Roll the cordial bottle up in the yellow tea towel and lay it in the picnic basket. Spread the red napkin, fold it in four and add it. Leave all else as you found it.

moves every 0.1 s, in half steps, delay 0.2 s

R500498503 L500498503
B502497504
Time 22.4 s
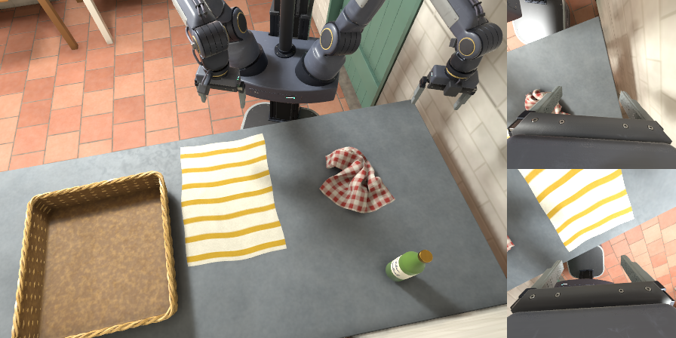C562 R468691405500600500402500522110e433625475 L627698403500600500598500478110e594619472

B508489513
B516479525
B525469537
B532461547
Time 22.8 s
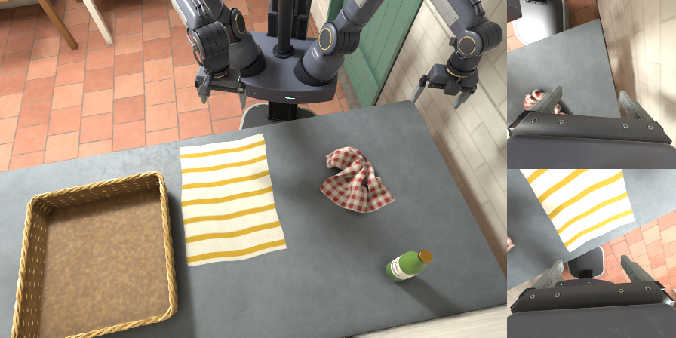C562 R468691403500600500402500519110e432625473 L627698405500600500598500481110e593619472

B537455555
B539452559
B539451560
B539452559
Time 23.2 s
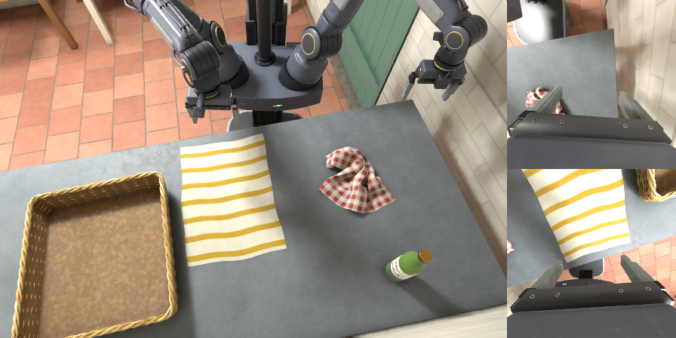C562 R463691383500600500400500503110e415625445 L618698412500600500600500497110e574619472

R497500500 L497498500 B535458553
B531463547
B523471536
B515480524
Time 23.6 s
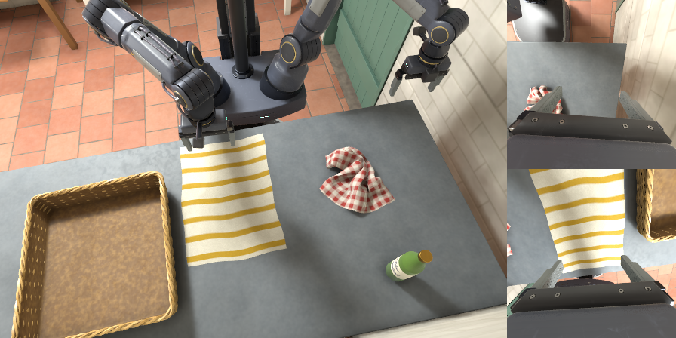C562 R462691365500600500401500488110e406625422 L611698417500600500599500512110e560619471

B507490512
hold
hold
hold
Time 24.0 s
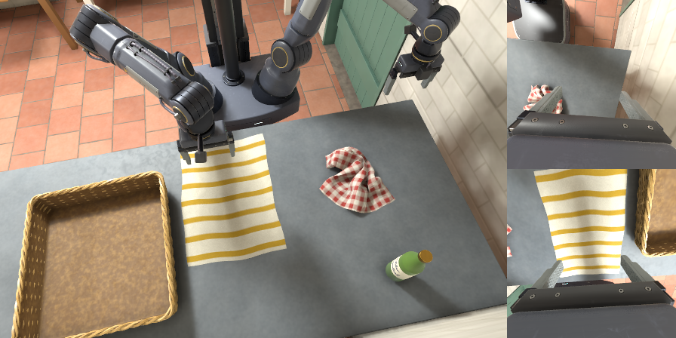C562 R462691358500600500402500482110e403625409 L608698419500600500598500518110e552619469

hold
hold
hold
hold
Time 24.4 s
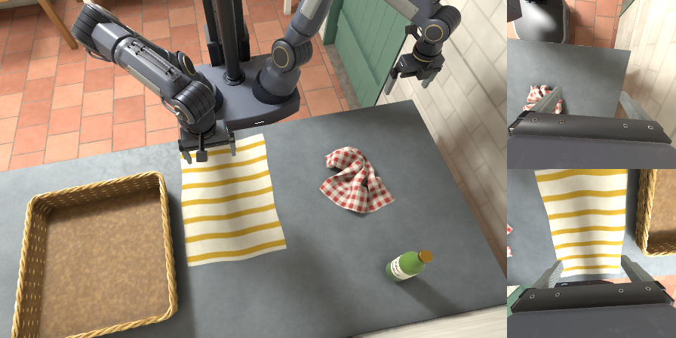C562 R462691358500600500402500482110e403625409 L609698419500600500598500518110e552619469

L497502486494502500500
L494506465490504501500
L488510436483508503500
L486514411474510502500
L486516396469512502500
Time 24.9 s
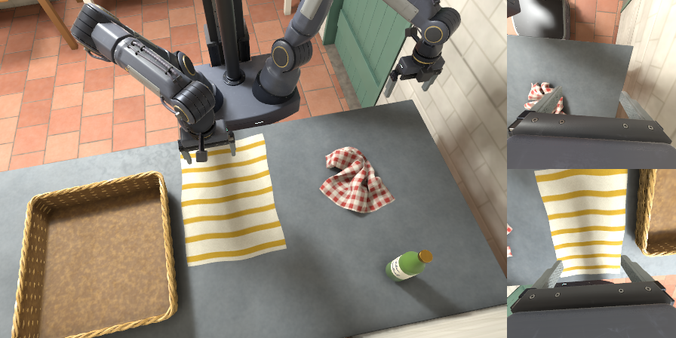C562 R462691358500600500402500482110e403625409 L608699413499600495599502516110e554619467

L484518391467512504500
L484518385466514502500
L484518388466514502500
L482516387466514502500
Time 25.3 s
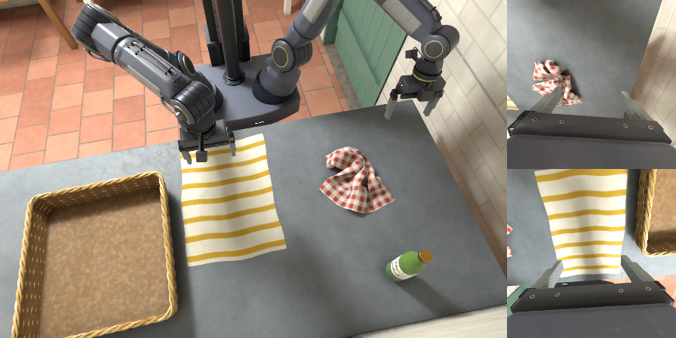C562 R462691358500600500402500482110e403625409 L606702393496597476600506508110e557621462

L484516385466512502500
L484516385466512502500
L482516387465514504500
L482516387465514504500
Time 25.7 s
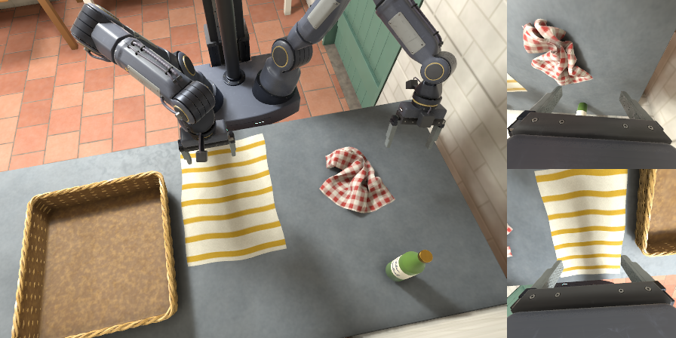C562 R462691358500600500402500482110e403625409 L603707366491587452600508495110e566626451

L484514391467512504500
L482514389466512502500
L484512391466514502500
L482512389466514502500
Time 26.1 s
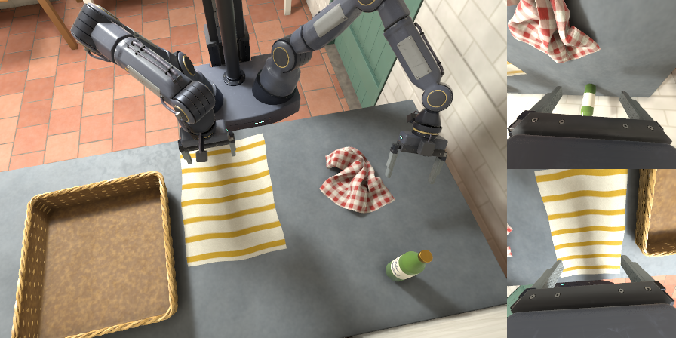C562 R462691358500600500402500482110e403625409 L600710344484575436598508484110e573633443

L484514391466512502500
L482512398467512504500
L486510408470510504500
L489506430477508502500
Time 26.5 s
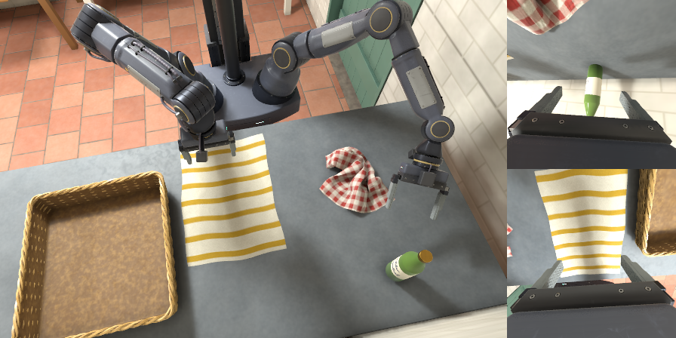C562 R462691358500600500402500482110e403625409 L597714320476557422596504473110e583647432

L491504456484506501500
L495498480
L497498494
L499498501497500500500
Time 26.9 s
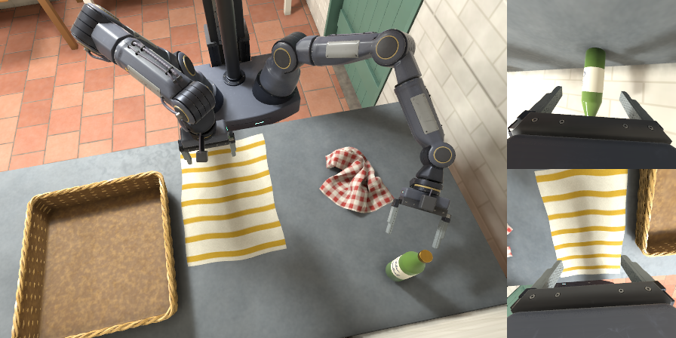C562 R462691358500600500402500482110e403625409 L595716304469544415594501466110e588662423

hold
hold
hold
hold
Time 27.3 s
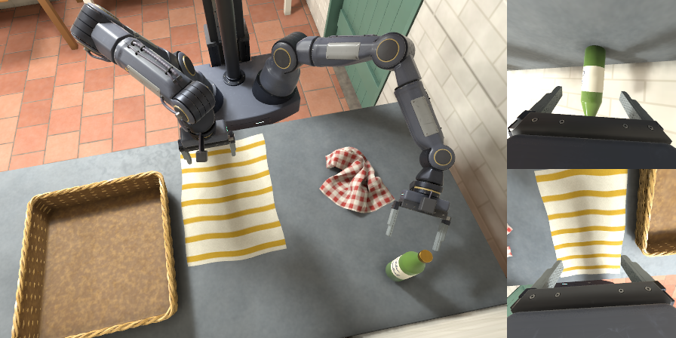C562 R462691358500600500402500482110e403625409 L595716304469542415594500466110e589663423

L496496501
L496494501
L497494503
hold
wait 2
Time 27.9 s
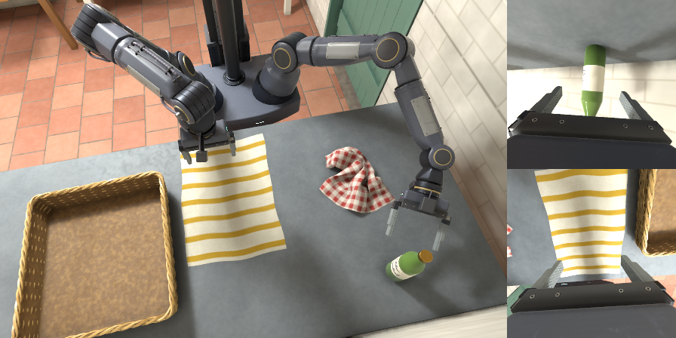C562 R462691358500600500402500482110e403625409 L595715304469542415594500466110e588663423

L493504490
L488512473
L481522454
L477528444501500499470
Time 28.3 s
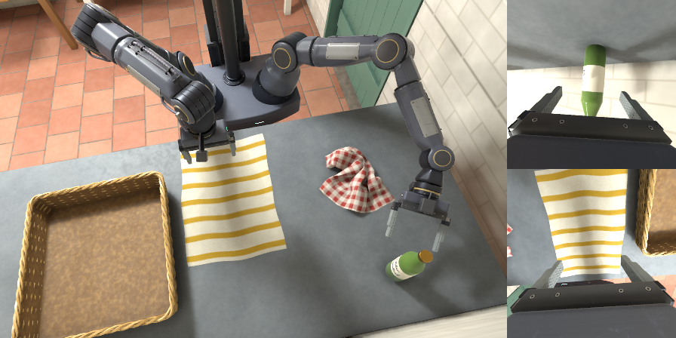C562 R462691358500600500402500482110e403625409 L594716302469542415594500466110e588663422

L476528446
L480522456
L489512472
L492506483
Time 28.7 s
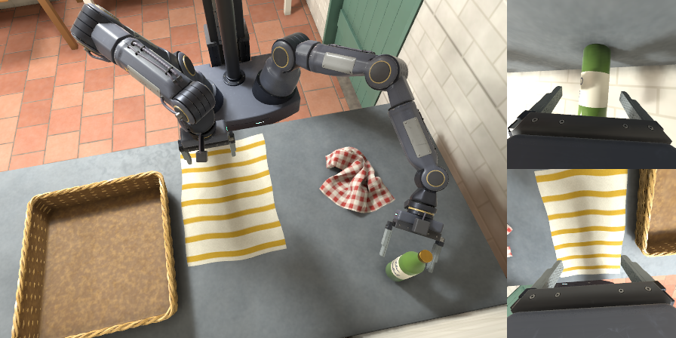C562 R462691358500600500402500482110e403625409 L589723289469543415594500466110e583673410

hold
L497498500
L499496501499500499460
L499498501499500499460
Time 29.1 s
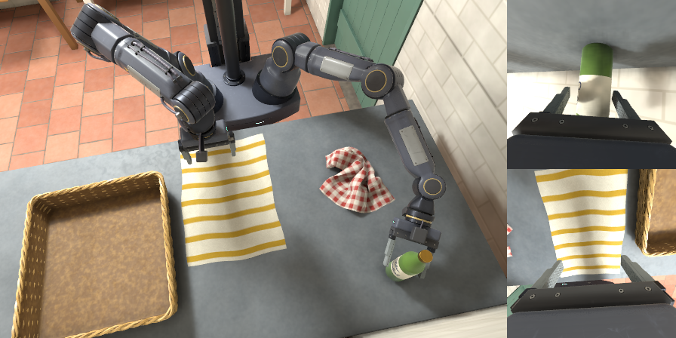C562 R462691358500600500402500482110e403625409 L589724287469543415594500466080e582675407

L500498503500500500460
L497498503500500500460
L497498503500500500490
L497498503500500500490
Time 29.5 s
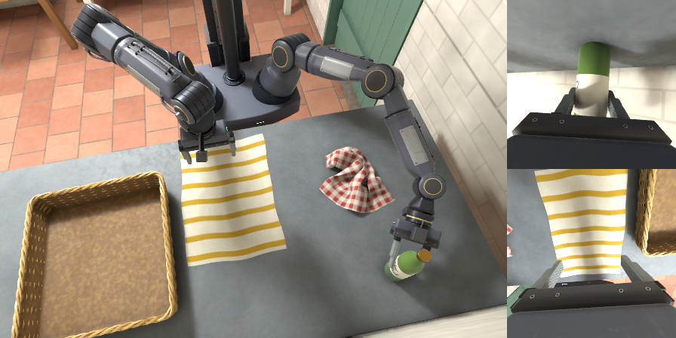C562 R462691358500600500402500482110e403625409 L589724287469542415594500466055e582675407

L497498503500500500490
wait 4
R494504506500494500500 L497490503
R489510508500488500460 L496478504
R481516515500478500460 L489456508503502497500
R476522521500470500460 L476438515504504493500
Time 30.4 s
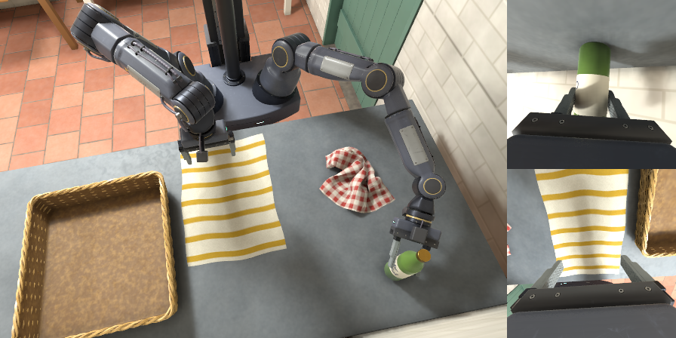C562 R461692359500600500403500478110e402625410 L588723287469543415594500466055e582674408

R471528522497464500500 L456428529509508486500
R468530522497462500500 L440428541515512480500
R470530523500460500500 L426436549517516478500
R471530522500460500500 L417452555519516476500
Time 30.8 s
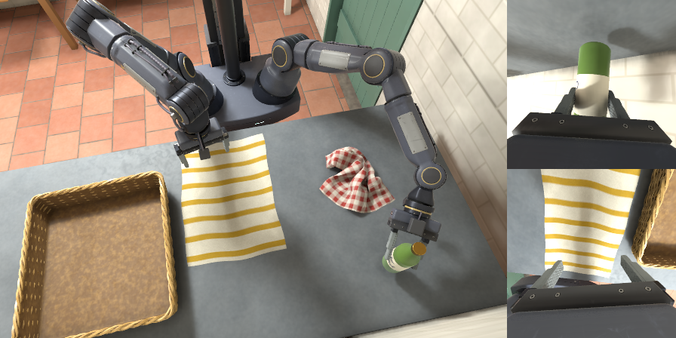C562 R457697362500600499410499457110e399624413 L582712291469550419592495462055e579664410

R471530522499460501460 L407468559520516475500
R470530523499462501460 L403478563520516475500
R470530523500462500469 L401486565519516476500
R471530522500462500500 L403490563519516476500
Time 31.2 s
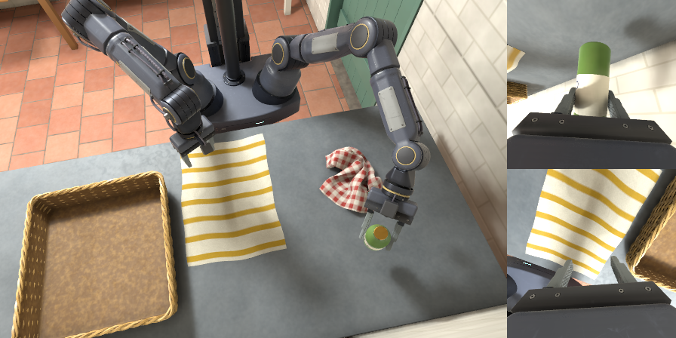C562 R450705367499600499429499430070e396623420 L561703304471568433584485448055e564640417

R473528524499462501500 L404490565519516476500
R471530525499460501500 L401490565520518475500
R470530523499460501500 L404490565519518476500
R471530522500462500500 L404490565519516476500
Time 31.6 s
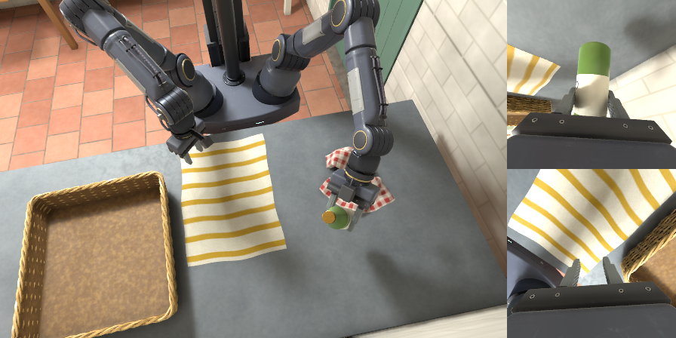C562 R444711372499600498452498412041e394622425 L540702317477582447574479436055e552630423

R473530524500462500500 L403490566520516475500
R473530524497460500500 L403494566520516475500
R471528522497460500500 L405502563519516476500
R473528521500462500500 L408508563519516476500
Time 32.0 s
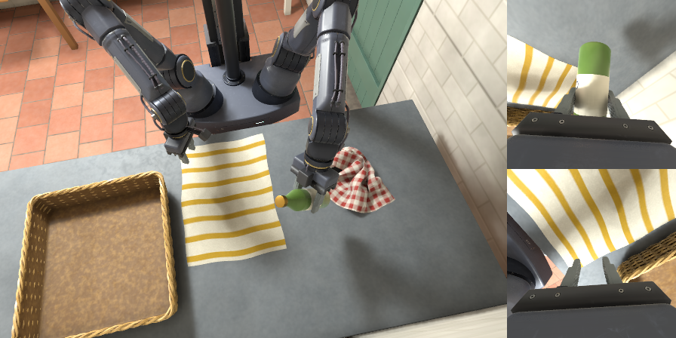C562 R438718376500600497479497402041e393621430 L519701330488592463562478425055e540624426

R474528522500462500500 L407514565519516476500e435494496
R476528521499464501500 L407516565519516476500
R481520518499472501500 L408516563519516476500
R487514512499482501500 L408516563520516478500
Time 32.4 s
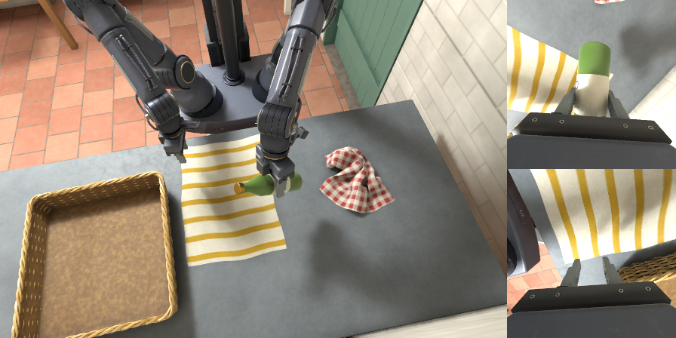C562 R432725380501600497507497400041e394620433 L499704343501597477549479415055e526622426

R493506507500490500500 L413516562520516478500
L421512556516514479500
L441508543513510485500
L461504529507506490500
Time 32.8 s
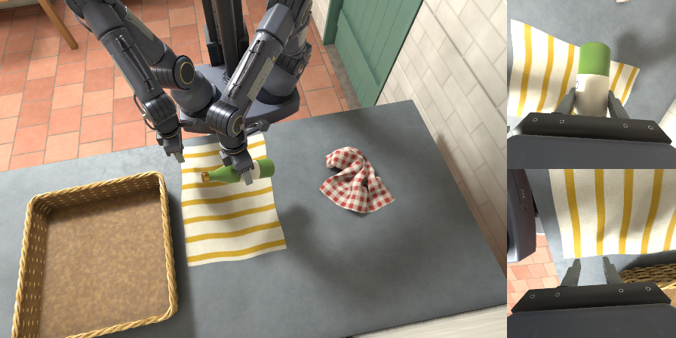C562 R430727382501600497516497401041e394620434 L482708354514598489537485408055e516624423

L483500514504504496500
hold
hold
hold
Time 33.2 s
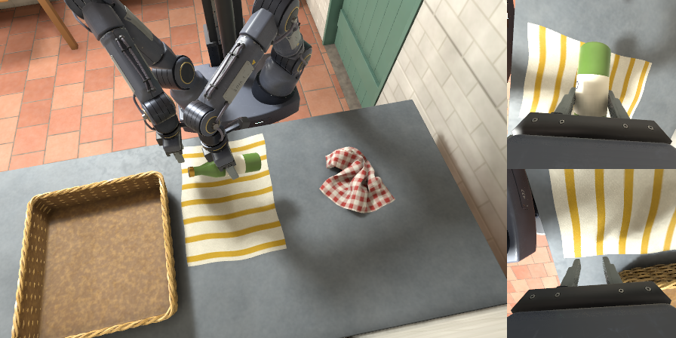C562 R430727382501600497516497401041e394620434 L474709359520598494532487406055e507626422

hold
hold
R503498503 L503496503
R503498506 L504498504
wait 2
R501498501 L501494501
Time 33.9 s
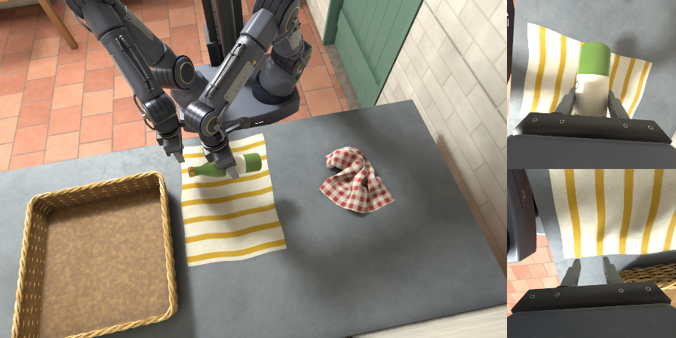C562 R430727382501600497516497401041e394620435 L475710359520598494532487406055e508626422

hold
L500502503501502499500
L500520506504504493500
R501498501 L498544507509508486500
L494570511515512480500
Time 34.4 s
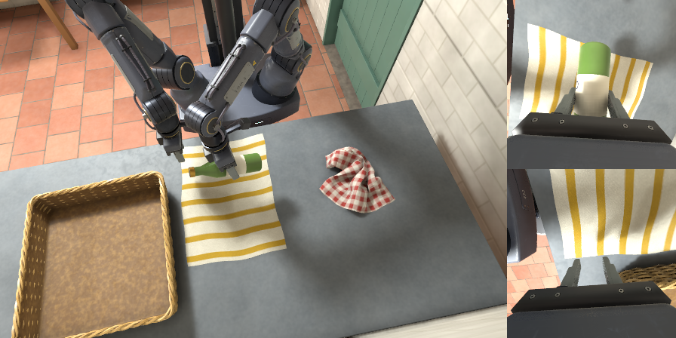C562 R430727382501600497516497401041e394620435 L475711359522597495531488406055e507627421

L494584514517514478500
L496584513517514478500
L496574510516512482500
L498556507509508489500
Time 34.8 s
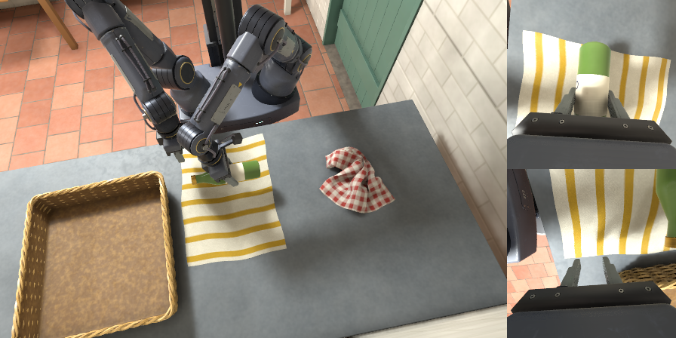C562 R430727382501600497516497401041e394620434 L474729361537593504520496402055e496637412

L501536504503504494500
L501522504
L500512503500500500525
hold
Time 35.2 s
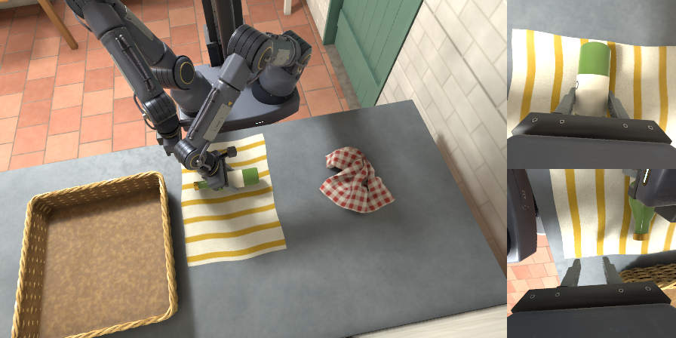C562 R430727382501600497516497401041e394620435 L473738362542590507516500401055e492643408

L501498501
hold
hold
hold
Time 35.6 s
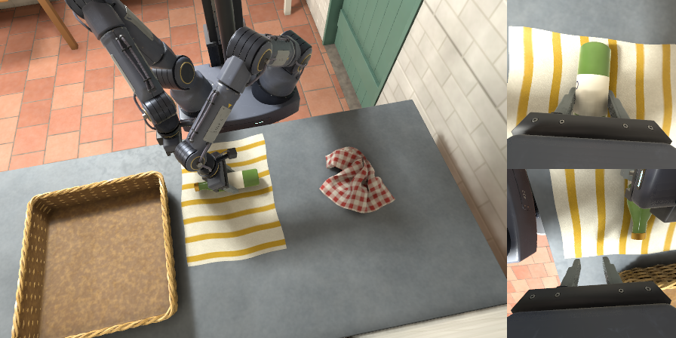C562 R430726382501600497516497401041e394620435 L473740362542590507516500401067e491643408

hold
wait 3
L500488503500500503500
L500474503498500507500
L501458507497500511500
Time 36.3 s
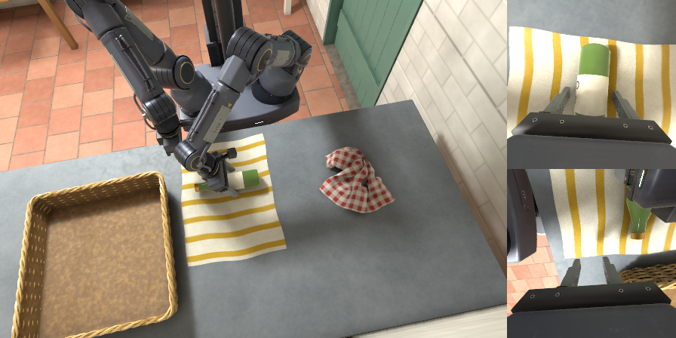C562 R430727382501600497516497401041e394620434 L473740362542590507516500401080e491644408

L504446513497500514461
L508446531495500515500
L513454551497500517500
L520468573495500518500
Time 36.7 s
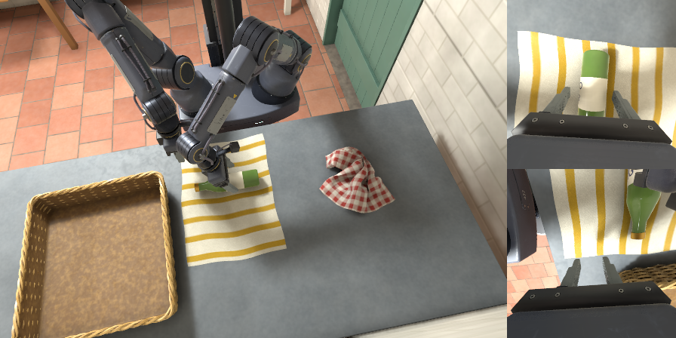C562 R430727382501600497516497401041e394620434 L473730363534594505516499401080e499634413

R501500504 L525484584495500518500e558446563
R504504513 L528500590497500517500e557454562
R509512524 L528510587498500518500e554466553
R516520537 L525522584498500518500
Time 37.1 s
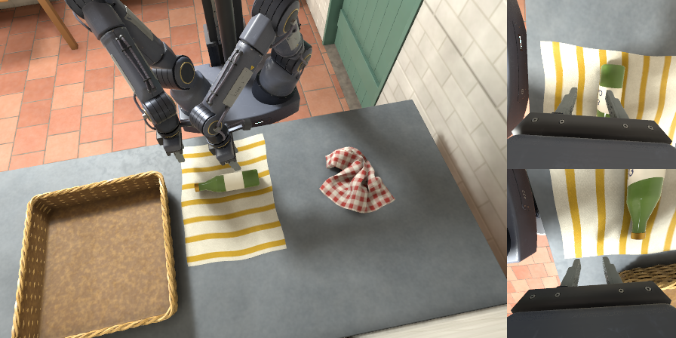C562 R430727382501600497516497401041e394620434 L477725377523597501516498401047e509625424

R520528550 L524528582497500517500
R519526554 L521530577497500517500
R517522550 L520528570497500517500
R513514537 L515520550497500511500
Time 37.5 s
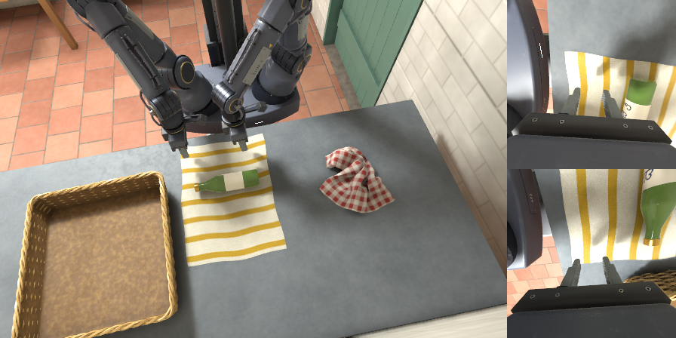C562 R433732391501600497516497401041e394620435 L482730397508600498516497401041e521618436

R509508524 L511512534498500507500
R504504513
L503500506
hold
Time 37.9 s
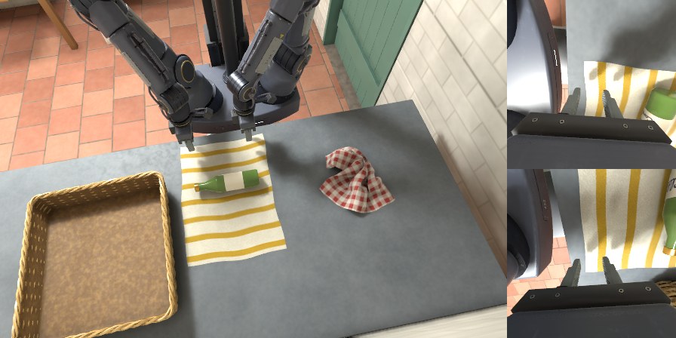C562 R435735397501600497516497401041e394620435 L485734406501600496516496401041e525617440

R500498500
hold
hold
hold
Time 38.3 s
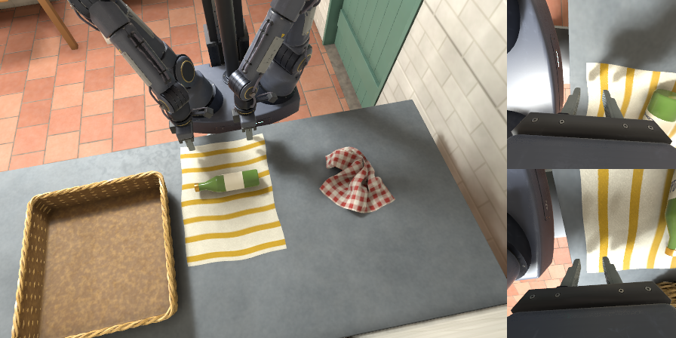C562 R435735398501600497516497401041e394620435 L485734406501600497516496401041e525617440

R501510501 L500512500
R501522501 L499526501
R501534501 L501538501
R501538501e483522439 L501540501
R501530501e485518450 L501532501
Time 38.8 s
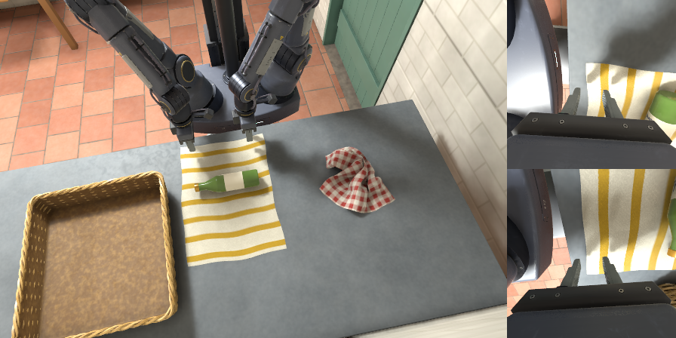C562 R435738398501600497516497401041e393621429 L485738406501600497516496401041e522618437

R501516501499500501460 L500516503500500500460
L500506503
R501502501 L501502501
R501502496 L501502496
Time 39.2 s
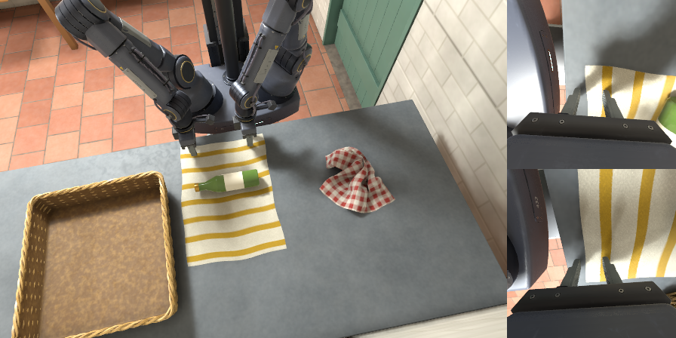C562 R435744398500600497516497401041e391624421 L485744406501600497516497401041e518619433

R503500489 L503502492
R503500486 L504504487
R502502484 L506506486
R500504486 L506506486
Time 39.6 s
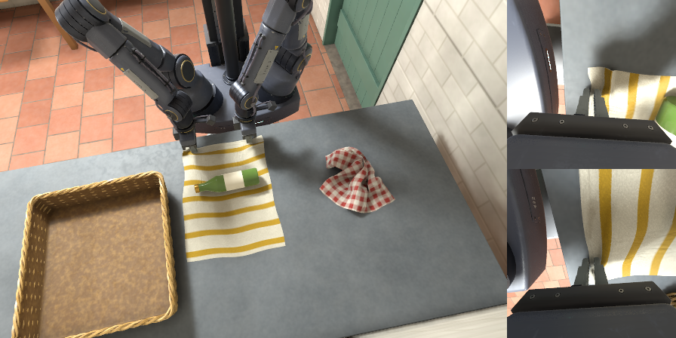C562 R436743397500600496516496401008e391624420 L484743405500600496516496401005e518619433

R500504486 L504504487
R500504492 L503504492
hold
hold
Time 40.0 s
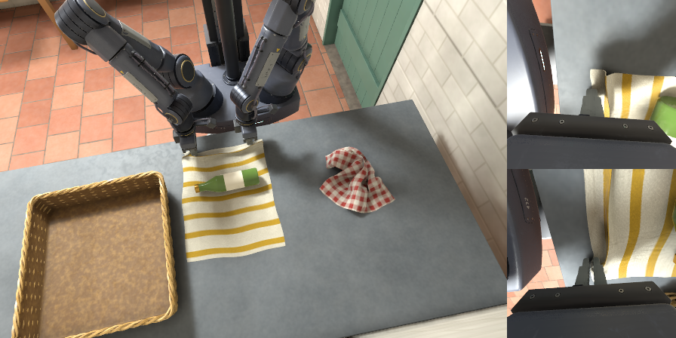C562 R436743394500600496516496401007e391625418 L485744402501600497516497401000e519620431

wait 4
R500502500 L501502499
R501492496 L503492494
R500480492 L503478492
R502470490 L502468490
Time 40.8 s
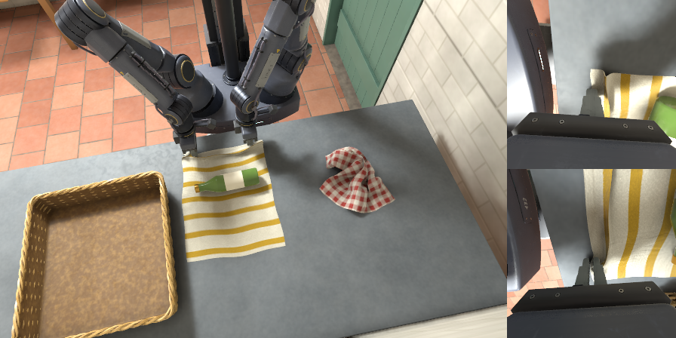C562 R437743393500600496516496401002e391625419 L485743402501600497516497401000e520620431

R502470493 L502470493
R503482497 L501482496
hold
R501498501
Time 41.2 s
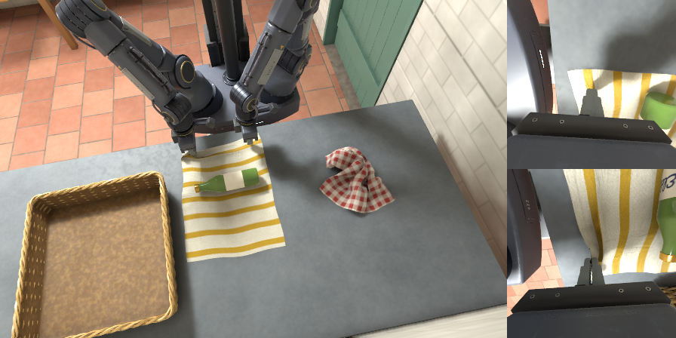C562 R437738391500600496516496401002e392623423 L486738400501600497516497401000e523619434

hold
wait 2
L498500507
L497502511500500500540
L494502514500500500540
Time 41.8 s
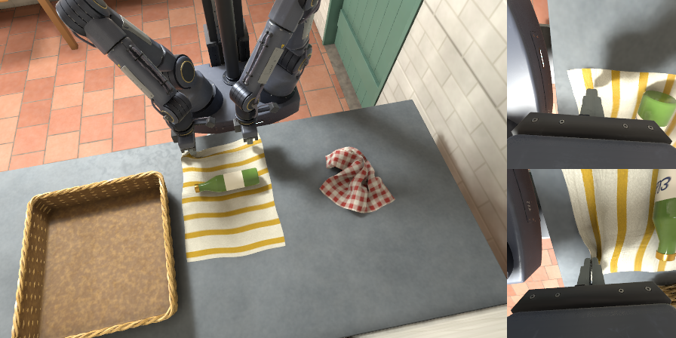C562 R437737391500600496516496401002e392623424 L486738399501600497516497401000e523619434

L493502518500500500540
L493504521500500500540
L493504521500500500538
L491506520
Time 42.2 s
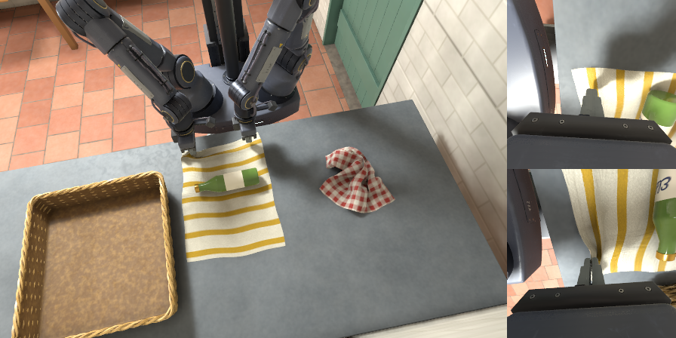C562 R437737391500600496516497401002e392623424 L484738402501600497516497401010e522619435

L493508518
L494518514
L498524510
L500522506
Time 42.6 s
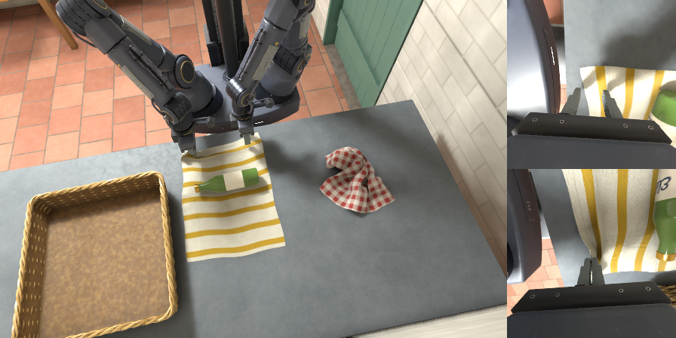C562 R437737391500600496516497401002e392623424 L483740406501600497516497401041e520618435

L500514503
hold
hold
hold
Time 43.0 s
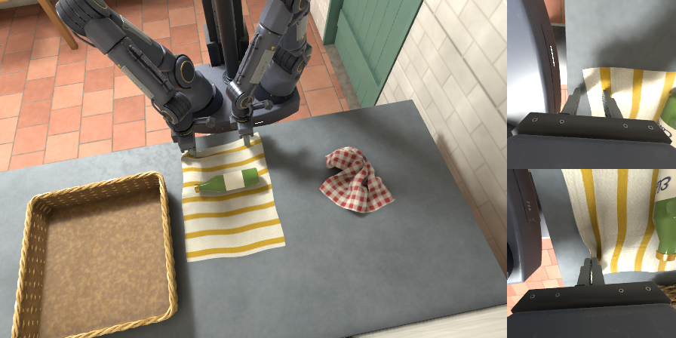C562 R437737391500600496516496401002e392623424 L482744407501600497516497401041e517620433

L500506500499500501460
L501506499
L502506493
L503506489499500499500
L503506486
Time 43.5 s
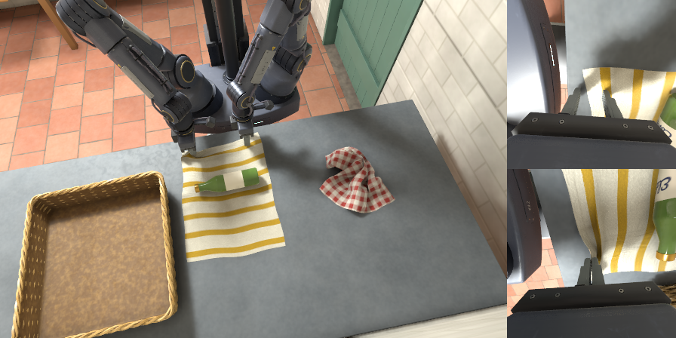C562 R437737391500600496516496401002e392623424 L482744407500600497516497401041e517620433

L504506487
L506508489
R500498503 L504508490
L504508493
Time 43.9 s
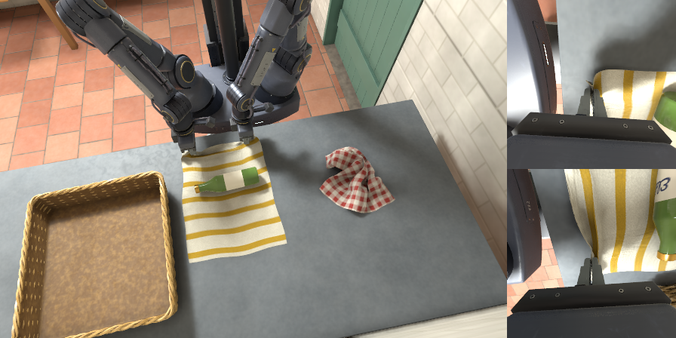C562 R437738391500600496516496401002e392623424 L482744404501600496516496401003e517620432

hold
hold
hold
hold
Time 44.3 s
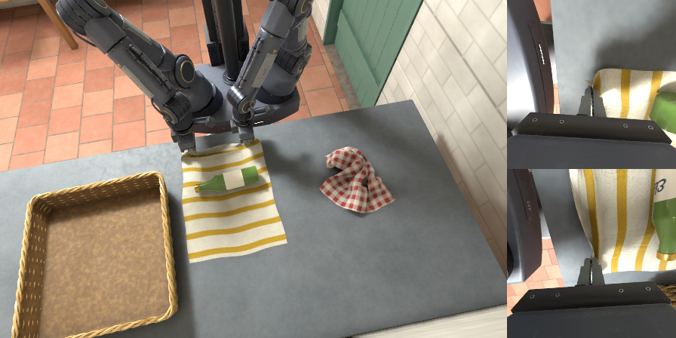C562 R437737391500600496516496401002e392623424 L483744402500600497516497401003e518620431

hold
hold
L503506500
L504494496
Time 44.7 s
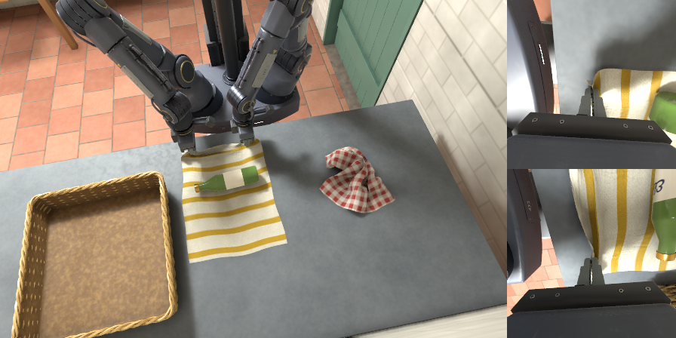C562 R437737391500600496516496401002e392623424 L483744402500600497516497401003e518620431

L504480490
L502470490
L503468492
L503478494
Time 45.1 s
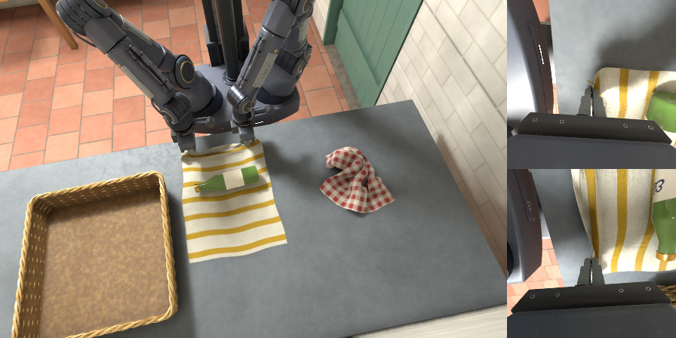C562 R437737391500600497516497401002e392623424 L483742401501600497516497401003e519620431

hold
hold
L500500503
hold
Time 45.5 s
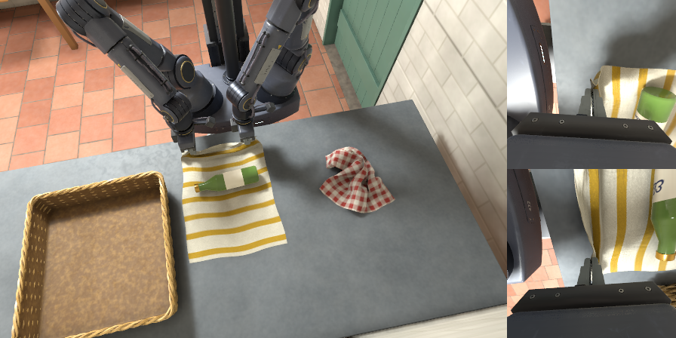C562 R437737391500600496516496401002e392623424 L483738399501600497516497401003e522619433

hold
hold
L500500503
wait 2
L501500501
hold
R501492499 L501494499
R502482493 L503482494
R503464483503500500500 L503462486501500501500
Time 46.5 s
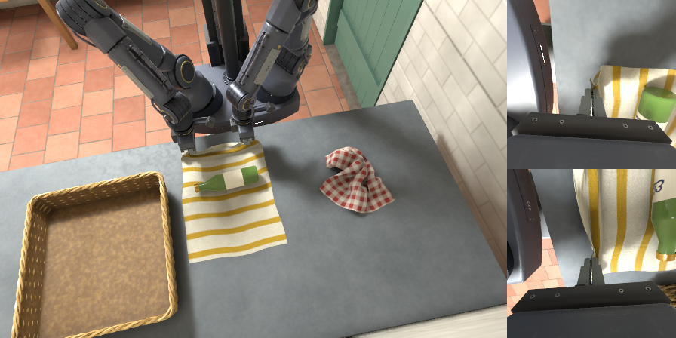C562 R437737391500600497516497401002e392623424 L483738399501600497516497401003e522619433

R505444473 L506444475504500501500
R509434461503500500500 L508434459
R511434445503500500500 L510434444503500500500
R513444430 L513444430503500500500
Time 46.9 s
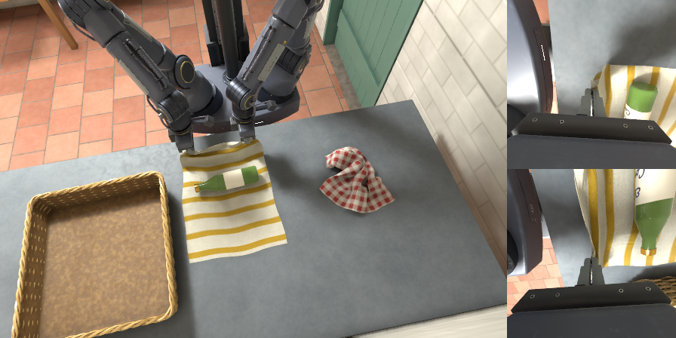C562 R438728386500600498516498401002e392622428 L484729395500600498516498401003e526618436

R514452414 L514452414
R516464407501500501500 L516464407
R517476406e492536414 L517476406e482518456
R519492404 L519494404
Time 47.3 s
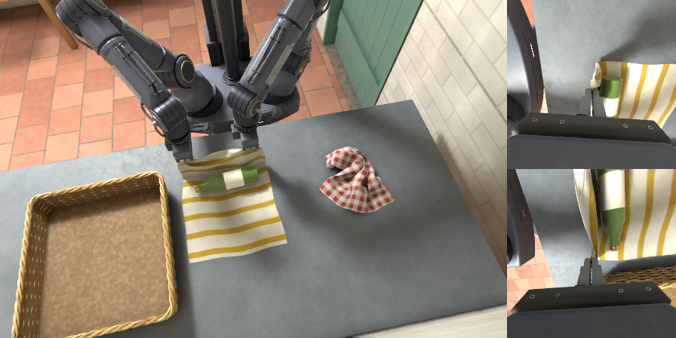C562 R441717370500600500516500401002e392623423 L487717378500600500516500401003e529619433

R516512410 L516514410
R516534418 L516534418
R511552431 L513550432
R509560449 L509560449
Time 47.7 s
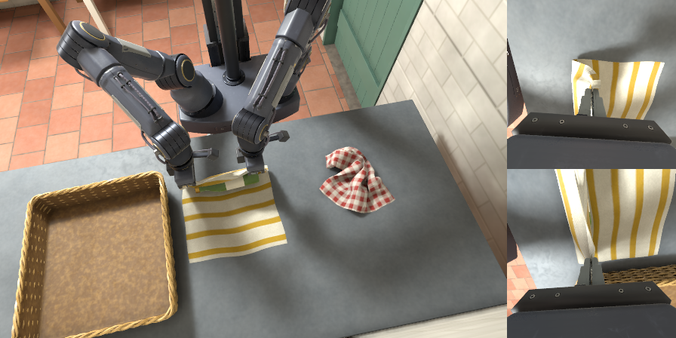C562 R445717349500600501516501401002e392632404 L491717358500600501516500401003e526625422

R506560469 L506562469
R503558483 L503558483
R502554490 L504554490
R503542494499500499520 L502542493500500500519
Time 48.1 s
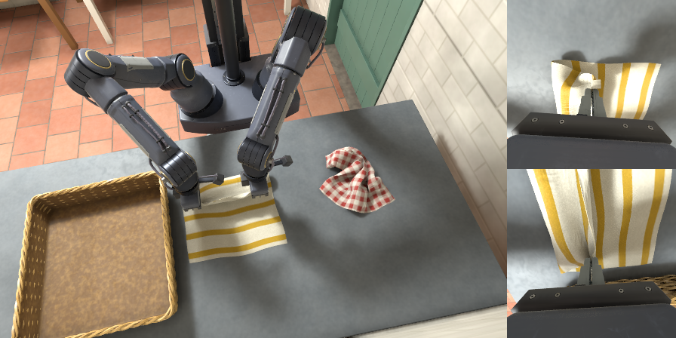C562 R446732339500600500516500401002e395642389 L493732348500600500517500401003e523634409

R503528494 L503528494
R502516493 L503516494
R502508493 L503508494
R503504494 L500504494
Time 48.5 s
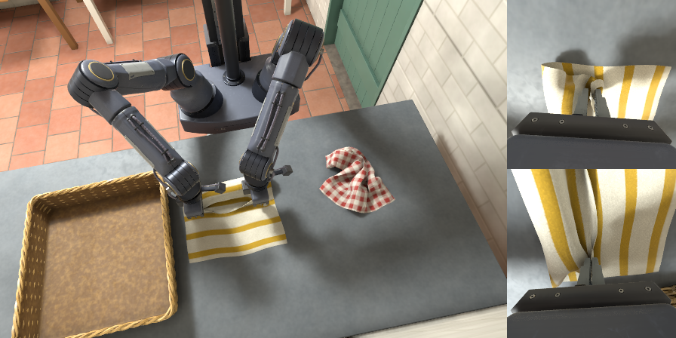C562 R447739337500600500516500401002e396645386 L493739346500600500517500401022e522637405

L500502497
hold
R501498501 L501498501
hold
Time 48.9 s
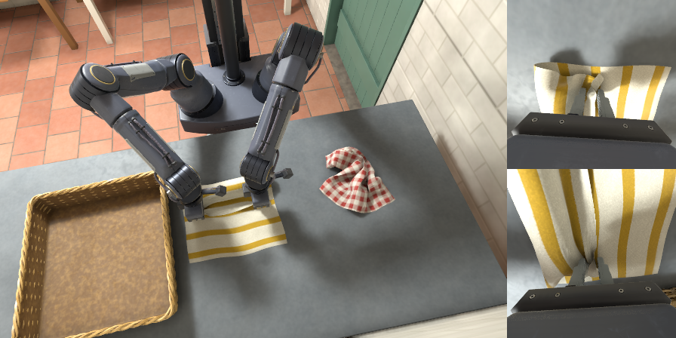C562 R447740336500600500516500401022e396646385 L493740345500600500517500401022e522638404

hold
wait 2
R501486501 L504486501
R500472503 L508470503
R503452506e496488513 L515448505
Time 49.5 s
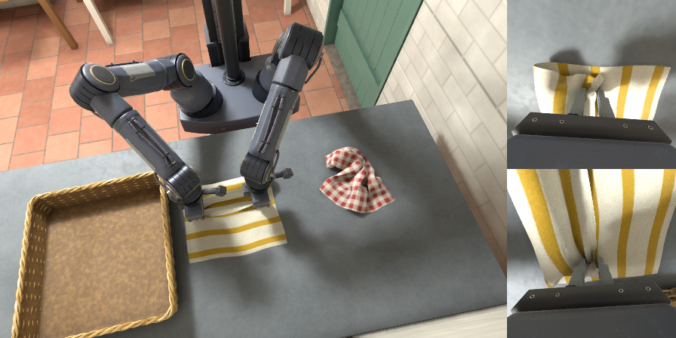C562 R447740336500600500516500401022e396646385 L493740345500600500517500401022e522638404

R508440514 L525434506500500500517
R519444531 L542434509
R533456552 L561442511
R545472570500498500500 L578456511
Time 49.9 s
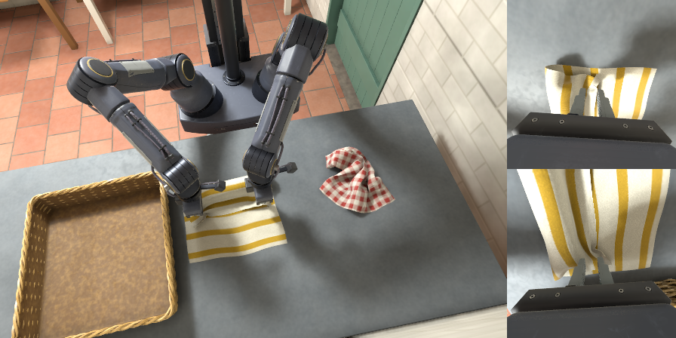C562 R448729338501600500516500401022e396641390 L498728345500600500517500401022e527633410

R554482584 L592464512
R558488592 L599470513
R555494592501498501500 L597472515
R549508589 L597472515500498500500
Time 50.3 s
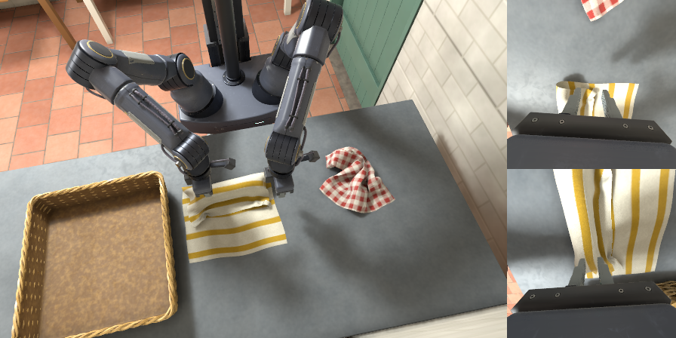C562 R456724351500600499517499401022e398636395 L512720347500600500517500401039e534629416

R539522581 L595472512
R531538570 L597470512
R520550553e516512479 L593472513
R511558531e515522469 L596472513
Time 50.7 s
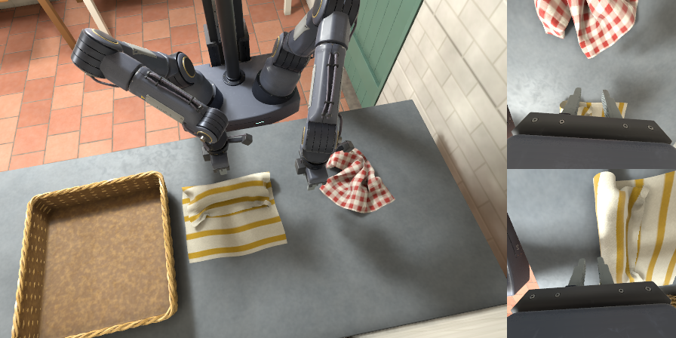C562 R466726369500600500518500402022e402632398 L533714350500600500518500402039e544627423

R505556511e515522466 L593472513
R503546503500498500500 L590472513
R501530501 L580474511
R499514501 L559480510
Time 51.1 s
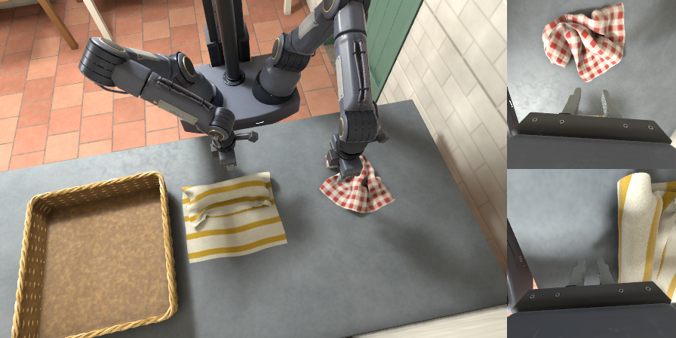C562 R469737376500600500518500402022e406635392 L553708353500600500518500402039e550626428

L539486506
L518494505
R500498500 L504498501
L499498501
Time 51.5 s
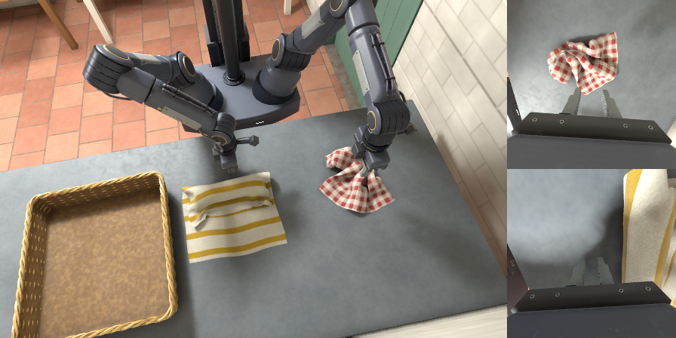C562 R469742377499600500519500402022e408637390 L568704355500600500517500402039e554627430

hold
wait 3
R496500501 L497498500
hold
R499498501
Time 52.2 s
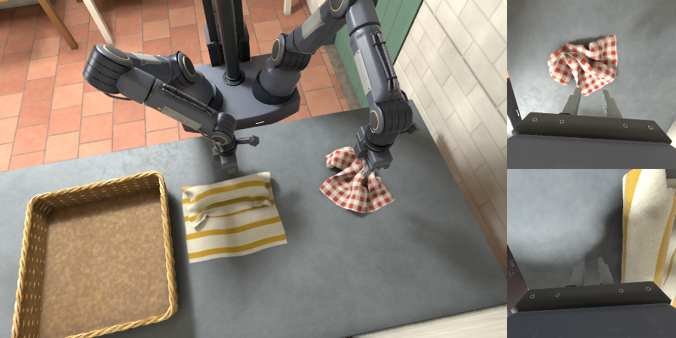C562 R470742376500600500519500402022e408637390 L568704355500600500518500402039e554627430

hold
hold
R502500487
R503498472
R505492459
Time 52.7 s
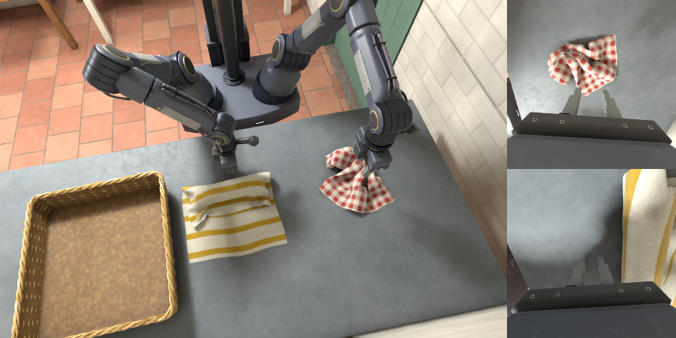C562 R469742376500600500519500402022e408637390 L568704355500600500518500402039e554627430

R508484451
R507470449
R507462452499500499500
R508460451
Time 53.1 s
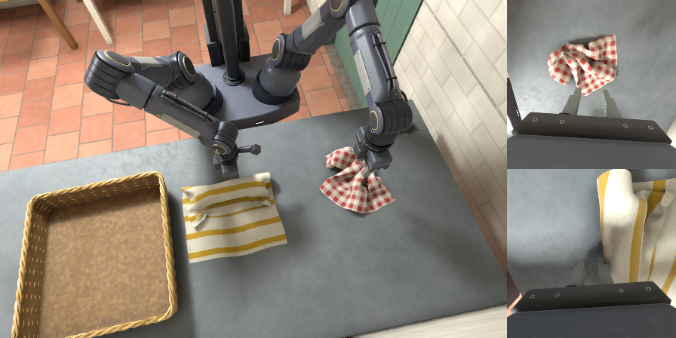C562 R471738365500600500519500402022e408639387 L568704355500600500518500402039e554627430

R508466448
R511474442
R510482441
R510490438
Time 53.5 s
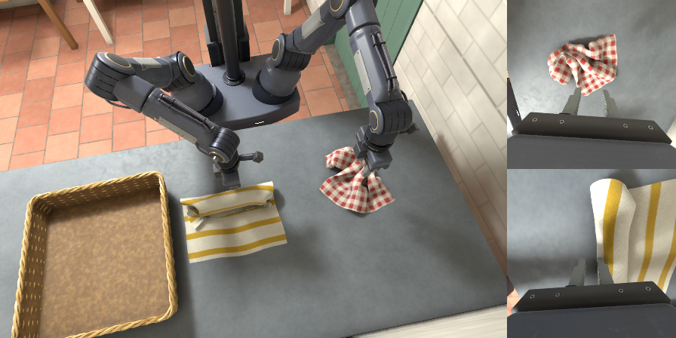C562 R473731354500600500519500402022e409641386 L568704355500600500518500402039e554627430

R510496438e516532468
R508500437
R508502437
R510502438
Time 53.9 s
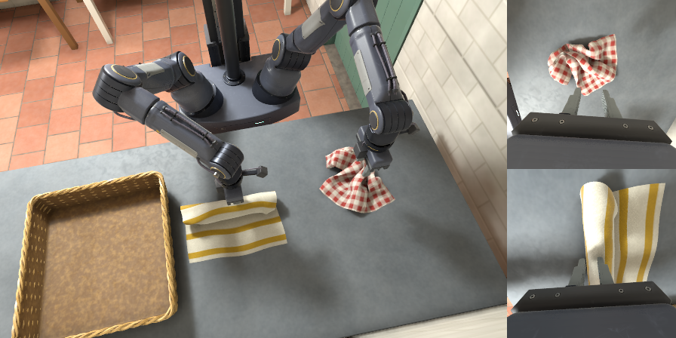C562 R476729340500600500519500402022e412646380 L568704355500600500518500402039e554627430

R510500438
R508494448
R505486465
R498478510
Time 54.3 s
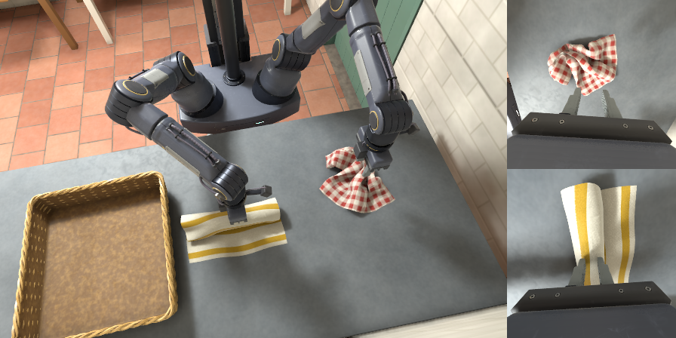C562 R478729328500600500519500402022e417651376 L568704355500600500518500402039e554627430

R490476554
R484494585
R483518592e464472529
R487542573 L499498501
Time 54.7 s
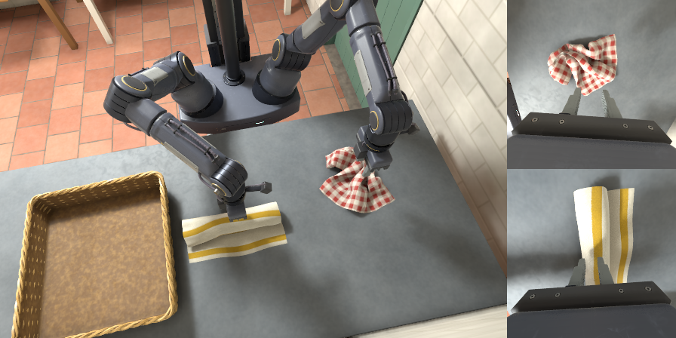C562 R477726333500600499519499402022e417649377 L568704355500600500518500402039e554627430

R491556548
R497560517
R502552490
R505522468
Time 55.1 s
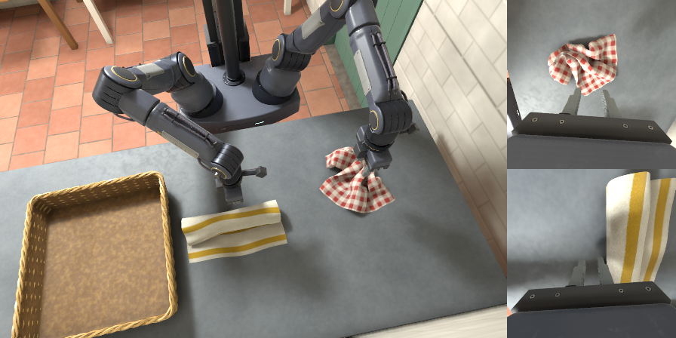C562 R475735346500600499519499402022e411645381 L568704355500600500518500402039e554627430

R506488458
R508466453493500498500
R508460448487500498500
R510464444484500498500
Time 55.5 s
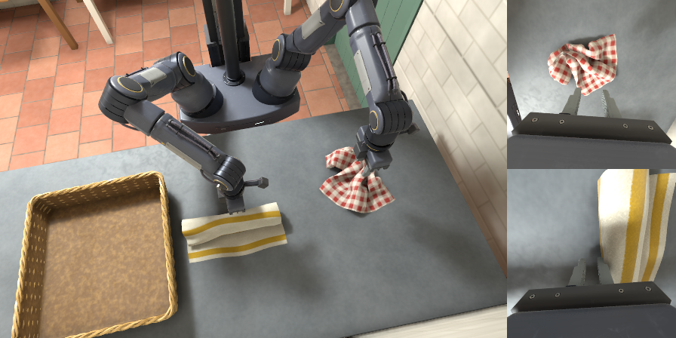C562 R476738339500600499518499402022e413650377 L568704355500600500518500402039e554627430

R510472438483500497500
R510482438483500497500
R510490435487500498500
R510494438493500498500e520532475
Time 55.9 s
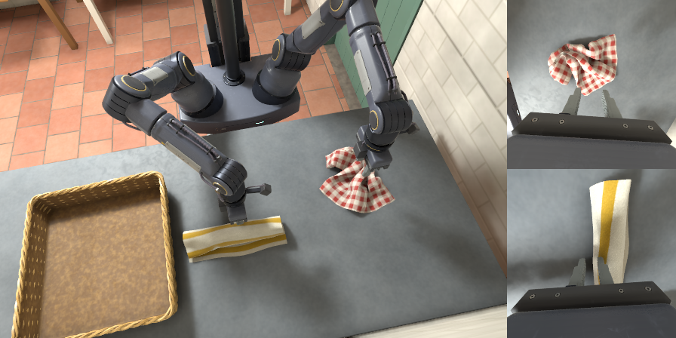C562 R479731325503599486518486403022e417649377 L568704355500600500518500402039e554627430

R510496438
R510496438
R508494439
R510492444493500498500
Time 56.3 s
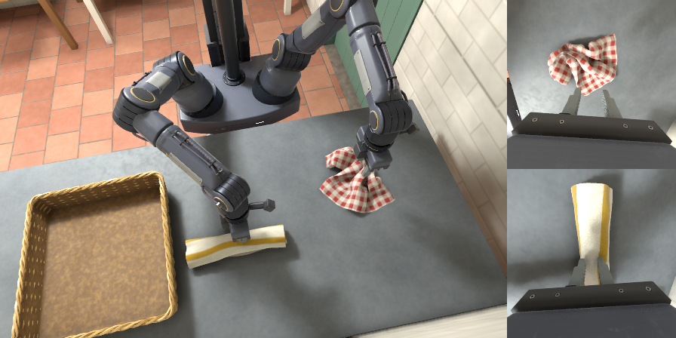C562 R482730311503599484518484403022e423656372 L568704355500600500518500402039e554627430

R508492448486500497500
R506486458479500498500
R505480473479500498540
R501478496496500499540
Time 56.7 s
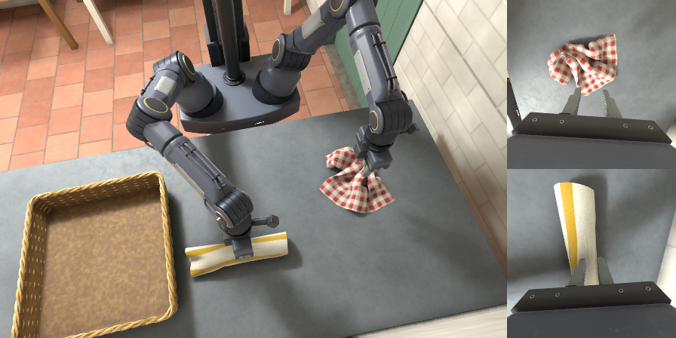C562 R483728300504597478518477404022e427660370 L568704355500600500518500402039e554627430

R494482514516500502540
R495490524528500503540
R497498528534500506540
R497500525531500506540
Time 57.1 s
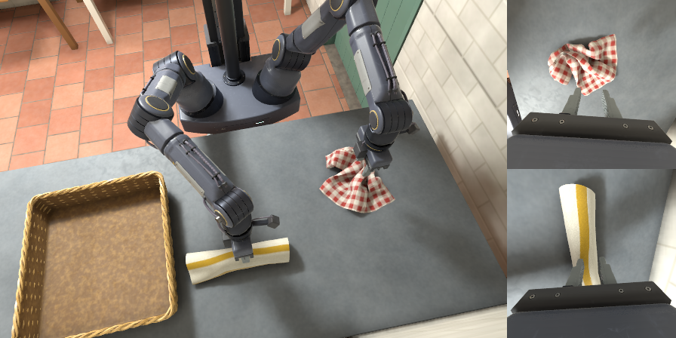C562 R483724300503598482518482403043e430661370 L568704355500600500518500402039e554627430

R497500520523500503540
R497498511511500500500
hold
hold
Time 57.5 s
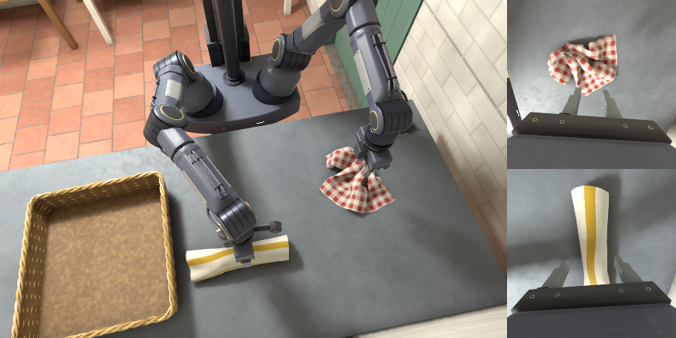C562 R483725304500600499519499402092e436666368 L568704355500600500518500402039e554627430

hold
hold
hold
hold
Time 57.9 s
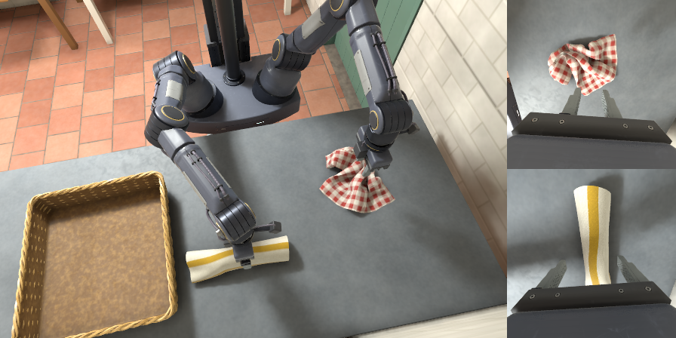C562 R483725304500600500519500402097e436666368 L568704355500600500518500402039e554627430

R500508500
R501522496499500501500
R503538492496500501500
R504546490494500500485
R504546493
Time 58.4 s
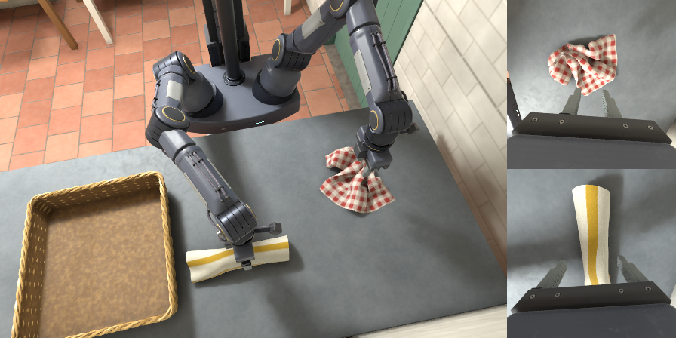C562 R483727304500600499519499402097e437668368 L568704355500600500518500402039e554627430

R503542497
R501528499499500499500
R499516501
R499508501499500499460
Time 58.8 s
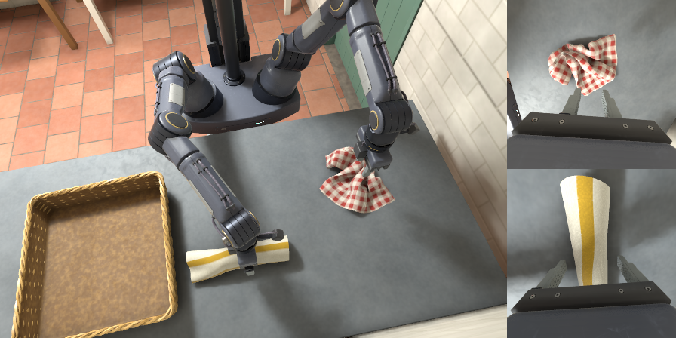C562 R484737302500600497519497402094e437672366 L568704355500600500518500402039e554627430

R499502501500500500460
R499500501500500500460
R499498501500500500490
R499498501500500500490
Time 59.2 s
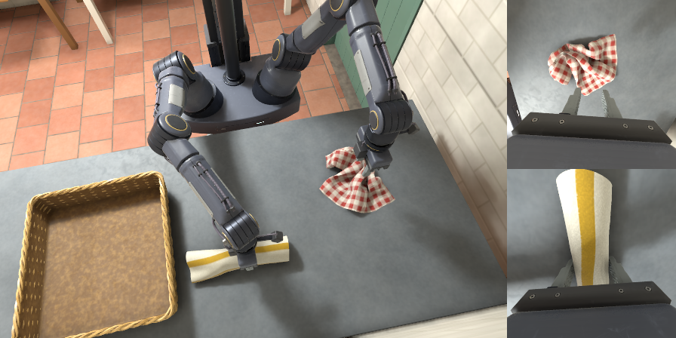C562 R484739301501600497519497402059e437673366 L568704355500600500518500402039e554627430

R499498501500500500490
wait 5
R500492503
R497480503
R496460504
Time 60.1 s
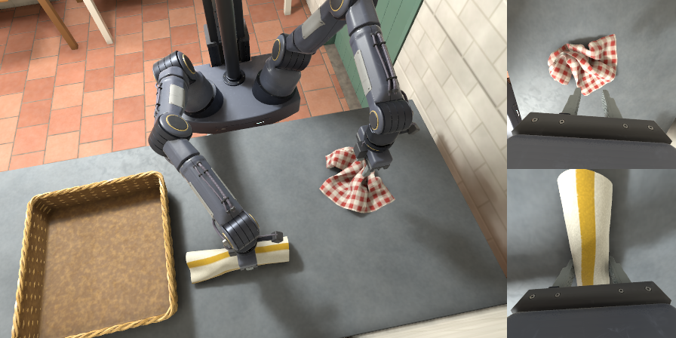C562 R484739301501600497519497402059e437673366 L568704355500600500518500402039e554627430

R493438504
R487416507e498476507
R480402508
R470402509500498500500
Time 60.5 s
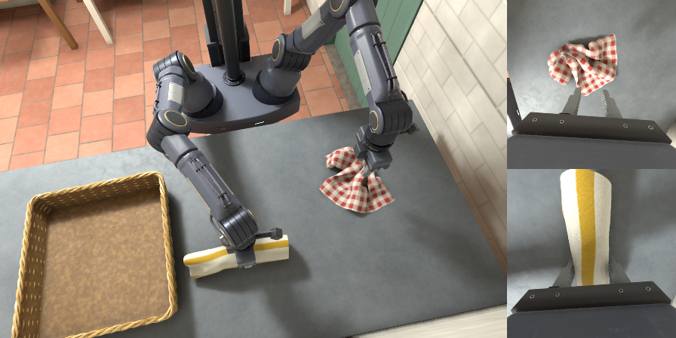C562 R483728302501600497519497402059e437668368 L568704355500600500518500402039e554627430

R462404512
R445422515501500501500
R426440518
R408458519
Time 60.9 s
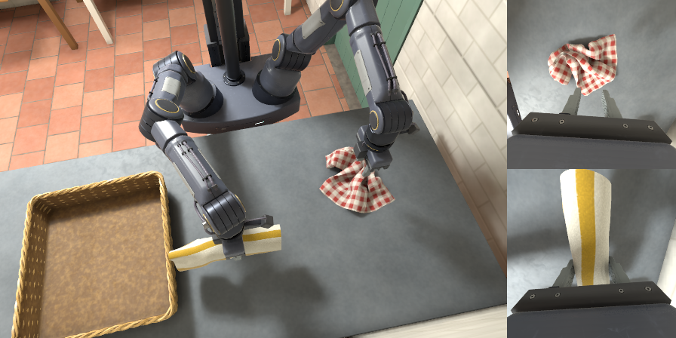C562 R475709303500600497519497402059e432659371 L568704355500600500518500402039e554627430

R399468522500498500500
R393478522
R393484522e419480528
R392490523503500500500e423486530
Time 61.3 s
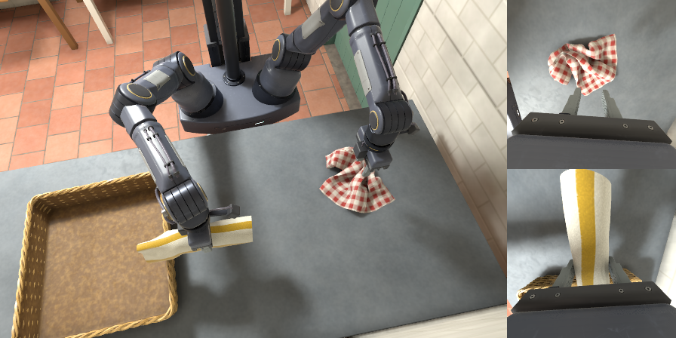C562 R454702307500600497520497402059e414651376 L567704355500600500518500402039e554627430

R392494523
R393496522
R395498523
R392498523500498500500
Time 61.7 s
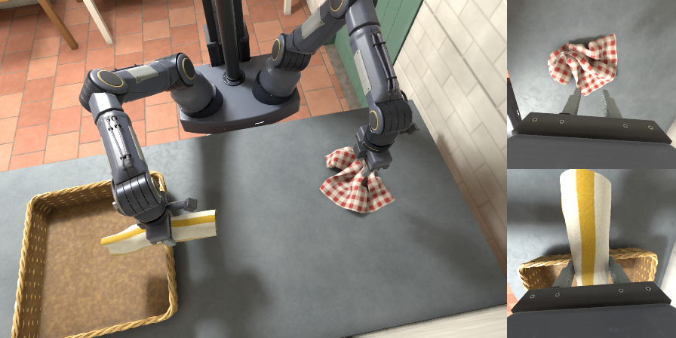C562 R434702310500600499520499402059e402648381 L567704355500600500518500402039e554627430

R395498523
R393498522
R393498522501500501500
R396504522
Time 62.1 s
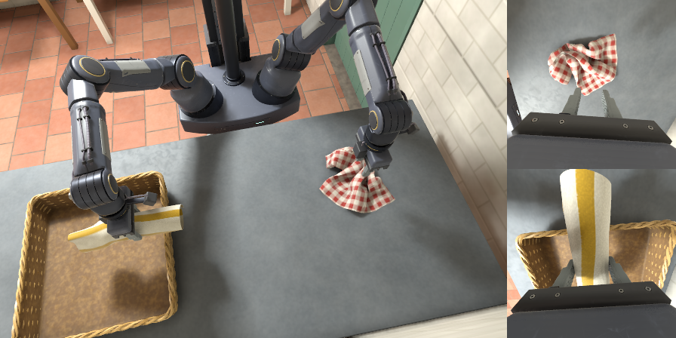C562 R408703315501600499521499402059e387644392 L567704355500600500518500402039e554627430

R402510522e463508525
R413522522
R426530521
R449526516501498501500
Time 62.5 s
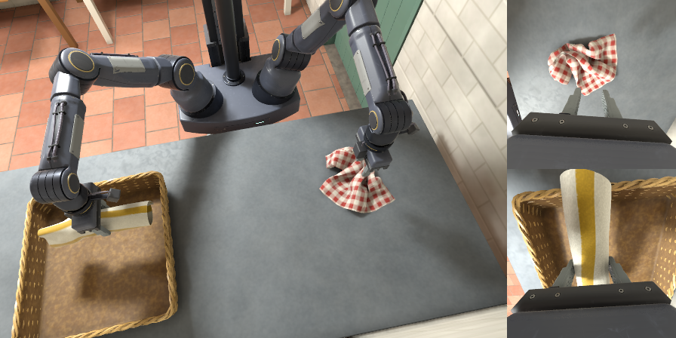C562 R389705318500600499521499402059e381644396 L567704355500600500518500402039e554627430

R469516511
R487506507
hold
hold
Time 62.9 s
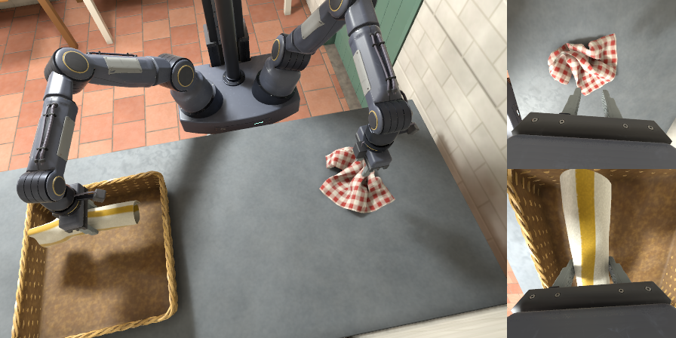C562 R378711321500600500522500402059e376646399 L567704355500600500518500402039e554627430

hold
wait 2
R504492501
hold
hold
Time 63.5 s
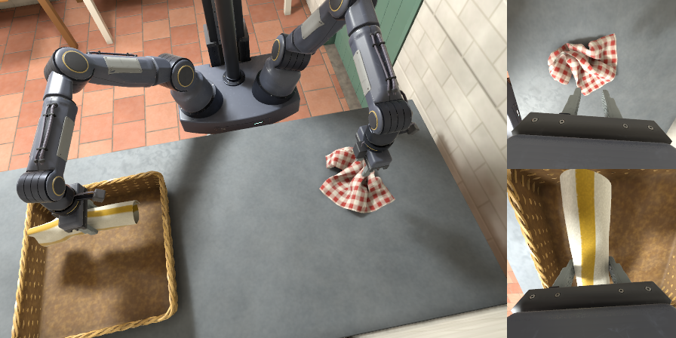C562 R378711321500600500522500402059e376646399 L567704355500600500518500402039e554627430

hold
hold
R501508504
R501524504
R500544503
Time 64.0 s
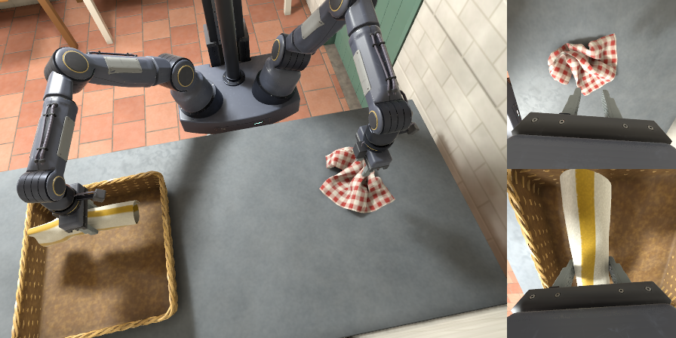C562 R379711321500600500522500402059e376646399 L567704355500600500518500402039e554627430

R500560503
R500564508
R498560518
R497550525
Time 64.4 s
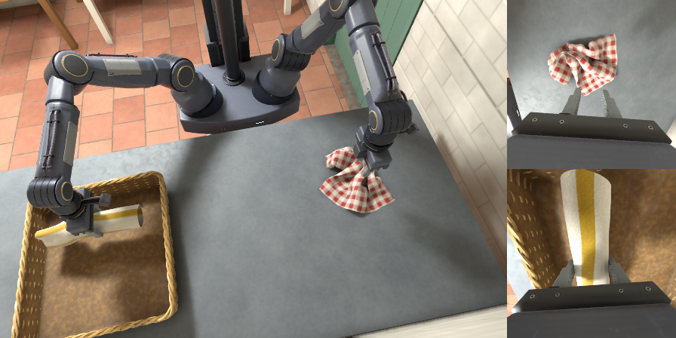C562 R379721321500600500522500402059e375648398 L567704355500600500518500402039e554627430

R497540531
R497528531
R495520527
R497510517
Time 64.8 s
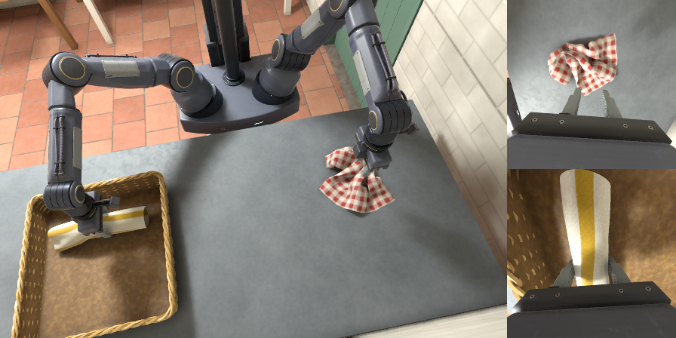C562 R378734326500600500522500402059e372649401 L567704355500600500518500402039e554627430

R500504511500500500532e491504505
R501500507
R500498506
hold
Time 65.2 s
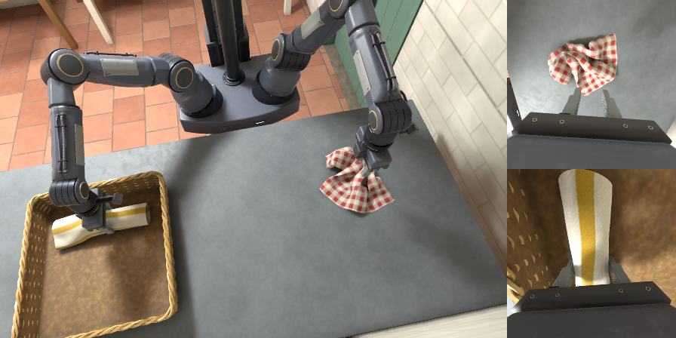C562 R377737329500600500522500402059e370650402 L567704355500600500518500402039e554627430

hold
hold
hold
hold
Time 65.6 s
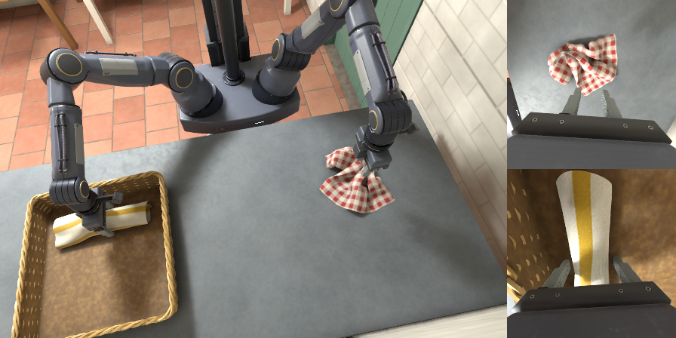C562 R377737330500600500522500402090e370649403 L567704355500600500518500402039e554627430

hold
R501486501
R503470503
R506446503499502501500
R513428504500504500500
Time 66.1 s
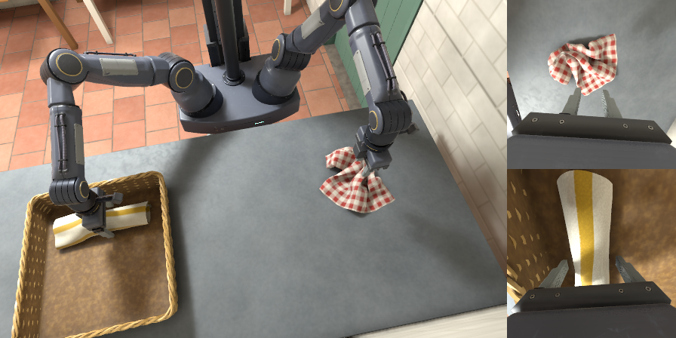C562 R377736330500600500522500402091e370649403 L567704355500600500518500402039e554627430

R527416505499508499500
R544416508499512499460
R565432513501516499460
R582458513501516499460
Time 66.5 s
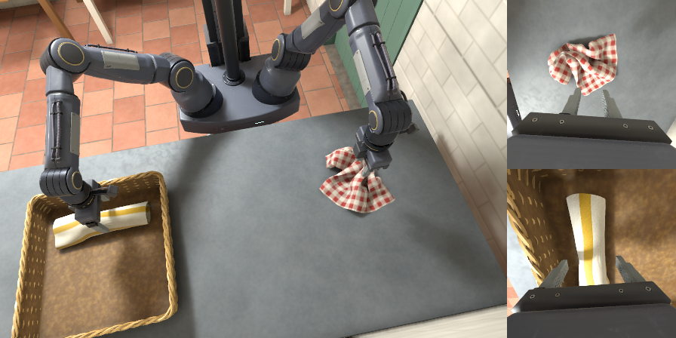C562 R380723330500600500519500402091e374643406 L567704355500600500518500402039e554627430

R597486515501516499500
R609504515500518497460
R613512516500518497469e520496483
R613512516500518497500e520500478
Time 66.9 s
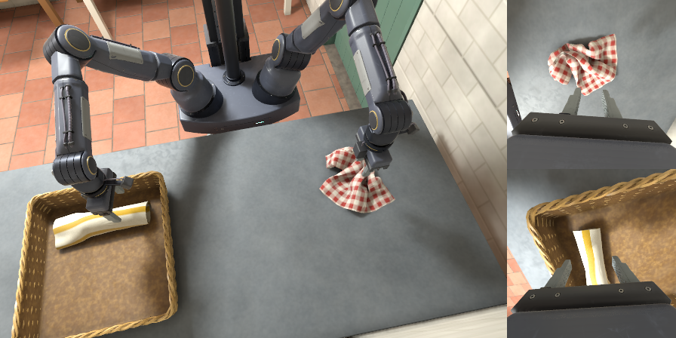C562 R396713333501600500507500400070e380637408 L567704355500600500518500402039e554627430

R616512516500518497500e526502472
R613512516499516499500
R613512516501518499500
R614512515501518499500
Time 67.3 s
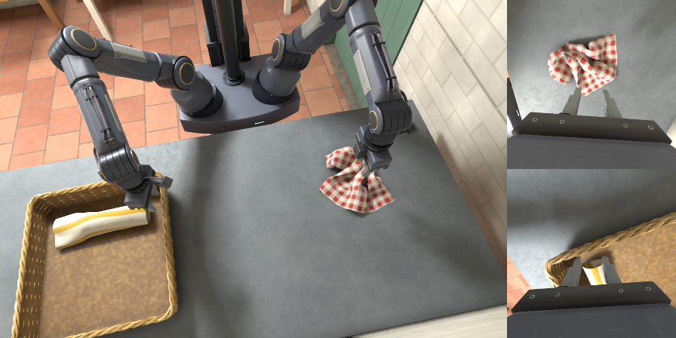C562 R424716337502600500492500400039e387636402 L567704355500600500518500402039e554627430

R614514515500518497500
R613512516500518497500
R610512516500518497500
R611512515499518499500e555516456
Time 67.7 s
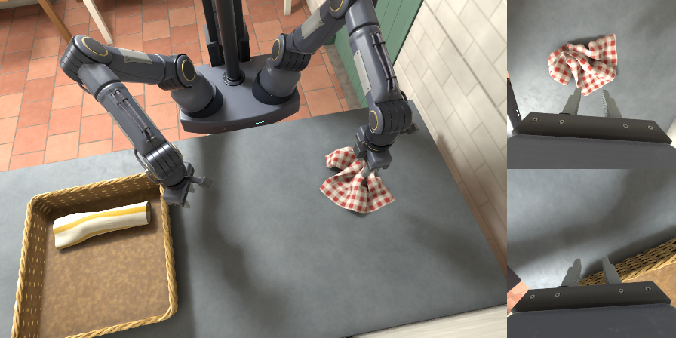C562 R445719340503600500480501402039e394637396 L567704355500600500518500402039e554627430

R616512516499518499500
R616512516500518497500
R611512515500516497500
R611512515500516497500
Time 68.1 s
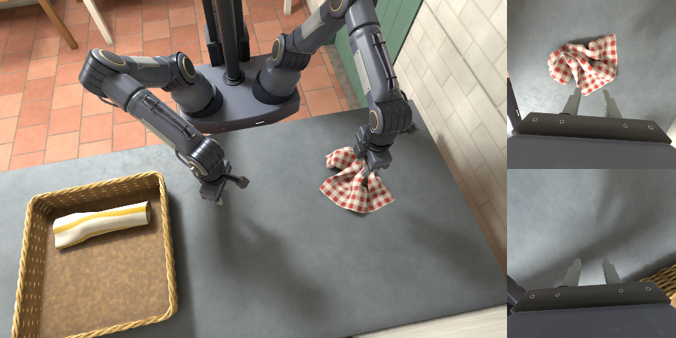C562 R470722343504600499467501405039e407639387 L567704355500600500518500402039e554627430

R610512516500518497500 L500500503
R610514516500518497500 L504504501500498500500
R609512515499516499500e587530480 L520518495500492500500
R611512515499518499500 L536534488500488500500
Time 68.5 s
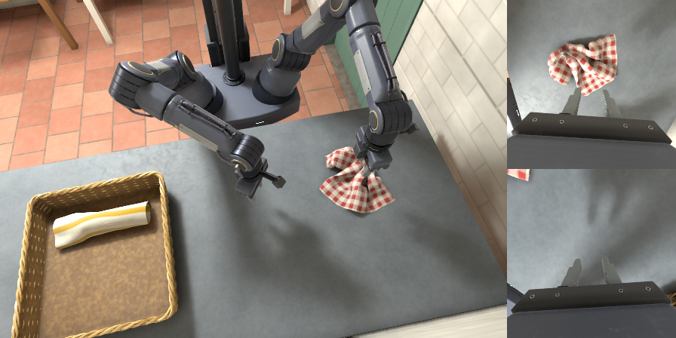C562 R497725347505600499454502411039e429644381 L568704355500600500518500402039e554627430

R611512515500518497500 L554554481501484501500
R611512515500516497500 L567566477503480500500
R611512515500516497500 L575574475503476500500e520552440
R609514515500518497500 L575576475503476500500
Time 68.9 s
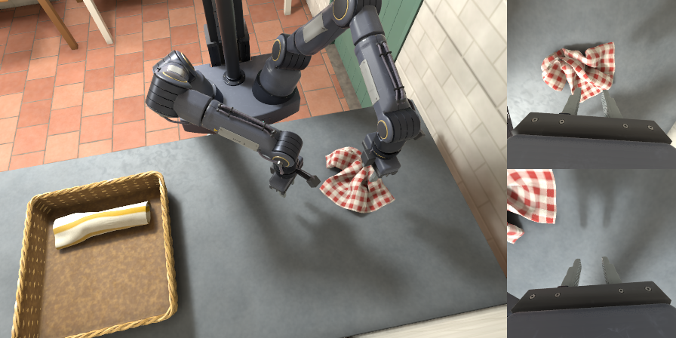C562 R518728350506600499444502417039e444649379 L575711352499600501526501403039e556630425

R593518513497516497500 L564570477500480500500
R575520511497512497500 L551562484500484500500
R547520508 L533546491500488500500
R521516505501504499500 L516530496
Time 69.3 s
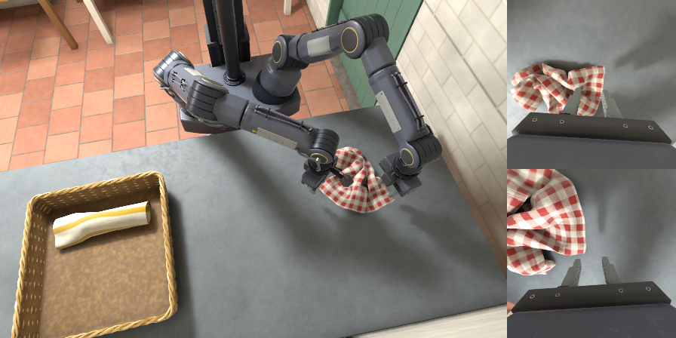C562 R543732354507600498433503425039e469661384 L593729347498600503543503410039e563645411

R504508501 L503512500
R499502501499500499500
hold
R499498501
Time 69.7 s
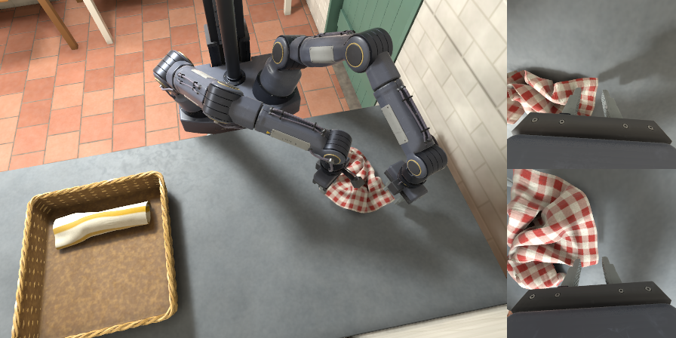C562 R548735354507600498431503427039e472664385 L596735346498600503546504411039e565648410

hold
hold
R496498501 L497496500
hold
R496498501
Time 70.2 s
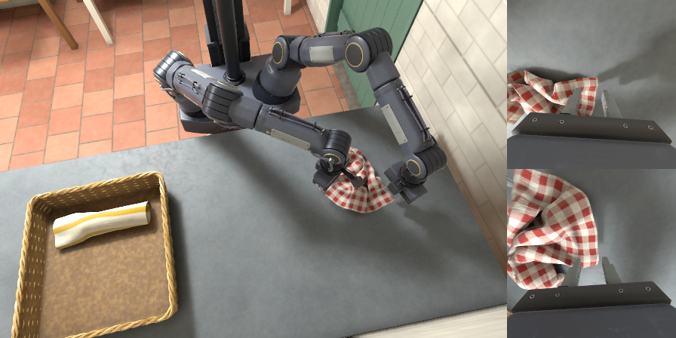C562 R548735354507600497432503427039e472664385 L596735346498600503546503411039e565648410

hold
hold
R497506500501500501500 L496506501500498500500
R496514499 L496514499
R497524497503502503500 L496526499501498499500
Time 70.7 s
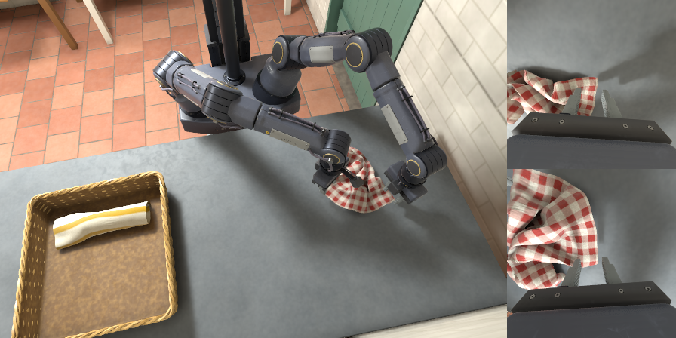C562 R548735354507600497432503427039e472664384 L596735345498600503546503411039e565648409

R496530496503504503500 L496532499501496499500
R497532497 L496532499
R497524497501502501500 L497522500
R497512500 L496512501
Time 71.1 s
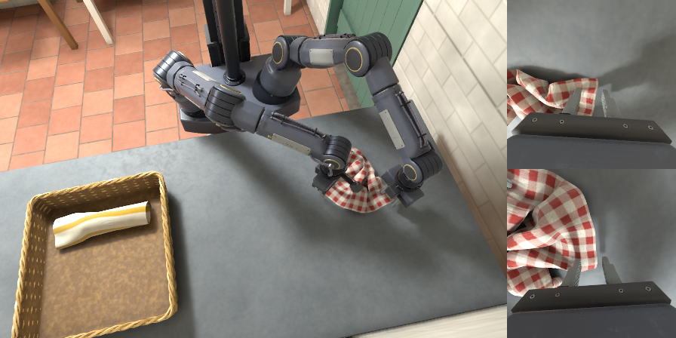C562 R548741353505600499430503428039e474668384 L596741345498600504548504413039e565651407

R497506503500500500461 L497506500497500500461
R497504503
R499506501 L497506503
R501506504 L494506506
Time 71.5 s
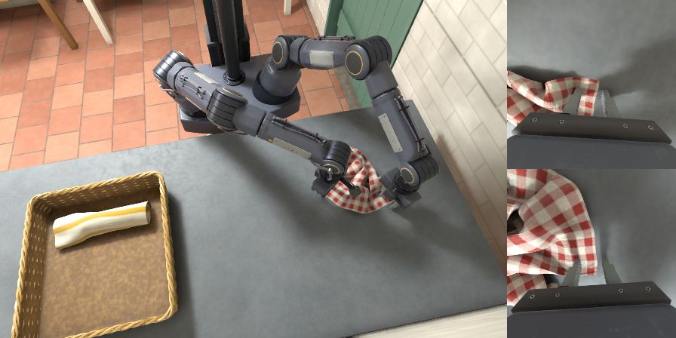C562 R548744353505600500430503429039e474669384 L596744345499600502548503413038e565651407

R504506507 L493506513
R507506513 L491506514
R508506514 L493506515
R508506514 L491506517
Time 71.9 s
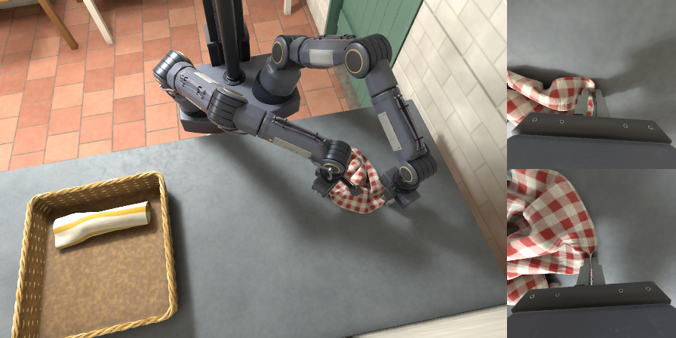C562 R549744354505600500430503429002e475670384 L595744346498600502548503413002e565650408

R510506513 L491506517
L493506513
hold
R499506504
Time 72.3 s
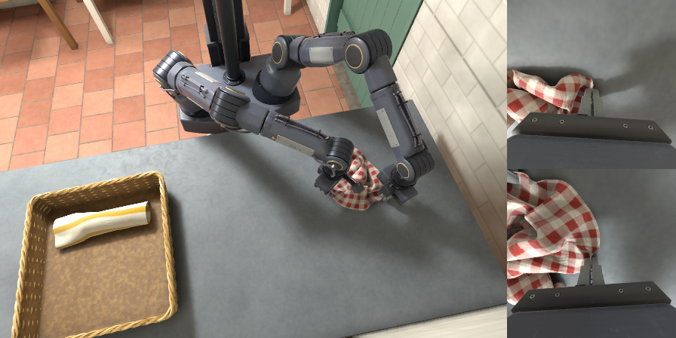C562 R550744355505600500430503429002e476670385 L594744348499600502548503413002e565648409

L496506504
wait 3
R499504504 L496504504
R501492507 L494492508
R504480510 L493480513
R505468511 L493466513
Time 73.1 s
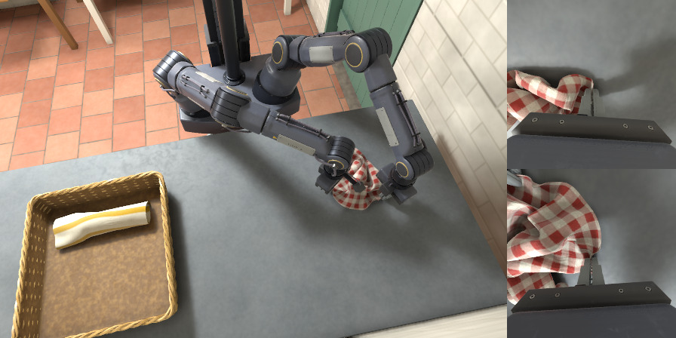C562 R551743356505600500430503429002e477670385 L593744348499600502548503413002e565648410

R504466510 L491466511
R503478506 L494478508
hold
hold
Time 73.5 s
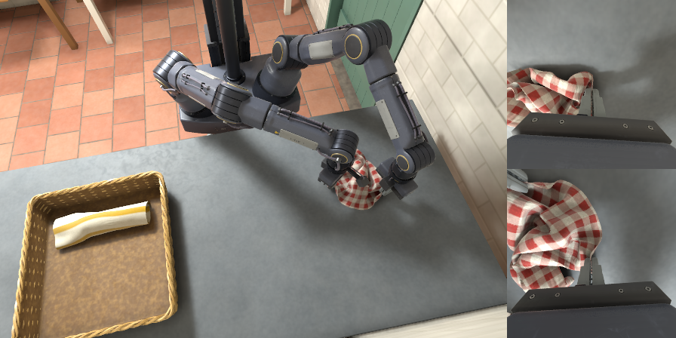C562 R552738358505600500430503429002e477668387 L592738350498600502548503413002e564644413

R497498503
R497496503 L497496503
R491484505500496500500e492498494 L493484507
R481468510499492501500 L487466512499502499500
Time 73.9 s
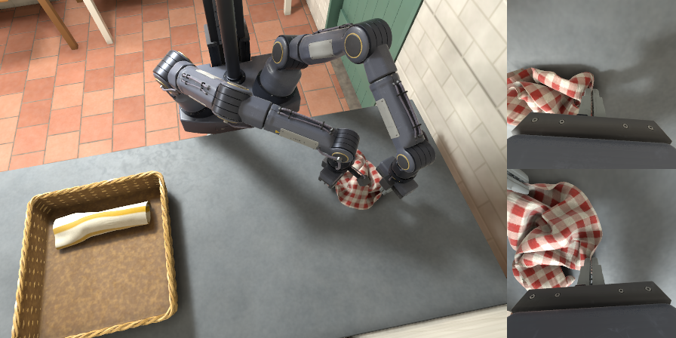C562 R553737358505600500430503429002e478668387 L592738351498600503548503413002e563643413

R467442515496486501500 L480442522497504497500
R457422522496480501500 L471422531496506499500
R451408525494476503500 L468408536493508498500
R450406526494476503500 L465404539494510497500
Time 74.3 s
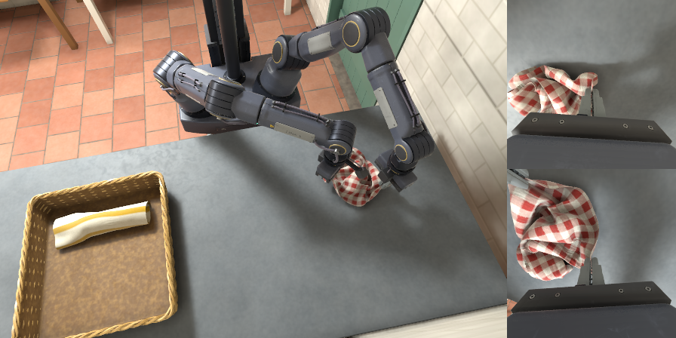C562 R547726360504600498438501422002e470658387 L588727355500600501546501411002e561636421

R450404526494476503500 L465404539496508499500
R444402526494474503500 L464402538496508499500
R444406529494474503500 L465406539494508497500
R441410531494474503500e442452517 L461410543493510498500
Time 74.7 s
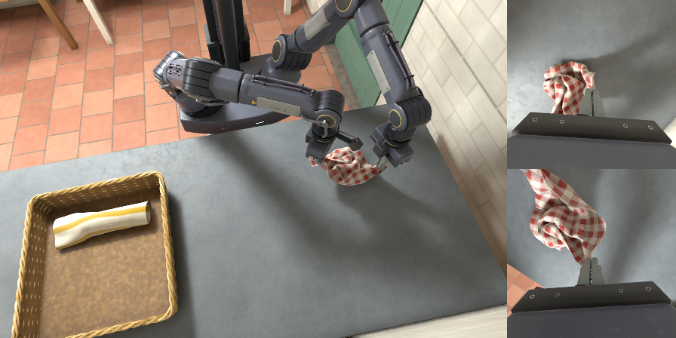C562 R538709365503600494451497413002e462647389 L582709361501600497541497409002e557627432

R434422536494476503500 L454422550494510500500
R424434537494476503500 L449434557496508499500
R416444542494474503500 L444444563494508497500
R410450548494474503500 L441448568494508497500
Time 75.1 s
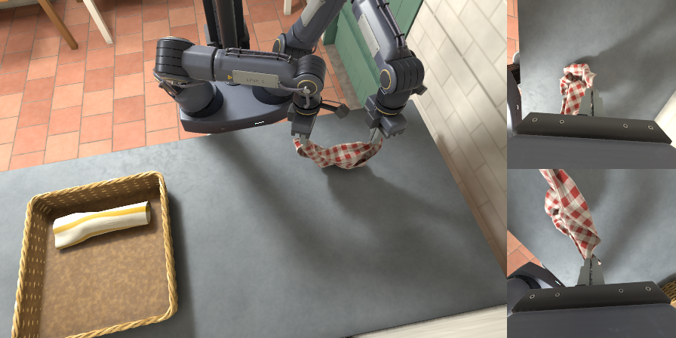C562 R524691371503599490468492406002e448636394 L573691371502600492535492407002e554620449

R409450549494476503500 L439450570496508499500
R410452548496476504500 L441452568494510500500
R410452548494474506500 L441452568493510498500
R411452546494474503500 L441452568494508497500
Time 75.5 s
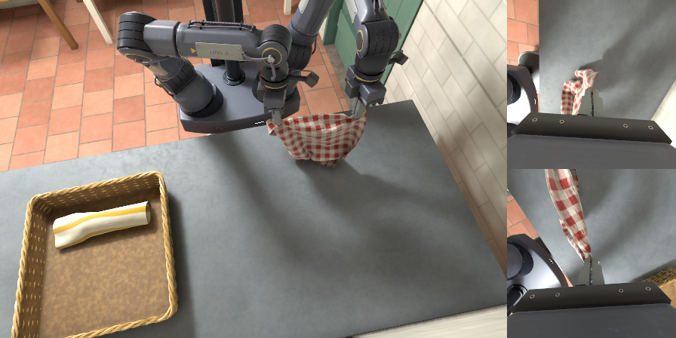C562 R505680381504599486487487402002e428626402 L561680385503599487529487405002e552618468

R409450546494476503500 L439450570494508497500
R410452545494476503500 L444452565496508499500
R419462537494480506500 L454462556496508499500
R430474523496484507500 L467474540497506497500
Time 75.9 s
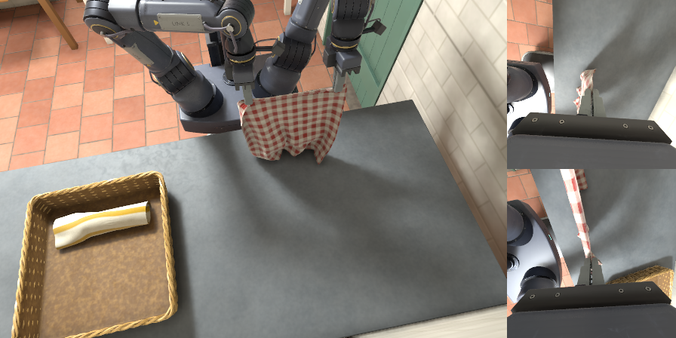C562 R487669390506598482506482402002e409620417 L547670399503598482522482404002e552621485

R451492495498490507500 L484492510499502496500
R469508468498496507500 L503508477500500494500
R488518439 L517516445
R497520419500502506500 L525518426
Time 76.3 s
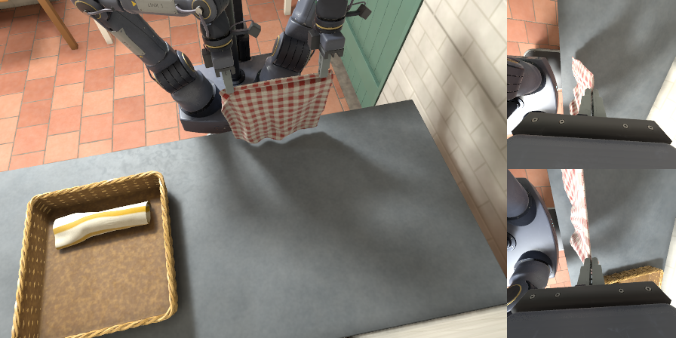C562 R476665393509598480518479404002e399618432 L539665404501598479517479404002e554624492

R500520405 L531522411503498494500
R502524401501502507500e527518418 L532524406503498494500
R503536400504502507500e529524411 L532536406506496494500
R502550401507504507500 L531550409507496496500
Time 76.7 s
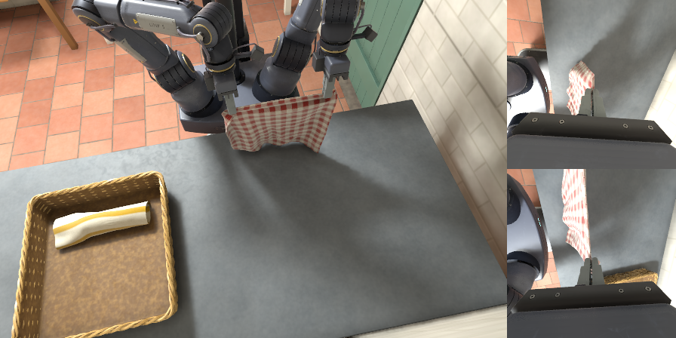C562 R479670375508598481519480404002e404621418 L542670386501598480517480403002e552619474

R500562405507504507500 L531562414510498496500
R502570412508504506500 L531570420510498496500
R499580415510504507500 L530578421511498495500
R497582419511502509500 L528580426513496496500
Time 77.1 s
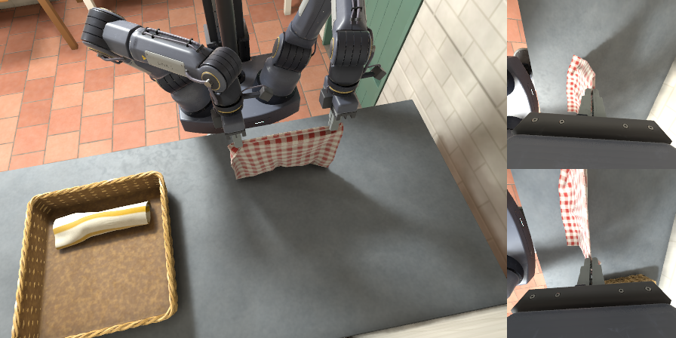C562 R482680358507599487519486403002e409625406 L545680369500599486517486402002e551618459

R499584421511502509500 L530584427513496496500
R499586421510502507500 L531586428513498496500
R500586422508502506500 L531584428510498496500
R499586421506504506500 L531586428507498496500
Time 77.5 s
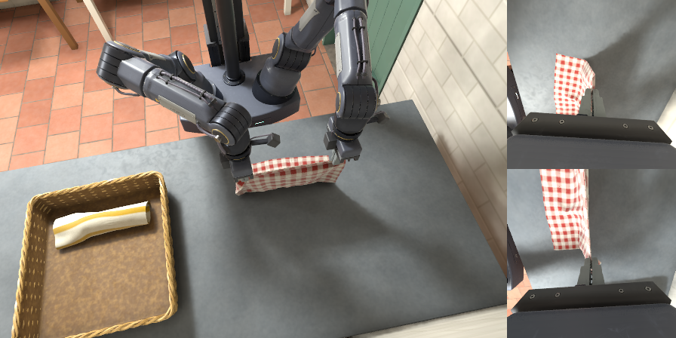C562 R485696342505600496519495402002e416635390 L547697353499600495518495402002e550623436

R497586422 L530586430
R497584425497502506500e535568453 L530584433
R497584425e536572454 L530582433
R497584422494502506500 L531584431
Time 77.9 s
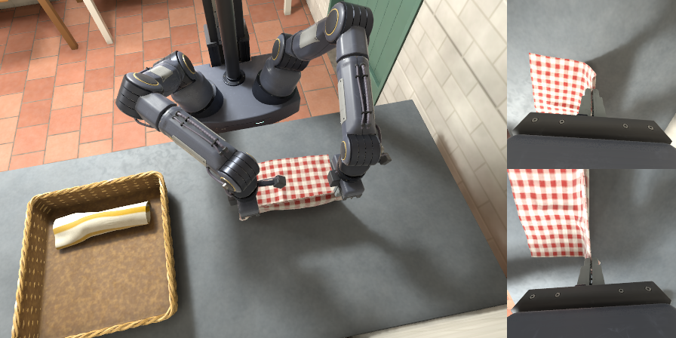C562 R488714326505600500519500402002e425647378 L550714337498600499518500402002e551634416

R497580425491502505500 L532580433
R496576429487502504500 L531576437496500493500
R494564433483502503500 L529564441492498491500
R496554438480502502526 L528554445489498491526
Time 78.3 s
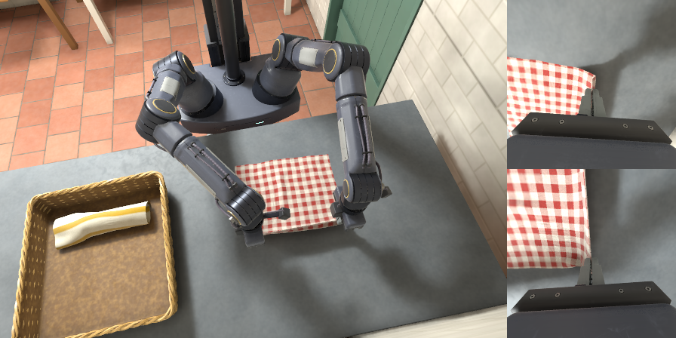C562 R491730311505600497519496402002e432661370 L553731322497600499518500402002e550649400

R493542446480504502500 L528542454487498493500
R491532456483504503500 L526530464490500493500
R489518466 L525516474
R503506477 L507506479497500497500
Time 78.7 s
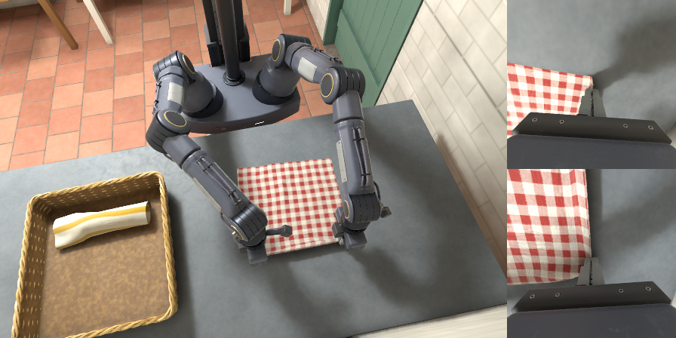C562 R492740300507599485518484403003e437669367 L556741311500600491518492402005e549661392

R503488483497500503500 L503490483
R500472492 L500474492
R498458510 L497458511
R494452534500500500522 L495452532500500500522
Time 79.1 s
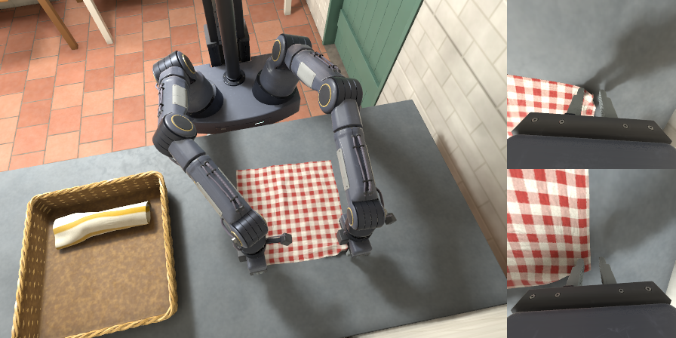C562 R492740294505598482518481403028e440673366 L558740306502599490518490402028e548666389

R488460562504500501500 L490460562501500499500
R484478585510500502500e450450517 L487476585504500499500
R481492599514500503500e450456517 L487490599507500502500
R478502601515500505500e456464518 L488502603510500502500e507438554
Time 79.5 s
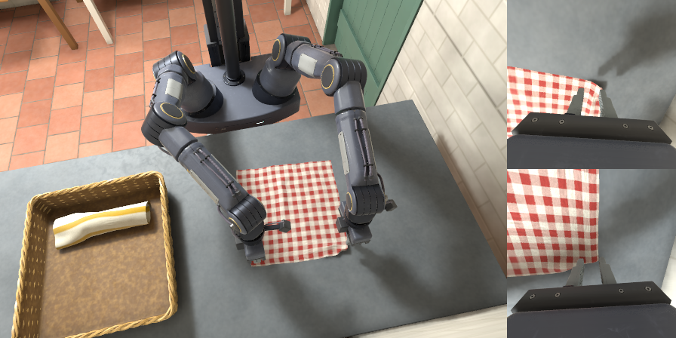C562 R490732303505599484518483403028e435664369 L557732315502600491518490402029e549656395

R481508599515500505500 L487508602510500502500e503448550
R481508593517500503500 L485508594510500502500
R487506570514502503500 L490504571508500503500
R491504548508500503500 L493502548
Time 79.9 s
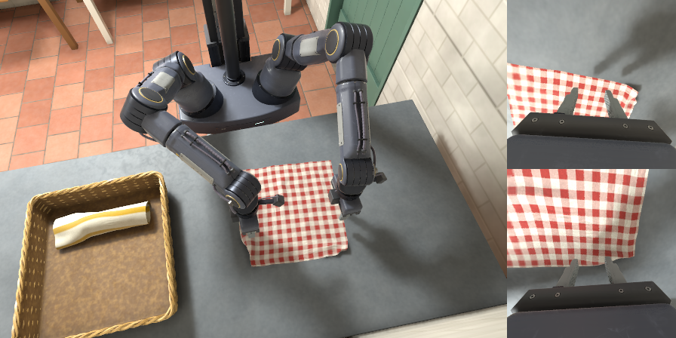C562 R486733324501600494519494402050e425655373 L554733336501600496518496402050e551641408

R495502524504500501500 L497502523503500500500
R497498508503500500500 L498500510
hold
hold
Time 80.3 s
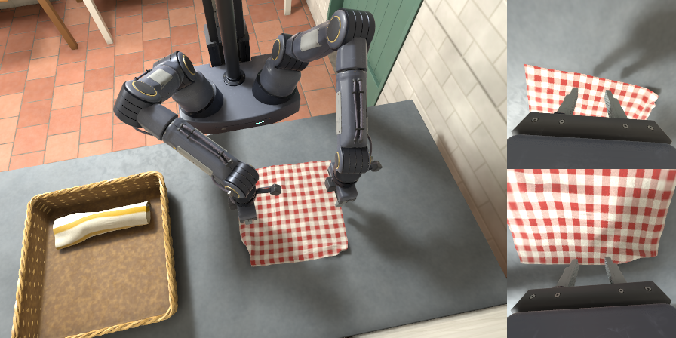C562 R484733332500600499518499402050e422651375 L553734345500600500518500402050e552636414

R500500503
hold
hold
R500500503
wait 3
R497508503500502500500 L500508497500502500500
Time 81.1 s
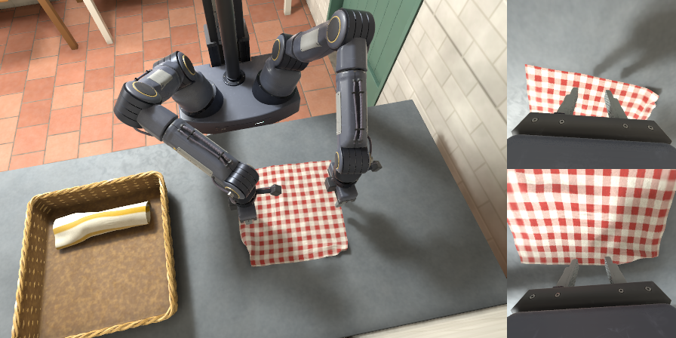C562 R484734333500600500518500402050e422652375 L553734345500600500518500402050e552636414

R497518506500506500500 L499518493500504500500
R493532507500508500500 L497532489500508500500
R491540508500510500500 L497538489500510500500
R493536507 L497536491500508500500
R496526507500504500500 L499528496
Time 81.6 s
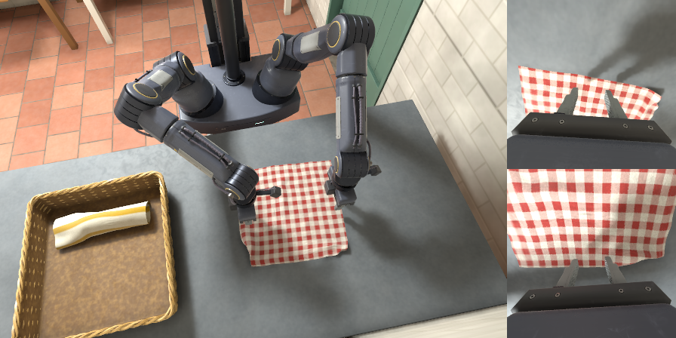C562 R484738333500600500515500401050e422653374 L553737343500600500515500401050e552639411

R497516506 L500518500500502500500
R497508503500502500460 L500508503500500500460
R499506501500500500490 L500508503500500500490
R499508501500500500490 L500508503500500500490
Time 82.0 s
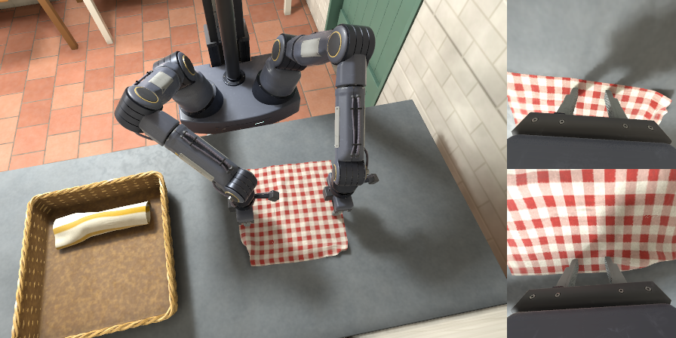C562 R483744334500600500511500401050e422654373 L552744342500600500511500401050e553642408

R499508501500500500490 L500508503500500500490
hold
R499508501500500500490 L499508501500500500490
R499508501500500500490 L499508501500500500490
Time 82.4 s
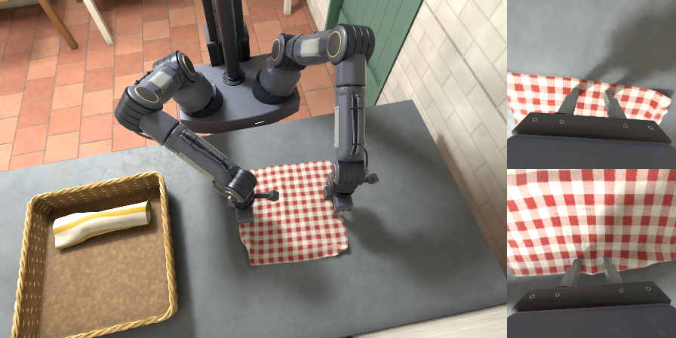C562 R483744334500600500511500401040e422654373 L552744342500600500511500401040e553642407

R499508501500500500490 L500508503500500500490
R499508501500500500490
R499508501500500500490 L500508503501500501490
R499508501500500500490 L500508503501500501490
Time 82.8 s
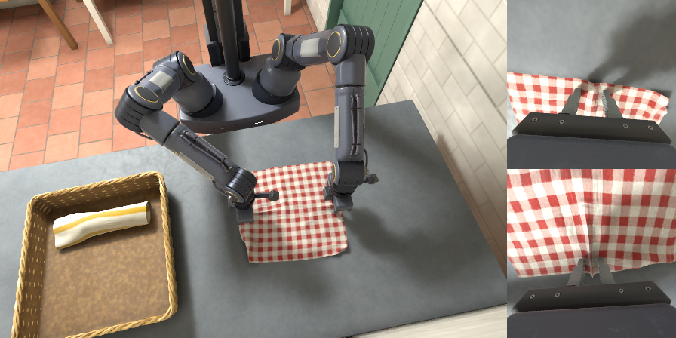C562 R483744334500600500511500401021e422654373 L552744342501600500511500401031e552642407

R499508501500500500490 L500508503500500500490
L499508504500500500490
L499508504500500500491
R499508501500500500494 L499508504500500500494
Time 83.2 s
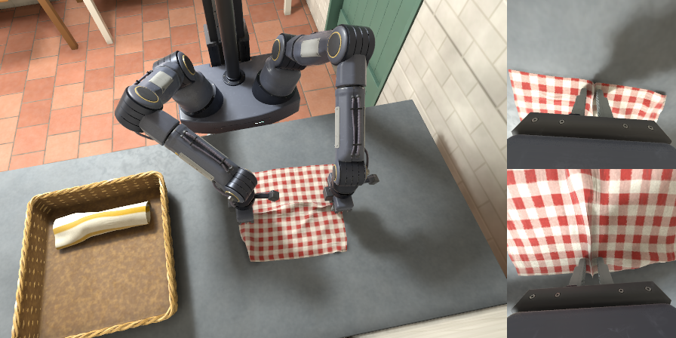C562 R483744334500600500511500401015e422654373 L552744342500600500511500401013e553642407

R499508501500500500494 L499508504501500501495
R499508501500500500494 L499508504
hold
hold
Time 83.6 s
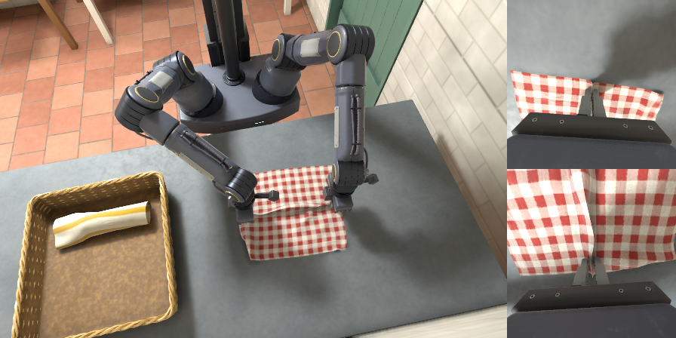C562 R483744334500600500511500401012e422654373 L552744341500600500510500401002e553642407

R499494501 L499496504
R499480501 L499482504
R500468500499500499495 L499468504
R500466503 L499464504
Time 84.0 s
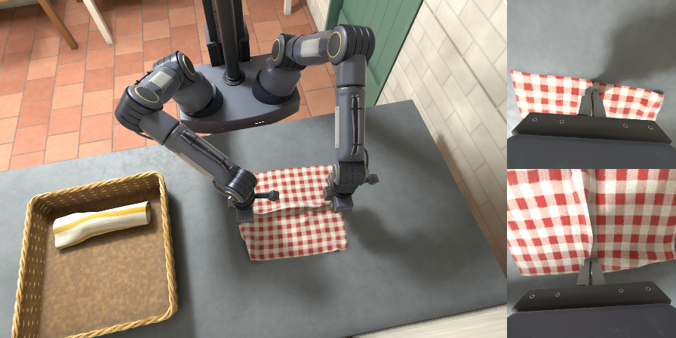C562 R483743334499600500511500401003e422653374 L552743342500600500511500401002e553642408

R500478503 L499478501
R499492501
hold
hold
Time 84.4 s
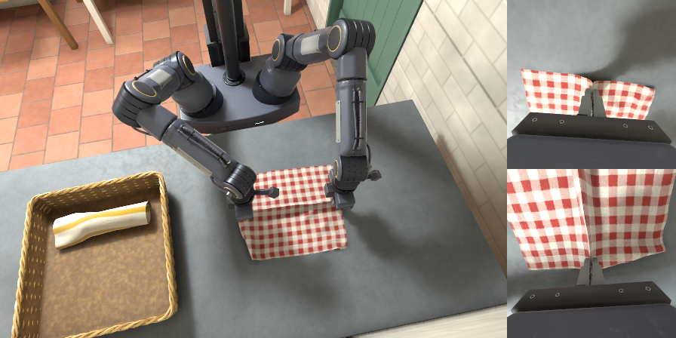C562 R483738334500600500511500401002e421651375 L552738342500600500511500401002e552640410

R500498503 L500498503
hold
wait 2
R506490492497500500500 L504488493496498499500
R515476480490498498500 L512476483489498497500
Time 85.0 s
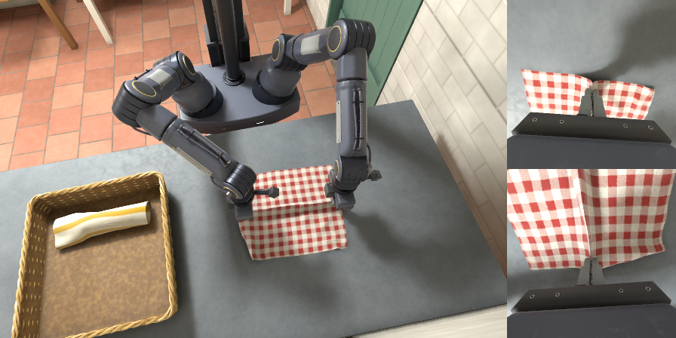C562 R483738334500600500511500401002e421651375 L552738342500600500511500401002e553640410

R526458464482496498500 L523456469480498497500
R535442450475496497500 L533442460476496498500
R541430441470496495500e525490506 L541432450472496497500
R544426436469496497500e528492506 L541428447469496497500
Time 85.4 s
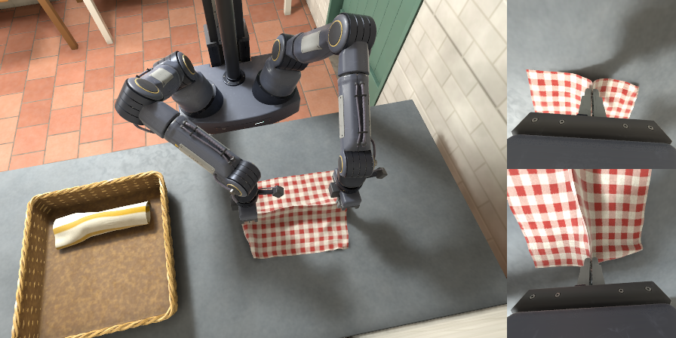C562 R487731328501600491513490401002e424650376 L556731337502600490512490401002e553638412

R545424434468496495500e535494505 L541422444468496495500
R546426439468496495500e537494506 L541426447469496497500
R542428443469496497500 L539428451469496497500
R538436453472496497500 L536434462472496497500
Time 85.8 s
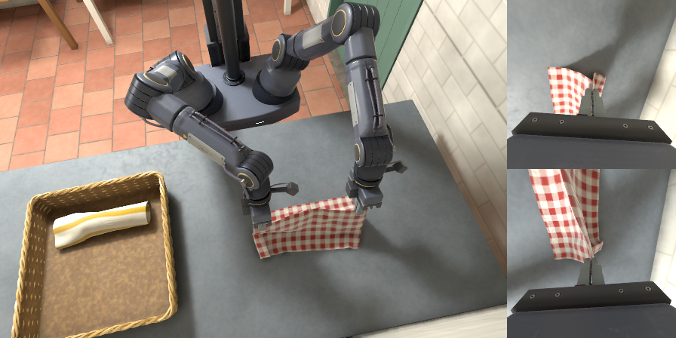C562 R498714313506594466515466407002e432647378 L566714324506594466515466407002e555634418

R524458482477498497500 L523456489479496495500
R511480514484498498500 L510480519486498497500
R499500551 L496502554
R489516578 L490516579497500500500
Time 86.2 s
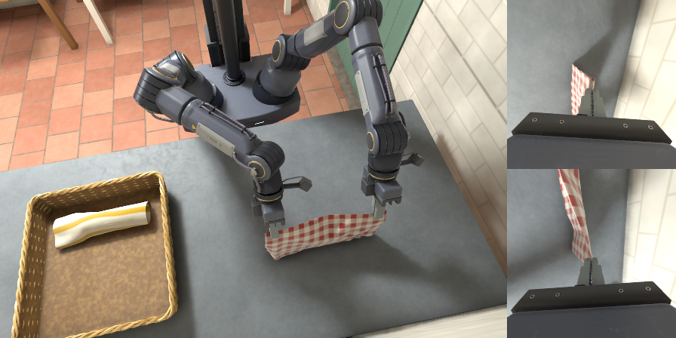C562 R504705308508588452516452414002e435646380 L572705320509588453516452414002e556632422

R483526594 L485524594
R481530599 L483528600
R483536597503500500500e475474526 L483536597503500500500
R483546592 L483546592
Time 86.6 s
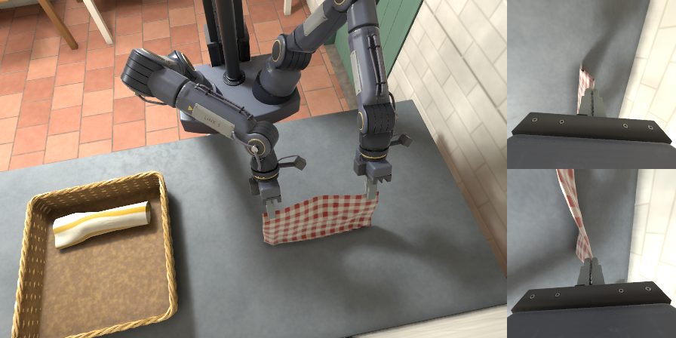C562 R502709324509586451516450415002e430638387 L570709336509586451516450415002e556626434

R483560583506500500500 L483560583506500500500
R486570578506500500500 L486570578507500502500
R489576569507500502500 L489574569507500502500
R490576562507500502500 L490574562506500500500
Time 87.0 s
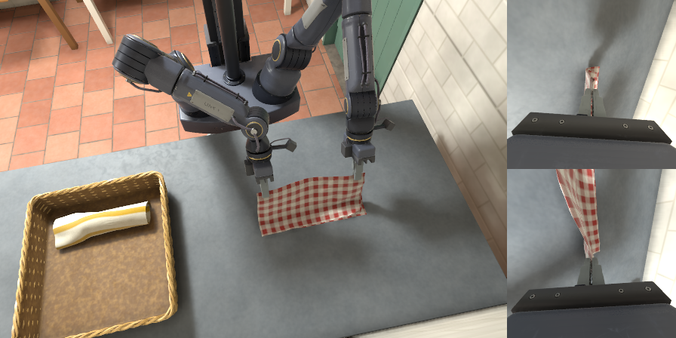C562 R498720343509588453516452414002e426633392 L566720355509588453516452414002e555622445

R489570555506500500500 L488570556506500500500
R491560551506500500520 L489560549506500500520
R492542541 L492542541504500501500
R494526528503500500500 L495526530
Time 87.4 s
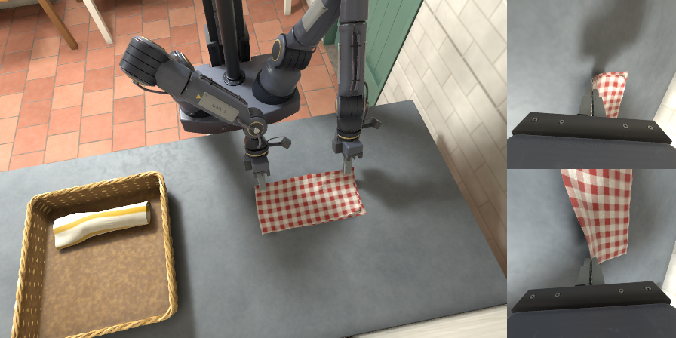C562 R496736355508590456516456412002e430634391 L564736368508590457516456412002e555622444

R495514521 L495514524503500500500
R497504517 L495502515
R495490518e494498503 L497490517
R495478518 L495480518
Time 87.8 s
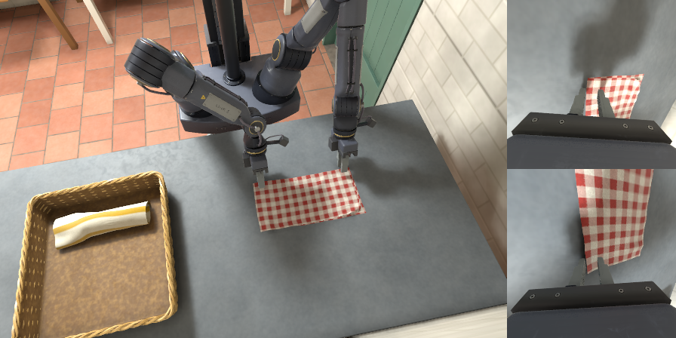C562 R495741361508590458516457411022e433634391 L563741373508591458516458411022e554623441

R498468518501504499500 L491468514501506499500
R504464516503510497524 L489464505503512497540
R514472509502520493500 L483472491504520496540
R521484502502526490500 L479486478507526496540
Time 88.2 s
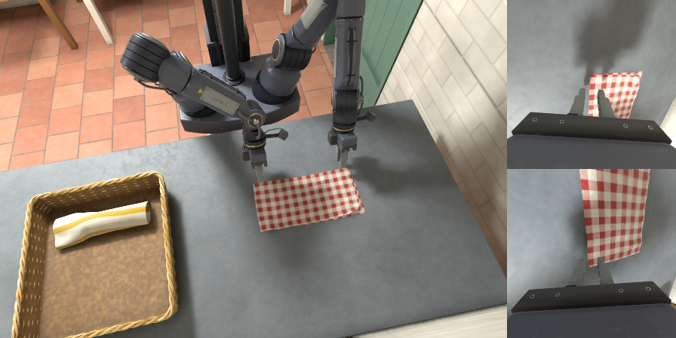C562 R495736364508591459514458410022e431632393 L562736376507591459513458410022e554621447

R525494500504530487500 L477494470509532495540
R527498499504534487500 L474498467509536495540
R527500499504534487500 L474498467509536495540
R527498499504534487500 L475498466510536493529
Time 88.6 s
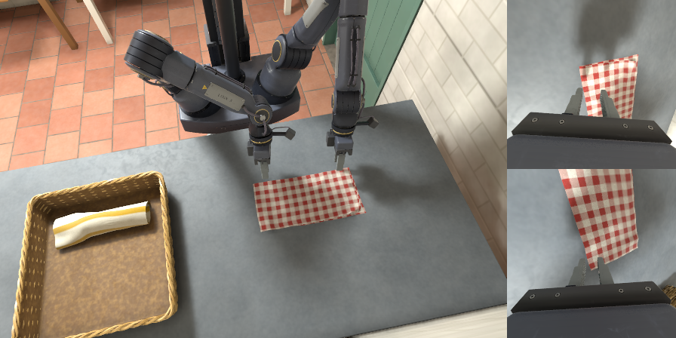C562 R499733365506591460493460409022e433632394 L558733371502593463493463407040e556622448

R527498499504534487500 L475498466510536493500
R527498499504534487500 L475500466507536493500
R527498499503534486500 L475500466507536493500e501516460
R527498499503534486500 L474498467509536495500e499516459
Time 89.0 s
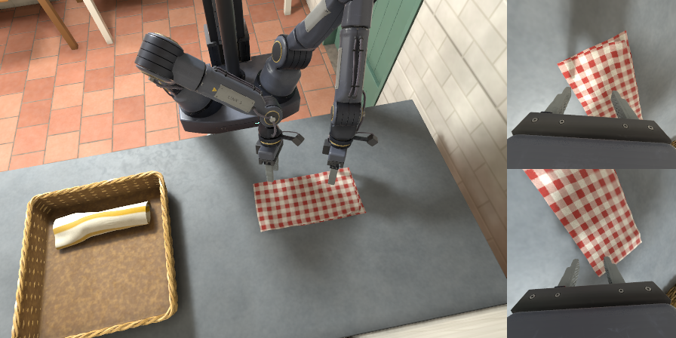C562 R506733364504592462463466414046e440634393 L552733362497596471464472411076e559626438

R526498498504534487500 L475498468509536495500
R527498499504534487500 L477498467507536493500
R527498499503534486500 L475498466509536492500
R528498501503534486500 L474498467510536493500
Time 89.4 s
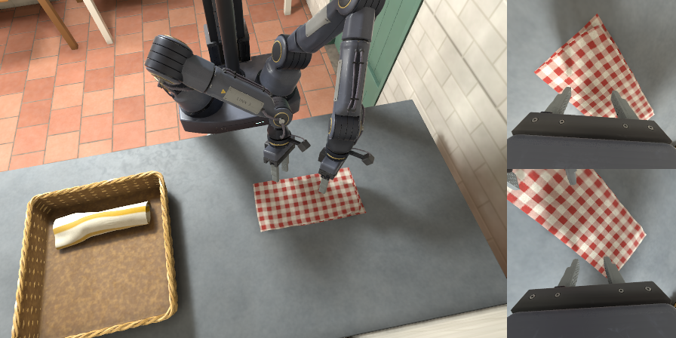C562 R512733364504593464442472423046e444635393 L548734356495597477443479421076e559628432

R527498499504534487500 L475498468509536495500
R527498499504534487500e519514493 L478498468509536495500
R527498499504534487500 L477498467507536493500
R528498498505534485500 L477500467509536492500
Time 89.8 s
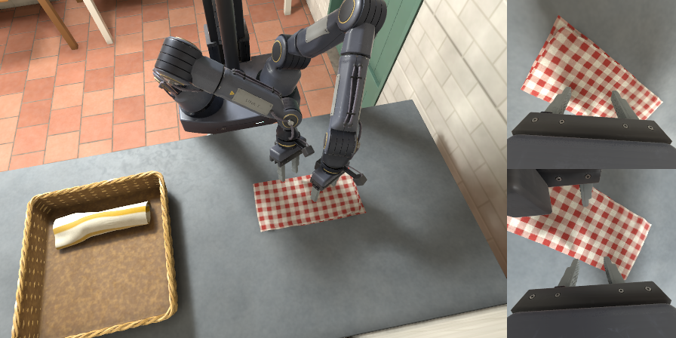C562 R518733363503594466422481440046e449636393 L543733348494599486422487438076e559633423

R527498499503532486500 L477498467510536493500
R527498499504532487500 L477498467509534495500
R527498499504532487500 L478498468507532493500
R523498500503530489500 L481498471507530493500
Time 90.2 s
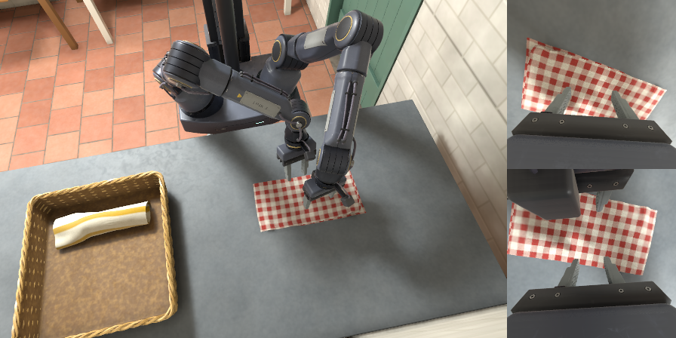C562 R524733363504595468408491462046e454639393 L539733341497600495408495461076e557639414

R517496500502522490500 L485498478506524494500
R511498500502514493500 L490498487503516497500
L492498494
R500498503500502500500 L496498499500502500500
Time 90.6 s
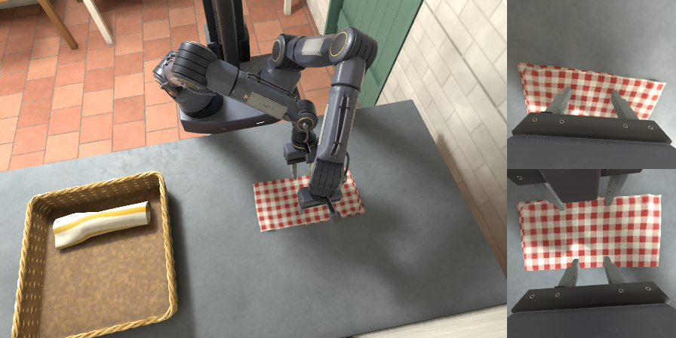C562 R529733363506595469402499480046e457640394 L535733335500600500402500480076e554645406

R499498501 L499498501
hold
hold
hold
hold
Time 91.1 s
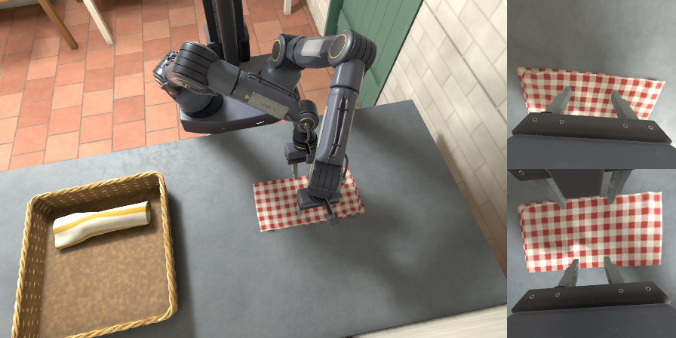C562 R530733363505595470402500482046e458640394 L535733334500600500402500482076e554646405

R496496501
hold
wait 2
R499508501 L497506503
R499518501 L496516504
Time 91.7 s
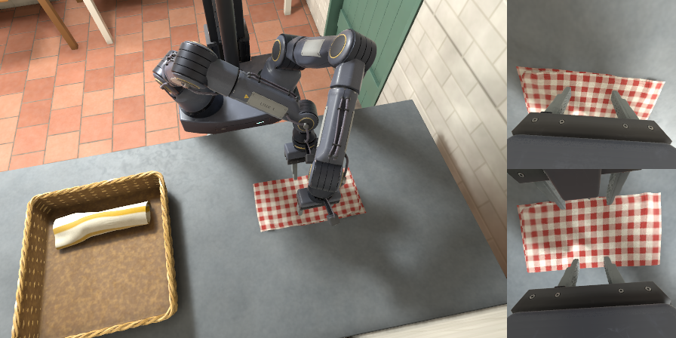C562 R529732363505595469402500482046e458640394 L535733334500600500402500482076e554646405

R499532501500502500500 L497530506500502500500
R499540501 L497538506
R500540503 L497538506500502500500
R500530503 L496530504
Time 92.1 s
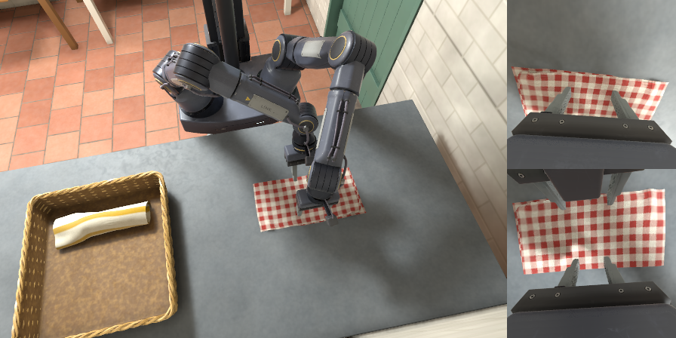C562 R529738363505595470402500483046e460643393 L535738335500600500402500483076e554647403

R499518501 L497518503
R499508501499502499460 L499508501500500500460
R499506501500502500490 L500506503500500500490
R499506501500500500490 L500506503500500500490
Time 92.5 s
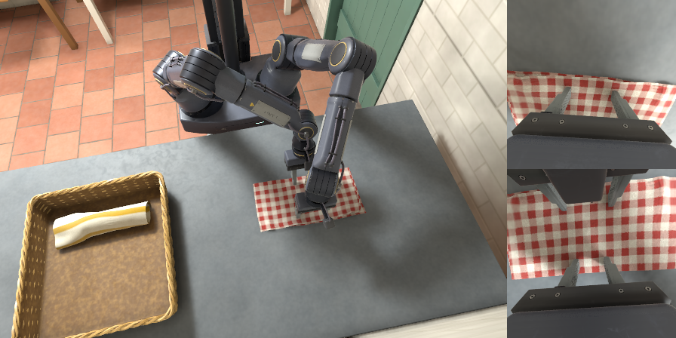C562 R530743363505595469402500483046e462644393 L534743335500600500401500483076e554649402

R499508501500500500490 L499508501500500500490
R496508501500500500490 L499508501501500499490
R496508501501500501490 L499508504503500500490
R496508501501500501490 L499508504501500501490
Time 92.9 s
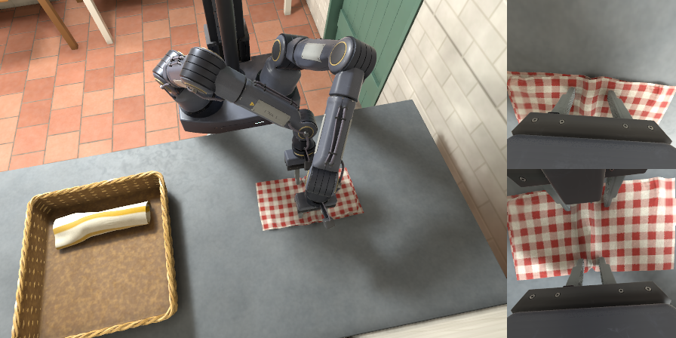C562 R530743363505595469401500483035e462644393 L534743335500600499401500483055e554649402

R496508501501500501490 L500508503500500500490
R496508501500500500490 L499508504501500499490
L499508504503500500490
L500508503501500501490
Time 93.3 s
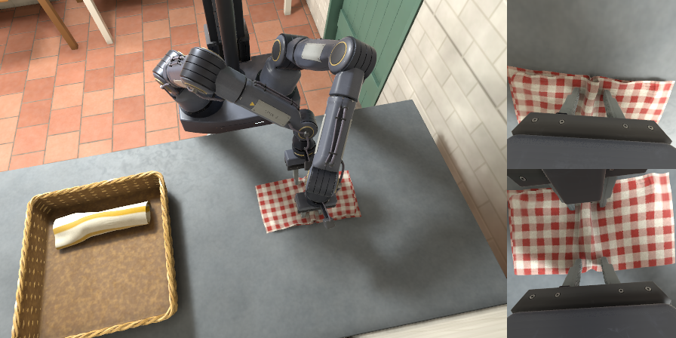C562 R530743363505595469401500483036e462644393 L534743335500600499401500483045e554649402

R497508503503500500490 L500508503500500500490
R497508503503500500490 L499508504501500499490
R497508503500498500490 L497508503503500500490
R497508503500498500490 L499508504501500501490
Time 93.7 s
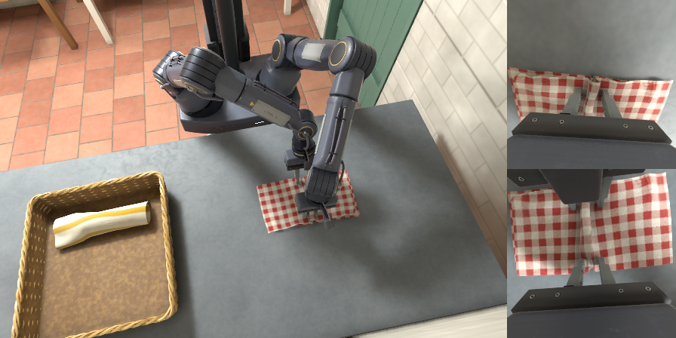C562 R530743363505595469401500484026e462644393 L534743335500600499401500483036e554649402

R499508501501500501492 L499508504500500500490
R499508501501500501492 L499508504501500499490
R496508501500500500495 L499508501503500500490
R496508501 L500508503501500501490
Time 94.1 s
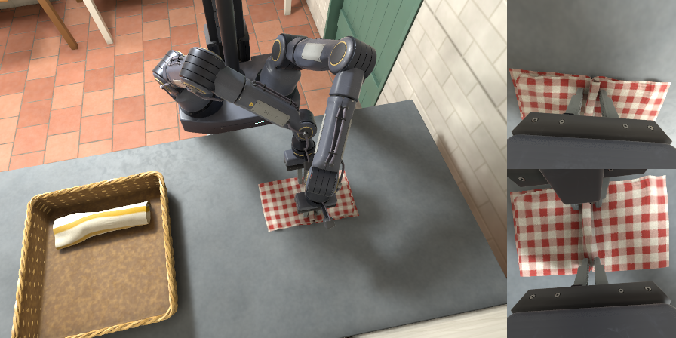C562 R530743363505595469401500483006e462644393 L534743335500600499401500483026e554649402

L499508504500500500490
L500508503501500499490
L499508504503500500490
L500508503500500500491
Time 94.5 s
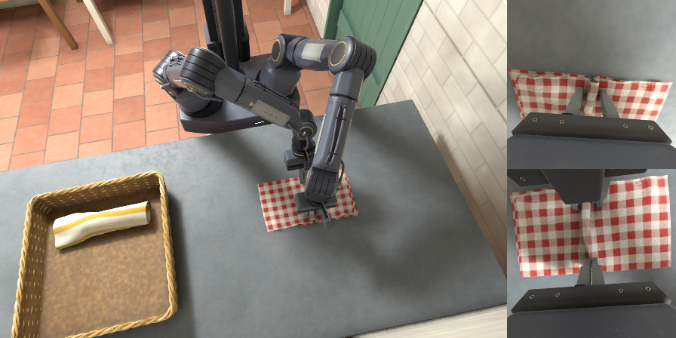C562 R530743363506595469401500483003e462644393 L534743335500600499401500483026e554649402

L500508503500500500490
L500508503501500499493
L500508503503500500493
L500508503503500500493
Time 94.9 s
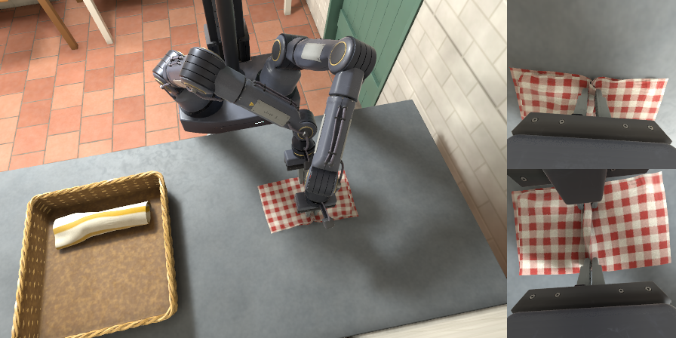C562 R530743363506595469401500483003e462644393 L534743335500600499401500484013e554649402

hold
L500508503500500500500
hold
hold
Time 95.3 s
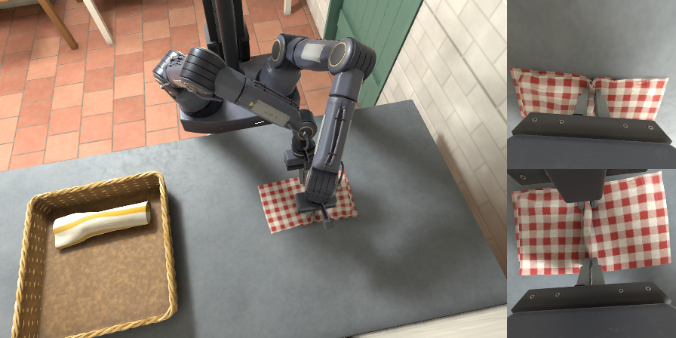C562 R530743363506595469401500483003e462644393 L534743335500600500401500484012e554649402

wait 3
L500506503501498499512
L500504503
L500502503500500500500
L500498503
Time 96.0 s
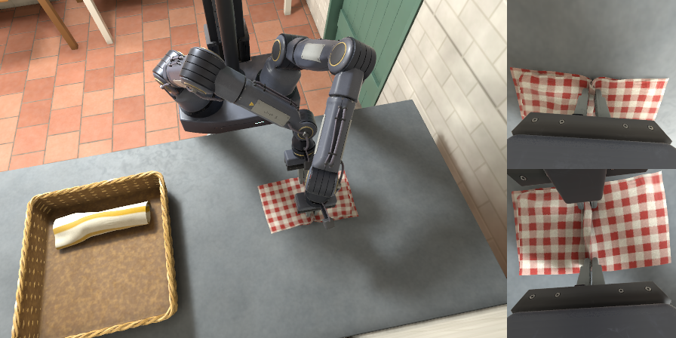C562 R530743363506595469401500483003e462644393 L534743335500600500401500483012e554649402

L500496503
hold
L499496501500500500490
L499496501500500500476
L499496501
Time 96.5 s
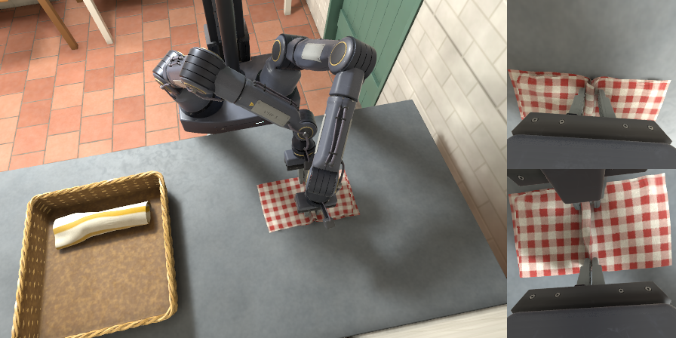C562 R530743363506595469401500483003e462644393 L534743335500600500401500483024e554649402

hold
hold
hold
hold
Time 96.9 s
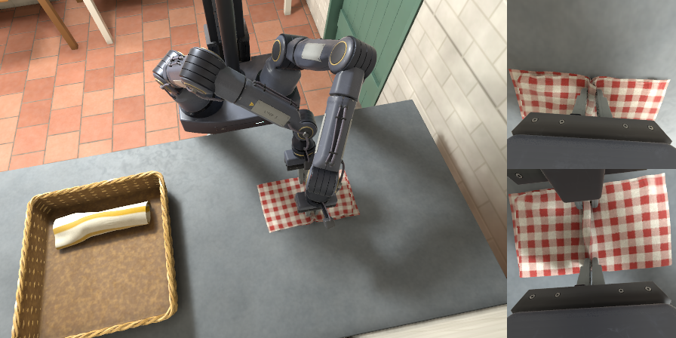C562 R530743363506595469401500483003e462644393 L534743335500600500401500483013e554649403

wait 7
R496494501 L499492501
R496480501e490498496 L499484501
R499468501 L499474501
R499468501 L497470503
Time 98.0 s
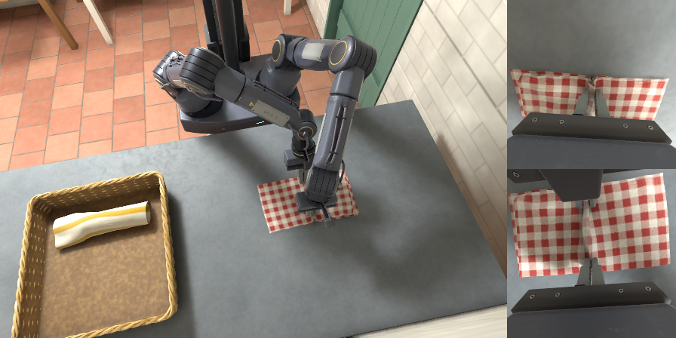C562 R529742363505595469401500483003e462644393 L534742335500600500401500483011e554648403

R500478503 L497478503
R499490501
hold
hold
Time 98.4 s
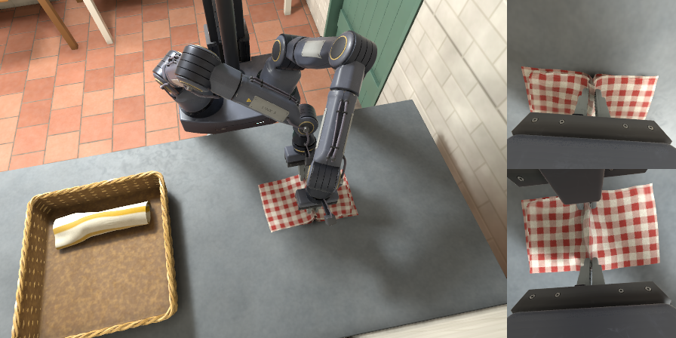C562 R530737363505595469401500483003e460642393 L534737336500600500401500483011e554646404

L499500501
hold
L499500501
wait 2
L499508501
L499518501500500500520
L497522503
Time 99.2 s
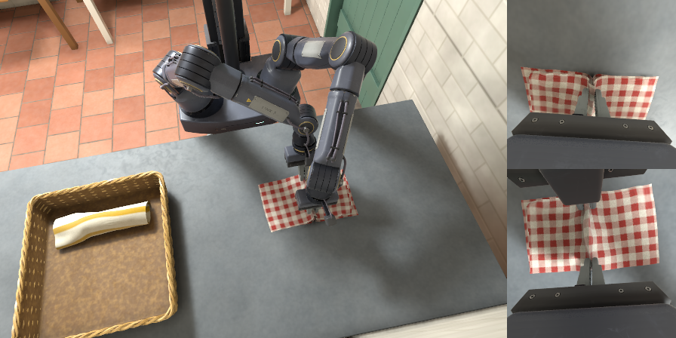C562 R530737363505595469401500483003e459642393 L534738335500600500401500483011e554647404

L497520503
L499512501
hold
L496498501
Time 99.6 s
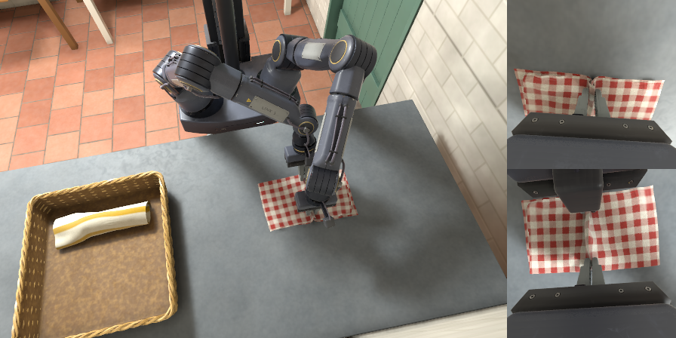C562 R530737363505595469401500483003e459642393 L534742336500600500401500483011e554648403

L494498500
L493504501
L493508501
L496508501
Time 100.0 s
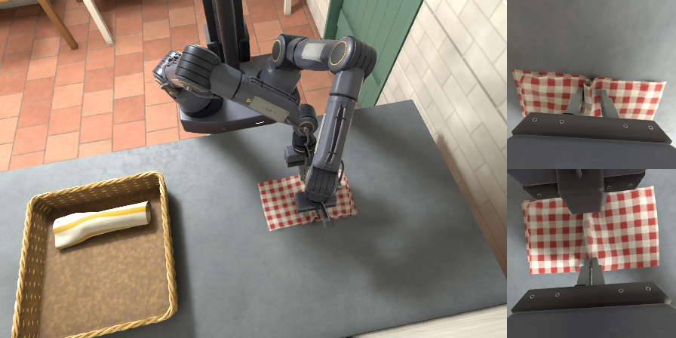C562 R530737363505595469401500483003e459642393 L534743335500600500401500483031e554649403

L497506503500500500490
L497508503500500500490
L499510501500500500490
hold
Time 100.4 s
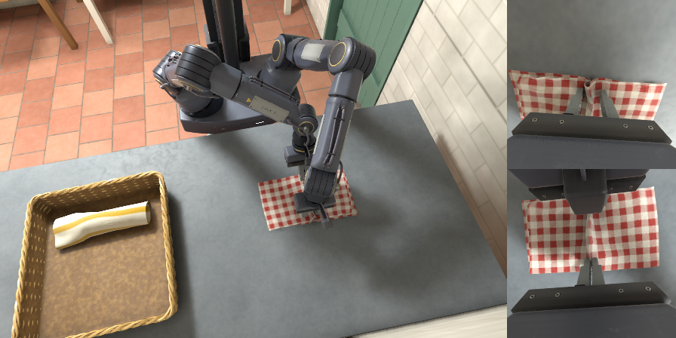C562 R530737363505595469401500483003e460642393 L533743335500600500401500483032e554649402

L497510503501500499490
L497510503503500500490
L499510504501500501490
L499510504500500500490
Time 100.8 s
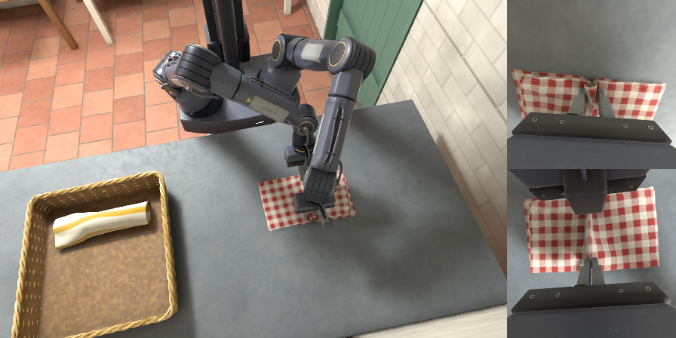C562 R530737363505595469401500483003e460642393 L533743335500600499401500483023e554649402

hold
L497510503503500500493
L499510504501500501493
L499510504
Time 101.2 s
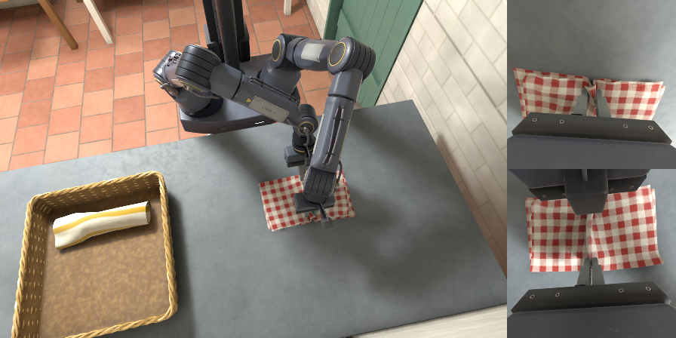C562 R530737363505595469401500483003e460642393 L533743335500600499401500483014e554649402

hold
hold
L499494504
L499480504
L497468503501500499495
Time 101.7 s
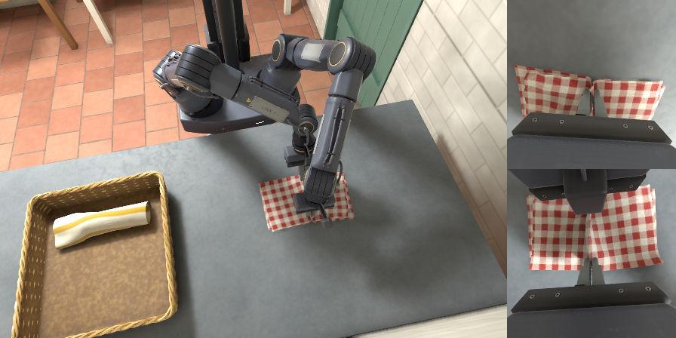C562 R530737363505595469401500483003e460642393 L533743335500600499401500483005e554649402

L497464503
L499476501
hold
L499498501
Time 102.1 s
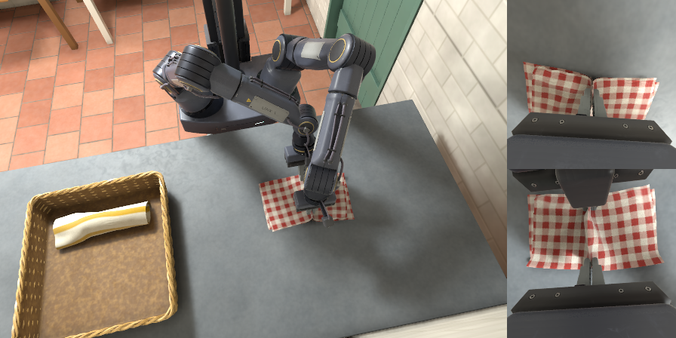C562 R530737363505595469401500483003e459642393 L533738335500600500401500483004e553647404

hold
hold
hold
R499484501502500493500 L499486501500500494500
R499468501503500486500 L499470501502500487500
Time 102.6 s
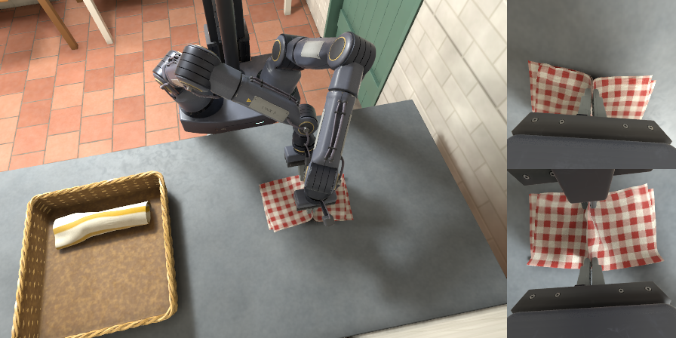C562 R530737363505595469401500483003e459642393 L533737335500600500401500483003e553647404

R496444501503500477500 L499448501503500477500
R496426501503500469500 L500432503505500468500
R496416501505500465500 L500424503505500462500
R497410500506498463500 L500418503505500462500
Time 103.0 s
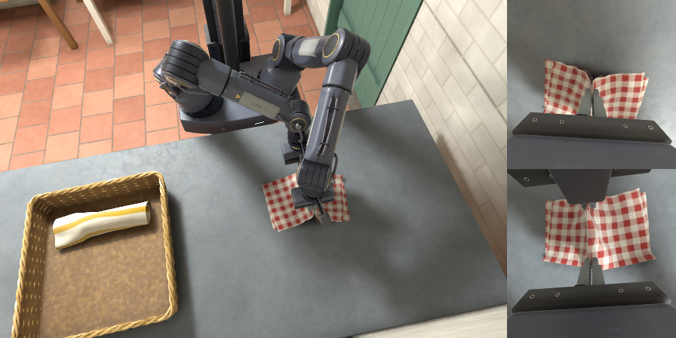C562 R529726363520594472403516483003e449636394 L533728335515599503403515483003e547643404

R497412500506498463500 L500420503506500463500
R496416501506498463500e419486503 L499424501506498463500
R486432500505500468500e425492503 L489438500505498468500
R472452497503500475500 L476458498503500475500
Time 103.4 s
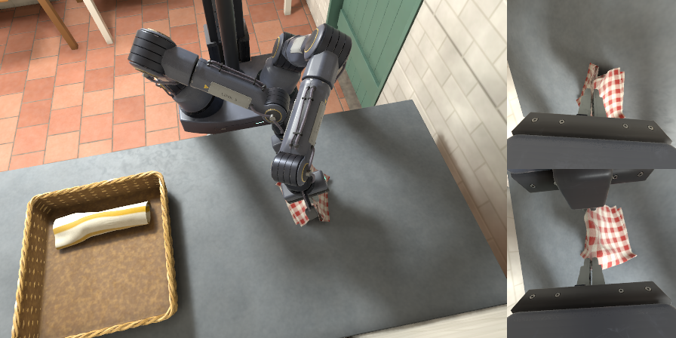C562 R529708363545586477411542484003e431631395 L533711335541591508411542484003e535640403

R453486495 L459488495503500486500
R437512492501500496500 L439514492
R420528489501500499500 L424528490500500497500
R411534488 L417532489
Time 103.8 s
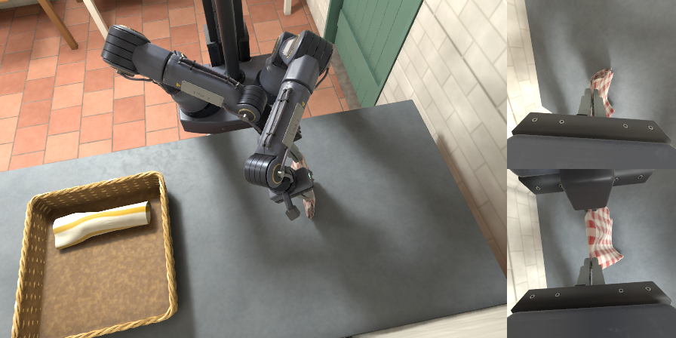C562 R521703361555581478416552485003e420629396 L527706334552585510416553485003e527642401

R404540487499500504500 L411538488499500504500
R410546487498500510500 L414544488498500510500
R414556488497500514500 L421552490497500514500
R420564489497500517500e479510495 L427560490495502518500
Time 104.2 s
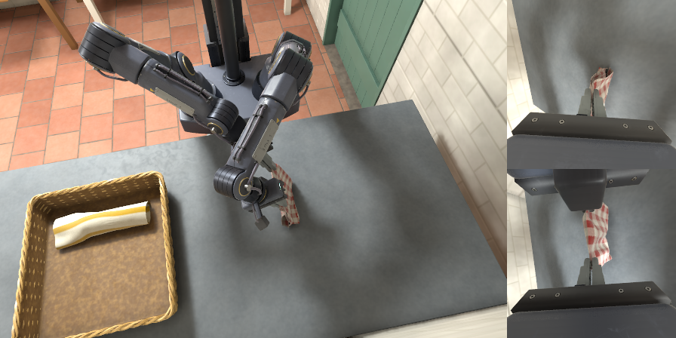C562 R502711358554582478416551485003e407629399 L509714331551586510416552484003e516650395

R427572490498500518500 L434566492497500520500
R435576490497500520500 L441570490497500520500
R439576492497500523500 L445570492495500521500
R446568493498500521500 L449560493495500521500
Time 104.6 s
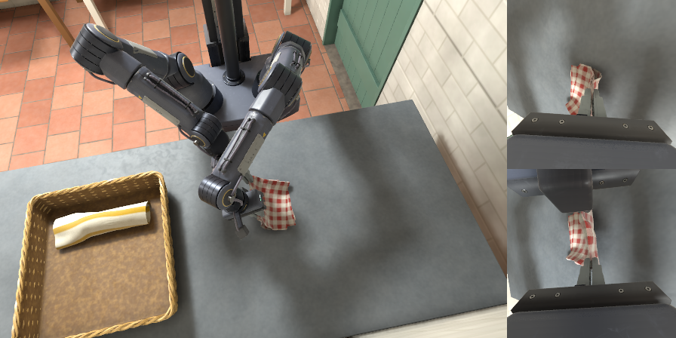C562 R484727354542588476409539483003e403631399 L492729328538592507409539484003e509660390

R458552496497500517500 L460546496497500520500
R470538498497500514532 L472534497497500514500
R486520500498500510500 L486516500498500510500
R497506500 L494506503
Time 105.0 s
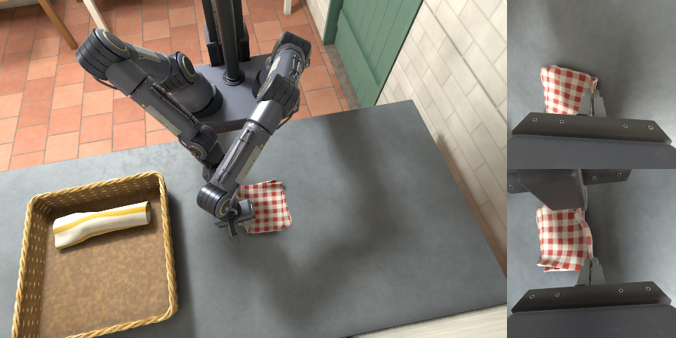C562 R475739353531591475406528482003e406632396 L483739326527596505405527483003e508664388

R504492499499500501500 L500506503
R509482495496502501500
R513478473490504498500
R516482456484504498500
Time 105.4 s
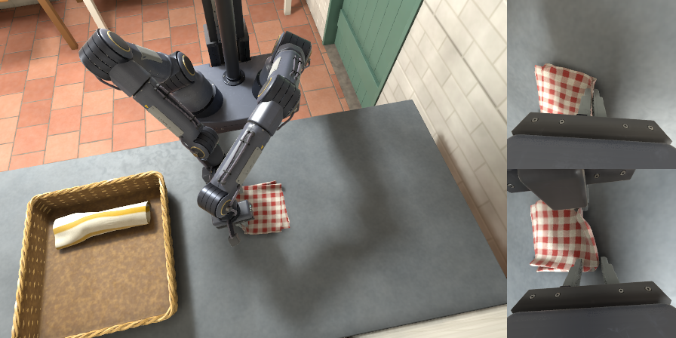C562 R474739352528592473405524483035e408631396 L482740326524597504405524482003e509664388

R515498452484504498500
R512512458486504497500
R508516473490502498500e524508485
R503512492496500499465e513506490
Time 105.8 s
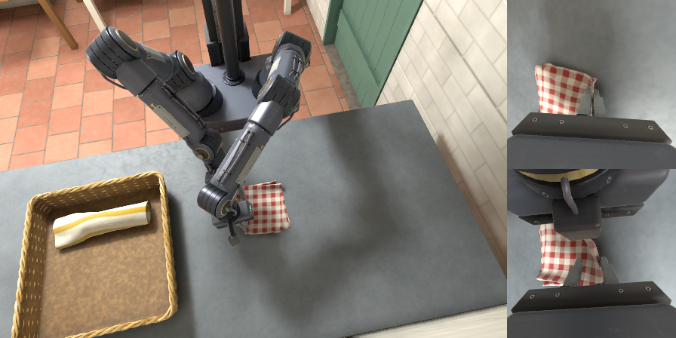C562 R477738343529589464405524483035e413631396 L482740326524597504405524482003e509664388

R500508500e509504495
Re506502497
R501500501
hold
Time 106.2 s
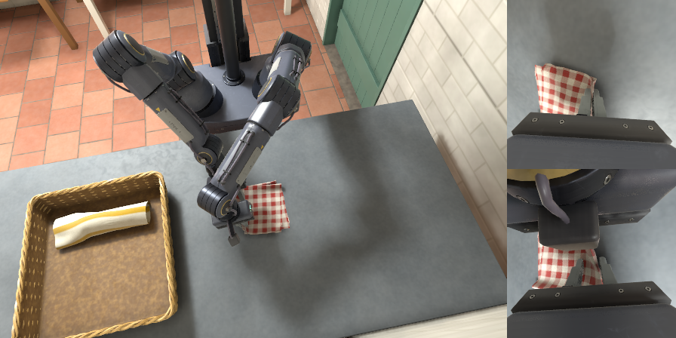C562 R478741341530587461405525482023e416632394 L482740326524597504405524482003e509664388

hold
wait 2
L501504501
R500502503500498500500 L499504501500500500521
R500502503501496499500 L497506503
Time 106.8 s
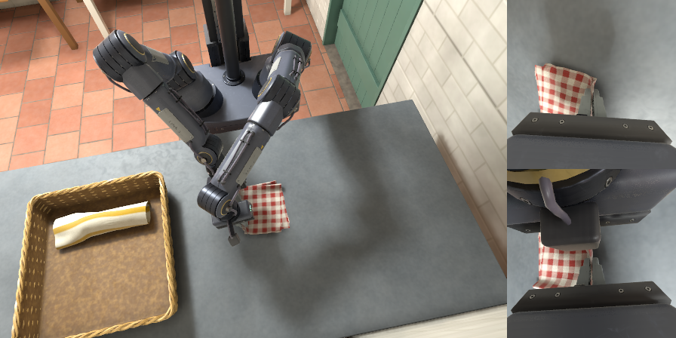C562 R478740341530587461405525482004e417632394 L482740326524597504405524482003e509664388

R503502503501494496500 L496504501
R503502503503494494500 L497488497
R501500504503492494500 L497472494
R494492503503492494500 L506454492500500503500
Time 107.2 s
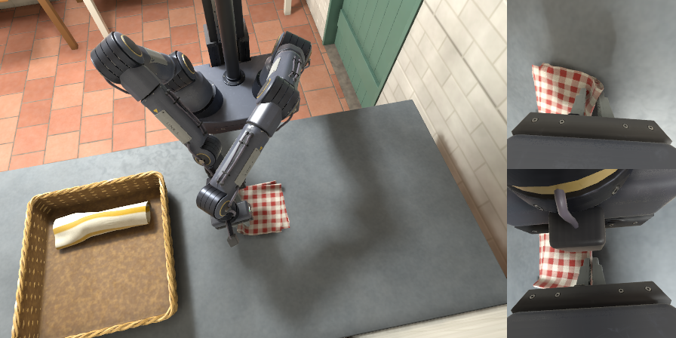C562 R478740341533587462406527480004e414632393 L481741326524597505405524482024e508665387

R487482498503492494500 L520442489500500506500
R473462492501492496500 L545440492497500511500
R461446488501492496500 L567448497497500517500
R455434485503494494500 L585452502497500523500
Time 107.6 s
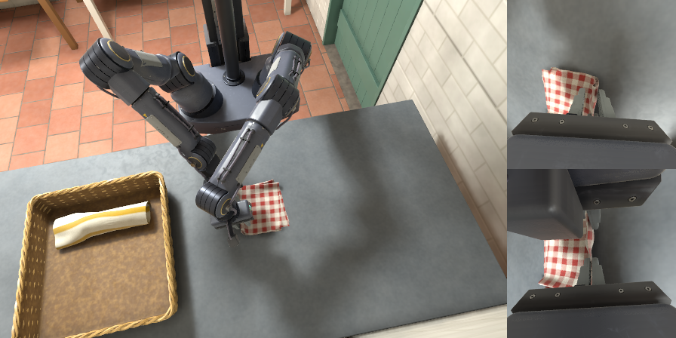C562 R477738340538586466408531476003e406635392 L482733324522597504404522482024e509663388

R449428482503494494500 L597458506497500525540
R448434475503492494500 L599464516497500520540
R444440462502492493500 L604466525497500514540
R443454444502492493500e451538495 L601470533500500508540
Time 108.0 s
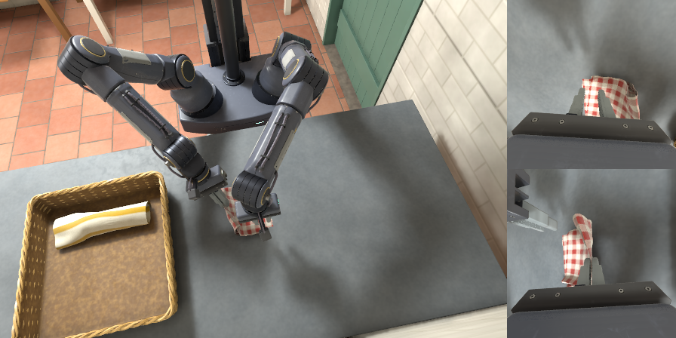C562 R467725337543585470411535472003e390637398 L499723324507600501402507482024e528652393

R442464431503492494500e461548477 L601474539500500503531
R438472421501492496500e471554467 L601474544
R436474420500494494500 L601474547
R431478425500494494500 L602474546
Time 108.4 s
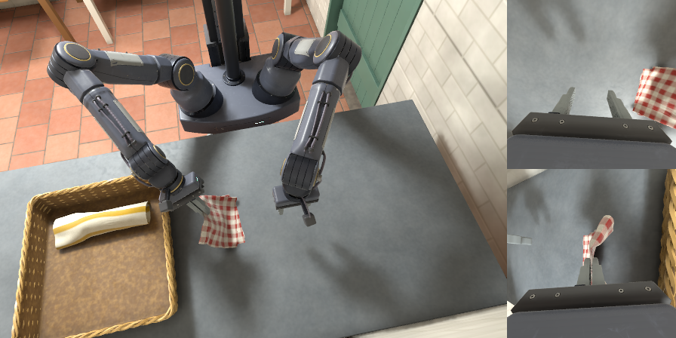C562 R455715325549584474414540467003e379644399 L521716330500600500402500482068e546643403

R422482433501494496500 L604474544
R415490455501496496500 L600476543
R403496468501498496500 L598476544
R397502477500500497500 L584478538
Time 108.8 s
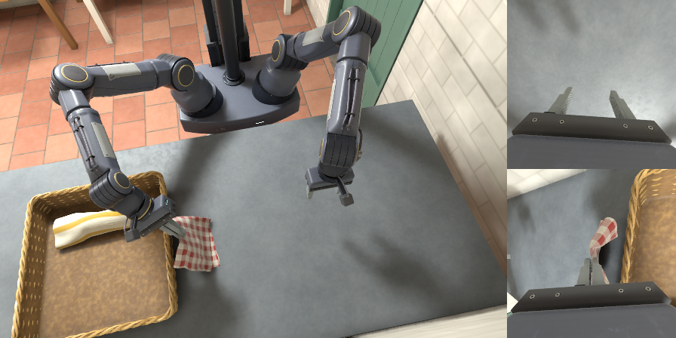C562 R438710307553582478418544463003e375656391 L545710341500600500402500482070e559636419

R399510478e480536497 L562482529
R397516480499502504500e483534494 L538490516
R399520481498504507500e487530493 L515496507
R401526481497506514500e493524493 L506498503
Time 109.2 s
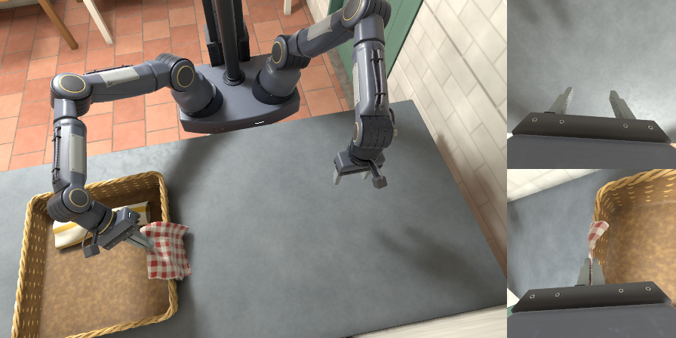C562 R419711302555581479419546463003e371661391 L559707348500600500402500482070e563634425

R406534483495508518500e497516494
R411546486495510524500e497512497
R417556486494512528500
R425564486494512528500
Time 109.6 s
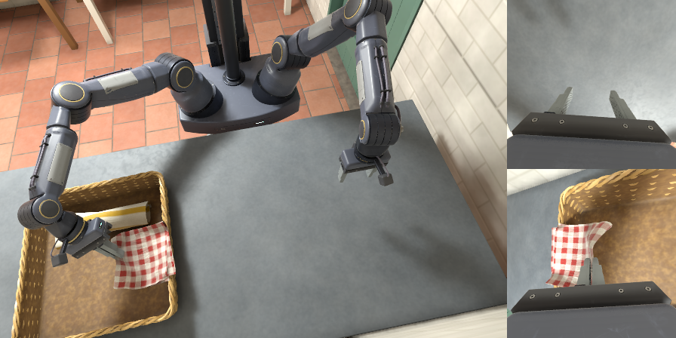C562 R398717297547585475414538465003e369666390 L562706349500600500402500482070e563634426

R432566487494512528500
R441558490495510524500
R448548492495506518500
R465532495497504511500
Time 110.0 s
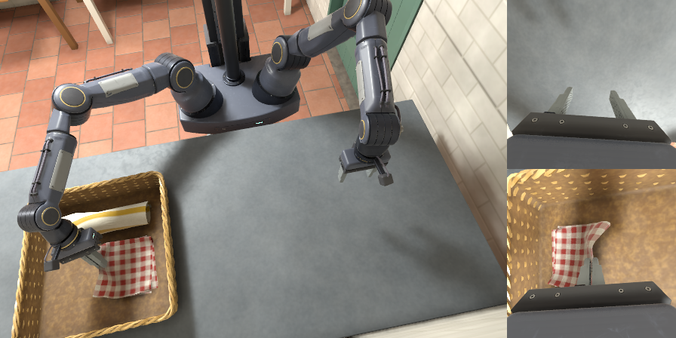C562 R379732293525591468405516473003e368669390 L562706349500600500402500482070e563634426

R479518498498504507500
R492508500
hold
hold
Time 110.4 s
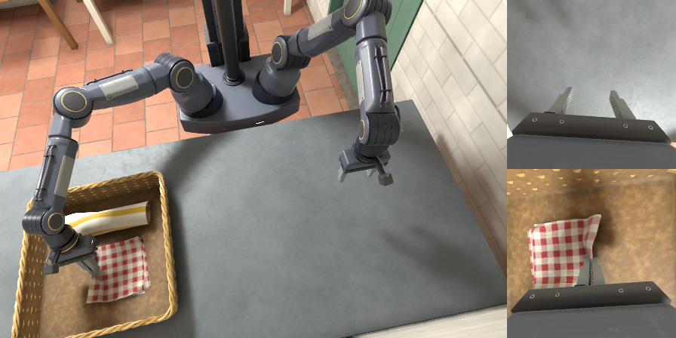C562 R373738291517592465404509475004e368671389 L562706349500600500402500482070e563634426

L500498503
hold
hold
hold
L503498503
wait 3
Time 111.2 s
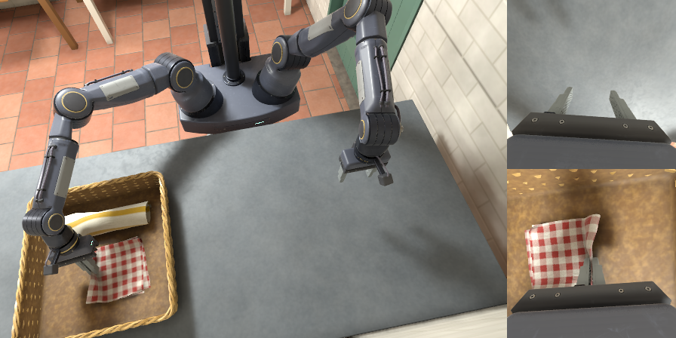C562 R372738291517592465403508476004e368671389 L562706349500600500402500482070e563634426

R500502503
R497502503500500500519
R494500503
R492500500
R486500500
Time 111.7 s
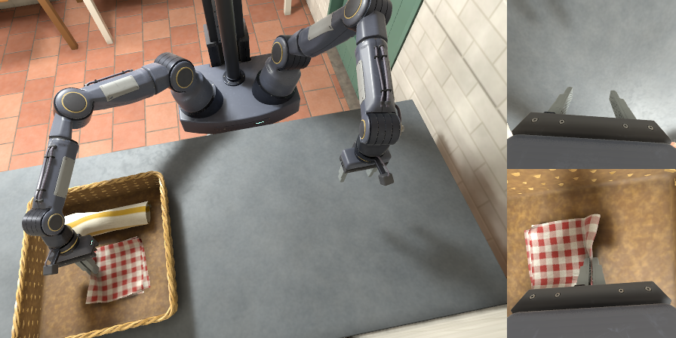C562 R372738291517592465403509476004e368671389 L562706349500600500402500482070e563634426

R482496498500500503500
R479484498500502506500
R477472497498502507500
R487448504501504510500
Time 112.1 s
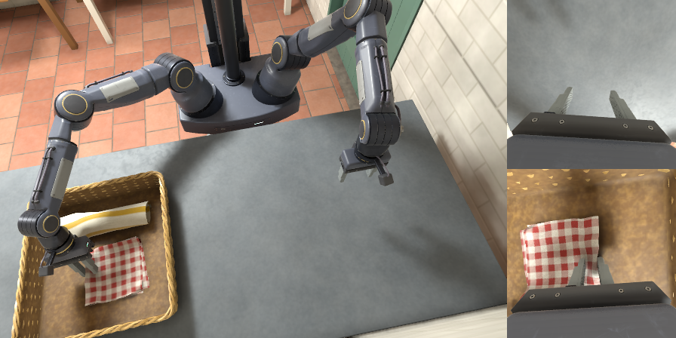C562 R368739291516592465403508476023e368672388 L562706349500600500402500482070e563634426

R497426514503504511540
R515410527508504509540
R525410537514502506540e521454507
R536414546517502503540e521454510
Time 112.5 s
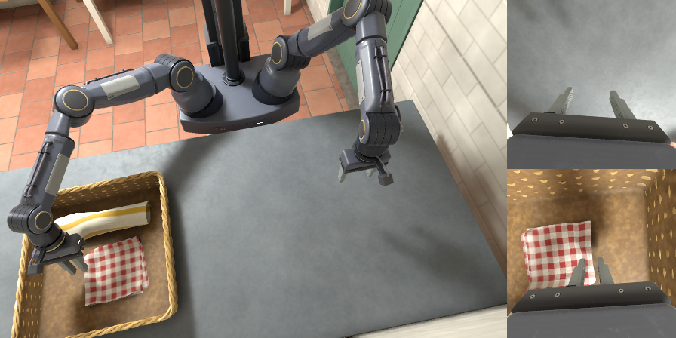C562 R365729291509593466402501478023e370666389 L562706349500600500402500482070e563634426

R546422556520502503540e521450516
R557438568520502503500
R566452575518500505500
R568462579517502503500
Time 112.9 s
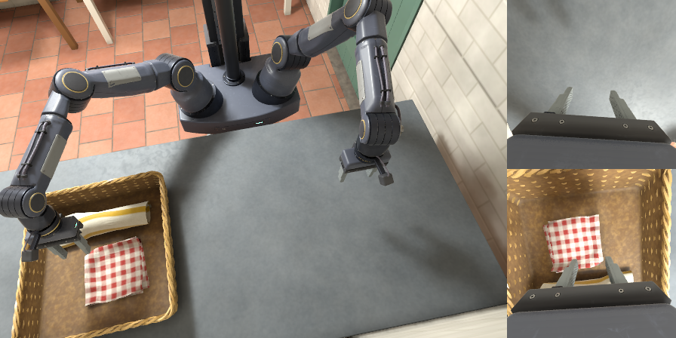C562 R372711300505597477402500480059e374655393 L562706349500600500402500482070e563634426

R569462581518502502500
R569462581518502502500
R565466573518502502500
R553472560514500500500
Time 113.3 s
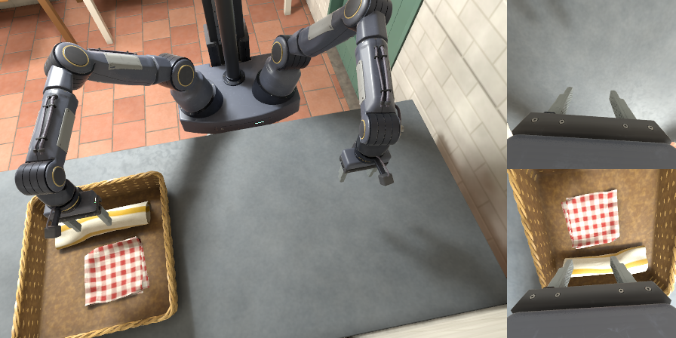C562 R388701319501600491402500481070e379640403 L562706349500600500402500482070e563634426

R535480542510500502500
R517490520
R506496506
R500500503
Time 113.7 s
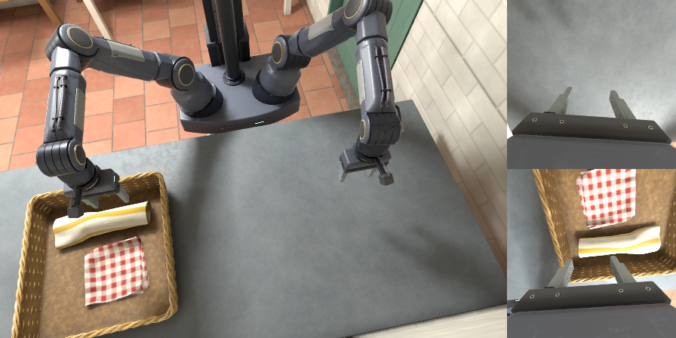C562 R397696330500600499402500482070e382636407 L562706349500600500402500482070e563634426

hold
L500498503
hold
hold
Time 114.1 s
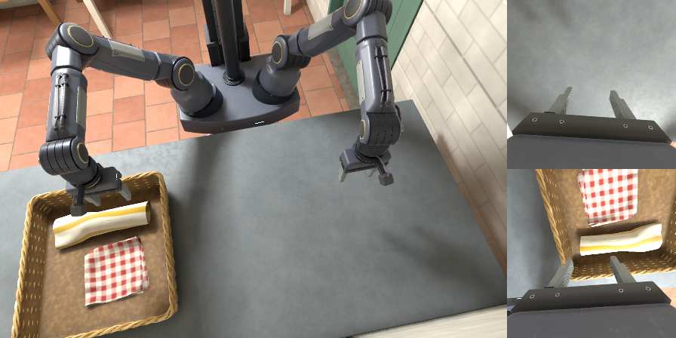C562 R397696330500600500402500482070e382635407 L562706349500600500402500482070e563634426

hold
hold
hold
hold
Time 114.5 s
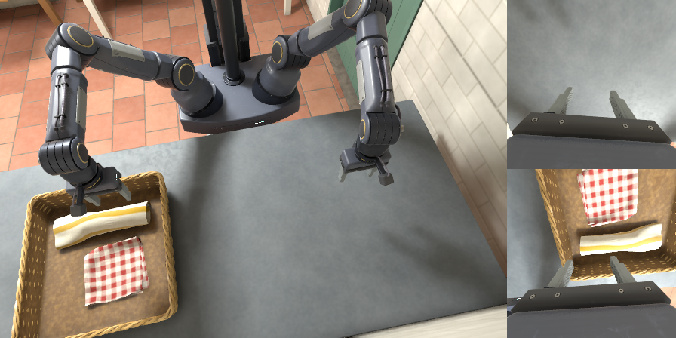C562 R397696330500600500402500482070e382635407 L562706349500600500402500482070e563634426

done
